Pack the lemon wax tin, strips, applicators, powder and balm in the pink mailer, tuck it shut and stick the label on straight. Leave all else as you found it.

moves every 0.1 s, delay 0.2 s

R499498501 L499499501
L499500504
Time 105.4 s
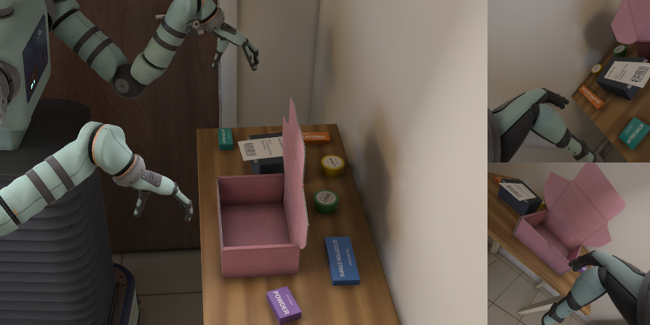C538 R461724494500600500600500497081t513490603i518589604m503590605e376698455 L495711614500600500400500503080t513510603i518411604m503410605e428725619

L501503513499498499500
L503510527497496498500e501513526
L502517543496495497500e498521543
L499522557497494496500e492525556
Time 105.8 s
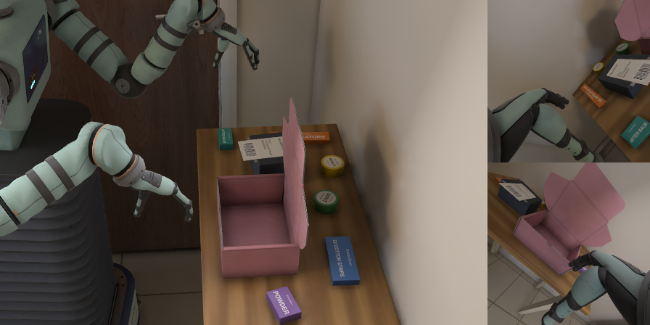C538 R461724494500600501600500497081t513490603i518589604m503590605e376698455 L496712616500600500400500501080t513510603i518411604m503410605e428726621

L493523565497494495500e484526568
L484523567498495496500e475524578
L475522564501498497500e465518582
L468519556502501498500e457509580
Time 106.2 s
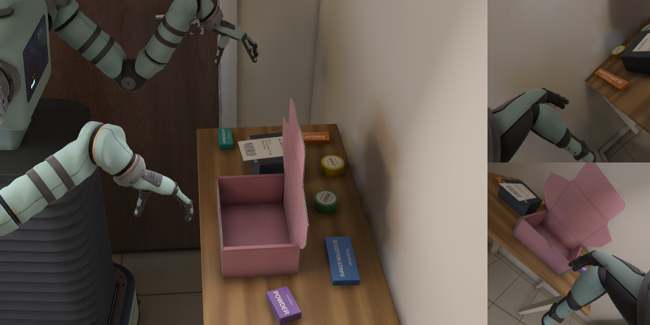C538 R461724494500600500600500497081t513490603i518589604m503590605e376698456 L495723643507600495401507492080t513510603i518411604m503410605e425736645

L463516544502503501500e453498574
L461513532502505504500e454489566
L463511522502506505500e460483554
L469509514502505506500e468482541
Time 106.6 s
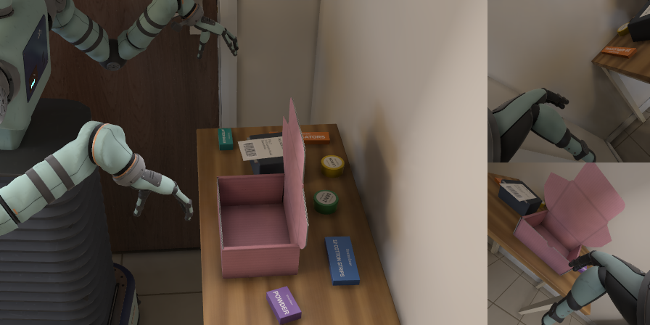C538 R460724494500600500600500497081t513490603i518589604m503590605e376698456 L483731664509600497401509493080t513510603i518411604m503410605e406741680

L499498501500500500500 B500500500
hold
hold
hold
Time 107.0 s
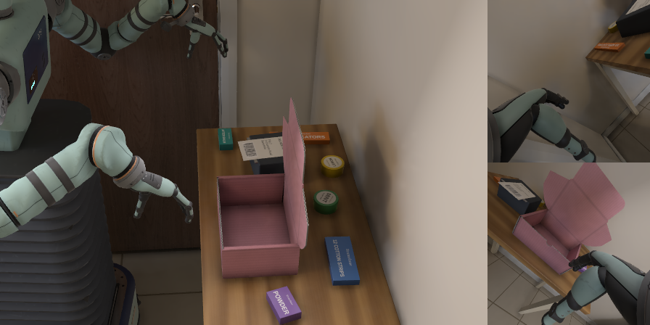C538 R460724493500600500600500497081t513490603i518589604m503590605e376698455 L476734667506600498400506498080t513510603i518411604m503410605e398738692

L500499501
hold
B502497501
B505490502
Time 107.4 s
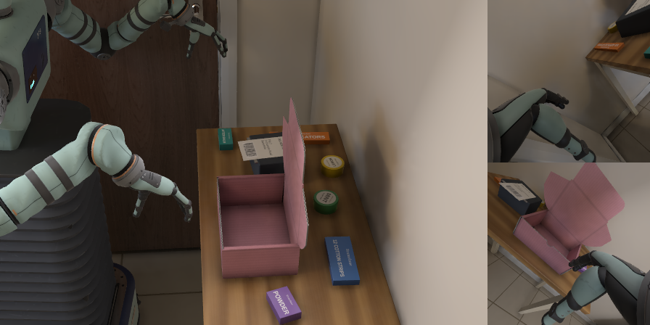C538 R460724493500600500600500497081t513490603i518589604m503590605e376698455 L476734667506600498400506498080t513510603i518411604m503410605e398738692

B510481503
L501498496500500500500 B515471504
B519463506
B522457507
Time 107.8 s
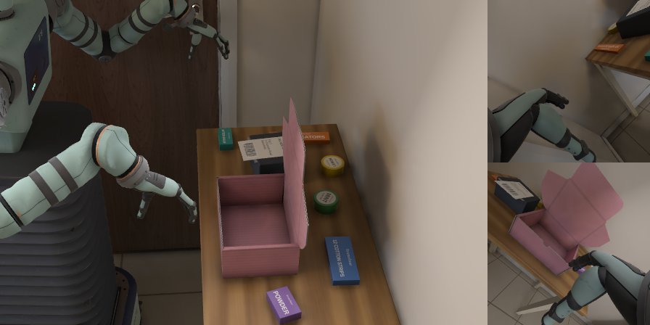C538 R464723490500600500600500498081t513490603i518589604m503590605e379698451 L478734664506600497400506497080t513510603i518411604m503410605e400738687

B525451508
B528447509
B529444510
B530442510
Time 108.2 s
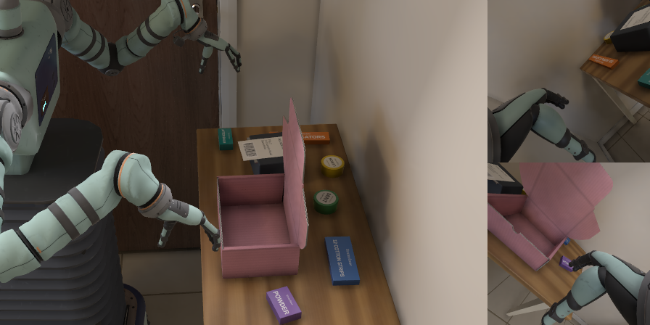C538 R476724471500600500600500500081t513490603i518589604m503590605e392699433 L487734645506600498400506495080t513510603i518411604m503410605e407738669

B530442510
B530443510
B528446509
B526450508
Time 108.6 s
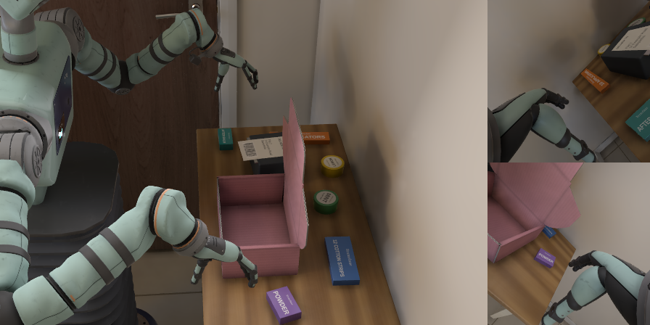C538 R491724451500600500600500503081t513490603i518589604m503590605e409698408 L496734625506600498400506492080t513510603i518411604m503410605e417738645

B523456508
B519462507
B515470505
B511478504
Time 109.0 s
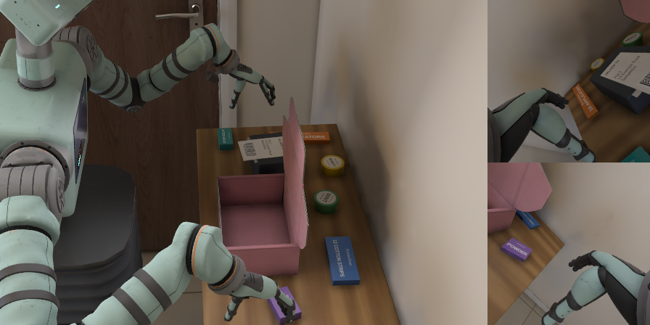C538 R507724429500600501600500506081t513490603i518589604m503590605e425698386 L508734604506600498401506489080t513510603i518411604m503410605e427738623

B507487502
hold
hold
hold
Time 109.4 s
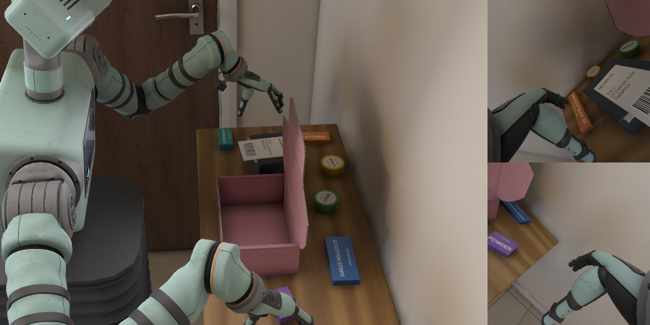C538 R513724422500600501600500507081t513490603i518589604m503590605e433698377 L511733597506600499401506488080t513510603i518411604m503410605e431738614

hold
hold
hold
hold
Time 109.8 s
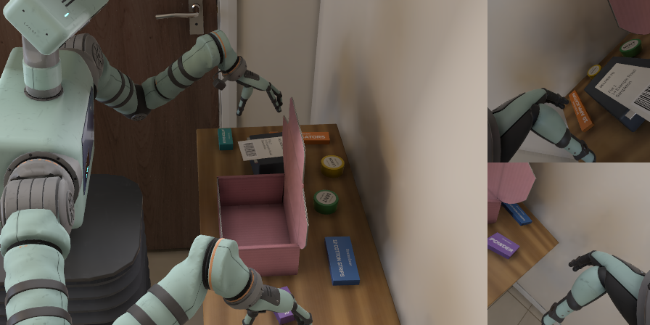C538 R512724424500600500600500507081t513490603i518589604m503590605e433698377 L511734598506600498401506488080t513510603i518411604m503410605e432738614

hold
hold
R500501507501499500500t500504501i500497501m500496500 L493502502t500497501i500503501m500504500
R502506514502497500500t500509501i500491501m500491500 L486507502500501501500t500491501i500509501m500509500
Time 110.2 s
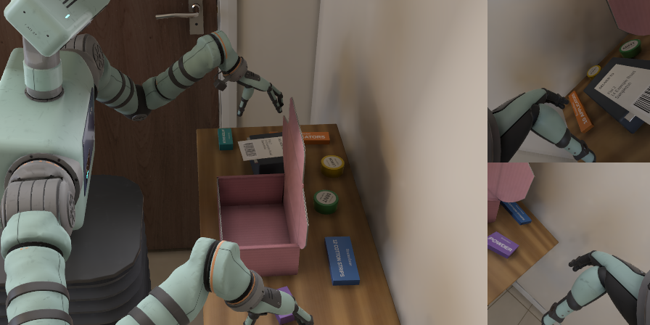C538 R513724423500600500600500507081t513490603i518589604m503590605e433698377 L511734597506600498401506488080t513510603i518411604m503410605e432738614

R503512523504495501500t500505501i500495501m500499500 L477512503501501502500t500488501i500511501m500512500
R505516532506493501500t500517503i500489502m500494500 L469516504501501503500t500488500i500512500m500512500
R506518537507492501500t500503500i500498500e519528515 L465518505500502503500t500496500i500501500m500501500e463509497
R506520539508492502500t500503500i500497500e519531519 L466518505500502503500t500483500i500510500m500506500e463509494
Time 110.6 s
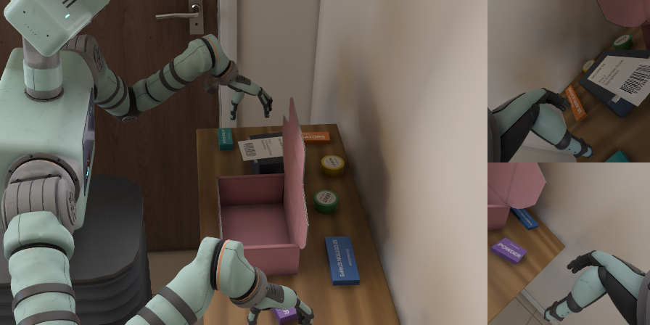C538 R514728431498600505599501512075t513496605i518582606m503585605e436701378 L504738599504600499401504489068t513501605i518421606m503420605e425740614

R506521539508492502500t500497498m500496500e518530521 L474514503t500497500i500503500m500503500
R506520539507492501500t500502500i500499500 L483509502501501502500t500487500i500508500m500505500
R507519538507493501500t501519500i500488501m500492500 L492504501t500504500i500499500
R506518535507493501500t500503500i500499500m500499500 L497500501
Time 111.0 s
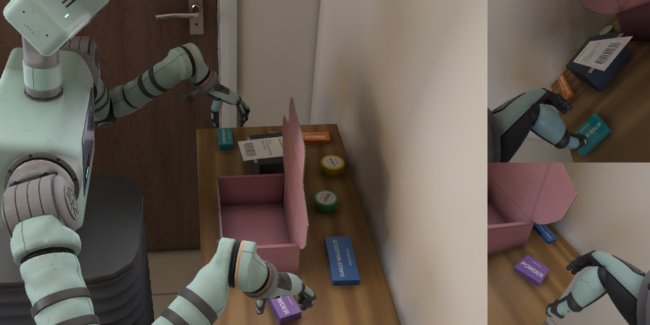C538 R517738449494599516597502525066t513501605i518578606m503580605e444714386 L491746601501600500400501492050t513490605i518428606m504426605e409743612

R504513526505494500500t500511500i500494500m500496500
R502507516503497500500t499489499i500506499m500503500
R500503507502499500500
R499500502i500505499
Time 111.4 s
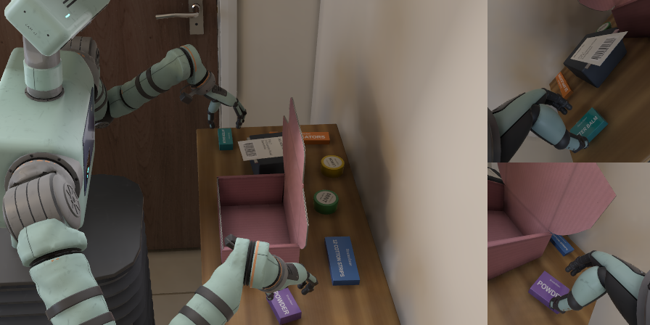C538 R520745463491597523594500534051t513510605i518573606m504575605e450723395 L490746601500600500400500492053t513493605i518427606m504427605e407743612

hold
hold
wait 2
R499498499 L499498500
R498497499 L499497500
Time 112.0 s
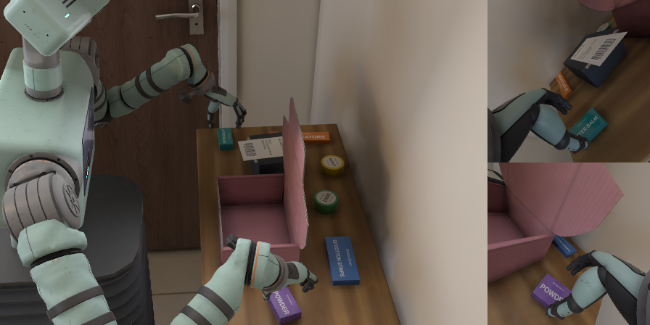C538 R520746464491597524594500535065t512501605i518578605m503578605e451724396 L490746601500600500400500492054t513494605i518427606m504427605e407743612

hold
hold
hold
L499502500
L499506500
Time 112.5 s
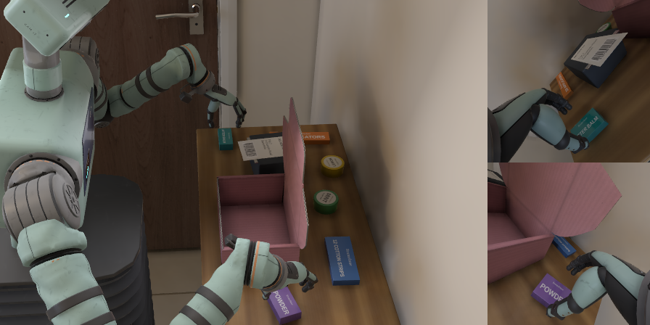C538 R520746464491597524594500535065t512500605i518578605m503578605e451724396 L490746601500600500400500492054t513494605i518427606m504427605e407743613

L499510500
L499514500
L498516500
L499515500t500500499i500501500m500503500
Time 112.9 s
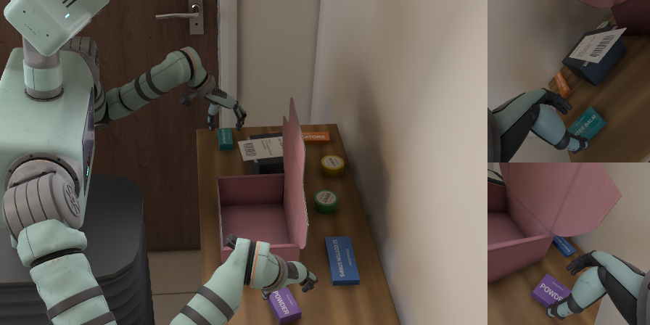C538 R520746464491597524594500535065t512500605i518578605m503578605e451724396 L490748601500600500400500492054t513494605i518427606m504427605e406744611

L499511500t500494500i500507500m500508500
L499507500t500490500i500510500m500512500
L499503500t500488500i500510500m500512500
Lt500490500i500511500m500505500
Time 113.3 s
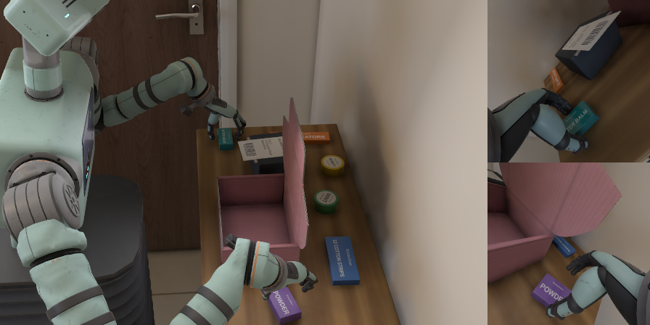C538 R520746464491597524594500535065t512500605i518578605m503578605e451724396 L490756601500600500400500492051t513493605i518429606m504430605e402746607

Lt500495500i500507500m500505500
Lt500500499i500502499m500502499
Lt501495499i500504499m500503499
Lt501489497i500506498m500504498
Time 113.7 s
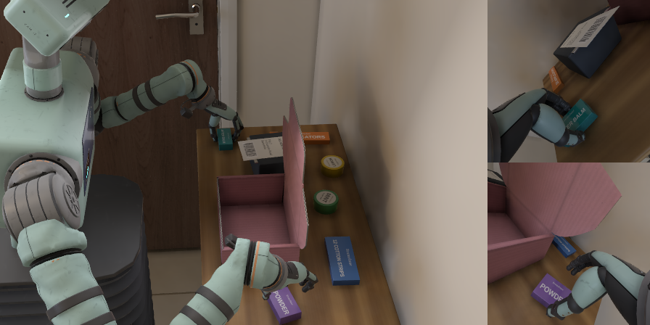C538 R520746464491597524594500535065t512500605i518578605m503578605e451724396 L490757601500600500400500492032t513484605i518439606m504439606e402746607

Lt501487498
Lt501486497i500508498m500505499
hold
L499498500
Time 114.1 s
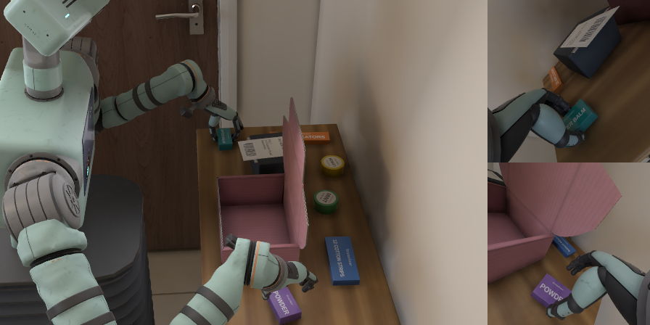C538 R520746464491597524594500535065t512500605i518578605m503578605e451724396 L490757601500600500400500492030t513484604i518440605m504440605e402746607

L499494500t500488498
L499488500e506500502
L499481500
L499477500
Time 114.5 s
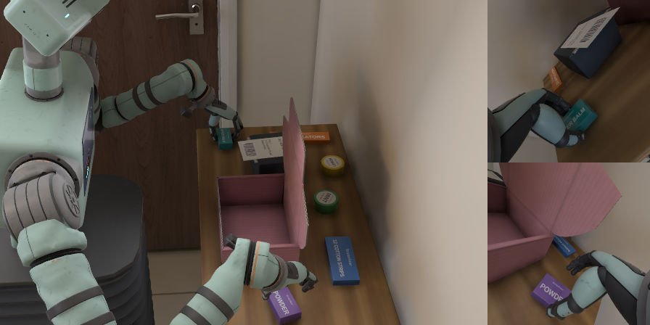C538 R520746464491597524594500535065t512500605i518578605m503578605e451724396 L490756601500600500400500492030t513483604i518440605m504440605e402746607

L499480500
L499486500
L499492500
hold
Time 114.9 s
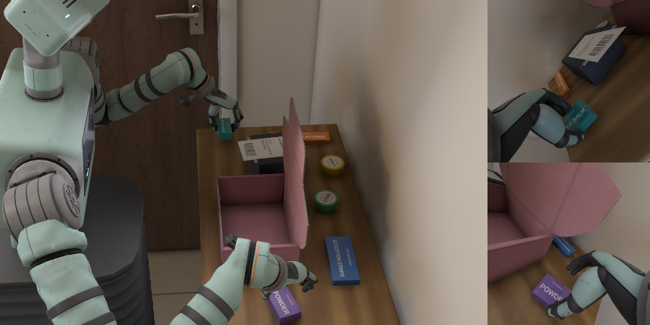C538 R520746464491597524594500535065t512500605i518578605m503578605e451724396 L490749601500600500400500492030t513483604i518441605m504441605e406744611

hold
hold
L501493495499500500500
L504486488498501500500
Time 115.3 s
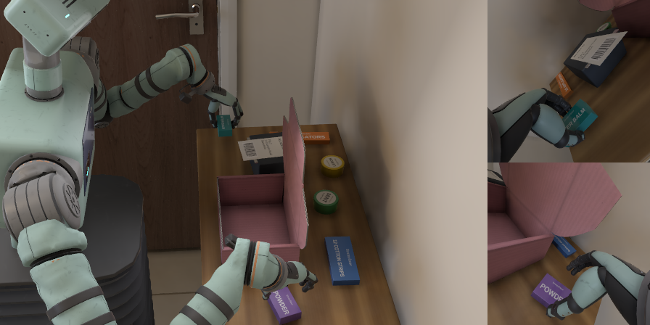C538 R520746464491597524594500535065t512500605i518578605m503578605e451724396 L489746601500600500400500492030t513483604i518441605m504441605e407743612

L506478479496503500500
L509471472495504500500e532487513
L511469466495504500500e539484513
L513471461494504500500e542481511
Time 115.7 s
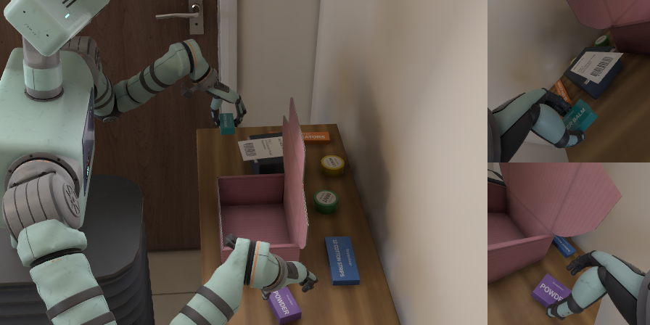C538 R520746464491597524594500535065t512500605i518578605m503578605e451724396 L492739594500600496400499495030t513483604i518441605m503441605e413741616

L514476457495504500500e543483504
L514481454496503499500e544488495
L513486452496503498500e542492488
L513490451496503498500e540495481
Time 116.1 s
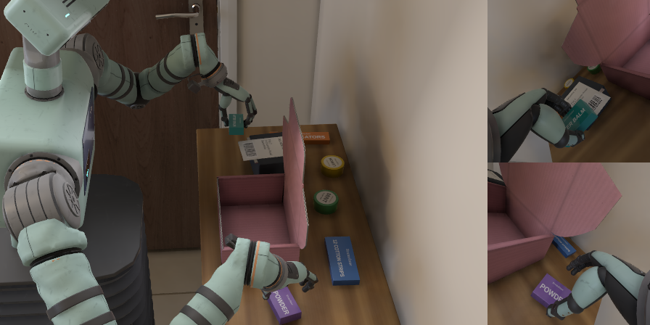C538 R520746464491597524594500535065t512500605i518578605m503578605e451724396 L497729578499599490400499500030t513483604i518441605m503441605e431733620

L513494451497502498500e537498475
L512497450498501498500e534501469
L510500449499501498500e531502465
L509503449500500498500e527503463
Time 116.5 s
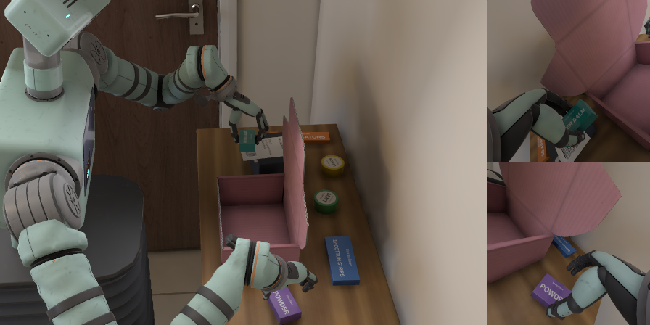C538 R520746464491597524594500535065t512500605i518578605m503578605e451724396 L503725557501599486400501504030t513483604i518441605m503440605e449730612

L505509453502498499500e523503463
L500514458504496500500t502487498e517503465
L494520469507494501500e510505471
L490524482508494502500e506501484
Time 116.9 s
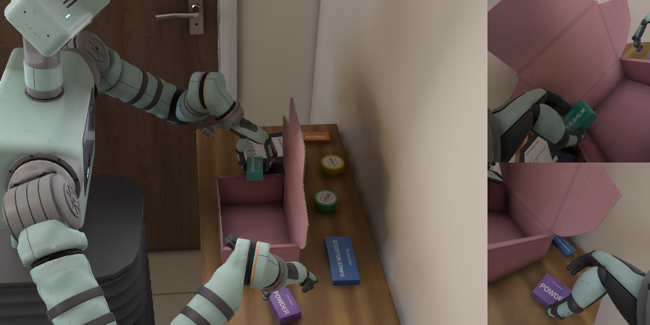C538 R520746463491597524594500535065t512500605i518578605m503578605e451724396 L507729533503599489400503502030t513483604i518441605m503440605e461730597

L491529491506495502500e502499499
L494532498503497502500e495503505
L496531500501499501500e490507507
L498529501e490506508
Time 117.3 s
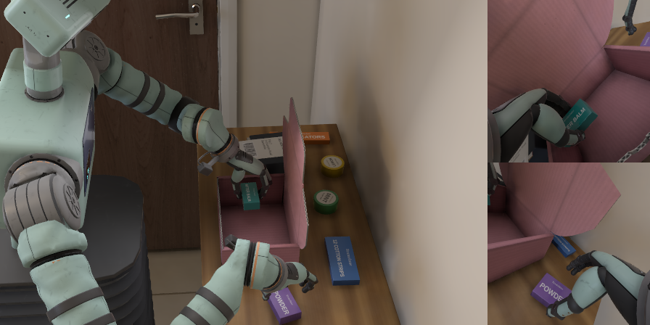C538 R520746463491597524594500535065t512500605i518578605m503578605e451724396 L504741525501600499400501494030t514483605i518441605m504441605e464731589

L499523501e493503508
L499516501e496501506
L499510500
L499505500t500490498i499506499m500504499
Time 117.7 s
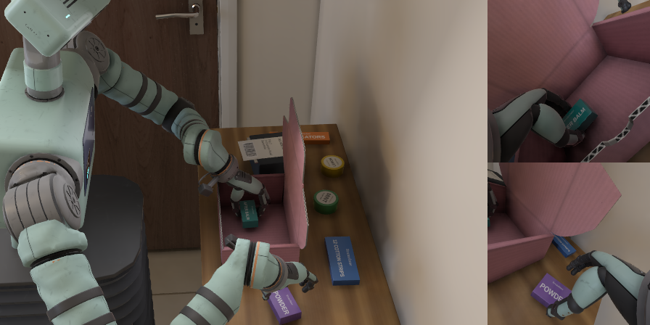C538 R520746463491597524594500535065t512500605i518578605m503578605e451724396 L504754526500600500400500493030t514483605i518441605m504441605e460733592

L498501501t500497500i500502500m500501500
Lt500501500i500499500m500499500
Lt500501500i500499500m500499500
Lt500502500i500498500m500498500
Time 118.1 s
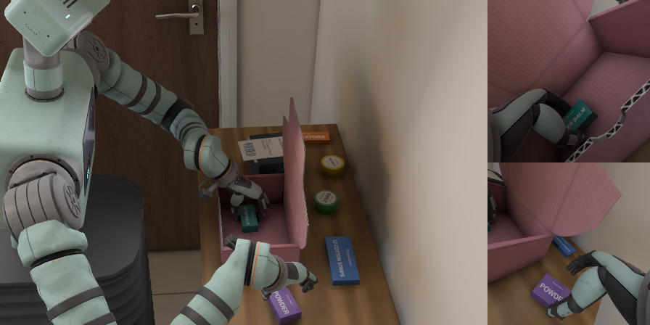C538 R520746463491597524594500535065t512500605i518578605m503578605e451724396 L504756526500600500400500493031t513484605i518440605m503440606e459734593

Lt500502500i500498500m500497500
Lt500505500i500495500m500494500
Li500495500m500494500
Lt500503500
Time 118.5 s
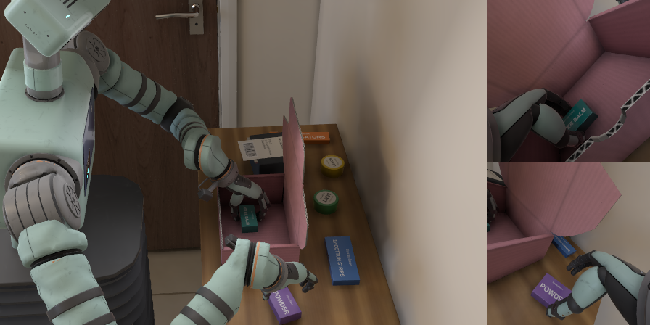C538 R520746463491597524594500535065t512500605i518578605m503578605e451724396 L504756526500600500400500493036t513486605i518438605m503438606e459734593

hold
Lt499500500i500499500
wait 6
L499493501
L499486502
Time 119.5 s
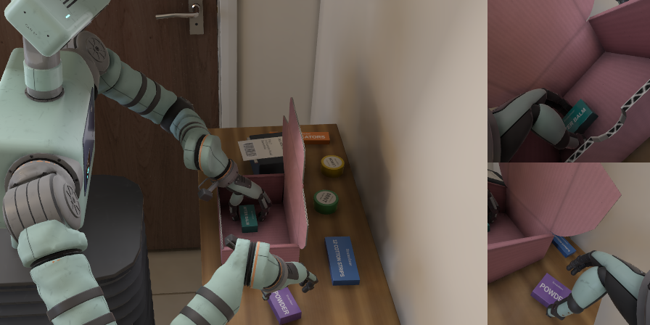C538 R520746463491597524594500535065t512500605i518578605m503578605e451724396 L504756526500600500400500493044t512490605i518433605m503432606e459734593

L499477504500501500500
L499468508501503499500t500502500i500497500m500497500
L500461516501505498500t500508500i500491500m500492500e509486510
L500458523501507498500t500513500i500486500m500486500
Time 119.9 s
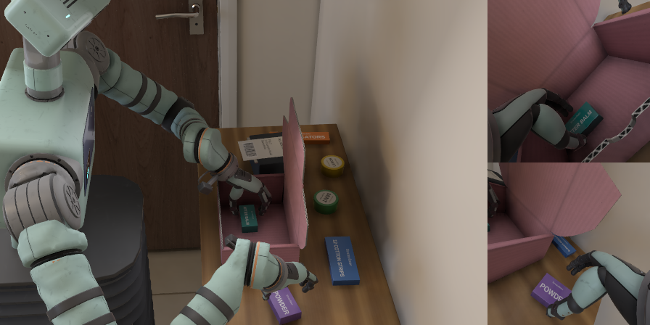C538 R520746463491597524594500535065t512500605i518578605m503578605e451724396 L504752526500600500400500493044t512490605i518433605m503432606e460733592

L499459528502509499500t500515500i500487500m500486500
L498462532502510498500i500490500
L496467537502511497500
L494472541503512498500e481491533
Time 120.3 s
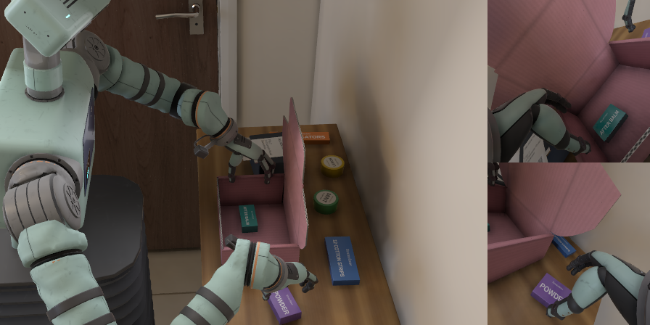C538 R520746463491597524594500535065t512500605i518578605m503578605e451724396 L504733536503600501400502505068t512501605i518420606m503420606e464726600

L495479544503512498500e472500529
L498485546503513497500e466507525
L504492546503515497500e467514516
L511499543504516498500e473517506
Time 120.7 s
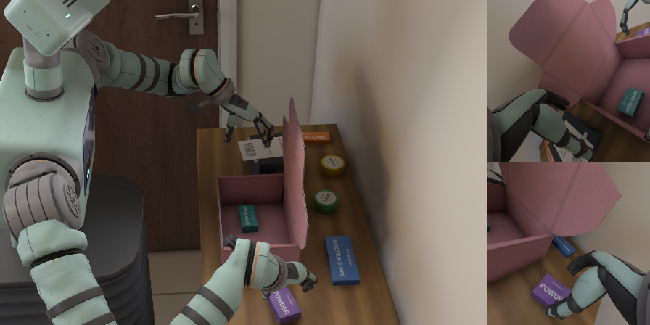C538 R520746463491597524594500535065t512500605i518578605m503578605e450724396 L503722551507600503402506521078t512506605i518415606m503416606e456721614

L521505536505516498500e485516495
L530509527506516498500e498514487
L536514516506515498500e510511481
L541517507506514498500e518508478
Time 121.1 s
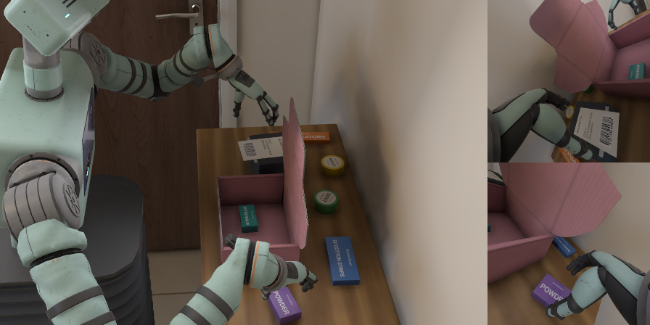C538 R520746464491597524594500535065t512500605i518578605m503578605e451724396 L507720570511599505410508543078t512506604i518415606m503416606e444727618

L543519500505514498500e523505476
L544520495505513498500e526502474
L543522493505512498500e526499474
L542524491505512499500e525495475
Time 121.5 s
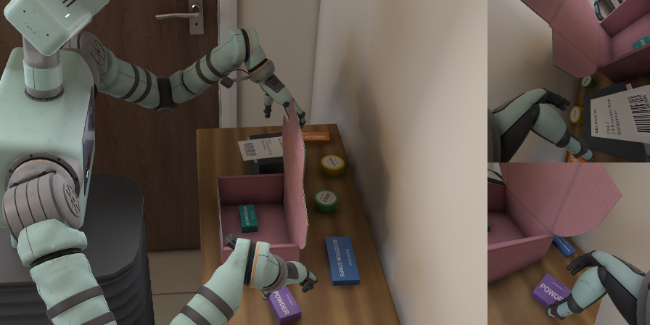C538 R520746464491597524594500535065t512500605i518578605m503578605e451724396 L527728577516598510424506565078t512506604i518415606m503416606e451731609

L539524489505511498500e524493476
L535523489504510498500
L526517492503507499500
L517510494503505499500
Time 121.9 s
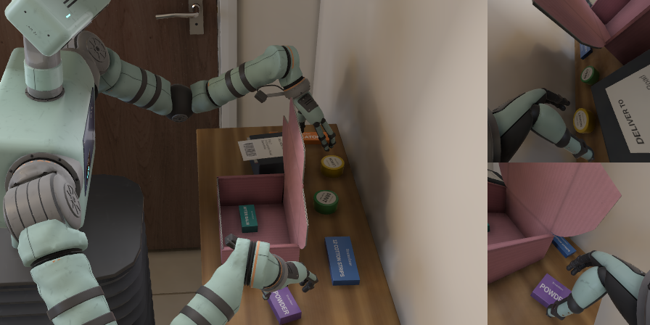C538 R520746463491597524594500535065t512500605i518578605m503578605e451724396 L546739574519597513437502578078t512506604i518415606m503416606e461729599

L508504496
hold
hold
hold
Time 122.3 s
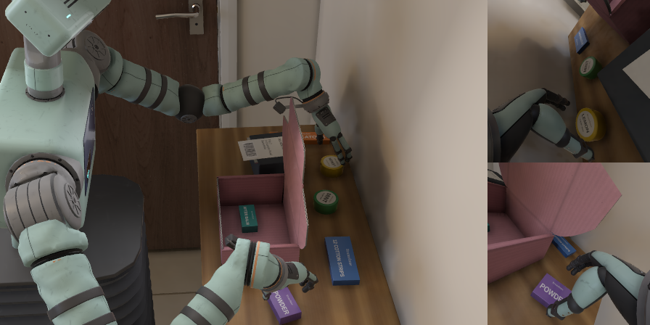C538 R520746463491597524594500535065t512500605i518578605m503578605e450724396 L555745571521597514444500583078t512506604i518415606m503416606e467726594

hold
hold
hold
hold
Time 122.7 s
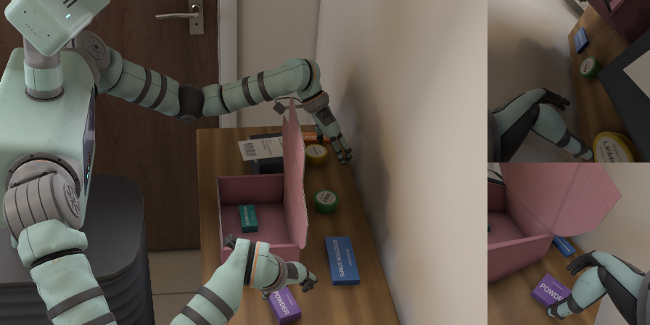C538 R520746463491597524594500535065t512500605i518578605m503578605e450724396 L555745571521597514444500583078t512506604i518415606m503416606e467726594

L496499503
L492499507
L488499513
L485500516
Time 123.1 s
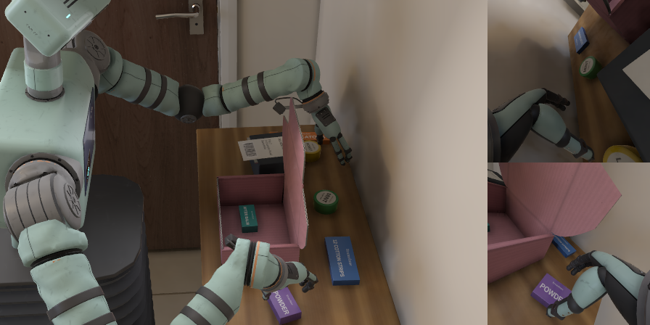C538 R520746463491597524594500535065t512500605i518578605m503578605e451724396 L554745572521597514444500583078t512506604i518415606m503416606e466726594

L484501518
L485502517
L490507512
L494512507
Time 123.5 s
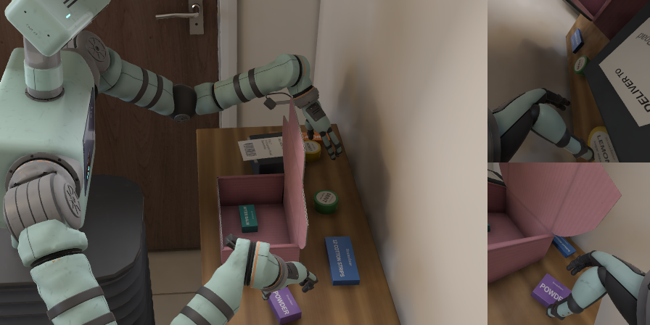C538 R520746463491597524594500535065t512500605i518578605m503578605e450724396 L549746578521597514444500583078t512506604i518415606m503416606e461729599

L497515504
L500516502t500497500m500502500
L500514501t500492500i500506500m500507500
L500513501t502485501i500510500m500511500
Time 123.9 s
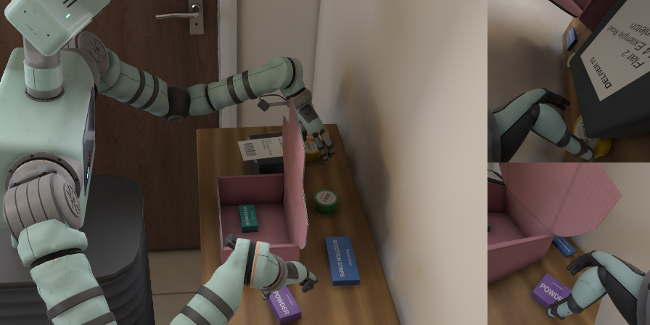C538 R520746463491597524594500535065t512500605i518578605m503578605e451724396 L546751582521597514444500583078t512506604i518415606m503416606e457731601

Lt504482502i500510499m500511499
L502511502t505484501i500509499m500510499
Lt505485501i500503500m500505500
Li500505500m500504500
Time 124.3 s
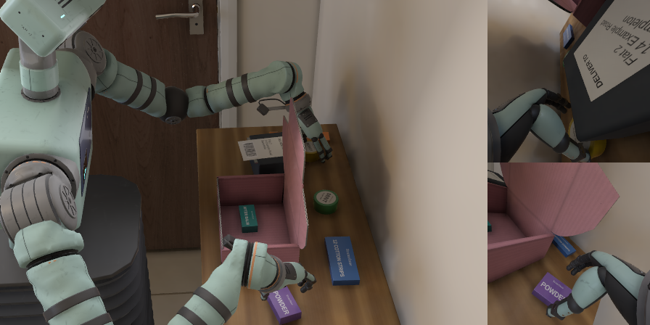C538 R519746463492597524594500535065t512500605i518578605m503578605e451724396 L545753582521596517444498583067t508505603i518425606m503425605e457731600

Lt505496501i500502500m500500501
Lt505491502i500505500m500501500
Lt505486502i500507500m500503500
Lt505482502i500508500m500504499
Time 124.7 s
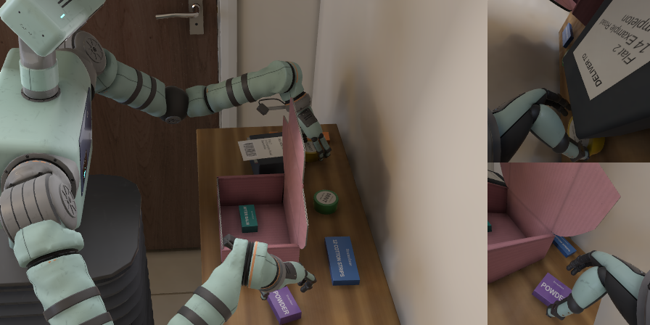C538 R519746463491597524594500535065t512500605i518578605m503578605e451724396 L545753582520596518443497582060t508503603i518430605m503431605e457731601

Lt506481502
L501509502t506480501i500504499m500503499
L501505502t506480501e497505496
L501500501t506480501i500502499
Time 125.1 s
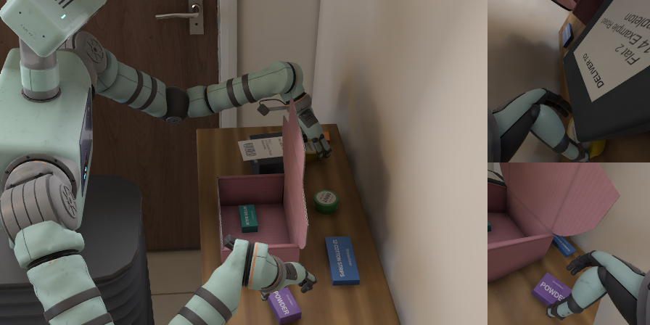C538 R520746463491597524594500535065t512500605i518578605m503578605e451724396 L546753582520596518443497582056t507505603i518438605m503434605e458731600

L501491499t506482501
L499482498t506484500i500503500m500504500
L497479499t504496500i500492501m500496501
L496484499t501503500i500491501
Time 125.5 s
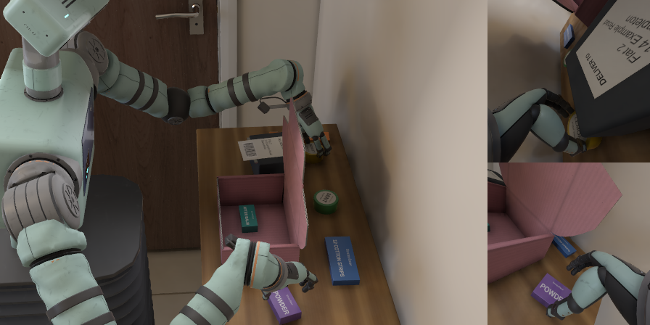C538 R520746464491597524594500535065t512500605i518578605m503578605e451724396 L546751582520597516444498583042t509493604i518438605m503436604e458731600

L497491499i500492501
hold
L500499501
hold
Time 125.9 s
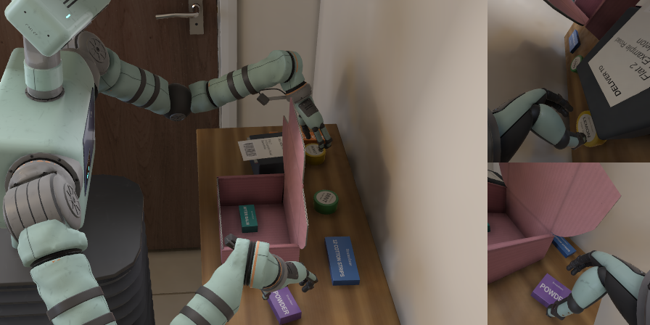C538 R520746463491597524594500535065t512500605i518578605m503578605e451724395 L545745582521597515444500583043t513488605i518432606m503433605e458730602

hold
hold
L498498501500503500500t500505500i500495500m500495500
L497498501500506500500t500511500i500490500m500489500
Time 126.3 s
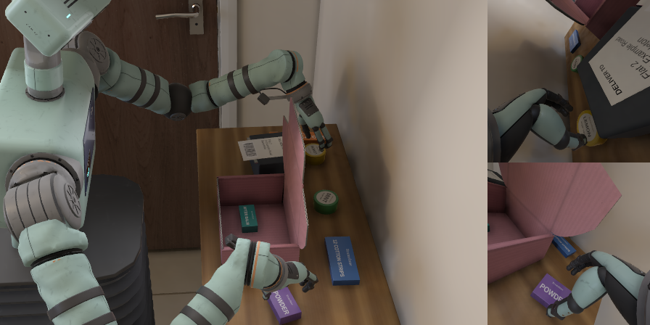C538 R520746464491597524594500535065t512500605i518578605m503578605e451724396 L546745582521597514444500583044t513489605i518432606m503432605e459730602

L497498502500510500500t500516500i500485500m500484500
L497498503500513499500i500488500
L497498503500511499500
L497498502500508500500
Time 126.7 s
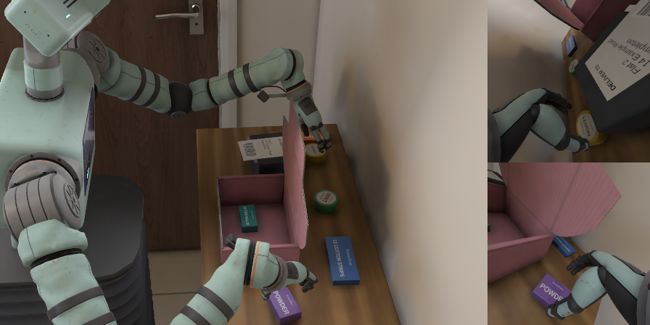C538 R520746463491597524594500535065t512500605i518578605m503578605e451724395 L545745582522597513450500586057t513495605i518425606m503426605e459729603

hold
hold
hold
L499499500
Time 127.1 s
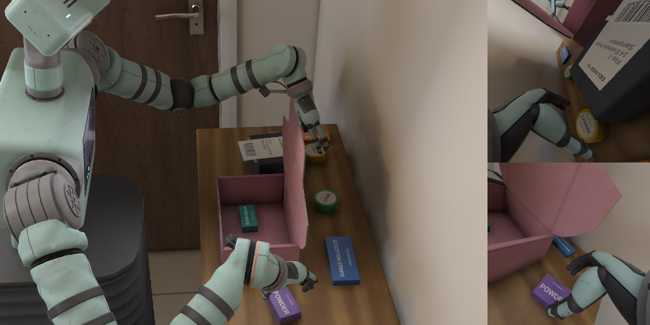C538 R520746464491597524594500535065t512500605i518578605m503578605e451724396 L544745583524597509463500593077t513506605i518416606m503416605e460727604

hold
L499500499
hold
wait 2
L499501500
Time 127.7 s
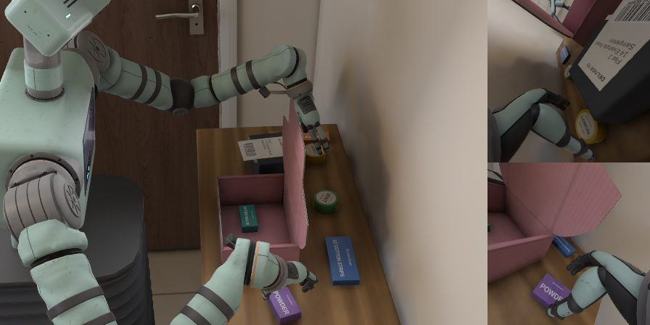C538 R520746464491597524594500535065t512500605i518578605m503578605e451724396 L544745583524597509463500593077t513506605i518416606m503416605e460727604

L499505500
L499510501
L500514501
L501515500
L500515500t500498500m500503500
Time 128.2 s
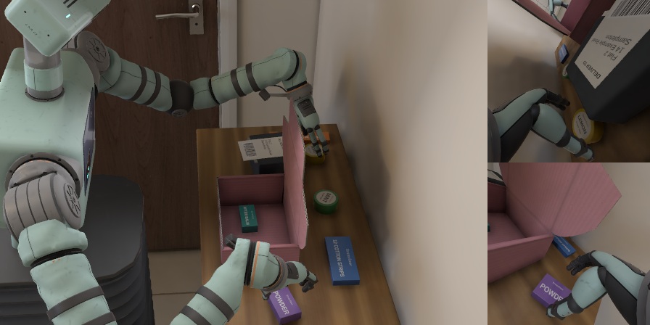C538 R520746463491597524594500535065t512500605i518578605m503578605e451724396 L544748583524597510463500593077t513506605i518416606m503416605e459728603

L499511500t500492500i500505500m500508500
L499507500t500489500i500509500m500512500
Lt500490500i500509499m500512500
L499500500t500490500i500508499m500512500
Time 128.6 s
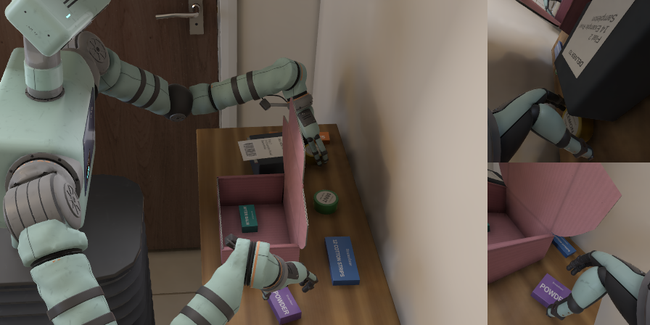C538 R520746463491597524594500535065t512500605i518578605m503578605e451724396 L545755583524597509463500593073t513503605i518417606m503418605e458730601

Lt500491499i500509499m500505500
Lt500499500i500499500m500500499
Lt500495500i500500501m500501500
Lt500490500i499503501m500503500
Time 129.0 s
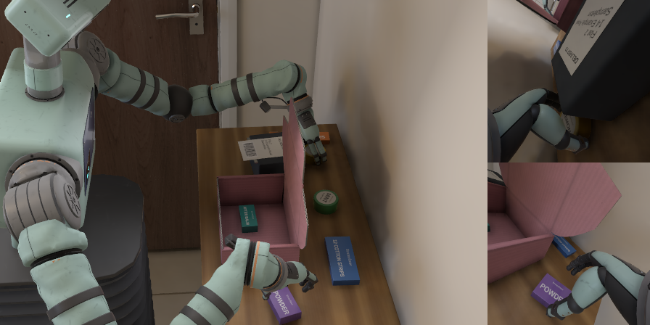C538 R520746463491597524594500535065t512500605i518578605m503578605e451724396 L545756583524597510463500593053t513494605i518427605m503429605e458731601

Lt500488500i499506500m500505500
Lt500489499i500507499m500506499
Lt500489499m501507499
hold
hold
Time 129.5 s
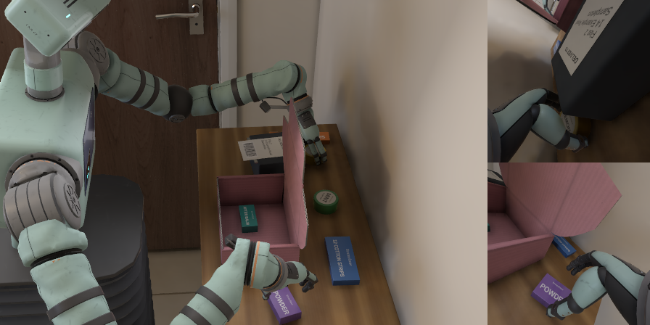C538 R520746464491597524594500535065t512500605i518578605m503578605e451724396 L545756583524597510463500593051t513492605i518428606m503428605e458731601

Lm500506499
hold
L499497500
L499493500
L498488500e504498498
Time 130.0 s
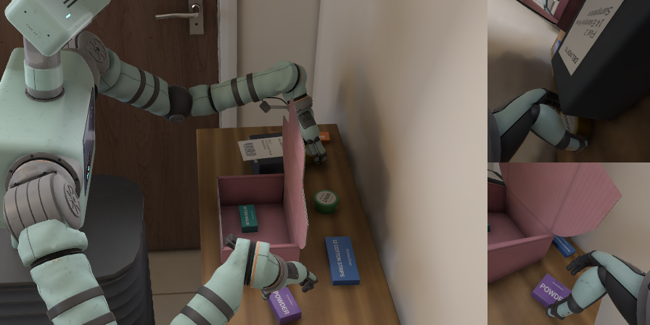C538 R520746464491597524594500535065t512500605i518578605m503578605e451724396 L545756583524597510463500593051t513493605i518429605m503429605e458731601

L497481500
L497477499
L497480499
L498485500
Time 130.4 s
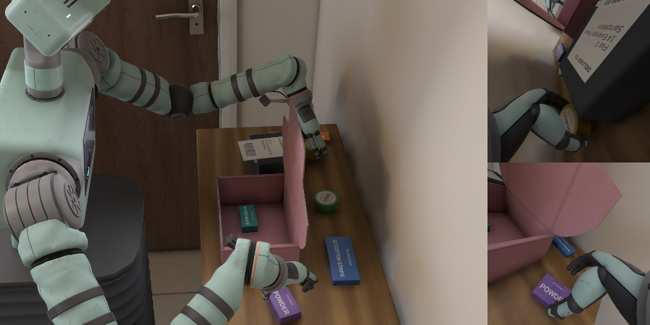C538 R520746464491597524594500535065t512500605i518578605m503578605e451724396 L545750583524597510463500593051t513493605i518429605m503429605e459730601

L499491500
hold
hold
L499491503500502500500
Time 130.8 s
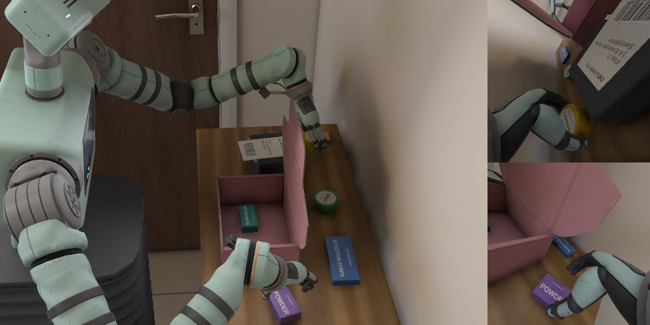C538 R520746464491597524594500535065t512500605i518578605m503578605e451724396 L544745583524597510463500593051t513493605i518429605m503429605e460728603

L498482506499504499500
L494473508499505498500
L489466509499507498500
L477467506499508498500
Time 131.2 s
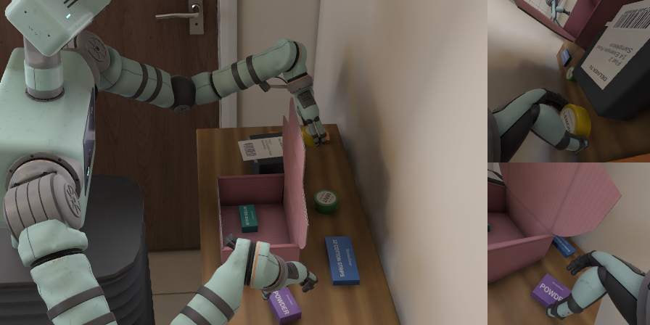C538 R520746463491597524594500535065t512500605i518578605m503578605e451724396 L544741585525596508467501594051t513493605i518429605m503429605e460726605

L465472500499508498500
L458479493499508499500e479504517
L455485487499507499500
L457489480499506500500
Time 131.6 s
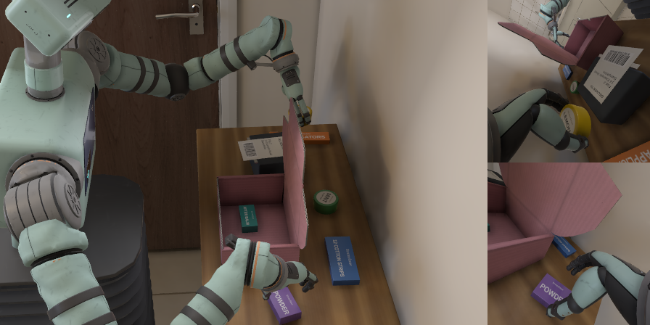C538 R520746464491597524594500535065t512500605i518578605m503578605e450724396 L533728586530595504478503598051t513493605i518429605m503429605e457722613

L460493473500505500500
L466496465500504501500e490507500
L473498459499504501500e500508493
L482501455500504501500e508507488
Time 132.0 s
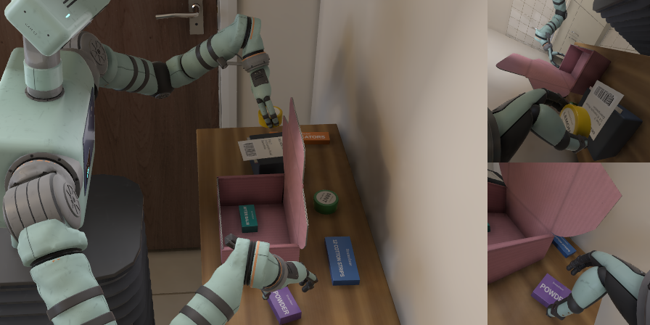C538 R520746464491597524594500535065t512500605i518578605m503578605e451724396 L514724576531595502486503599051t513493605i518429605m503429605e447725619

L489503452500503502500e515506483
L495504450e519506477
L500506449500501501500e521507472
L503508450500501501500e522507468
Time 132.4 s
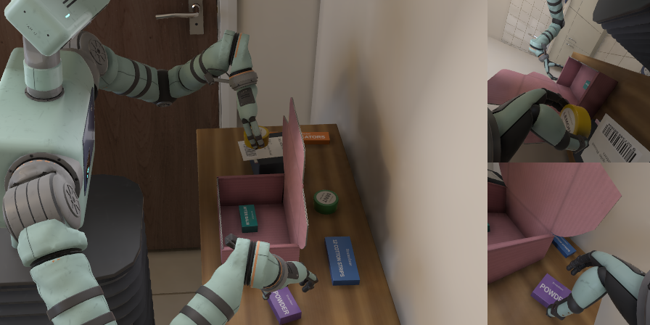C538 R520746464491597524594500535065t512500605i518578605m503578605e451724396 L508725559530595501491502600051t513493605i518429605m503429605e449728614

L505510451500501501500e520508465
L506511451500501501500e518508462
L508513453500501501500e514508461
L509516458500501501500e509508463
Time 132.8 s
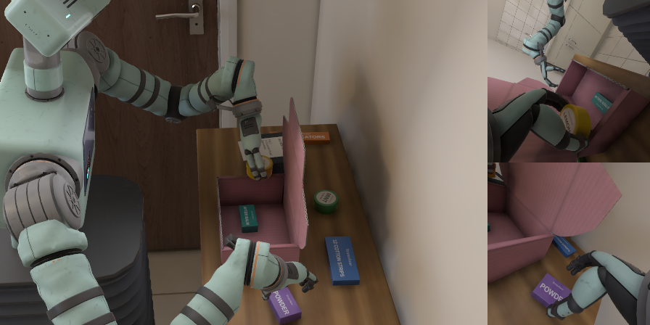C538 R520746463491597524594500535065t512500605i518578605m503578605e451724396 L509730534528596501492501600051t513493605i518429605m503429605e458731601

L508518464t499488499i499505500e504509467
L508523476e497511475
L508528489500500500500e491513484
L507529497
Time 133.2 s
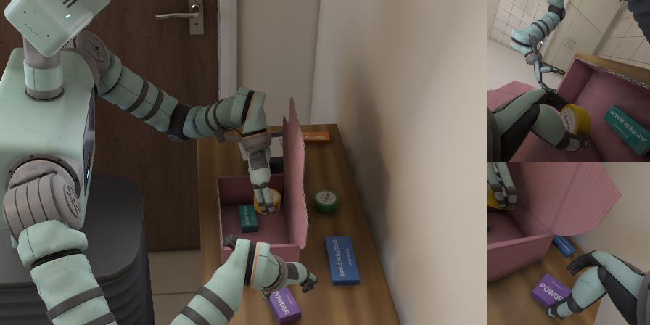C538 R520746463491597524594500535065t512500605i518578605m503578605e451724396 L513738516526597502493500600051t513493605i518429605m503429605e463734585

L505528500
L503522501
L501516501
L500510501
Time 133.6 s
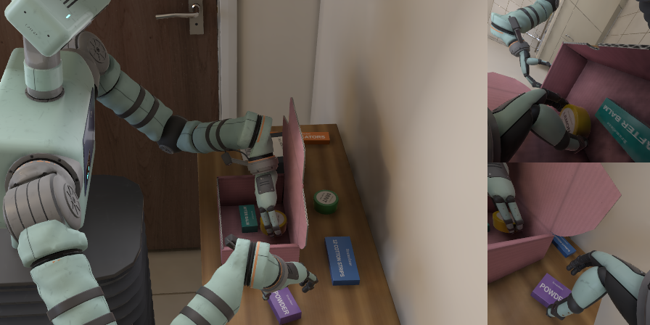C538 R520746463491597524594500535065t512500605i518578605m503578605e451724396 L516750514525597502493500600051t512492605i518429605m503429605e458739580

L499504501t500491499i500504500m501505499
L499501501t500497500i500501500m500502500
Lt500501500i500499500m500499500
Lt500501500i500498500
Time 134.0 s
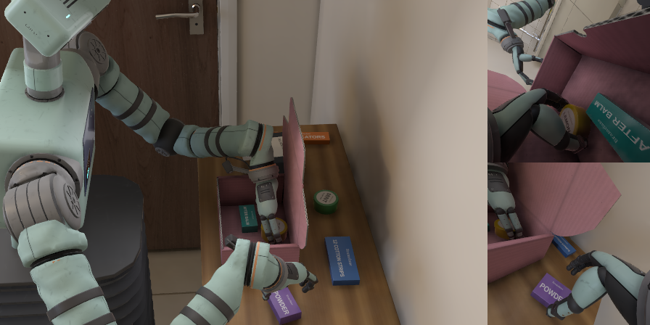C538 R520746463491597524594500535065t512500605i518578605m503578605e451724396 L517755514526597502493500600051t512493605i518429605m503429605e456741580

Lt500502500i500498500m500498500
Lt500502500i500497500m500497500
Lt500506500i500494500m500494500
Lm500494500
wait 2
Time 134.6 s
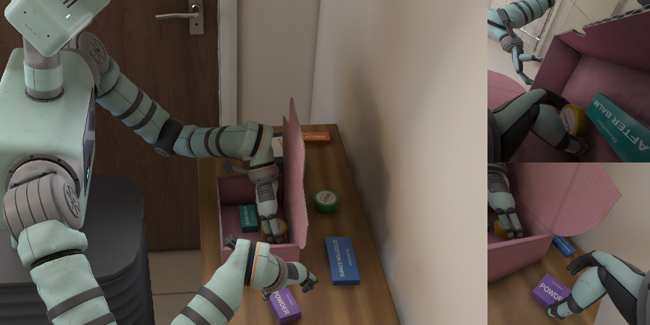C538 R520746463491597524594500535065t512500605i518578605m503578605e451724396 L517756514526597502493500600061t512497605i518423605m503424605e456741580

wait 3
L499498501
hold
L499498501
L499498501
hold
hold
R499501501 L499493501
R499505501 L499486502
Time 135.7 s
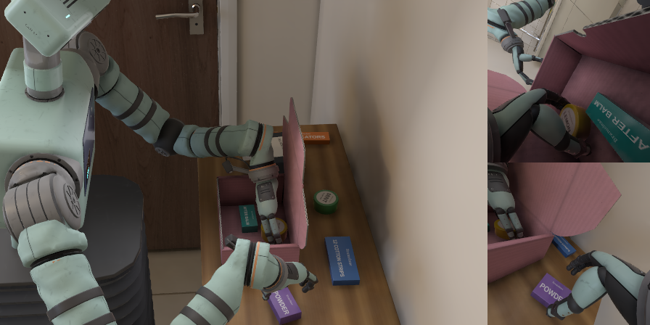C538 R520746463491597524594500535065t512500605i518578605m503578605e451724396 L517755514526597502493500600067t512500604i518421605m503421605e456741580

R498510501 L498477505e507494503
R498513502500499500500 L496470510t500497500i500503500m500503500
R498515502 L493466518t500495500i500505500m500505500
R498515502t500502500i500497500m500497500e494511507 L491464527500500499500
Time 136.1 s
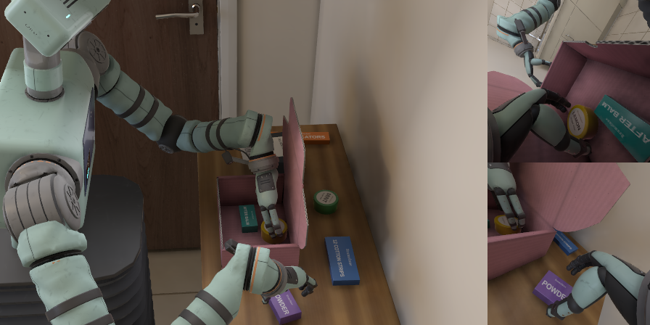C538 R520750464491597524594500535065t512500605i518578605m503578605e449726396 L517748516526597502493500600067t512500604i518421605m503421605e458739581

R498511502t500508500i500491500m500492500 L490465534t500496500m500501500
R498506502t500512500i500488500m500488500 L489468538t500498500m500501500
R499502501t500511500i500488500m500488500 L489473541500500500500t500496500i500503500m500502500e497485534
R499500500t500510500i500489500m500488500 L491477545t500499500i500501500m500501500e491487533
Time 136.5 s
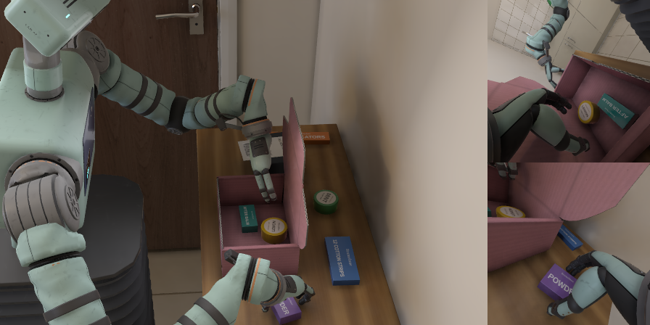C538 R520756464491597524593500536057t512504605i518573605m504573605e447729398 L513733528527596502493500600057t513496604i518426605m503425605e461733592

Rt500509500i500495500m500495500 L493482547500500500500e486488533
Rt500502500i500499500m500500499 L495486549t500501500e483490531
Rt501507499i500497499m500500499 L497490550499500500500e481492528
Rt501512498i500494499m500497499 L501494550499499500500t500501500e481494524
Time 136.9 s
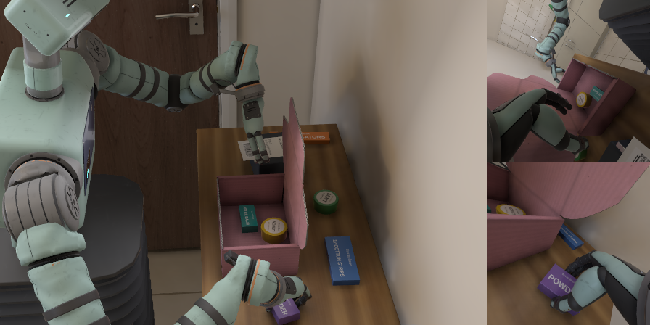C538 R520757464491597524594500535041t512511605i518564606m503565606e446730399 L510724548528596502493500600054t513494604i518427605m503426605e458727607

Ri500493499 L507498549499498500500e484495518
Rt501513498i499491499m500494499 L512501548e489496513
L518505545500498500500e496496506
L524509542500497500500e502497501
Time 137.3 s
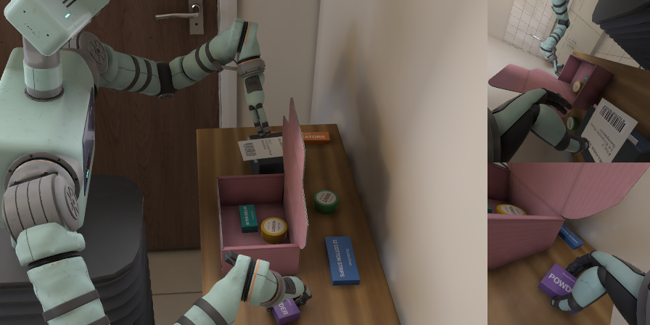C538 R520757464491597524594500535041t513512604i518565605m503566605e446730399 L512722570528596500492503600055t513495604i518427605m503426605e449724618

L528513538500497500500e509498495
R499498500 L530518534501497501500e514499490
R499493500 L531522530502497501500
R500488499 L530527526502497500500
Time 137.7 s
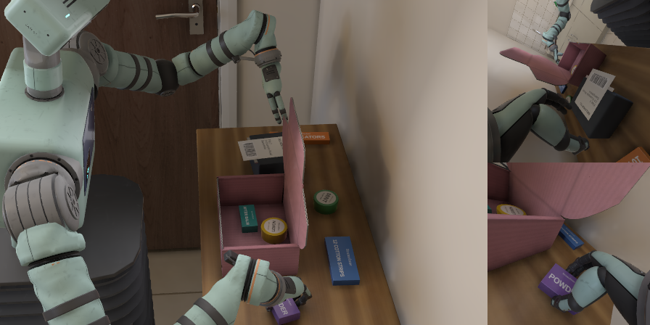C538 R520757464491597524594500535040t513512604i517564605m503565605e446730399 L524727588528596500488504599055t513495604i518427605m503426605e450722619

R500482498 L527530523502497500500
R499477498 L523530519502497501500
R499480498 L516523513
R499486499 L510515508502498500500
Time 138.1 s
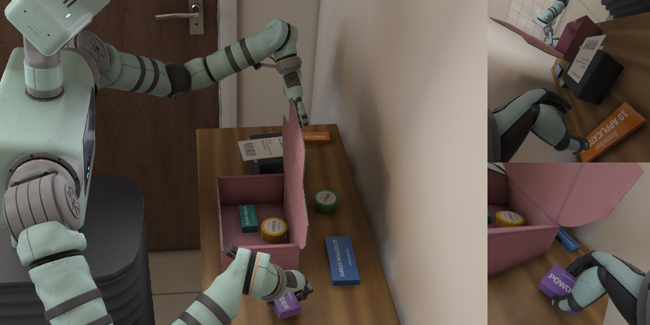C538 R520751464491597524594500535040t513512604i517564605m503565605e448728397 L537740599526597502484502599055t513495604i518427605m503426605e457722613

R499491499 L504507504
L500501501
Rt500513498
hold
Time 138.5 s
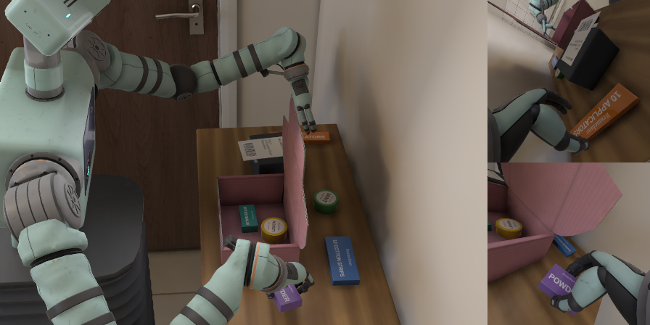C538 R520746463491597524594500535040t513512604i517564605m503565605e450724395 L541746603525597504482501598055t513495604i518427605m503426605e461721610

hold
hold
hold
L499498499
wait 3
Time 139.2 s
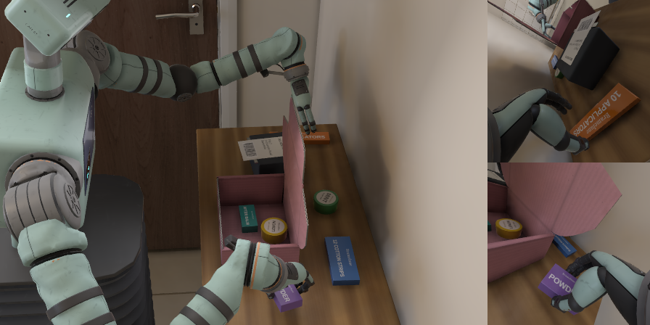C538 R520746463491597524594500535040t512512604i517564605m503565605e450724395 L541746603525597504482500598055t513495604i518427605m503426605e461721610

R493493501501501500500
R486487502501503499500
R479478506501505499500
R473471512502506499500e502493495
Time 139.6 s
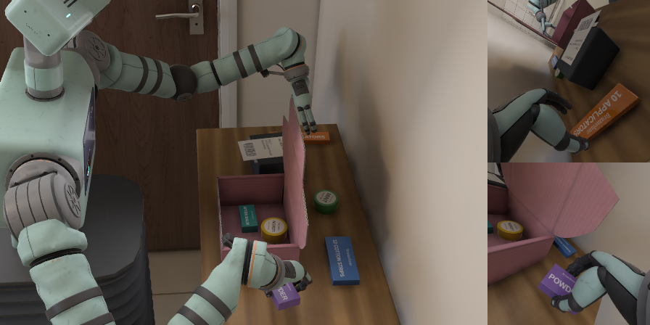C538 R518744464491596525594500534040t512512604i517564605m503565605e450724395 L542746602525597504482500598055t513495604i518427605m503426605e461721610

R475468521502506499500e513493502
R479469530501507500500e528490510
R484475539500507501500e540490522
R489483545500506501500
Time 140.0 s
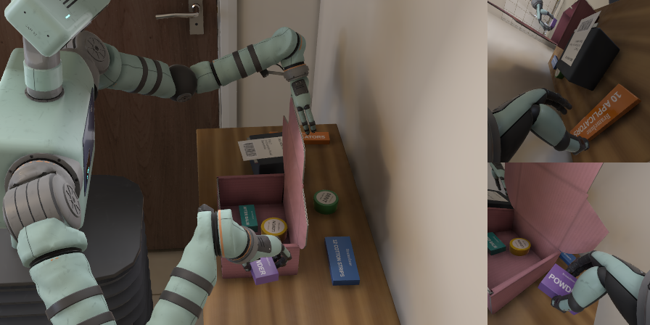C538 R508732471496596528597497525040t512512604i517564605m503565605e451721393 L541746602525597504482500598055t513495604i518427605m503426605e461721610

R493492548500506501500
R495502546499506501500t499513498i500491498
R497515536499506501500
R498527525499505501500
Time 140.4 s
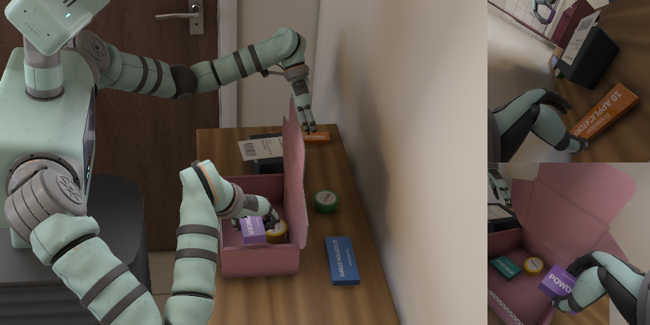C538 R505727491497596527599498515040t512512604i517564605m503565605e470717406 L542746603525597504482500598055t513495604i518427605m503426605e461721610

R498534513500504501500
R499536504
R499534500500501500500t502513499i500492499
R499530499
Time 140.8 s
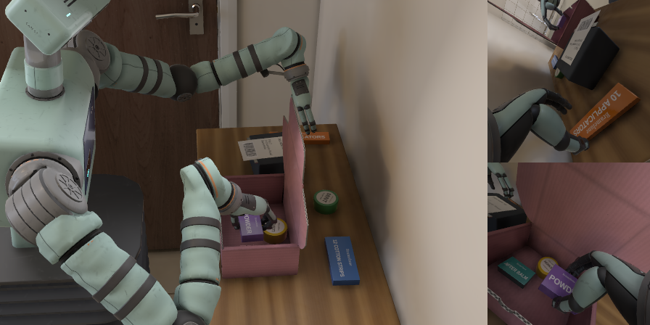C538 R504740501498597525600500508040t511512604i518564605m503565605e474724418 L541746603525597504482500598055t513495604i518427605m503426605e461721610

R499524499
R499517499
R499510499
R499505499t501510499i500494499m500496499
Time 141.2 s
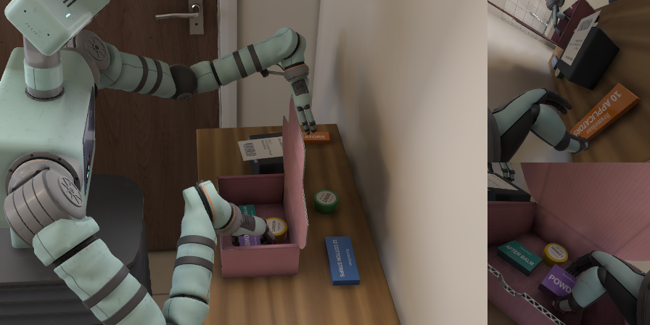C538 R504752501498597525600500508040t511512605i518564605m503565605e467730417 L541746603525597504482500598055t513495604i518427605m503426605e461721610

Rt500503500i500498500m500499500
Rt500499500i500501500m500501500
Rt500499500i500501500m500502500
Rt500498500i500502500m500502500
Rt500498500i500502500m500503500
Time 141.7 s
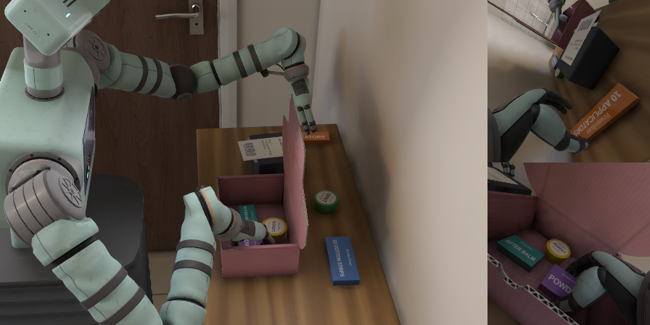C538 R504756501498597525600500507043t511510605i518565605m503566605e465731417 L541746603525597504482500598055t513495604i518427605m503426605e461721610

Rt500495500i500506500m500506500
Rt501496500i500506500
hold
Rt501499500
Rt501500500
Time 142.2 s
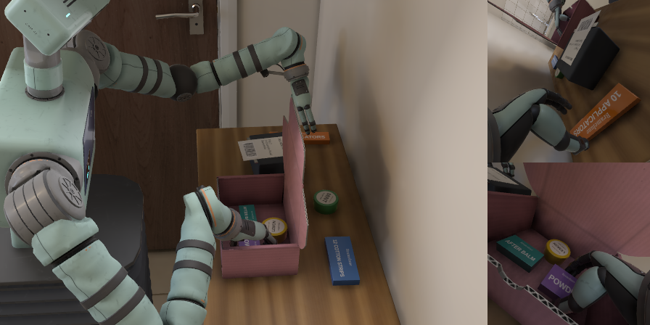C538 R504756501498597525600500507053t512506605i518571605m503572605e465731417 L541746603525597504482500598055t513495604i518427605m503426605e461721610

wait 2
R499493499 L499501499
R499486499 L499505499
R500476497502499499500 L500510500
R502467493504498499500t500497500i500504500m500504500 L500514500
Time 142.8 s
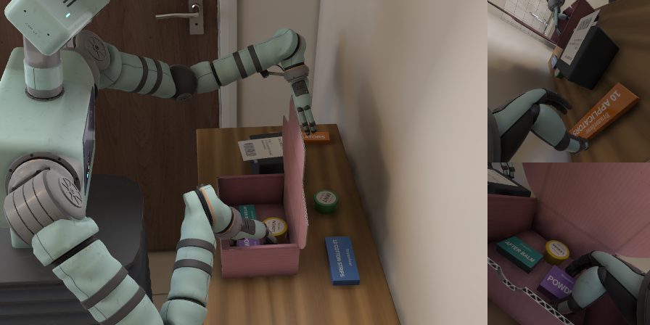C538 R504754501498597525600500507054t513506605i518572605m503572605e466731417 L541747603525597504482500598055t513495604i518427605m503426605e461721610

R504461487507497499500t500491500i500509500m500509500 L500515499
R506458480510496499500t500490500i500510500m500510500 L499514499t500497500i500503500m500503500
R505462471512496499500 L499511499t500492500i500508500m500508500
R502471463513495499500 L499506499t500488500i500512500m500512500
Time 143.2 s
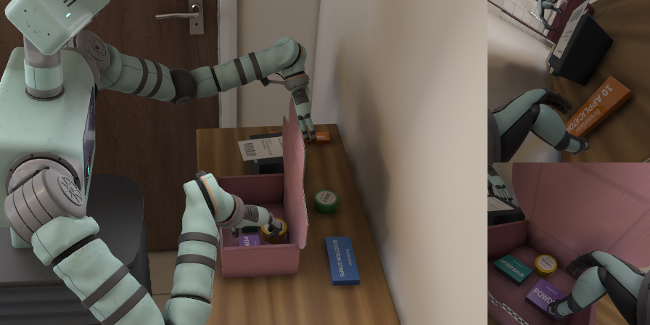C538 R506741498498595531599498510061t513503605i518576605m503576606e468726413 L542753603525597504482501598055t513495604i518427605m503426605e460723608

R500484456513495500500e456488454 L499502499t500488500i500512500m500512500
R500495452513495501500e447491459 Lt500489500i500512500m500512500
R504506452513495502500e447494468 Lt500499500i500505500m501500500
R510514457513494502500e457497480 Lt500499499i500501499m500501499
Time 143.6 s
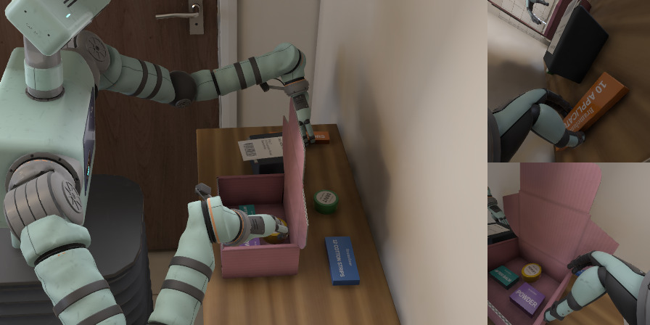C538 R507729481496586551598495518075t513495605i518583605m503583605e456718394 L542757603525597504482501598034t513485605i518439605m503437606e460724607

R521520468512493502500e480505495 Lt501493499i499503499m500501499
R530522480511492503500e504514510 Lt501487498i499505499m500504499
R537521497509492503500e524520521 L500499500500501500500t501487498i499507499
R540517512507492502500e537519530 Lt501487497i500509498m500506498
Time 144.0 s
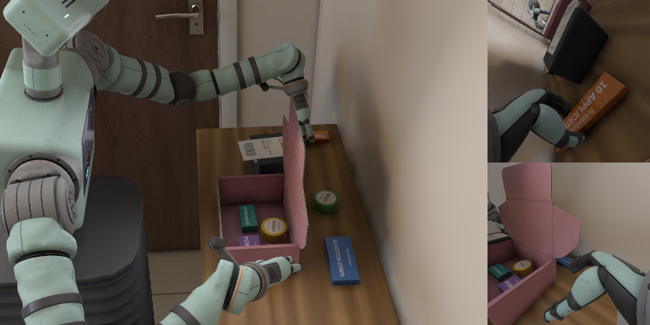C538 R512734465488576564597493525075t513495605i518583605m503583605e438716385 L542757602525597504482500598034t513486605i518440605m503438605e460724607

R541512523505491502500e544515536 Li500510498
R539509530503492501500 L498498501
R537508534502493501500 Lt500487498m500506499
R536505536502494501500 L498497500
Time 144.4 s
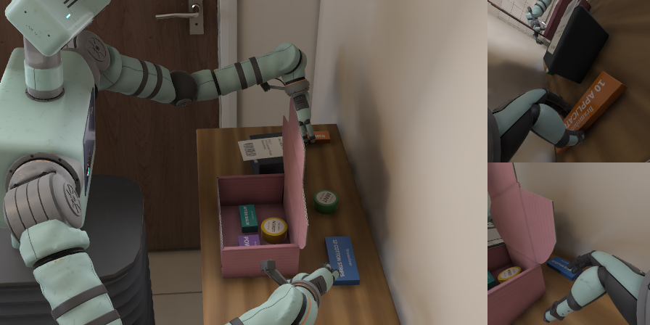C538 R532742470475565571592494538075t513495605i518583605m503583605e453724397 L542757602525597504483500599031t513484604i518441605m503438605e461723607

R534504536502494500500 L498493500
R530504534501495499500 L498488500
R522503527500496499500 L497482499
R513501517500498500500 L497477499
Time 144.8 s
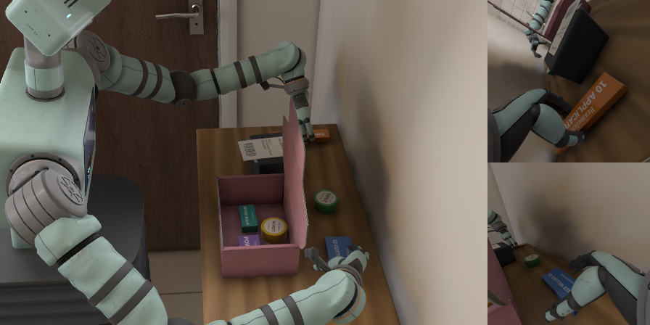C538 R548745485466562571588493547075t513495605i518583605m503583605e471725416 L542755603525597504483500599031t513484605i518441605m503439605e460724607

R505499508 L497479499
L497485499e503497499
R499498500 L498491499
hold
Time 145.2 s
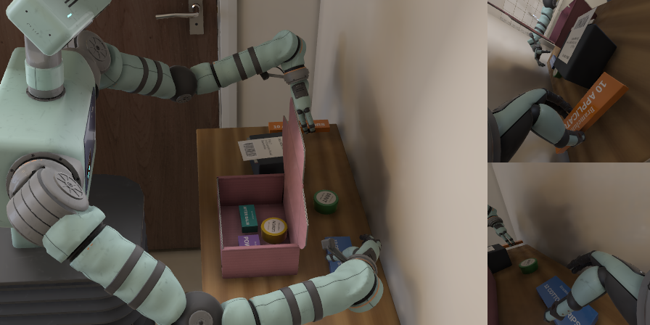C538 R554746491464561571587493550075t513495605i518583605m503583605e479722427 L541748603525597504483500599031t513484605i518441605m503439605e460722610

hold
hold
L493493499500498500500
R498498499500499500500 L486486498499495501500
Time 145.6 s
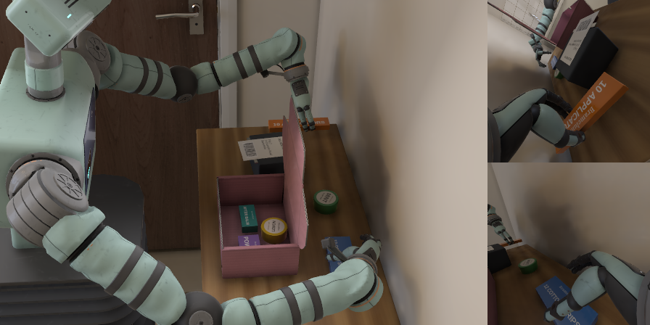C538 R554746491465561571587493549075t513495605i518583605m503583605e480722427 L541747603525597504483500599031t513484605i518441605m503439605e461721609

L476478496497492502500
L469471493496489503500
L466470488495487504500
L465471481495485504500
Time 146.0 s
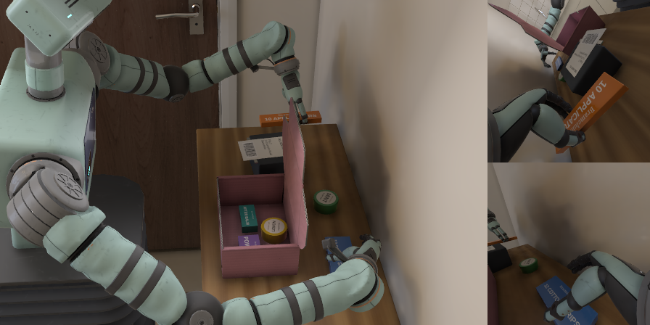C538 R554746491464561570586493550075t513495605i518583605m503583605e480722427 L534740601523597504473502596031t513484605i518441605m503439605e455723613

L467475473496484503500e478505511
L470479467496483503500e483505506
L474482463496482503500e487503504
L477486461497482502500e493501502
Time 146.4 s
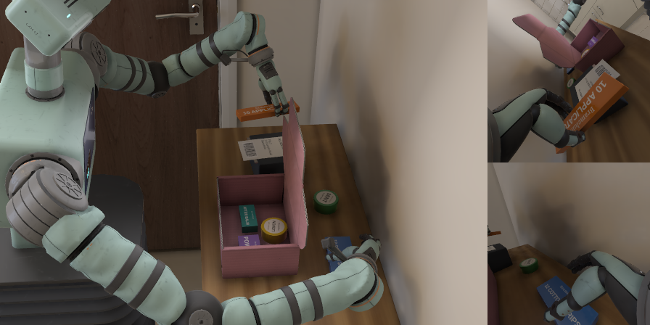C538 R554746491464561570586493550075t513495605i518583605m503583605e480722427 L519728592518598503451506587031t513484605i518441605m503439605e443725621

L480489460497482502500e500499501
L483491459498482502500e508496499
L487493458499482501500e516494496
L490495458499482501500e524491493
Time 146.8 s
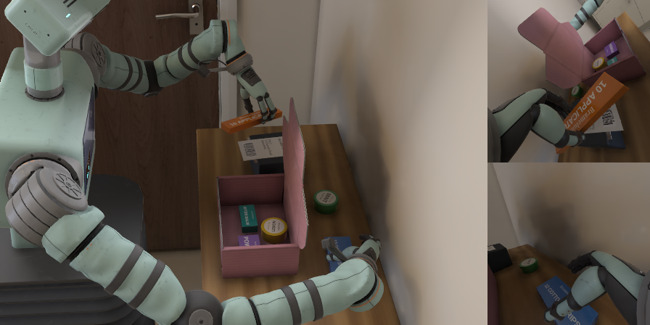C538 R554746491464561570586493550075t513495605i518583605m503583605e480721428 L509723575513599504429507570031t513484605i518441605m503439605e440725623

L493498459500482502500t499486497i500508498m501504499e531488489
L496499459501482502500e537486484
L497501460501482501500e540485478
L498503462501482501500e540483474
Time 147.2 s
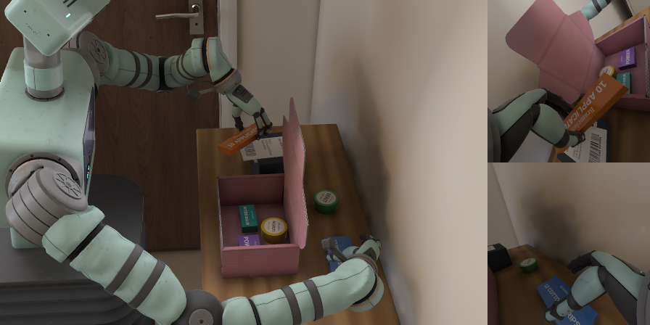C538 R554746491464561570586493550075t513495605i518583605m503583605e480721428 L505722559510599508414505550031t513484605i518441605m503439605e450721620

L498506463502482501500e539480471
L497508464503483501500
L495510466504483501500e538462469
L495512468504483501500t502487498m500505499e537450466
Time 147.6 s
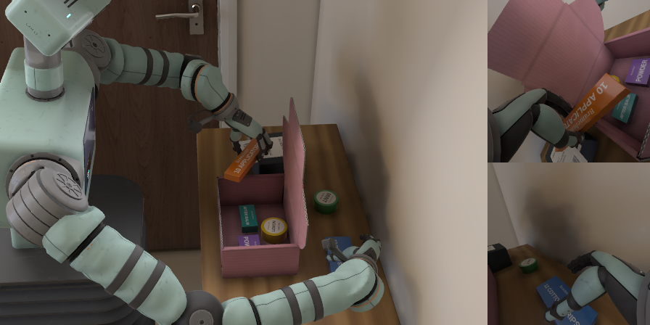C538 R554746491464561570586493550075t513495605i518583605m503583605e480721428 L504725540505599515402502521031t511484604i518441605m504438605e468713608

L496513470504483501500e532449461
L496515472503484501500e525455456
L496519478503487501500e516469463
L497523486502491501500e508487472
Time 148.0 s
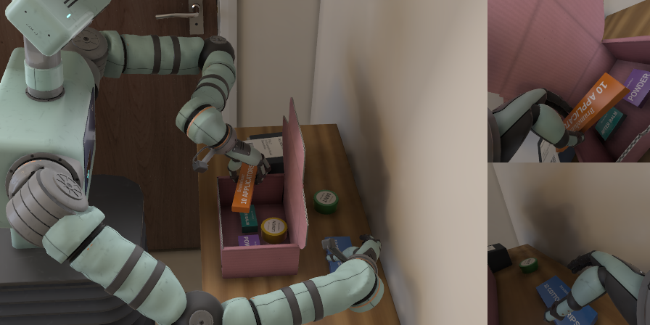C538 R554746491464561570586493550075t513495605i518583605m503583605e480721427 L503732526499597523400501495032t512484605i518441605m504439605e484692592

L498526494e502503485
L498527499499499500500
L498523501
L498517501
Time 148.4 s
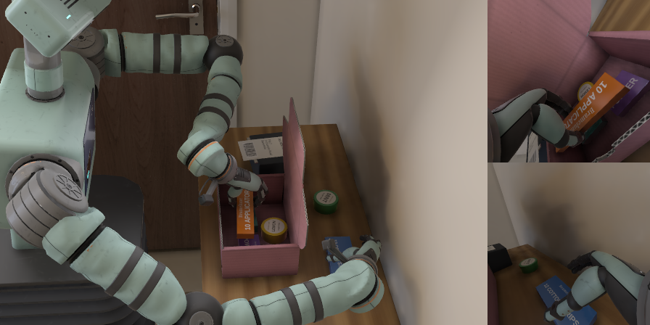C538 R554746491464561570586493550075t513495605i518583605m503583605e480721427 L502743521496596526401500484032t512484605i518441605m504439605e488684579

L499510500
L499504500t501489498i500506499m500504499
L499501501t500496500i500502500m500501500
L498499501t500501500i500499500m500499500
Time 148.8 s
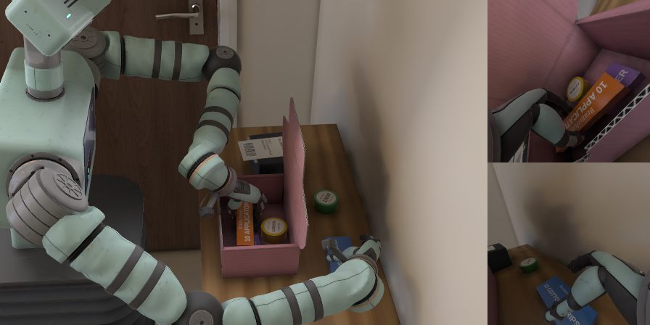C538 R554746491464561570586493550075t513495605i518583605m503583605e480721427 L502750521496597525401500484032t512484605i518441605m504439605e487690578

Lt500502500i500499500m500499500
Lt500502500i500498500m500498500
Lt500502500i500498500m500497500
Lt500505500i500493500m500494500
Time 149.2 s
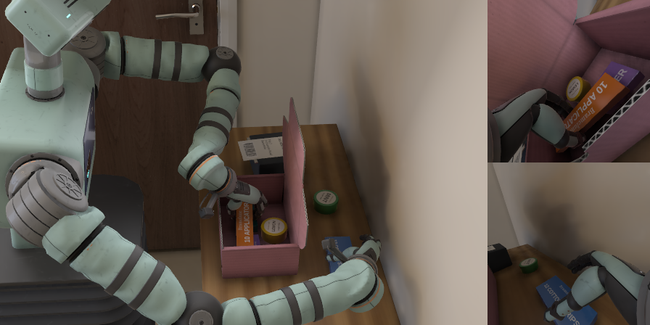C538 R554746491464561570586493550075t513495605i518583605m503583605e480721427 L502751521496597525401500484035t512487605i518440606m504437606e487691579

Lt500504500i500493500m500495500
Lt500502500
hold
Lt501499500i499499500
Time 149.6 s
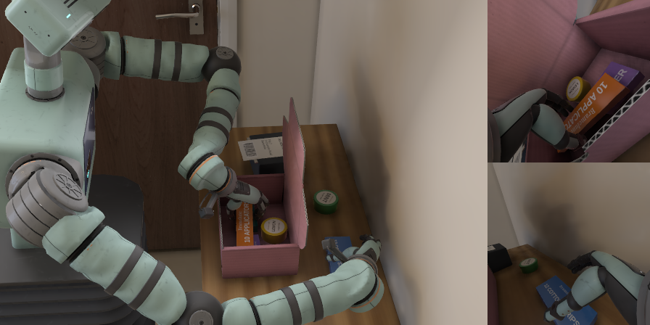C538 R554746491464561570586493550075t513495605i518583605m503583605e480721427 L502751521496597525401500484045t512490605i518433606m504432606e487691579

hold
Lm500501500
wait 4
L499499501
hold
hold
R499501502 L498493501
R498505502 L498485502t500497500i500503500m500504500
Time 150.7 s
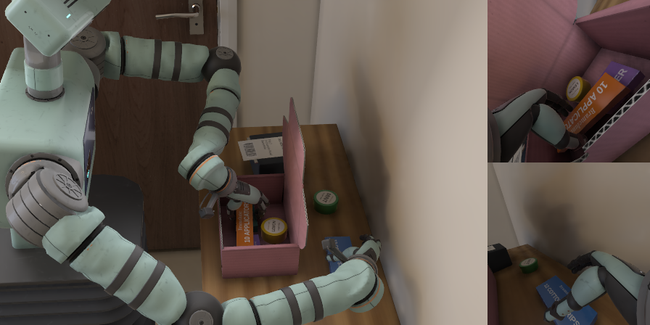C538 R554746491464561570586493550075t513495605i518583605m503583605e480721427 L502751521496597525401500484045t513490605i517432606m504432606e487691579

R497509503 L499476507497500499500t500492500i500508500m500506500
R496513504 L499470513494501498500t500490500i500510500e496488526
R496514505 L499468523489501498500t500495500i500506500m500506500e489494543
R496513505t500502500i500497500m500498500 L499469533485501497500t500495500i500504500m500505500e479500559
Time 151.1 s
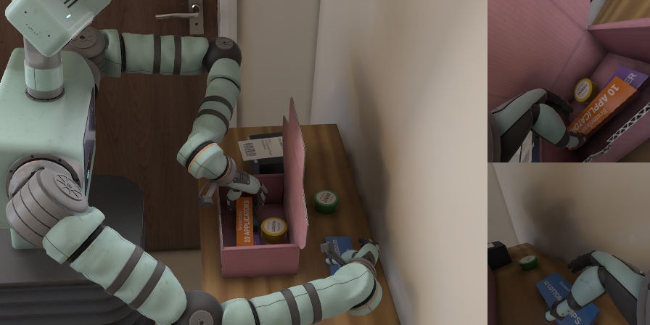C538 R554749492464561570586493550075t513495605i518583605m503583605e479722429 L502745522496597523401500484040t513487605i517434606m504435606e487686581

R497510505t500508500i500492500m500492500 L498473539483501496500t500497499i500504499m500503499e468507566
R498506503t500511500i500488500m500488500 L497478542482501497500t500492498i500506498m500503498
R498502501t500510500i500488500m500488500 L498483543481501497500t500499499i500501499m500501499
Rt500497500i500488500m500488500 L500487543481501497500t500501500m500501500
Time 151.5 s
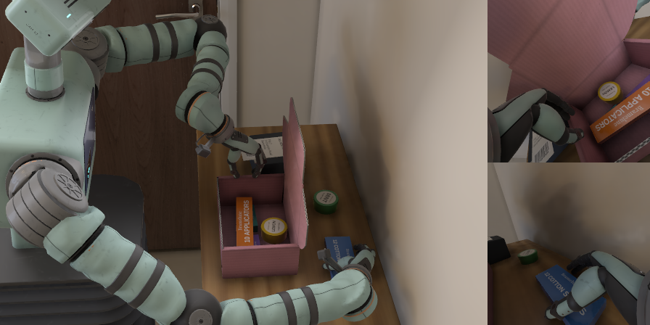C538 R553756494464561570586493550066t513499605i518578605m503579605e479725431 L502731537501600498401501486025t513479604i517443605m504441605e479685605

R498499500i499492500m500501500 L504492542481501497500i500497501
Rt500505500i499499500m500500499 L509494541482502497500
Rt500514500i499499500m500501499 L515496538482502498500
Rt500517500i499495500m500497499 L521497533481502498500
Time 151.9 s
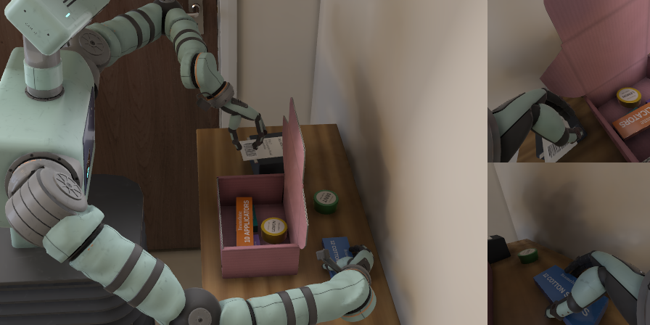C538 R552756494464561570586493550060t513498605i519569606m503571606e479725432 L504726555505595470401501488023t513479604i517443605m504443605e453686632

L526498529481503498500
Ri499490499m500494499 L529498525483503498500
L524498518487501499500
L516498510492501499500
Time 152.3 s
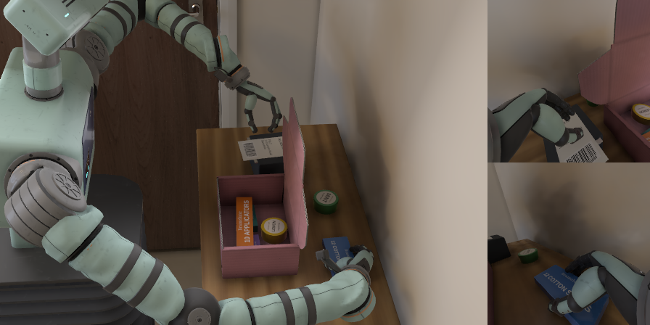C538 R552756494464561570586493550054t513506605i518572606m503572605e478725432 L514725569504583444400500492024t513479604i517442605m504443605e434681641

L507498504496501499500
hold
R499495498
R500489497
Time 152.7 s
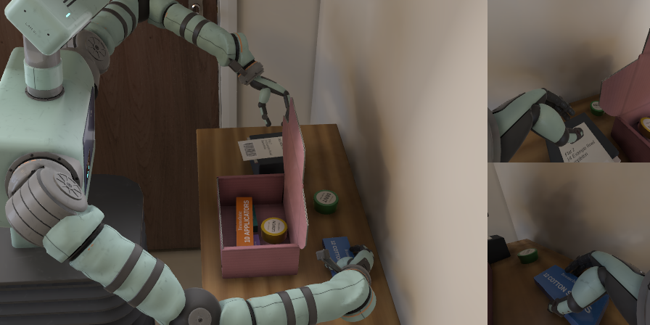C538 R552756494464561570586493550054t513505605i518571605m503571605e478725432 L520725573504576435400500493024t513479604i517442605m504443605e434682641

R501482496t500512499i499492499m501495500
R502478494t500512499i500497500m501491499
R501480494m501489499
R500485496t500511499i500498500m501487498
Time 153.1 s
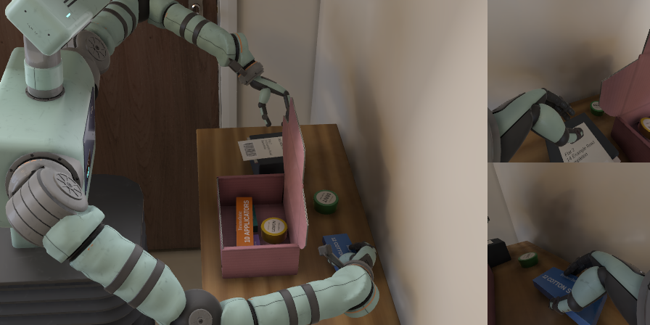C538 R553751493464562570586493550046t514509605i517562605m503573605e479724430 L520725573504576435400500493024t513479604i517442605m504443605e434682641

Rt499511499
R499497499
hold
R499498499
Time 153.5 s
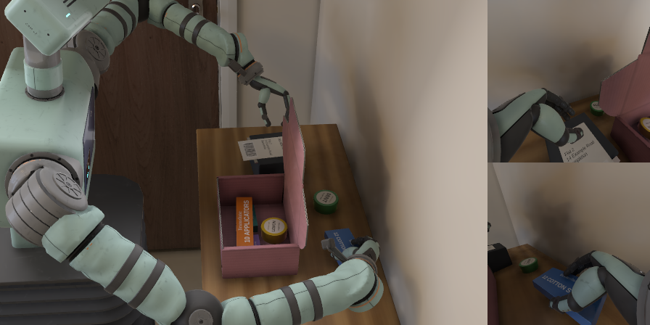C538 R554747491464562570586493550045t514509605i518561605m503572605e480721428 L520725573504576436400500493024t513479604i517442605m504443605e434682641

hold
hold
L499499498
hold
hold
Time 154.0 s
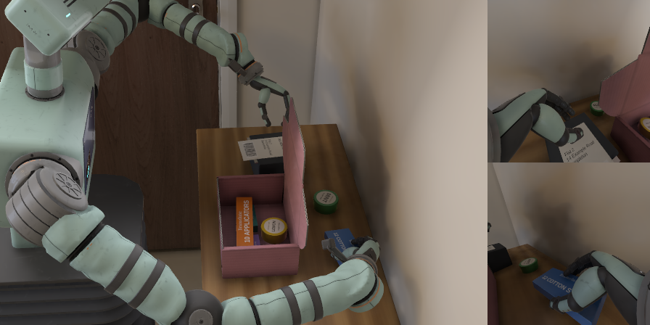C538 R554747491464561570586493550045t513509605i518561605m503572605e480721428 L520725573504576436400500493024t513479604i517442605m504443605e434682641

hold
R496497492
R493496483499501500500
R489494470 L498498498
R485492459498501499500
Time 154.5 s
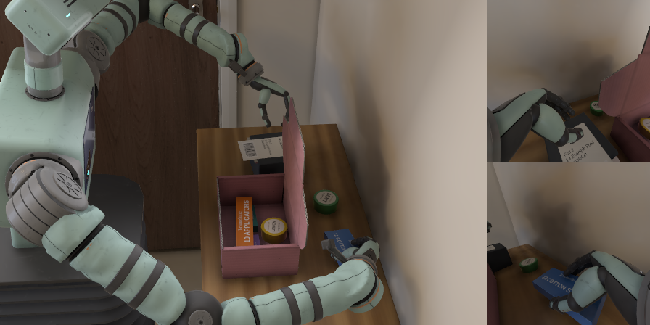C538 R554747491464561570586493550045t513509605i518561605m503572605e479722427 L520725572504576435400500493024t513479604i517442605m504443605e434682641

R482491455498502500500
R478490454498502500500
R473489457498501500500
R469487460498501500500
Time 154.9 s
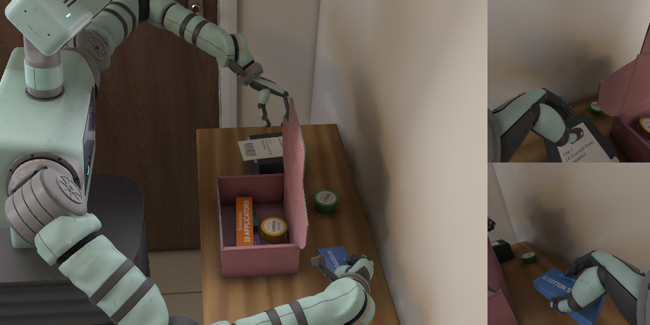C538 R547744474466564569588494548045t513509605i518561605m503572605e471722413 L520725572504576436400500493024t513479604i517442605m504443605e434682641

R464485467
R460483476499501500500
R458479488499501500500
R458477500500501500500
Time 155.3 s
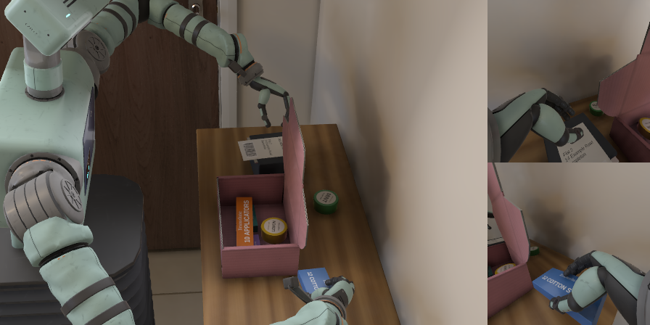C538 R534739457468566568589495546045t513509605i518561605m503572605e457720397 L520725572504576435400500493024t513479604i517442605m504443605e434683641

R461477514501501500500
R466478526501501499500
R472481536501502498500
R477485543501502498500i500501500m500489498
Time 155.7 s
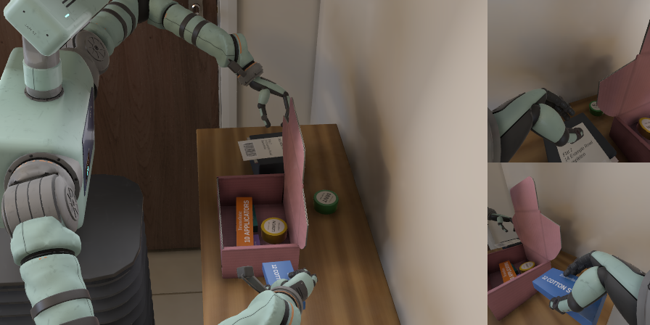C538 R518731455471567568590495544045t513509605i518561605m503572605e443715386 L520725572504576436400500493024t513479604i517442605m504443605e434683641

R483492547501502498500e514507509
R487496550501502498500e521514516
R489499551500502497500i500497500e525519523
R491502552500502497500e526523530
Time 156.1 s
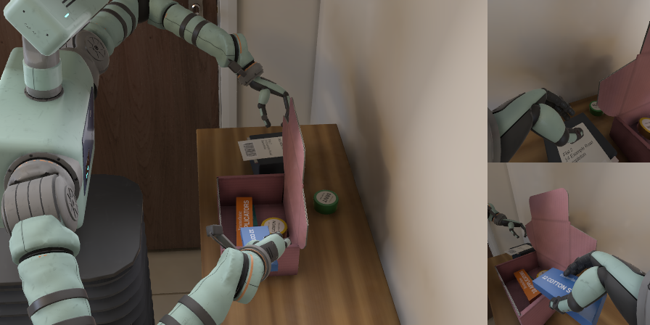C538 R506724475476568569591492540045t513509605i518561605m503572605e443715386 L520725572504576436400500493024t513479604i517442605m504443605e434683641

R493505552500502497500e526527537
R495507551499502497500e523529542
R496510550499502497500
R496513546499501497500
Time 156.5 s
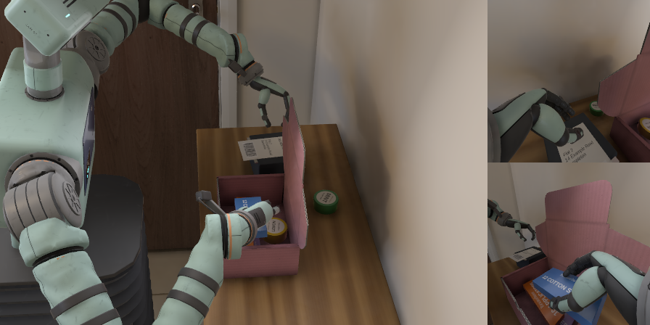C538 R503725495480569569592489538044t513509605i518559605m503572605e454724398 L520725572504576436400500493024t513479604i517442605m504443605e434683641

R496518536500501498500
R497522524500501498500
R498523512
R498523503
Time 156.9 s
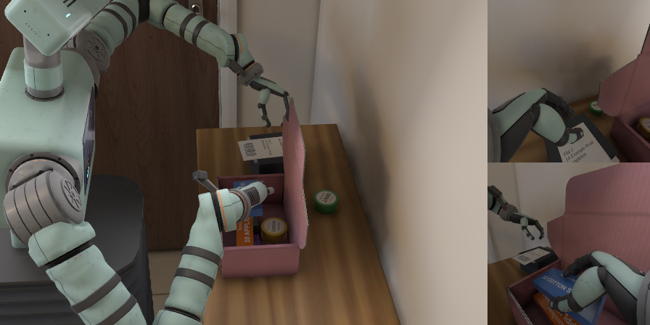C538 R502733517484571569592486536044t513509605i518559605m503572605e460735416 L520725572504576436400500493024t513479604i517442605m504443605e434683641

R499520499
R500515499
R500510499
R499506499t499509499m501491499
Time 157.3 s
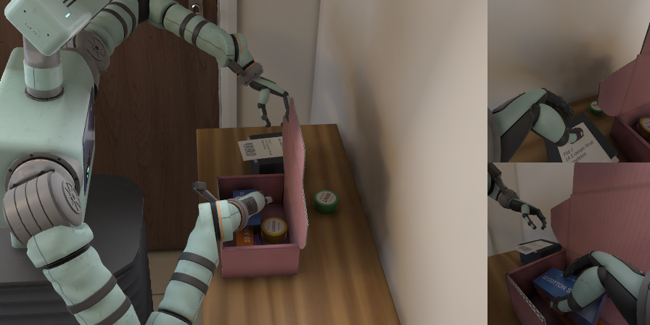C538 R502743520485571569592485536044t513509605i518559605m503572605e455740419 L520725572504576436400500493024t513479604i517442605m504443605e434683641

R499503499t500503500m500497500
Rt500499500i500501500m500501500
Rt500498500m500501500
Rt500498500i500502500m500502500
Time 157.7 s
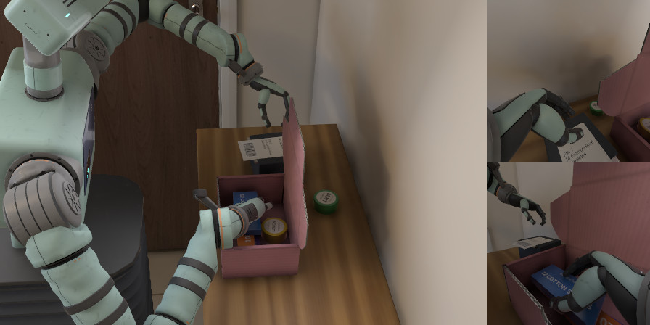C538 R502746520485571569592485536044t513509605i518559605m502572606e453741419 L520725572504576436400500493024t513479604i517442605m504443605e434683641

Rt500497500i499503500m500502500
Rt500495500i499509501m501505500
Rt499493500i499520500m501508499
Rt499495500i499521500m502508499
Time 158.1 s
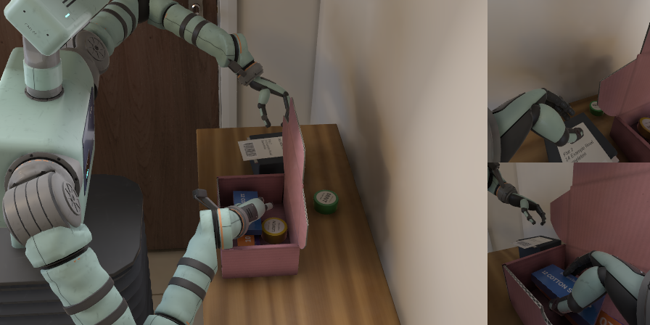C538 R502747520485571569592485536050t514506605i518561605m502575606e453741419 L520725572504576436400500493024t513479604i517442605m504443605e434683641

Rm501503500
Ri500503500m500498500
Ri500497500m500495500
hold
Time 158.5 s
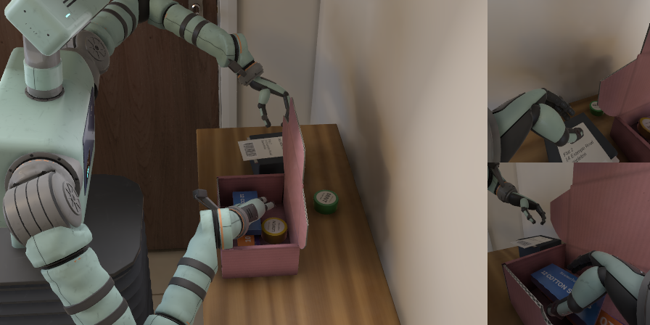C538 R502747520485571569592485536069t513501605i517581605m504583605e453741419 L520725572504576435400500493024t513479604i517442605m504443605e434683641

Ri500497500
hold
R499498499
R499494499e500496500 L499494499e500497499
R499488499e500488500 L499487499e499493499
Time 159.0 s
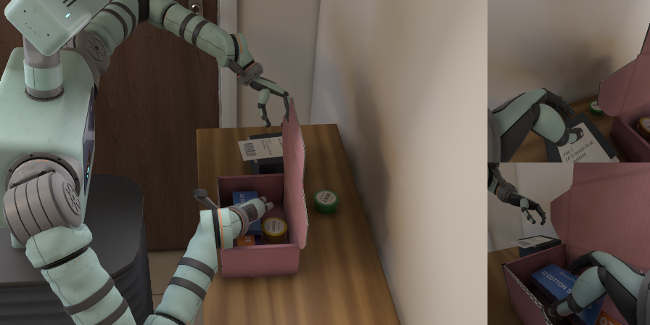C538 R502747520485571569592485536065t512500605i517578605m503578605e453741419 L520725572504576436400500493024t513479604i517442605m504443605e434683641

R499481499e499479500 L498480499e498488498
R499476499e499474500 L498476499e498484498
R498472499e501472500 L498472500500500499500e499481498
R499474499e501474500 L499474499e499482498
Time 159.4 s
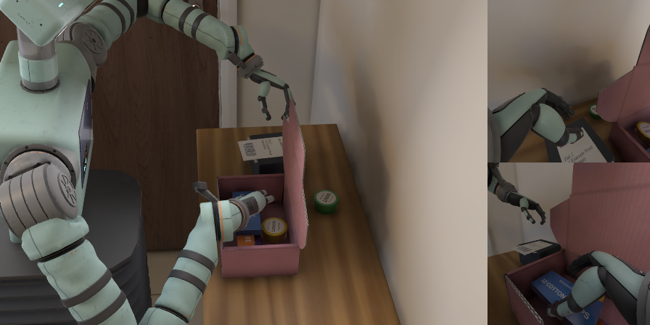C538 R502742520485571569592485536065t512500605i517578605m503578605e453736419 L520720572504576435400500493024t513479604i517442605m504443605e433679640

R500477499e500475500 L500477499e500483498
R500479499e499476500 L500479499e500483498
R499480499e499477500 L499480499e500484498
R499480499e499478500 L499480499e500485498
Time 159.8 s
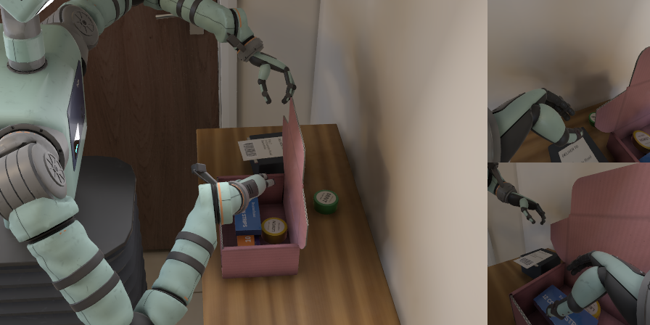C538 R502730520485571569592485536065t512500605i517578605m503578605e453724419 L520708572505576435400501493024t513479604i517442605m504443605e433670640

R499480499e499478500 L499480499e500484498
R499480500e499477500 L499480499e500484498
R499480500e499477500 L499480499e500484498
R499481499e499477500 L499481499e501483498
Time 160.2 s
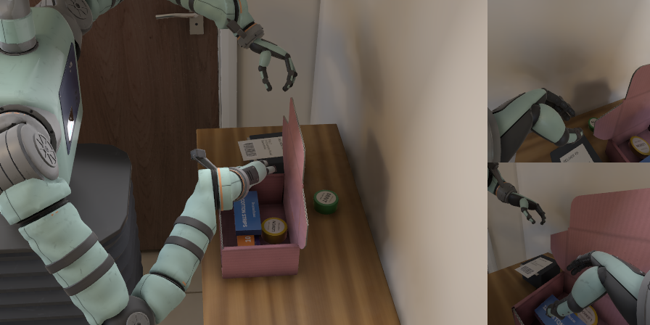C538 R502721520485571569592485536065t512500605i517578605m503578605e453714418 L520699572505576435400501493024t513479604i517442605m504443605e432663639

R499483499e499478500 L499483500501500501500e501484498
R499486499e497480500 L500486500e501487498
R499492499e498487500 L500491499e501493498
L499497499
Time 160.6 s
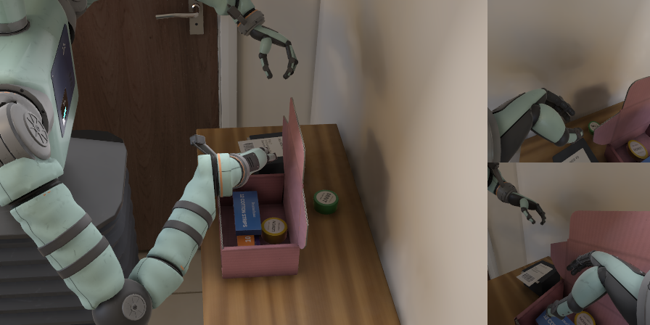C538 R502713520485571569592485536065t513500605i517578605m503578605e452704418 L520691572504577436400500493024t513479604i517442605m504443605e432655638

hold
hold
hold
hold
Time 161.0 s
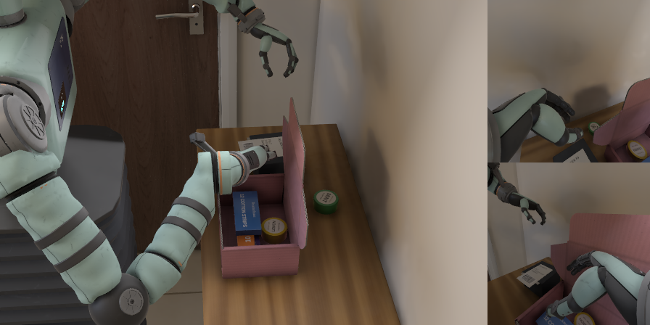C538 R502712520485571569592485536065t513500605i517578605m503578605e451701418 L520691572504577436400500493024t513479604i517442605m504443605e432653638

R500493493499500501500t500504500i500493500m500494500 L499500496498500500500
R501489485498500503500t500510500i500488500m500489500 L501505493495500499500
R503484475497500505500t500510500i500487500m500488500 L503512489492501499500
R504479466496500507500t500510500i500488500m500488500 L503517486489502499500
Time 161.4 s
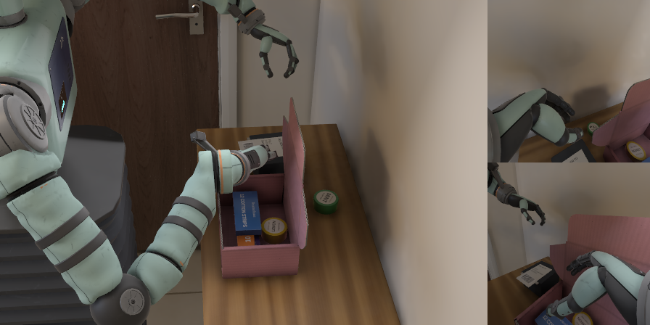C538 R502711518484572568592487536061t513502605i517574605m503575605e452700417 L520691571504575434400500493024t513479604i517442605m504443605e432654638

R506477461497500507500t500509500i500490500m500489500 L504519484488502499500
R507478458498501507500t500510500i500495500m500495500 L504518484489502499500
R509480457499503506500t500509500i500496500m500495500 L502513488491502499500
R512483457501504505500t500502500i500497500m500498500 L501508493494501499500
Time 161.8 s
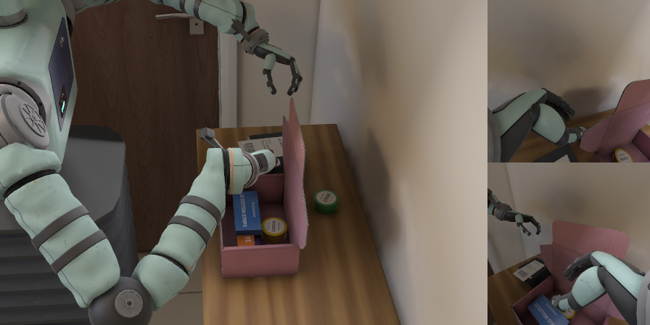C538 R505703503477573565593498535035t513514605i517560605m504561605e455689406 L522699565503563423400500496024t513479604i517442605m504443605e433664635

R515488457503505503500t500501499i501499500e485484478 L499503496
R520493459505506502500t500503499i500499500
R525500462506507501500t500502500m500499500 L499498500
R529506466507508501500t500502500
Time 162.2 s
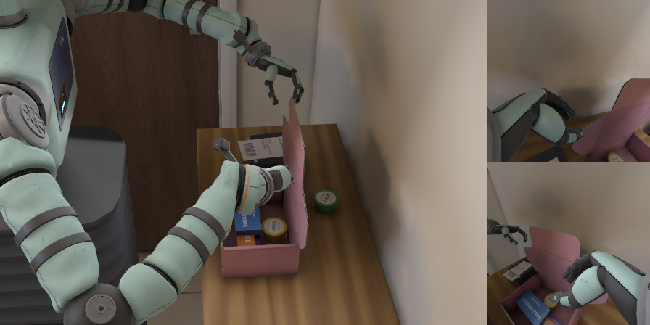C538 R511697484477570568596503529027t513519605i518557605m504558605e450678393 L523703562502557418400500498024t513479604i517442605m504443605e434671632

R531510471508508500500
R530513477507508499500i500501500
R522511484505506500500
R513507491503504500500
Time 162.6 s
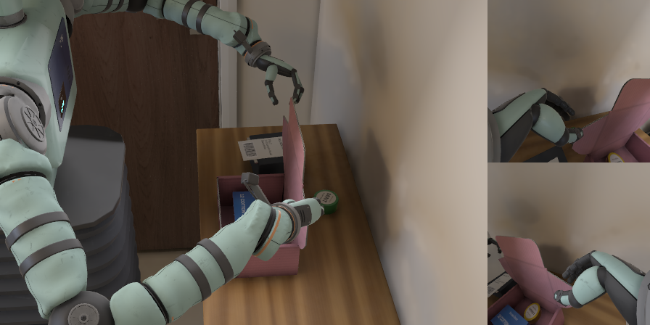C538 R524700469485561578598501518024t513521604i517557605m504557605e446679391 L523703562502557418400500498024t513479604i517442605m504443605e434671632

R506503497
hold
R499498500
hold
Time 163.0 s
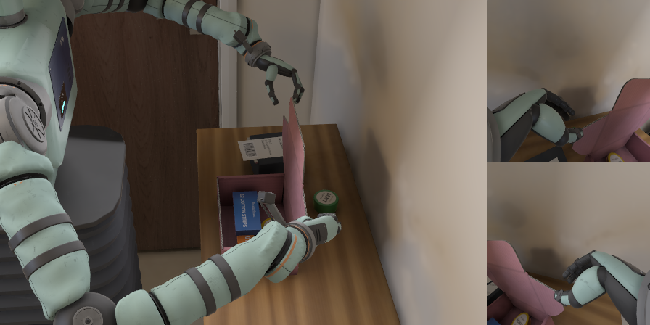C538 R530703466489558581599500513024t513521604i517558605m504557605e446683393 L523703562502557418400500498024t513479604i517442605m504443605e434671632

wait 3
L499498500
hold
hold
R498501503 L500501497500501500500
R498503507 L501503493
R498506511501499500500 L500506488500501500500
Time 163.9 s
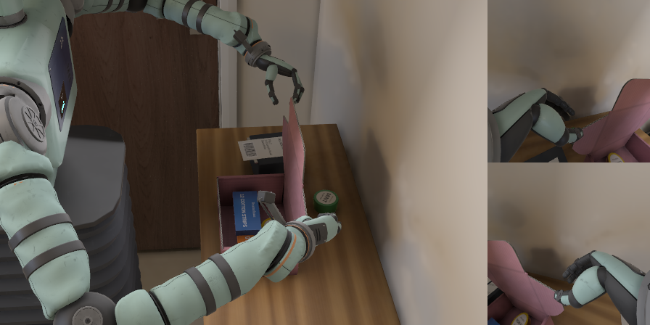C538 R530703466489558581599500513024t513521604i517558605m504557605e446683393 L523703562502557418400500498024t513479604i517442605m504443605e434671632

R497509514 L500509486500501500500
R497510516 L500510484500501500500
R497508515t500502500i500498500m500497500 L499508485t500498500i500503500m500502500
R496506511t500505500i500496500m500495500 L498506488t500496500i500505500m500504500
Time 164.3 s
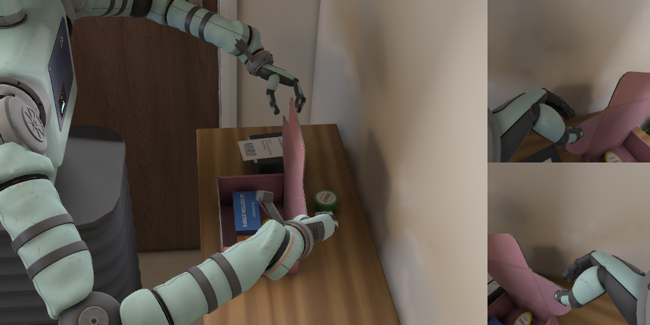C538 R529707471488557581599500514024t513521604i517558605m504557605e447685396 L524707557500557418400500500024t513479604i517442605m504443605e436674629

R497504508i500496500m500495500 L499504492i500505500
Rt500504500i500495500m500495500 L499501496t500496500i500505500m500504500
Rt500504500i500495500m500495500 Lt500497500i500505500m500504500
Rt500504500i500495500m500495500 Lt500497500i500505500m500504500
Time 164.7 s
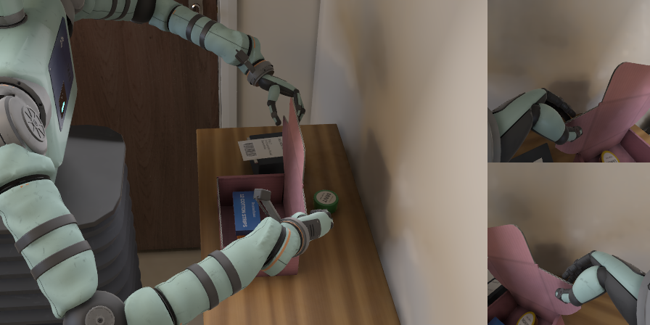C538 R529710476488557581599500514016t513525604i517555605m504553605e448688398 L524710552500557418400500500017t513476604i517447605m504446605e438676627

Rt500504500i500495500m500495500 Lt500497500i500506500m500504500
Rt500504500i500495500m500495500 Lt500497500i500506500m500504500
Rt500504500i500495500m500495500 Lt499497500i500506500m500504500
Rt500504500i500495500m500495500 Lt499497500i500505499m500504500
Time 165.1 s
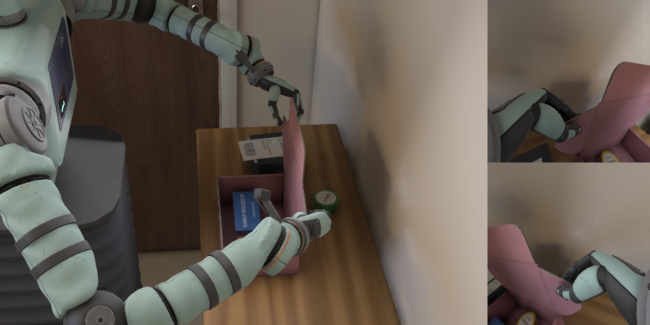C538 R529710476488557581599500514006t513529604i517549605m504547605e448688399 L524710552500557418400500500008t513473604i517453606m504451605e438676627

Rt500504500i500495500m500498500 Lt500496500m500504500
Rt500503499i500498499m500499499 Lt500496500m500505500
R498499500500501500500t500508497i500496498m500497498 L498499500500499500500t500497499i500504499m500500499
R496499501500504500500t501513495i500492496m500495497 L497499499500496500500t501493497i499507498m500500499
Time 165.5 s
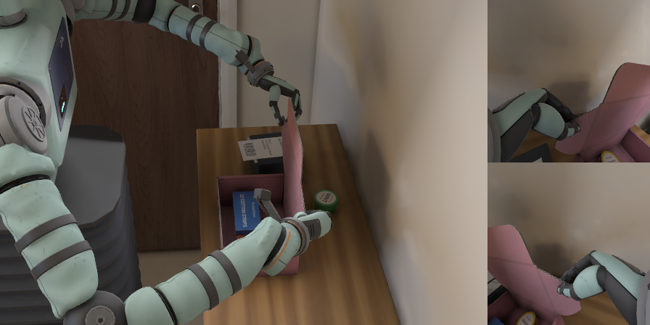C538 R529710476488557581599500514000t513531605i517545606m504544606e448688398 L524710552500557418400500500001t513470604i518457605m504455605e438676627

R494499501500507500500t501514494i500494496 L494499498500493500500t501488495i499511496m500501498
R491499501500511500500t501516494i499492496m500494497 L490499497499489500500i499510496
R488499502501515500500m501494498e481517502 L488499496499485500500t501488496i499510496m500503499
R487499503501517499500t502515495e475528511 L487499495499483499500
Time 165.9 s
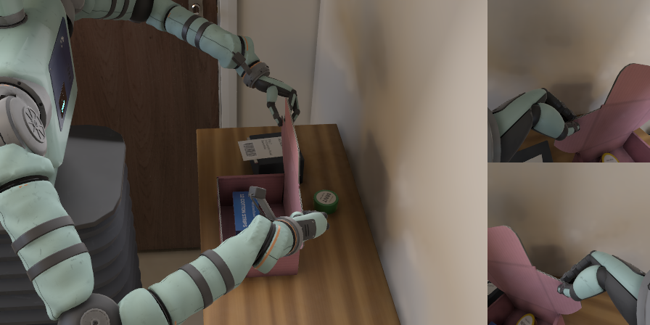C538 R528710476495557582600500506000t513532604i518543606m503544605e446688397 L523710552507557418400500492000t512468604i517458606m504456604e437676628

R487499503501518499500 L488499494499482499500t503489496
R487499505502518500500 L489499493499482499500m500504498
R488500506502518500500m500491496 L489500492498481499500
R488500508502519499500 L488500490498481499500e480539462
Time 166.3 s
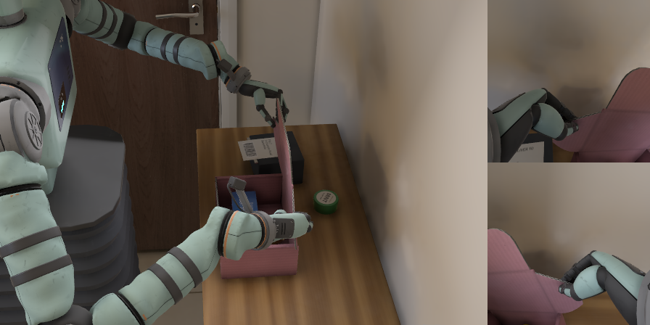C538 R524710476514557581599500483000t511533604i517543605m504545606e436698401 L519710551525556421405500470000t511468603i516458605m504455605e426692623

R487500510502519499500 L488500488498482499500
R487501510502518499500 L488501487498482499500
R487502510503518499500 L488502486498482499500
R485503511503518499500 L488503485498482498500
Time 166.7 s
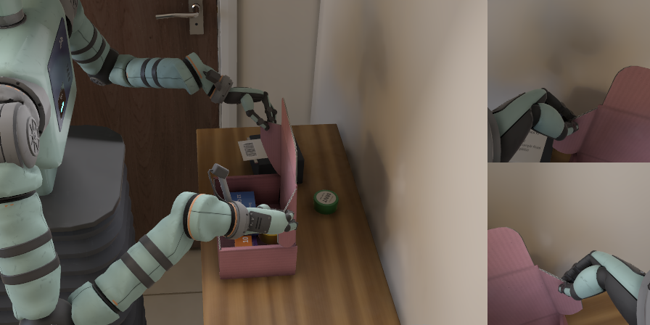C538 R518710478540554574588500453000t512533604i517544605m504544606e424712416 L514710549550554432419500441000t512467603i516457606m503456604e416708608

R484505513502518498500e472511543 L487505484498482498500
R483507514502518498500e476505534 L485508482498483498500e480512453
R482510515502516498500e477503527 L484510480498485498500e483507465
R482513514502512499500e479501518 L484514481499488499500m500501500e485503476
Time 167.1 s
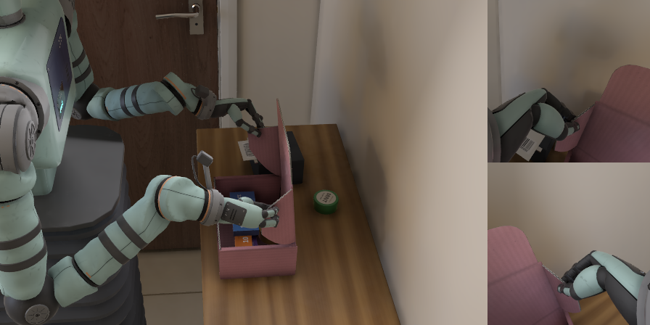C538 R513711482558551564574499433000t513533605i517544605m504543606e411720436 L509711545567550445436500423000t513468604i516457606m503457604e407719586

R482516512502508499500e482499506 L484517484499492499500e483501483
R483520509502504499500e484498495 L485521488499496499500e481500492
R484524505502501499500e484498491 L486524492499499499500e482499501
R487526502e485497488 L487526495499501499500t499487496i500513495e484498508
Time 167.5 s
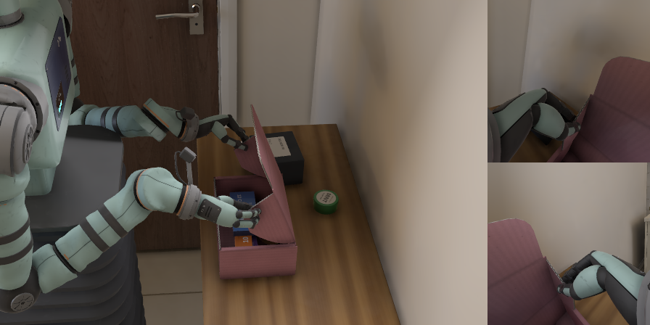C538 R504717486572546552559499419001t514531605i517545606m504544606e401720444 L501717538579546459453501412001t514470604i516456606m503458604e398720575

R490527501501497500500 L490527497499503500500
R493526499501495500500 L493527499499505500500
R495523498501495500500 L495524500499505500500e489498508
R497517499501496500500 L497519501499504500500e490498502
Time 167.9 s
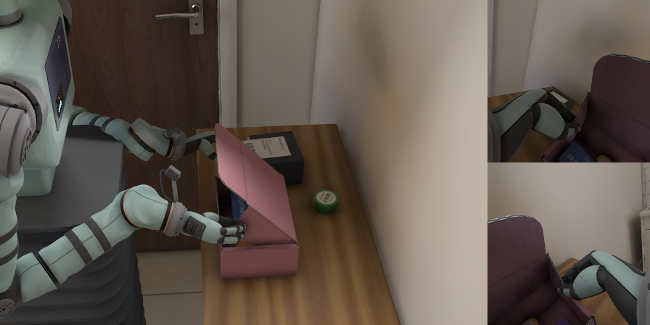C538 R498727486573543553559499419002t513531605i517545606m504544606e394719439 L495727538580543458453501412002t513471605i516456606m503458604e390720577

R499511500e496499498 L499512500e494499500
R500506500501498501500e496499501 L500506499
hold
hold
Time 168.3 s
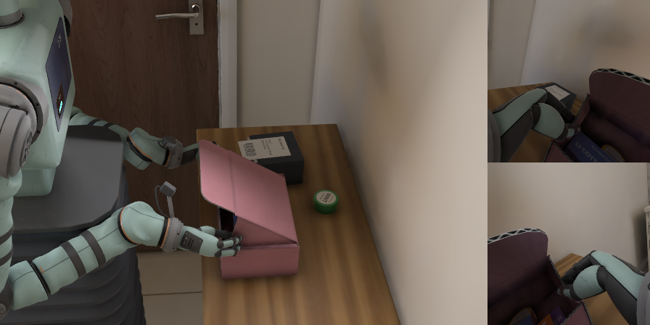C538 R496734485572542556562499421002t512530605i517545606m504544607e392718436 L493733538579541454450501413002t512471605i516456606m503457604e386719579

Rt503515495i500492497m500494497 Lt501487496i501511496
Rt501506498i500497499m500497499 Lt501495499i501504499
Rt500499500i500501500m500501500 Lt500501500i499500500m500499500
Lt500501500i499499500
R501500501t500499500i500502500m500503500 Lt500501499i499498500m500497500
Rt500498500i500502500m500503500 Lt500502499i499497500m500497500
Rt500496500i499504500m500505500 L501501499t500504500i499494500m500494501
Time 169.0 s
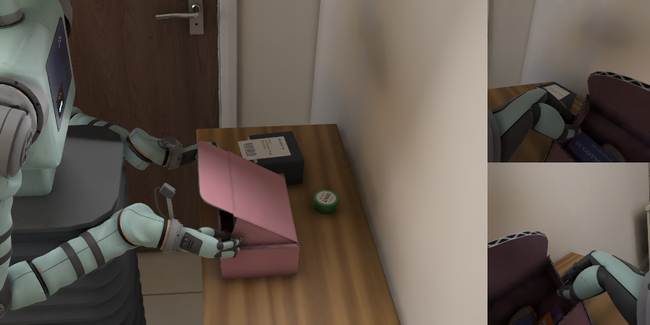C538 R496734485571542557563500422005t512528606i517547606m504545607e391718436 L493733538579541454450500414005t512474605i516455606m503457604e386719579

Rt500492499i500510499m500511499 Lt500509500i500484499m500488501
Rt500494499i500512499 Lt501514500i501476496m500483501
Rt500497499i501508499 Lt501516500i502473495m500484501
Ri501502500 Lt501517500i502477497m500480501
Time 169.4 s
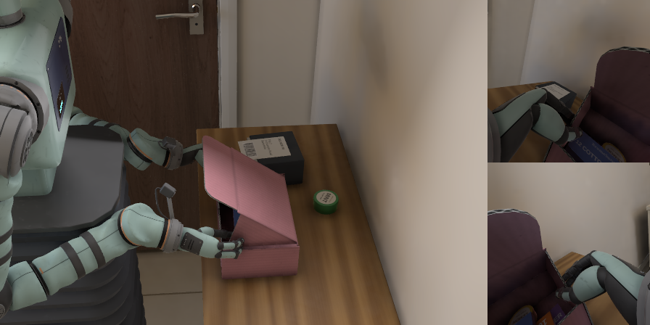C538 R496734486570542557563500422017t512523605i517553605m504552606e391718436 L493734538578542454449500414018t512479605i515448607m503448605e386719579

Lt500518500i502484501m500480500
Li501491502m500483500
Lt500507500
hold
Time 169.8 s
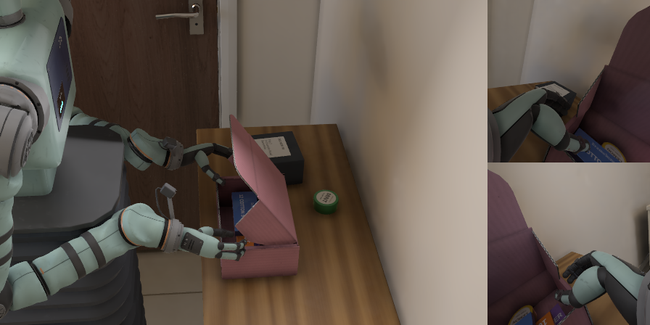C538 R496734486570542557563500422023t512522604i518557605m504557606e391718436 L493734538578542454449500414064t513500605i517421604m503425606e386719579

Lt500499500
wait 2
R499499500 L499499500
R497499500 L497499500500501501500
R496498500499499501500 L495498500501502501500
R491497499498496502500 L490496500502504502500
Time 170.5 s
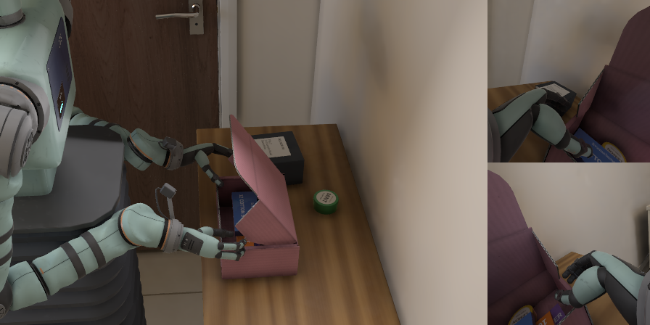C538 R496734486570542557563500422023t512522604i518557605m504557606e391718436 L493734538578542454449500414072t513503605i518418605m503419606e386719579

R486495498497493503500 L486495501502507504500
R481493497495492502500 L489492505501509507500
R479491498494491499500e493491474 L495488511501511509500
R478488501493490495500 L505485516499512510500
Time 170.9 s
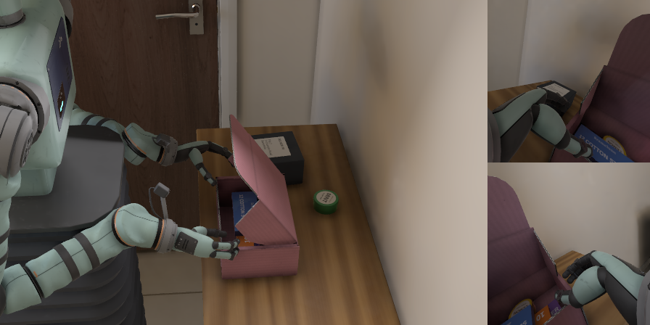C538 R492733485566546560567500426023t512522604i518557605m504557606e389716432 L489733538573546450444500417072t513503605i518418605m503419606e383717583

R477485504492489491500 L515482520497512512500e532489543
R478483505492489489500 L522481520496512513500e542484545
R479483506491490488500 L526482519496513514500e547479543
R481482507491490487500 L529482515495513514500e550474539
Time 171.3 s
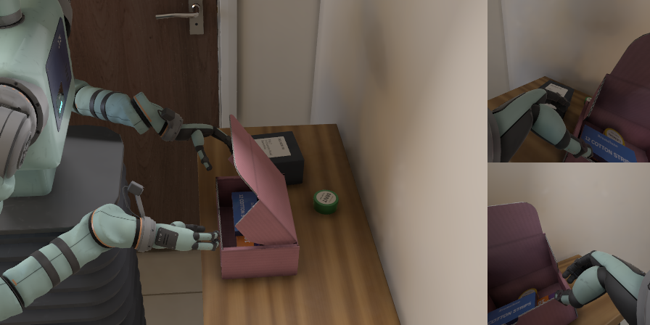C538 R481729486560549563577487438023t512522604i518557605m504557606e385712421 L490727544555555438431489429072t513503605i517418605m503418606e391714599

R482481507491490488500 L530483512495512514500e552471533
R484480509491491488500 L532485508496512514500e552469525
R488479511491491487500 L534487503496512514500
R492477513490492487500 L534488498496511515500
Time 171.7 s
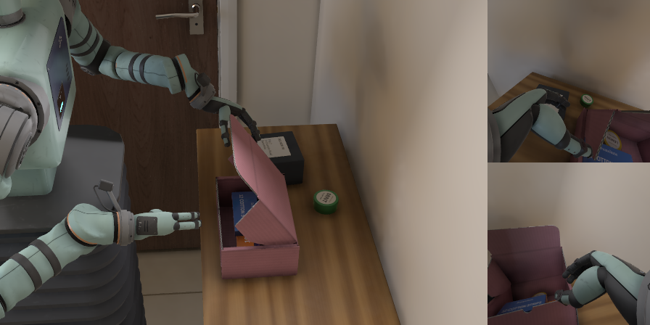C538 R473722488559548565581467451023t512522604i518557605m504557606e382707414 L500721550533560427423472442072t513503605i517418605m503418606e413703616

R495477516489493488500 L533491493497511515500
R500476520488495488500e520509504 L530495486497512514500
R505475523488496488500e526513510 L525499477497512514500
R511474525487497489500e532516517 L519504468497511514500
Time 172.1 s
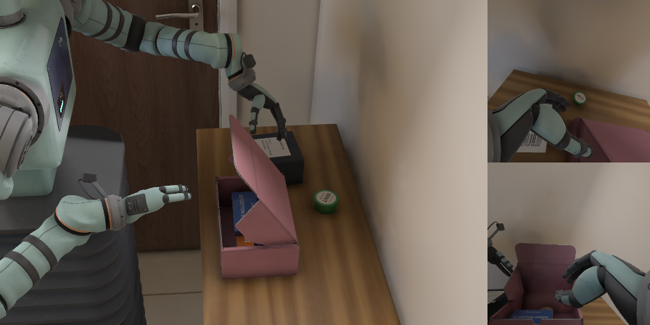C538 R468711495560547565577443471023t512522604i518557605m504557606e385707411 L516716550503560420423450460072t513503605i517418605m503418606e436690618

R517475526486498490500 L514508461498511513500
R521475526485498492500 L508512457499511512500
R523476524485498493500 L503516456499510511500
R518481519488498495500 L499518464499508509500
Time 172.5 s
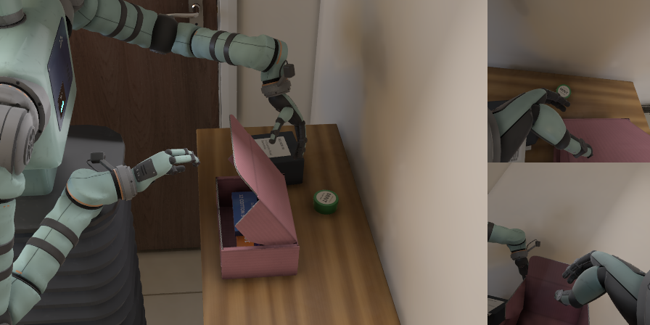C538 R474701506566550557566426488023t512522604i518557605m504557606e399714419 L524718537475554419430432476072t513503605i517418605m503418606e455686605

R512486513492499497500 L497519474499505506500
R505492506496499498500 L495518486500502503500
R500496502 L495515495
L495511499
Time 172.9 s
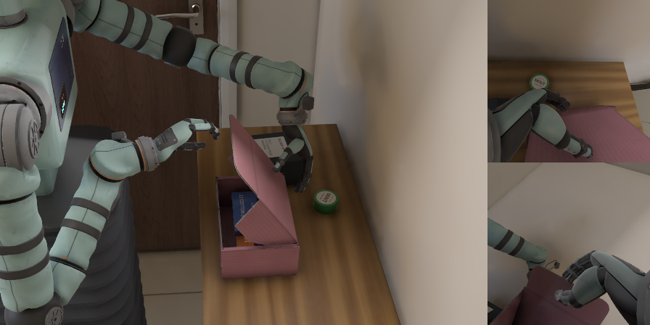C538 R483693514568554549561421503023t512522604i518557605m504557606e414718428 L524726521458547423438422486072t513503605i517418605m503418606e463686589

L497507501
L498504500
hold
L499499500t498498500
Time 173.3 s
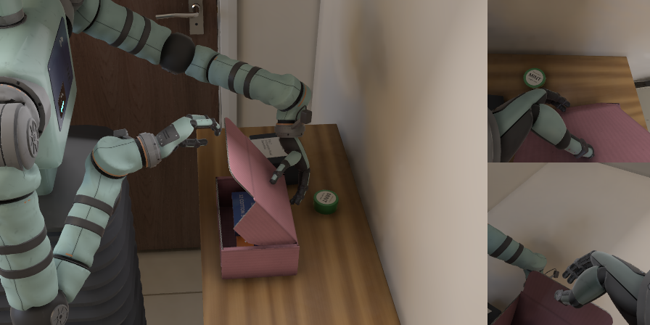C538 R483692515568554549560420505023t512522604i518557605m504557606e416718429 L523732519457547423439422486073t514504605i517418605m503418606e463688587

Lt497497500
hold
R501498500500500501500e506500501
R505497502500500502500e509500503
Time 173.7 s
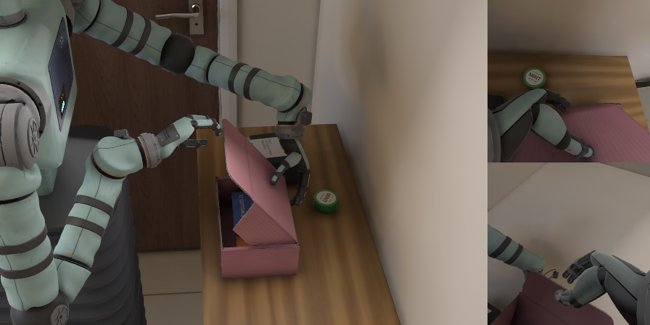C538 R483692515568554549560420504023t512522604i518557605m504557606e416718429 L523732519457547423439422486073t514504604i517418605m503418606e462688587

R509499504500500503500e510500507 Lt497498500
R511501506500500503500 Lt496497500
R510504507
R509506508t500502500i500499500m500498500
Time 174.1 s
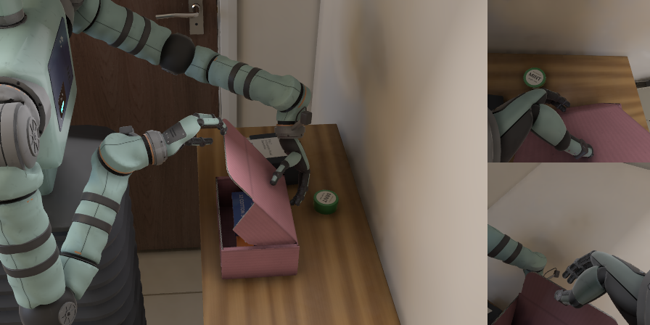C538 R486692516566557549563423504023t512522604i518557605m504557606e419718430 L523732519457547423439422486072t514503604i517418605m503418606e462688587

R507506506t500505500i500496500m500494500
R505504504t500505500
Rt500505500i500496500m500494500
Rt500504500i500496500m500494499 Lt496498500
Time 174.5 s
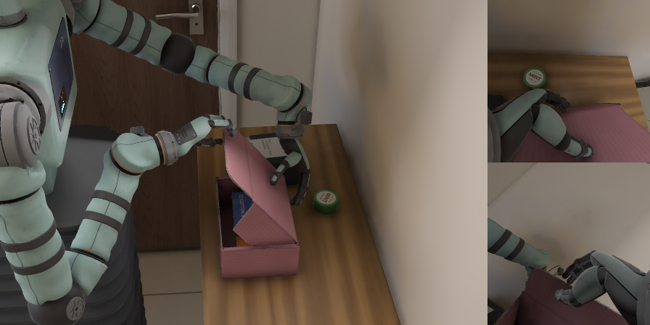C538 R491695519566557549564423504018t512524604i518555605m504554606e422718433 L523732519457547423439422486072t513503604i517418605m503418606e462688587

R499499500t500504500i500496500m500494499
Rt500504500i500496500m500494500
Rt500504500i500495500
Rt500504500i500495500m500496500
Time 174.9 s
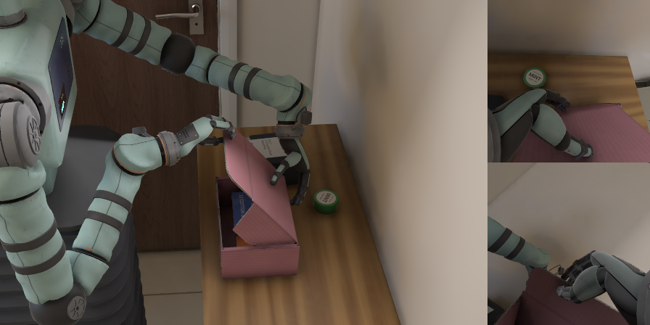C538 R491696519566557549564423504009t512528604i518551605m504548605e422718433 L523732519457547423439422486072t513503604i517418605m503418606e462688587

Rt500505500i500495500m500497500
Rt500499500i500495500m500499500
Rt501507497i500496498m500497498
Rt502516493i499491495m500494496 Lt496498500
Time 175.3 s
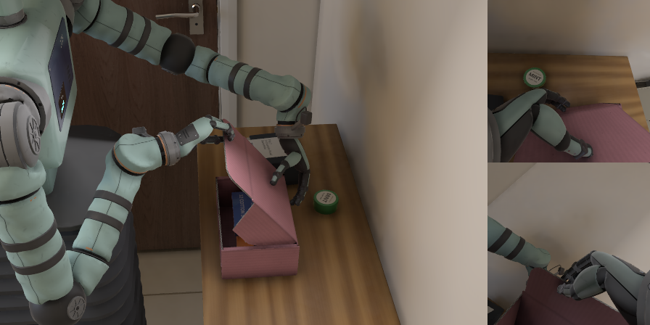C538 R491696519566557549564423504001t513531605i518546605m503544606e422718433 L523732519457547423439422486072t513503604i517418605m503418606e462688587

Rt503525489i499487493m501492496
Rt503524489m501492496
R497499500500500498500
R496501500500500495500t501523489 Lt497499501
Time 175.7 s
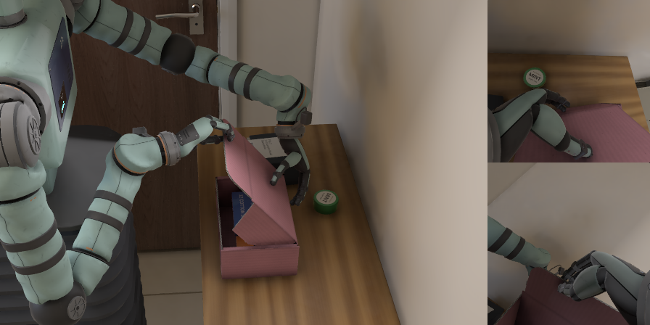C538 R491696519566557549564423504000t513533604i521544605m504543605e422718433 L523732519457547423439422486071t512503604i517418605m503418606e462688587

R494504499501500490500
R492506499501500487500i493488494m499494496e491499490 Lt499499500
R491509499501500484500e492498490 Lt499500500
R491512499501500483500e493498491 Lt501500500
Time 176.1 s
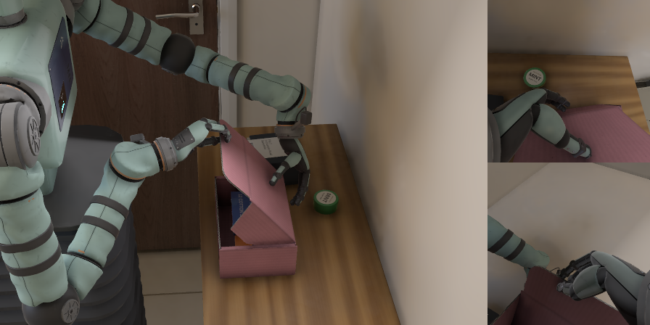C538 R490697519572550549555417504000t515533604i524543605m505542605e420718432 L523732520457547423439422486071t510502605i517418605m503418606e462688587

R491515499501500483500i495486493m501492496e498498492 Lt502501500
R492516499501500483500 Lt503501500
R494517500501499483500
R496518500502499482500t501519491m501490495
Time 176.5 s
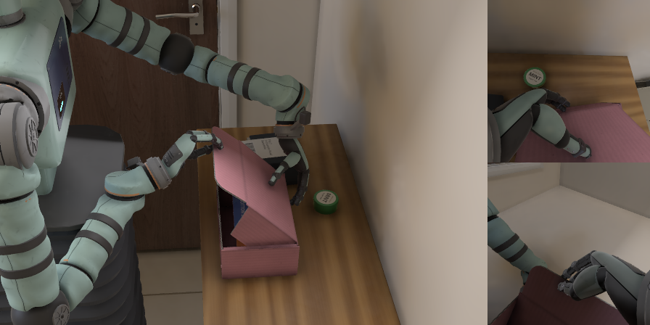C538 R486702519582529549532405502000t514535603i517545605m503543605e417717428 L523732520457548423439422486071t511502605i517418605m503418606e462688587

R498519499502500482500
R500520500501500483500
R503521500501500484500t500517493i503483492m502489494 Lm498504500
R506520500501500486500 Lm497506500
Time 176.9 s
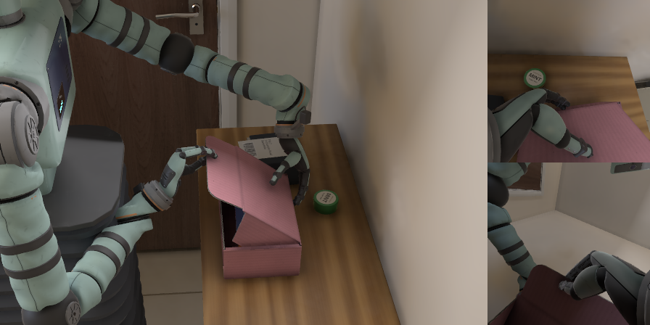C538 R483709519586505550505400500000t514537603i514547605m502544606e421717427 L523732520458548423438423486073t513503605i517418605m505415605e462688587

R508516501501500489500t499514493i502481491m503488492 Lm497509500
R508512501501501493500t501517491i501483492m504490495 Lm496511501
R507506501500501496500 Lm496513502
Lm496513502
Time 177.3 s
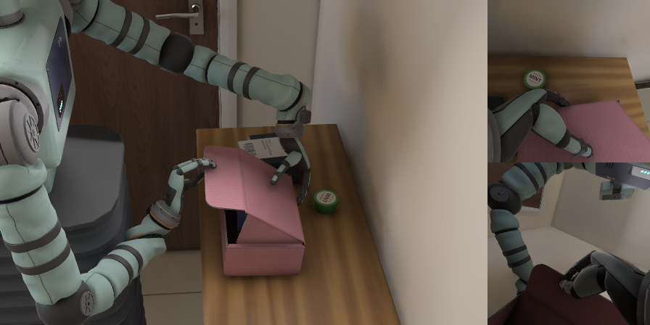C538 R483715519585487551486401499000t514538603i516548606m501545606e426717432 L523732520458548423438423486076t513503605i518417605m507411604e462688587

Rt499520490i493487494m499490495 Lm496511501
Lm496511500
Rt500522489 Lm497511500
hold
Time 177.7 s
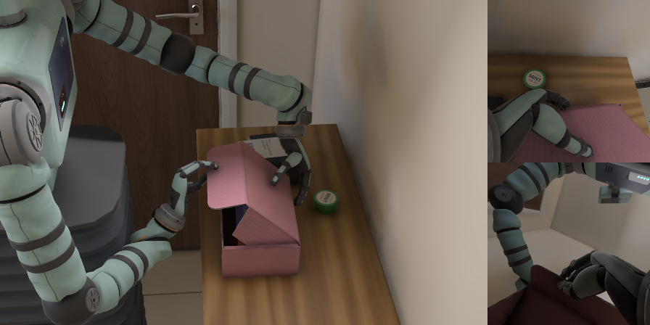C538 R484717519585484550482402499000t516535603i519545605m505545606e427717434 L524732520458548423438423486073t513503605i518418605m504417605e462688587

Rt504521489i502488495 Lm498511500
Rt503516492i502490496m501492496
R502500500501501501500t501506498i501497499m500497499 L498499499500501501500
Rt500499500i499500500m500501500
R502501500t499498500i499501500 Lm499511500
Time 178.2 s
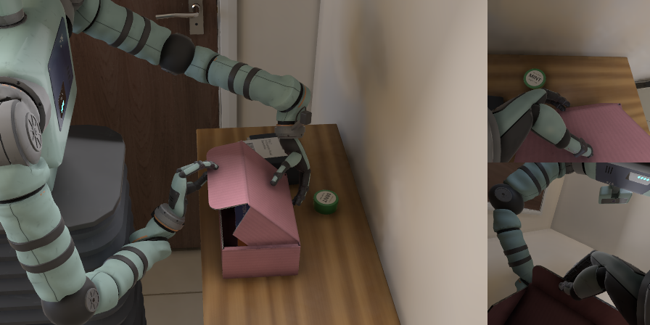C538 R484717519585484550482402500000t514536603i515546605m503546606e427717434 L523732520458548423438423486072t513503605i518418605m503418605e462688587

R502502499500501501500t500498500i499501500m500501500
R503503499500501503500t500497500i499501499m500501499
R504504500500501505500t500494500i499505499m500506499 Lm500509500
R505504500499501508500t499487501i500512499m501512499
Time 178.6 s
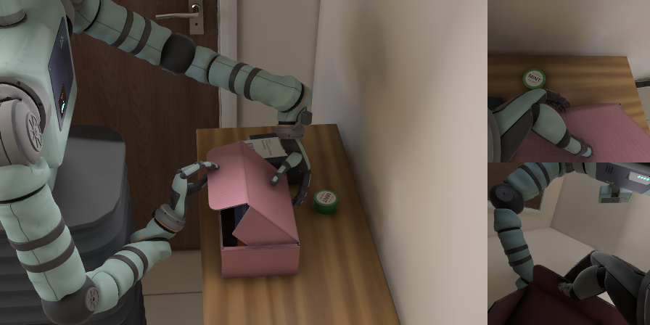C538 R484718519585485550483402499002t514534603i514549605m503549607e427717434 L523732520457548424438423487071t513503605i518418605m502419605e463688587

R506505500499500511500t499482501i503519499m501516498
R506505499499500513500i504519499m501515497 Lm500508500
R505505499499500513500i504514499m501510497
R503505500499500512500i504508499
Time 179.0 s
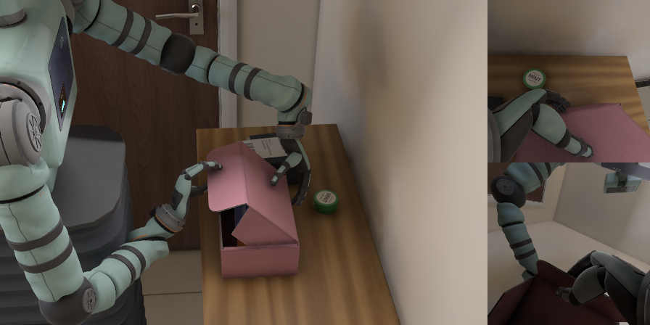C538 R486720519587495549494400500025t513523604i514560604m503562606e426717434 L523732520457548424438422487071t513503605i518418605m503420605e463688587

R502505500499501512500i504503500m500499499 Lm500507500
R503505500499501513500i503499501m499495500 Lm500506500
R504505500499500514500i500494502m499493501
R505505500499500516500i498491501m499491501 L498499499500500500500m500506500
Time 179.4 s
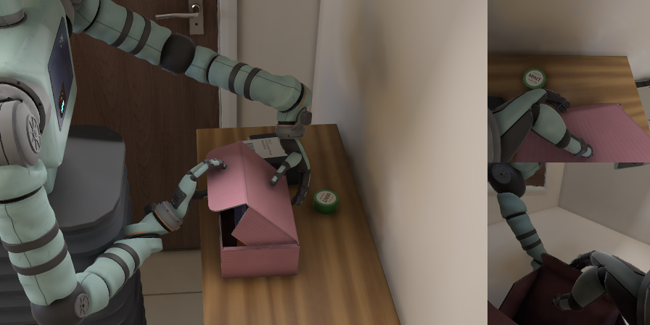C538 R488723519586510549511401501048t513515604i518574603m505575603e423718432 L523732520457548424438422487071t513503605i518418605m503420605e463688587

R505505500499501517500i497492501m498489502 L498499499500500499500m500506500
R502505499499501518500m498487501 L497499499500500497500
R500506499499500518500m498487501 L496499499500500495500m500505500
R497508500499500516500i500499500m499489501 L495499499500500493500m500504500
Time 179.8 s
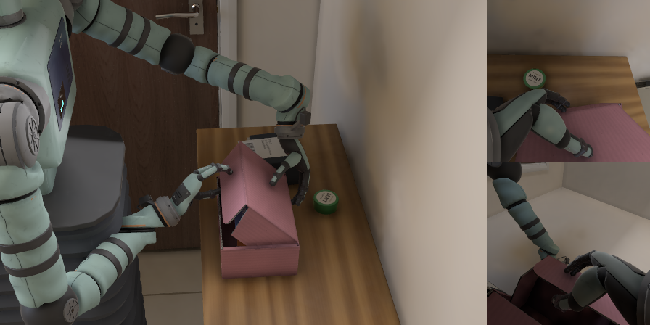C538 R489726519582532548535406502044t513514604i518567605m505573604e419718430 L523732520457548424437423486071t513503605i518418605m503420605e462688587

R495510500499500514500 L494500499501500491500
R494511499499500511500 L494500499501500490500
R493512499500500508500m500501501 L494500499500500489500m500502500
R494512499500500506500m500503501 L494501499500500489500t499500499
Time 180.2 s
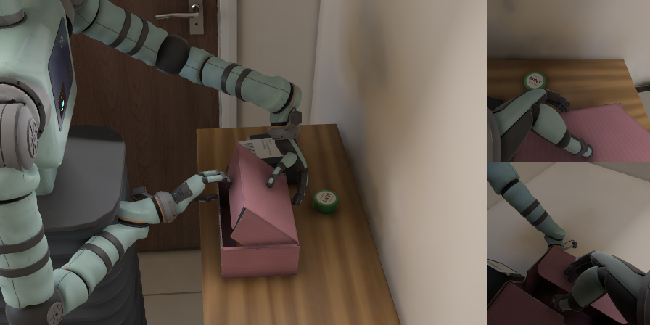C538 R488731519571551548557418504035t513514604i518565605m503558605e413718430 L522733519463553424429431486071t513503605i518418605m504421605e459691591

R494512499m500505501 L494501499501500488500m499501500
R493509500m500506501 L495502499501500488500t498500499
R493506500500500501500m500506500 L495503499501500488500m499500500
R493502499m500507500 L495503499501500487500t496499500m500499500
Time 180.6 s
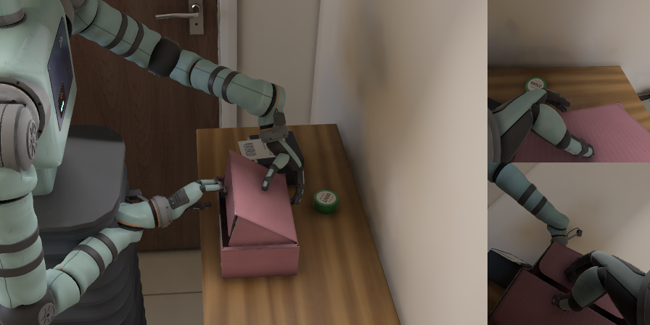C538 R485737519567557548564423504035t513514604i518565605m503559605e410719431 L520734519472559424419444486071t514503604i518418605m504421605e454694594

R492498499500500501500 L495503499501500487500t495498500m500498500
R491494499500500502500m500506501 L495504499502500487500m500497499
R490492499500500504500m500502500 L496504499502500486500t494497500m500498499
R490490499499500505500m500499500 L496504499501500486500m500499500
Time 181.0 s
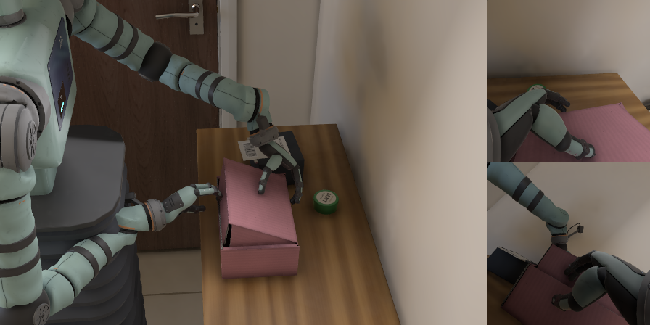C538 R482739519566558548565424504038t513514604i518565605m503564605e407719430 L520735520484564425410460485072t516505604i518418605m503421605e448699596

R492488499499500506500 L496504500501500487500t493496500
R494488499500500506500 L497504500501500488500t493496501
R495489500500500505500 L498503500501500490500
R498492500500500503500 L499502500501500493500
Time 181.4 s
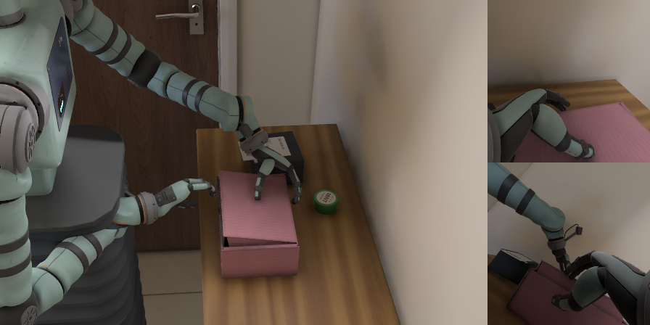C538 R478735518561564547571429504039t513514604i518565605m503565605e403718430 L519737519497567426404478485073t515504604i518418605m503419605e441703597

R500496499t500502500i500497500m500497500 L499500501t494497500
R501496494498499501500t500508500i500492500m500492500 L500495503501499498500
R503494488497498502500t500502500i500498500m500499500 L500489505502499497500t497497500i500504500m500503500
R506491480495496504500t501510498i500494499m500497499 L499483512505498495500t502494500i500510500m500508500
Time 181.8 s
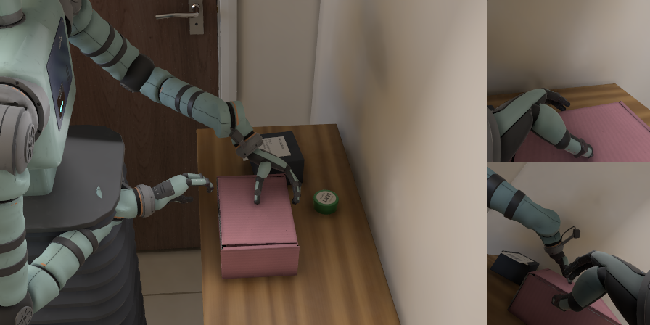C538 R476732518558567547574433504038t513514604i518565605m503565605e401718430 L518738519503568427402488485072t513503605i518418605m503419605e438706596

R508488475492495506500t500502500i500497500m500497500 L497480520507497493500t504490500i500513500m500512500
R510486480490497508500t500503500i500495500m500495500 L495483527509496491500i500513500m500512500
R511485488489498509500t499501501i500496500 L492488532511495490500t501491500i500513500m500512500
R511485497487499510500t500503500m500497500 L489492531512495489500t501490500i500512500m500512500
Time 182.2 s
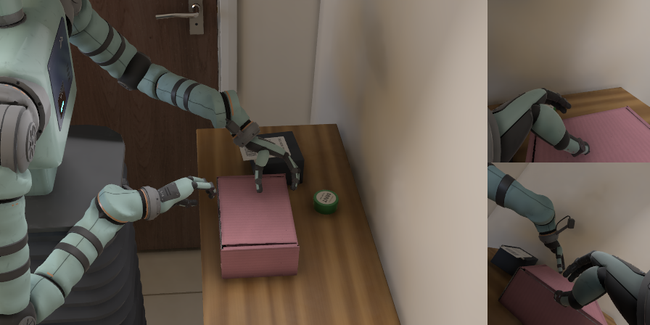C538 R479729510550574544578439514025t513522603i518558605m503560605e405715421 L518731525511572432402496481058t511496605i518426605m503425605e435706599

R512486502486499511500t500508498i500495498m500498499 L487496527512496488500t500490500i500507500m500511500
R514487503487498511500t500501500i500500501m500498500 L485498521512495488500t500490500i500504500m500505500
R516489501487497511500t500504500i500498500e533501521 L483501517512495489500t500500499
R520492497487496511500t501509497i500494498m500496499e536497517 L483502514513495489500t501496499i500506499m500503499
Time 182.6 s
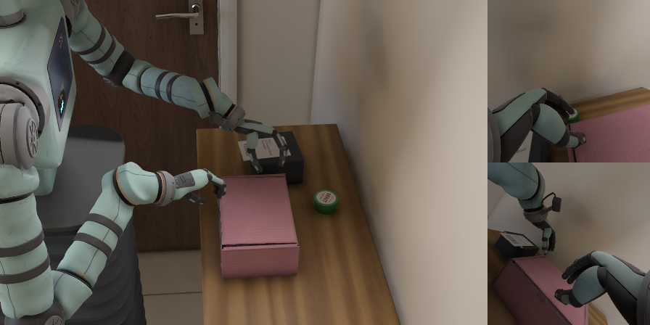C538 R484724507537588530586455526018t513524604i518554605m503556605e418715422 L515728539528580447405517475032t513485605i517440605m503440605e424707605

R524495495488494510500t500501500i500499500m500499500 L484503514513495488500t500497500i500502500m500502500
R528499492490491509500t500496501i500503501m500501501 L484505513512495488500t500494500
R532503489491488509500t499493502m500502501 L483506513512494488500t500500501
R534507486492487508500 L483506513512494488500t500498500i500501500
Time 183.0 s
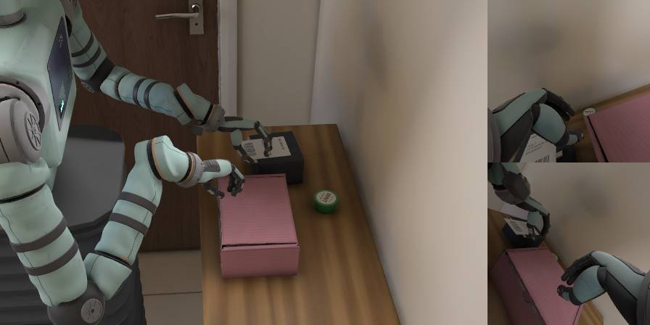C538 R493721505521597514589476539008t513531602i518549604m503553604e433714429 L509730547546582465412538473024t513481604i517445605m503443605e411711604

R535509484494486506500 L484507513513495488500t499500500i500500501
R534509484495486506500 L484508512513495488500t500499500e474503491
R532509485496487505500 L483508512512495488500i500499500e476502491
R524507488498490503500 L484509513512494488500e477501490
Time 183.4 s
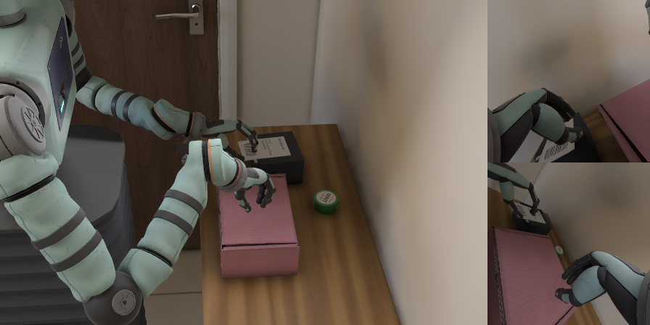C538 R508724499507600504581492558018t513524604i518555606m503555605e449705424 L502733554563576485423559475021t513478605i517444605m503444605e396714599

R514503492498493502500 L484509513513494488500
R506501497 L484508512512495489500
L485508511511496490500
R499499500 L489505509509497492500
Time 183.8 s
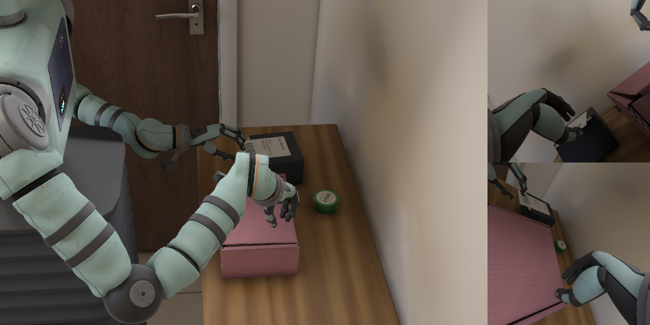C538 R519728493500600500571500571018t513524604i518555606m503555605e457698421 L496737561576565504437576482021t513478605i517443605m503444605e386714596

L493503505506498495500
L497501502503499497500
hold
hold
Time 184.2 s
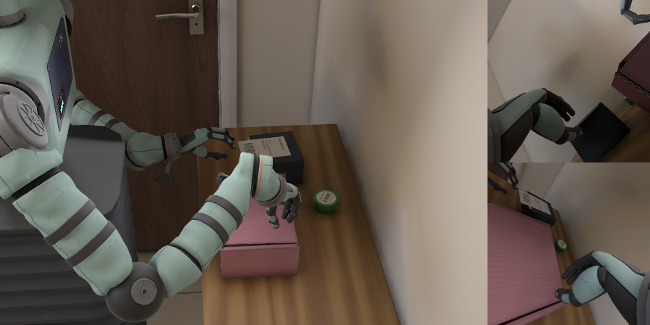C538 R519728493500600500570500571018t513524604i518555606m503555605e458698421 L491740565583554515447584490021t513478605i517443605m503444605e384714595

hold
L502498500
L506498501
L510499502
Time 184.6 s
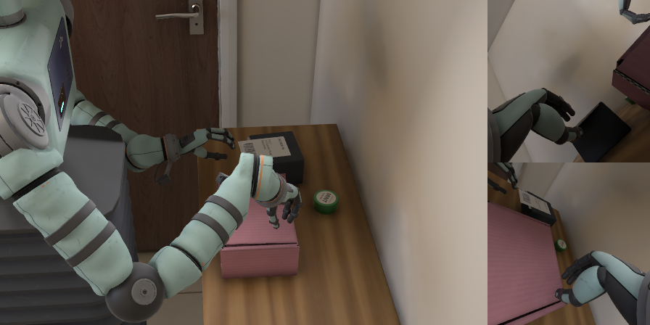C538 R519728493500600500571500571018t513524604i518555606m503555605e458698421 L491740565584553516448585490021t513478605i517443605m503444605e384714595

L513499502
L514498502
L513498502t500496500i500502500m500503500
L509498502t500494500i500505500m500505500
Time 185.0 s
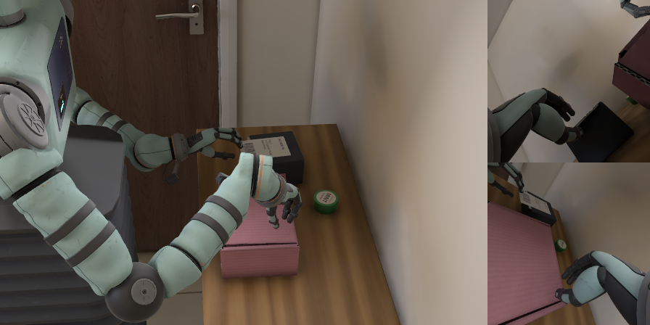C538 R519728493500600500571500571018t513524604i518555606m503555605e458698421 L496740566584553516448585490021t513478605i517443605m503444605e388715595

L505498502m500505500
L502498501t500494500i500505500m500506500
Lt500495500i500505500m500506500
Lt500495500i500505500m500506500
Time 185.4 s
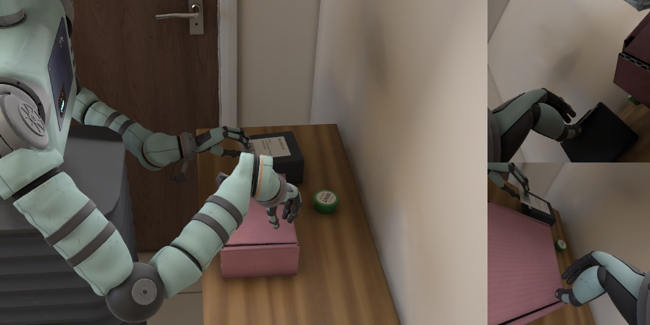C538 R519728493500600500571500571018t513524604i518555606m503555605e458698421 L501740566584553516448585490012t513473605i517447605m503448605e391715595

Lt500495500i500505500m500506500
Lt500494500i500505500m500506500
Li500505500
L499499500t500496499i500503500m501502499
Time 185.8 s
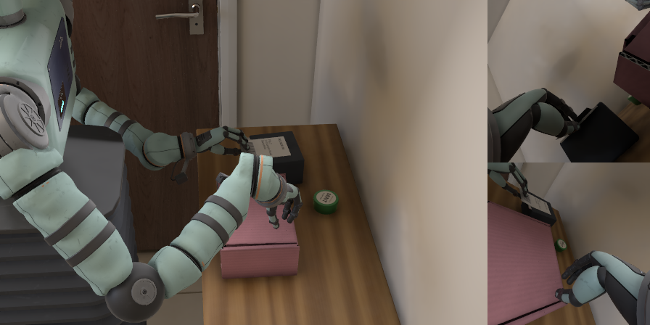C538 R519728493500600500571500571018t513524604i518555606m503555605e458698421 L501740566584553516448585490001t513468605i517453605m503455606e391715595

Lt501490496i500505498m501504497
Lt502484493i499508496m501506496
Lt502482492i499509495m500508496
Lt502484493
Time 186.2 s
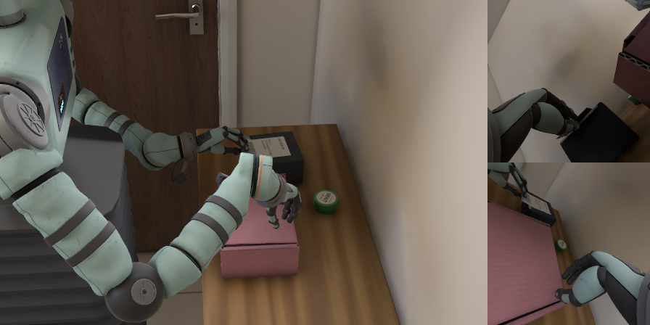C538 R519728493500600500571500571018t513524604i518555606m503555605e458698421 L501740566584553516448585490000t513466605i518455606m503455606e391715595

hold
Lm501508496
L499498500t502486494
L498495500499499501500
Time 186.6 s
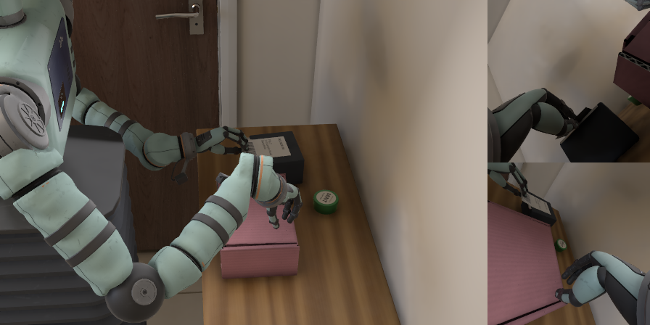C538 R519728493500600500571500571018t513524604i518555606m503555605e458698421 L501740566584552516448585491000t512464604i517456605m502455606e392715595

L498489500499499502500
L498481500499500504500
L498473500498500506500
L501466501498500509500
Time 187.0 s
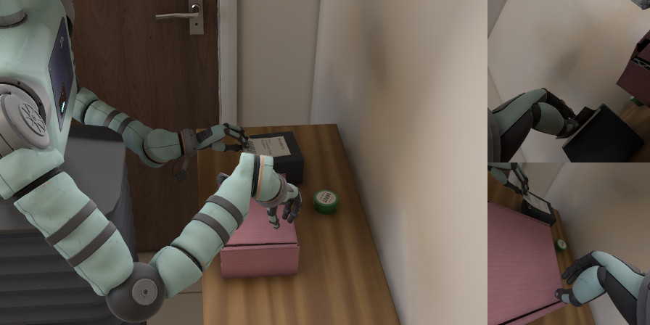C538 R519728493500600500571500571018t513524604i518555606m503555605e458698421 L501737566582555516446584489000t513464604i517456605m503456605e391715595

L505462502498500512500e507499505
L509460502497500514500e519499509
L509463501497500515500e527500508
L507471500498500512500
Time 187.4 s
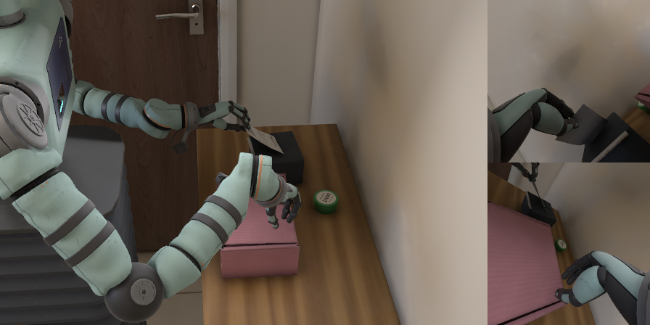C538 R519728493500600500571500571018t513524604i518555606m503555605e458698421 L502722567572567514434574487000t513464604i517455605m503456605e390715596

L504481500498500508500
L500489499
hold
L499498500500500500500
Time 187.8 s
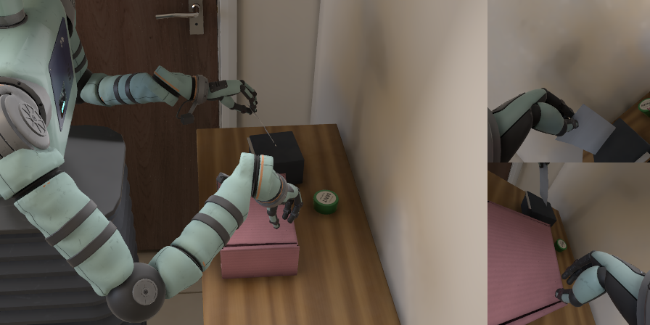C538 R519728493500600500570500571018t513524604i518555606m503555605e458698421 L505712567561579512423562485000t513464604i517455605m503456605e400715597

hold
hold
hold
hold
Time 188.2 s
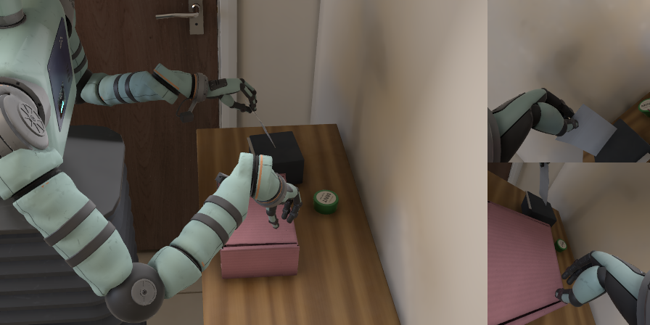C538 R519728493500600500571500571018t513524604i518555606m503555605e458698421 L505712567561579512423562485000t513464604i517455605m503456605e401715597

L498499492501501499500
L498499483501502497500
L499498471501503494500
L499499459502504493500e504506482
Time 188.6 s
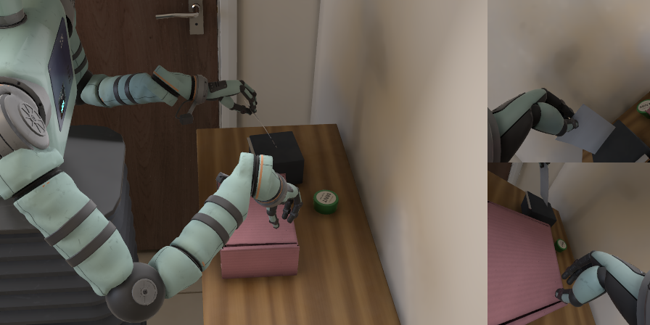C538 R519728494500600500571500571018t513524604i518555606m503555605e458698421 L505712565562578512423563486000t513464604i517455605m503456605e401715597

L498499453503505492500e506506481
L498499451503506491500e506506479
L498500451502506491500e507505478
L498499451502505491500t501488495e509504478
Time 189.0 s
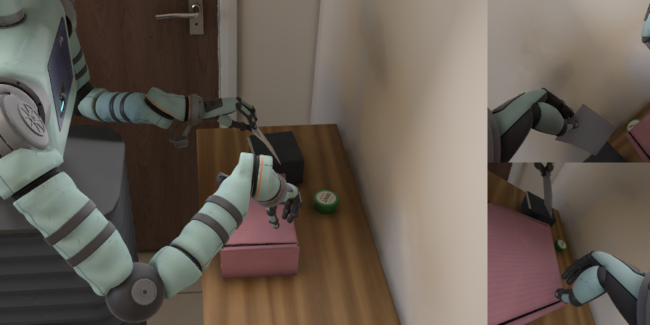C538 R519728493500600500571500571018t513524604i518555606m503555605e458698421 L504711547571570510430571493000t513464604i517455605m503456605e402718588

L498499451502505491500e511503478
L498501453502506492500e512502479
L498504460502505493500e511501483
L498508469502504494500
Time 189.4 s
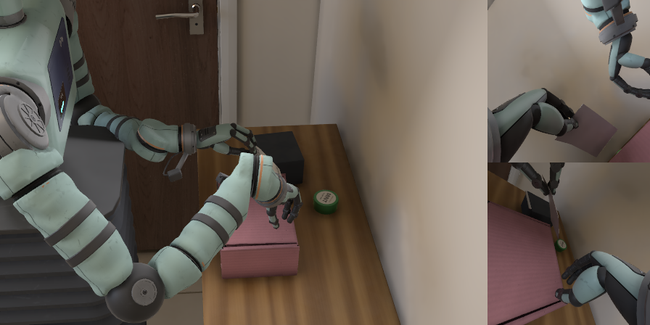C538 R519728493500600500571500571018t513524604i518555606m503555605e458698421 L504711527579560507439580499000t513464604i517455605m503457605e406720578

L496513482
L494519493500501499500
L491522498
L489523500
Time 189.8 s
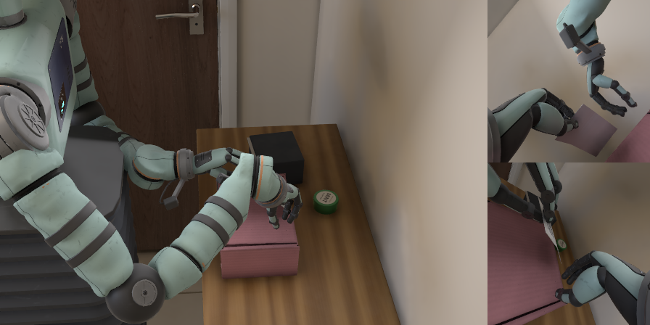C538 R519728493500600500571500571018t513524604i518555606m503555605e458698421 L503716512585553504447585505000t513464604i517455605m503457605e409720571

L488521500
L488519500
L490517500
L492514500
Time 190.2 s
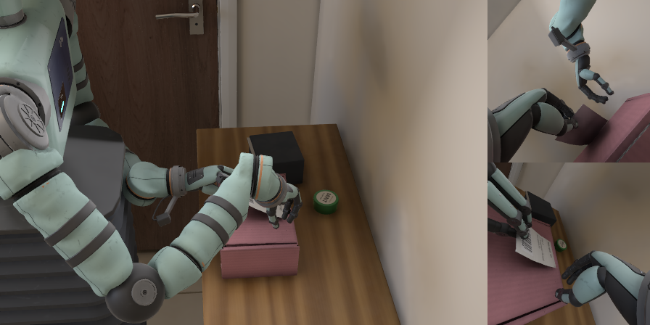C538 R519728493500600500571500571018t513524604i518555606m503555605e458698421 L498727512585553504447585505000t513464604i517455605m503457605e406721572

L493509500
L495505500
L497502500
hold
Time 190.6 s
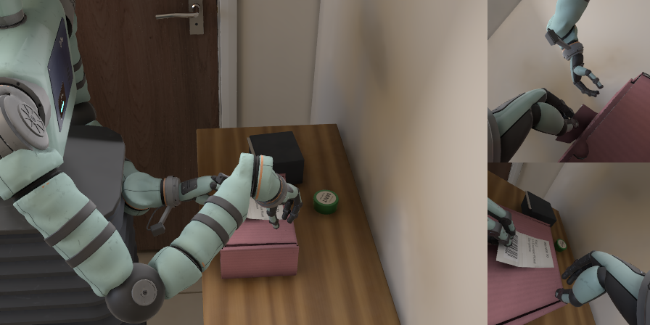C538 R519728493500600500571500571018t513524604i518555606m503555605e458698421 L496732512585553504447585505000t513464604i517455605m503457605e403721572

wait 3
Lt500488495m501507496
hold
L498498501
hold
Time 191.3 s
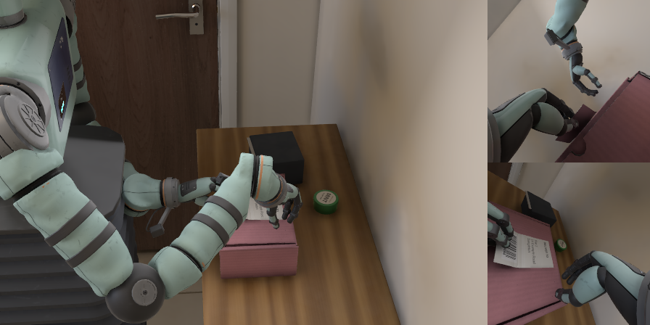C538 R519728493500600500571500571018t513524604i518555606m503555605e458698421 L495733511585553504447585505000t513464604i517455605m503457605e403721572

L499499501
hold
hold
R498499506
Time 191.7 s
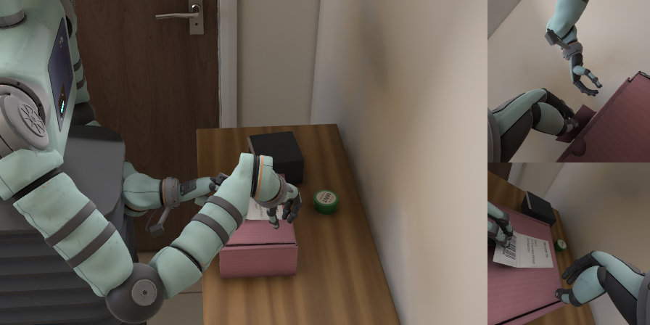C538 R519728493500600500571500571018t513524604i518555606m503555605e458698421 L495733512585553504447585505000t513464604i517455605m503457605e403721572

R496500513
R494502522
R493504529
R492504532
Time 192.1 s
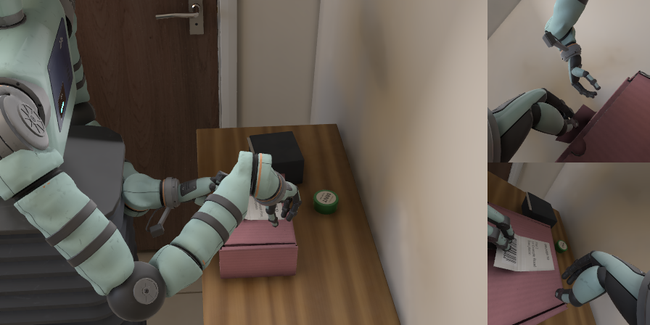C538 R519728495500600500570500571018t513524604i518555606m503555605e458698423 L495733511585553504447585505000t513464604i517455605m503457605e403721572

R492505531
R493507524
R495508516
R497508508
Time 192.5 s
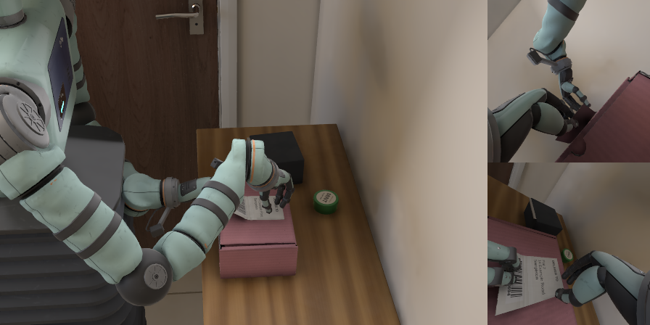C538 R516731507500600500571500571018t513524604i518555606m503555605e460700433 L495733512585553504447585505000t513464604i517455605m503457605e403721572

R498509502
R499507500
R499505500500499500500
hold
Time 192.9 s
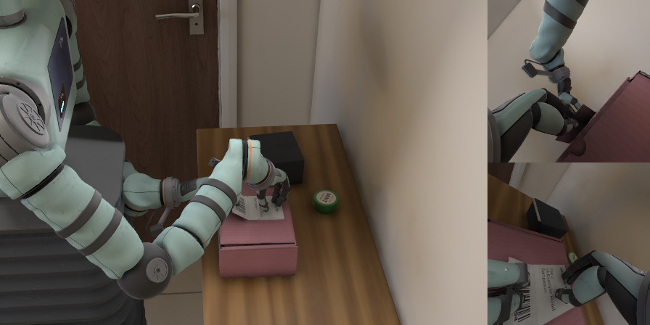C538 R515736513500600500571500571018t512524604i518555606m503555605e459702436 L495733512585553504447585505000t513464604i517455605m503457605e403721572

hold
L499499501
hold
L499498500
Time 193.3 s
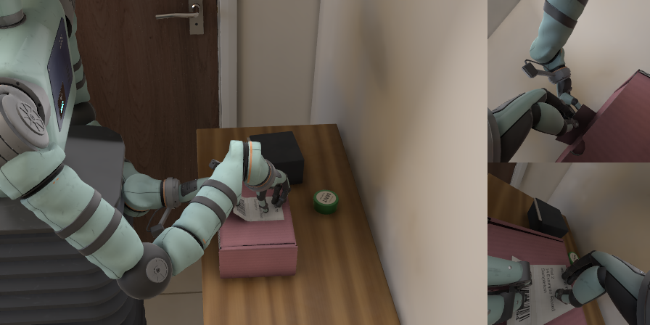C538 R515736513500600500570500571019t513524604i518555606m503554605e459702436 L495734512585553504447584505000t513464604i517455605m503457605e403721572

hold
Rt500501501 L499499501
Rm500501501
hold
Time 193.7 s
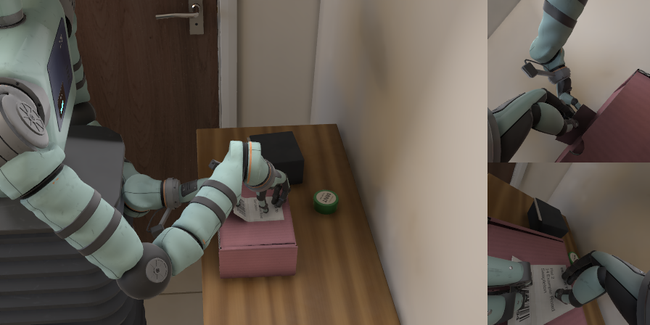C538 R515736513500600500570500571019t513523604i518554605m503554605e459702436 L496734512585553504447585505000t513464604i517455605m503457605e403721572

hold
R499503500m500501500 Lt499489495
L499497500t499495498i500504498m501503498
L498496500t500501500i500499500m500499500
Rt500500499 L497495500
Lt500501500i500498500m499498500
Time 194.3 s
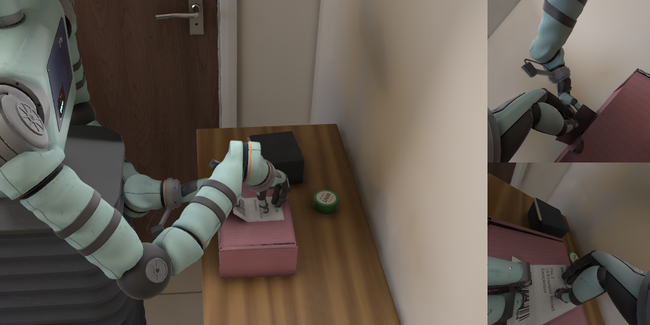C538 R515736513500600500570500571018t513524605i518555606m503555605e459702436 L496734512585553504447585505000t513464604i517455605m503457605e404721572

Lt500500499i500497500m500497500
Lt500502499i500496500m500496500
Lt500507499i500493500m500491500
Lt500507499
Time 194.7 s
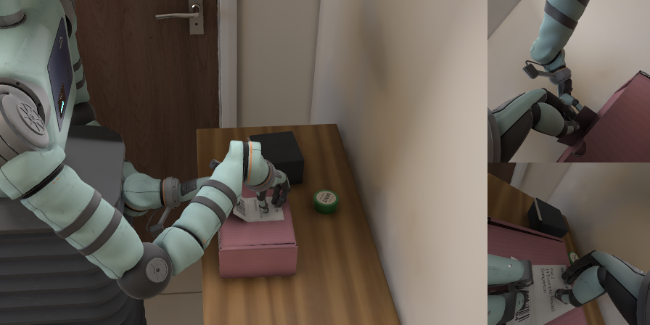C538 R515736514500600500570500571019t513523604i518554605m503555605e459702436 L495733512585553504447585505001t513468605i517454604m503455605e403721572

Rt500502500 Lt500507500i501496501
Rm500501501 Lm501498501
Lt499503500
L499498501t499501500m501500500
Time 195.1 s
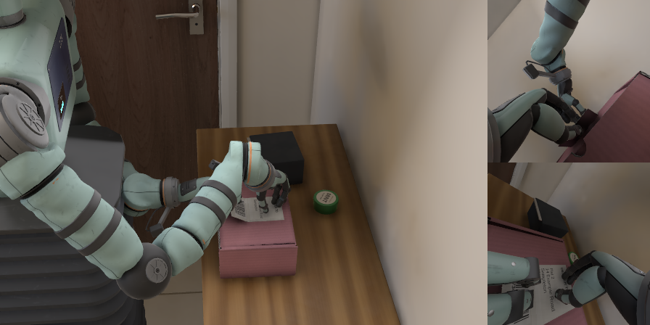C538 R515736513500600500570500571019t513523604i518554605m503555605e459702436 L495733512585553504447585505014t513475604i517448604m503447605e403721572

L499497501
Lt499499500
L496497500
L493496500t499498500
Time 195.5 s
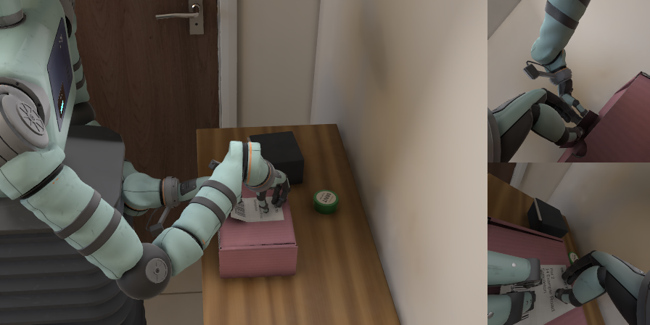C538 R515736513501600500570500571018t513524604i518554605m503555605e459702436 L495733512585553504447585505019t513478604i518447605m504446605e403721572

Ri500501500 L489496500t498497500
Rm500502501 L485496499
L485497499t500498500
Rm500503501 L487498499
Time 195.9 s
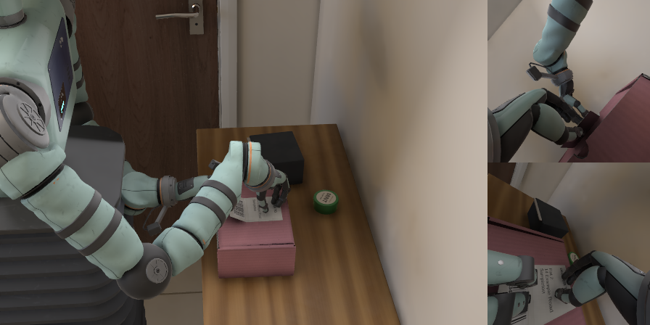C538 R515736514500600500570500572017t513524604i518554605m504554605e459702436 L494732512585553504447585505019t513478605i518447605m504446605e401721572

Rt500499500 L489499499
L493499500
L496498500
hold
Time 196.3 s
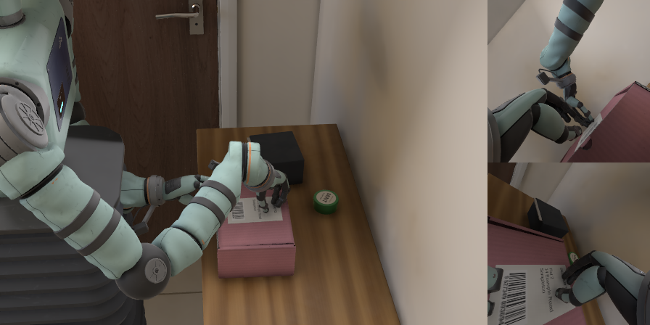C538 R515736514501600500570500571017t513525604i518554605m503554605e459702436 L487732511585553504447584505016t512475605i518447605m504446605e397721573

hold
hold
Ri500502500
hold
L501500500
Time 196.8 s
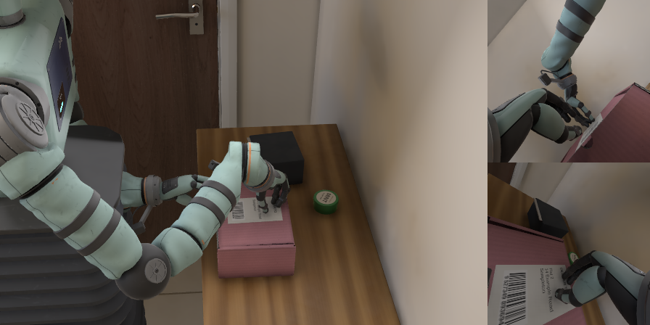C538 R515736514501600500570499571018t513524604i518554605m504554605e459702436 L486731511585553504447585505016t512475605i518447605m504446605e396721573

Rm500503502
hold
Rt500503499i500500501m500500501
Rt501507498i500497499m500499499
R499501499t500500501i500500501m500501500 L500497501t500503500i500496500m500497500
R498497499t500498501 L498494503t500509500i500491500m500491500
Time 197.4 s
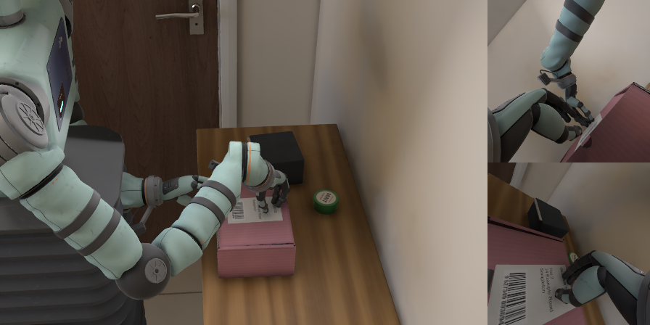C538 R515736514501600500570500572018t513524604i518555605m504554605e459702436 L486732511585553504447585505016t512475605i518447605m504446605e396721573

R496492499 L496490507t500514500i500486500m500486500
R487490498500501500500 L495487515500502500500t500517500i500483500m500483500
R479492497 L495486524499504500500t500519500i500482500m500482500
R479500497 L496487533499505499500t500519500i500481500m500481500
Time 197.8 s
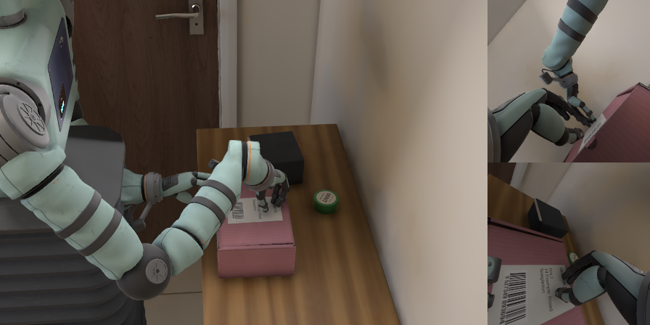C538 R514735513500600500570500571018t513525605i518555606m504555605e459702436 L486730512585553504447584505030t512482605i518439606m504439605e395720575

R483506498 L497491540498507499500t501518498i500485499m500482500e497487548
R491508499 L498493542498508500500i500490499e498482552
R497507500 L498493543498508500500i500495499e498478551
R500504500 L499494543498507500500i500497499e497474549
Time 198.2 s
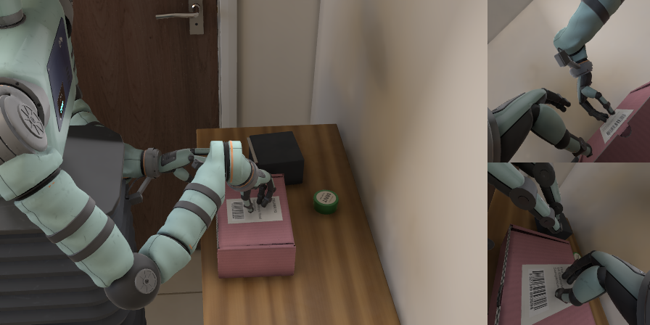C538 R506735512501600500571500571018t513524605i518555606m504555605e454705433 L484725526585553496447585508075t512504605i518416606m504417606e393717592

R499502499 L499494542499507500500
R498497499i500501500 L499494541499508500500
R496493499 L499495537498507500500
R488491499 L499496527499505499500
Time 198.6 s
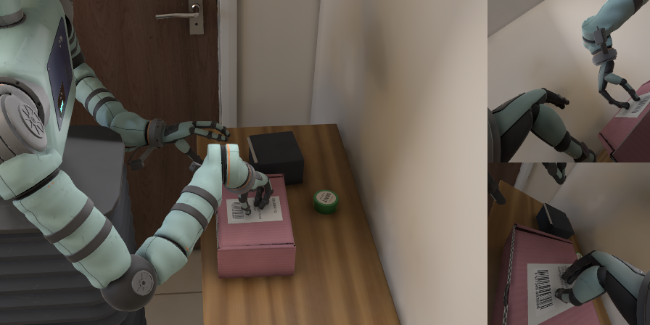C538 R506737512501600500571499571018t513524605i517554605m504555605e453705432 L484723543583553485448584512080t513510603i518412605m503411605e392705614

R479493498 L499497516500503499500
R478499497 L498497506
R482505498
R489508498
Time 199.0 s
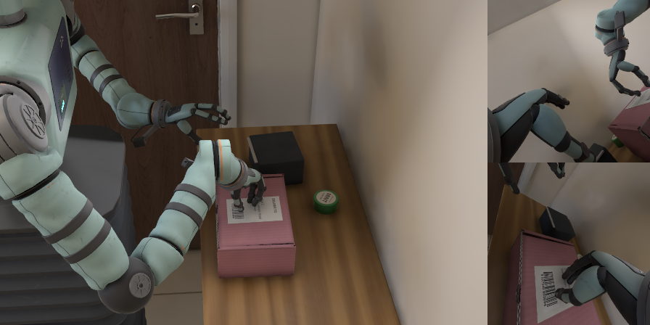C538 R501734512500600500571500571018t513524605i517555605m504555605e451706431 L484721558581553475449585515080t513510603i518414605m503411605e392694625

R497507499 L500499499
R500504499
R500501499
R500498499
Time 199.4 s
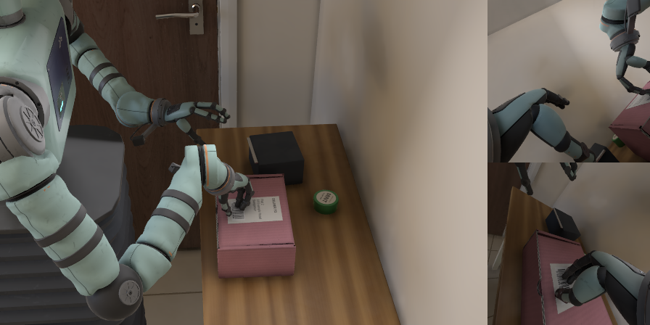C538 R496737512501600500571500571018t513524605i517554605m504555605e448708430 L484721558581553476450585515080t513510603i518413605m503411605e391694626

R500493498
R500485496500501500500
R500479491501502501500t500496500i500504500m500503500
R500478481503505501500t500491500i500509500m500509500
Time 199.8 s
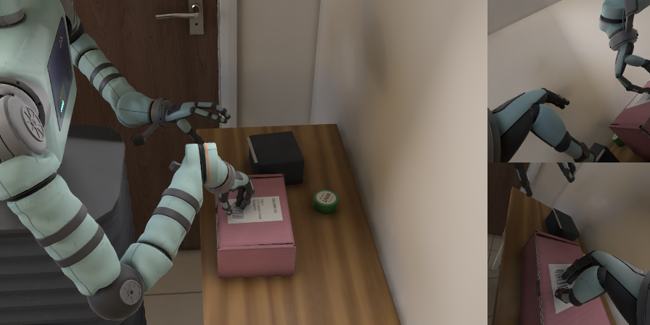C538 R496735511500600500571500571018t513524605i517555605m504555605e448708430 L484721558581553476449585515080t513510603i518413605m503411605e391694626

R499480470505507501500t500486500i500514500m500514500
R500484461506509502500t500483500i500517500m500517500
R500486456506510502500t500481500i500518500m500518500
R500487454506510502500t500481500i500518500m500518500
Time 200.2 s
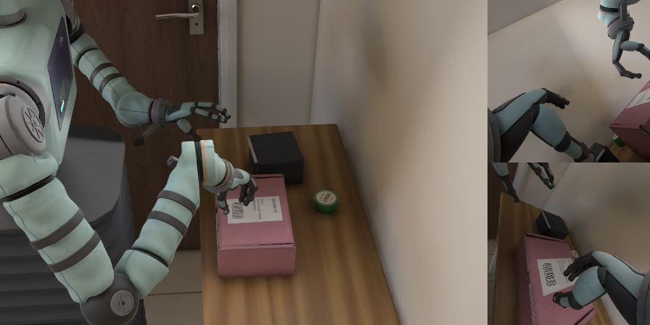C538 R496727504499600504575498566033t513517605i517562605m503562605e446707424 L484721558581553476449585515080t513510603i518413605m503411605e391694626

R500488454506511502500t500483498i500514499m500517500
R500488457506510502500t500489498i500510498
R500489462505509502500
R500492472504507502500e483493483
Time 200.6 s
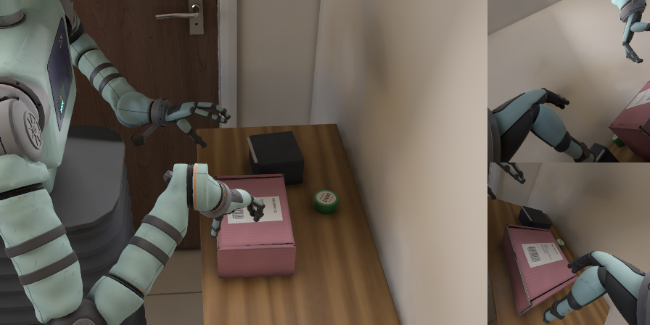C538 R496721482498599516586494550081t513493604i518586605m503586605e437703408 L484721558581553476450585515080t513510603i518413605m503411605e391694626

R500494482502504501500
R500497492501502500500
hold
R500499500
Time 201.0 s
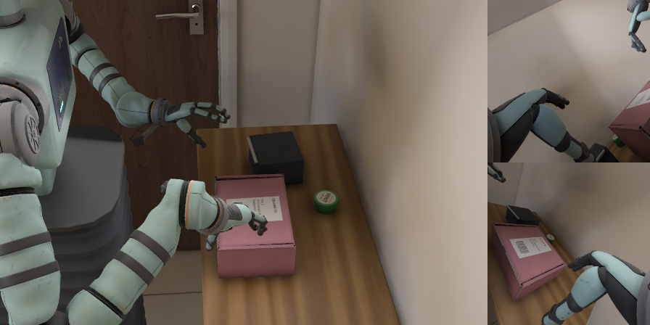C538 R496718471497598522590493542081t513490603i517586605m503590605e429699399 L484721558581553476450585515080t513510603i518413605m503411605e391694626

hold
hold
hold
hold
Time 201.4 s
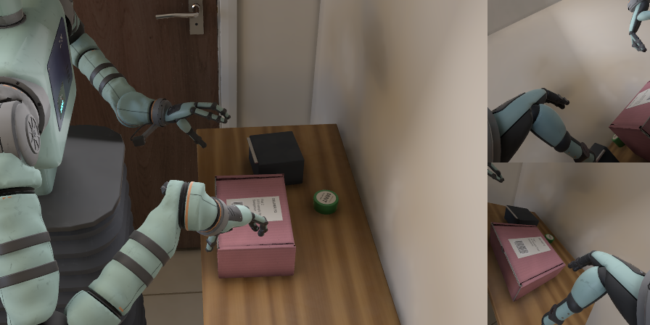C538 R496718471498598522590493542081t513490603i517586605m503590605e428699399 L484721558581553476449585515080t513510603i518413605m503411605e391694626

hold
hold
hold
hold
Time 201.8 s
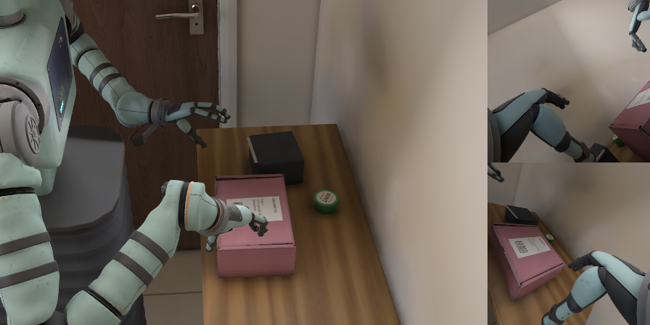C538 R496718471498598522590493542081t513490603i517586605m503590605e429699399 L484721558581553476450585515080t513510603i518413605m503411605e391694626

hold
hold
hold
hold
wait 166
done
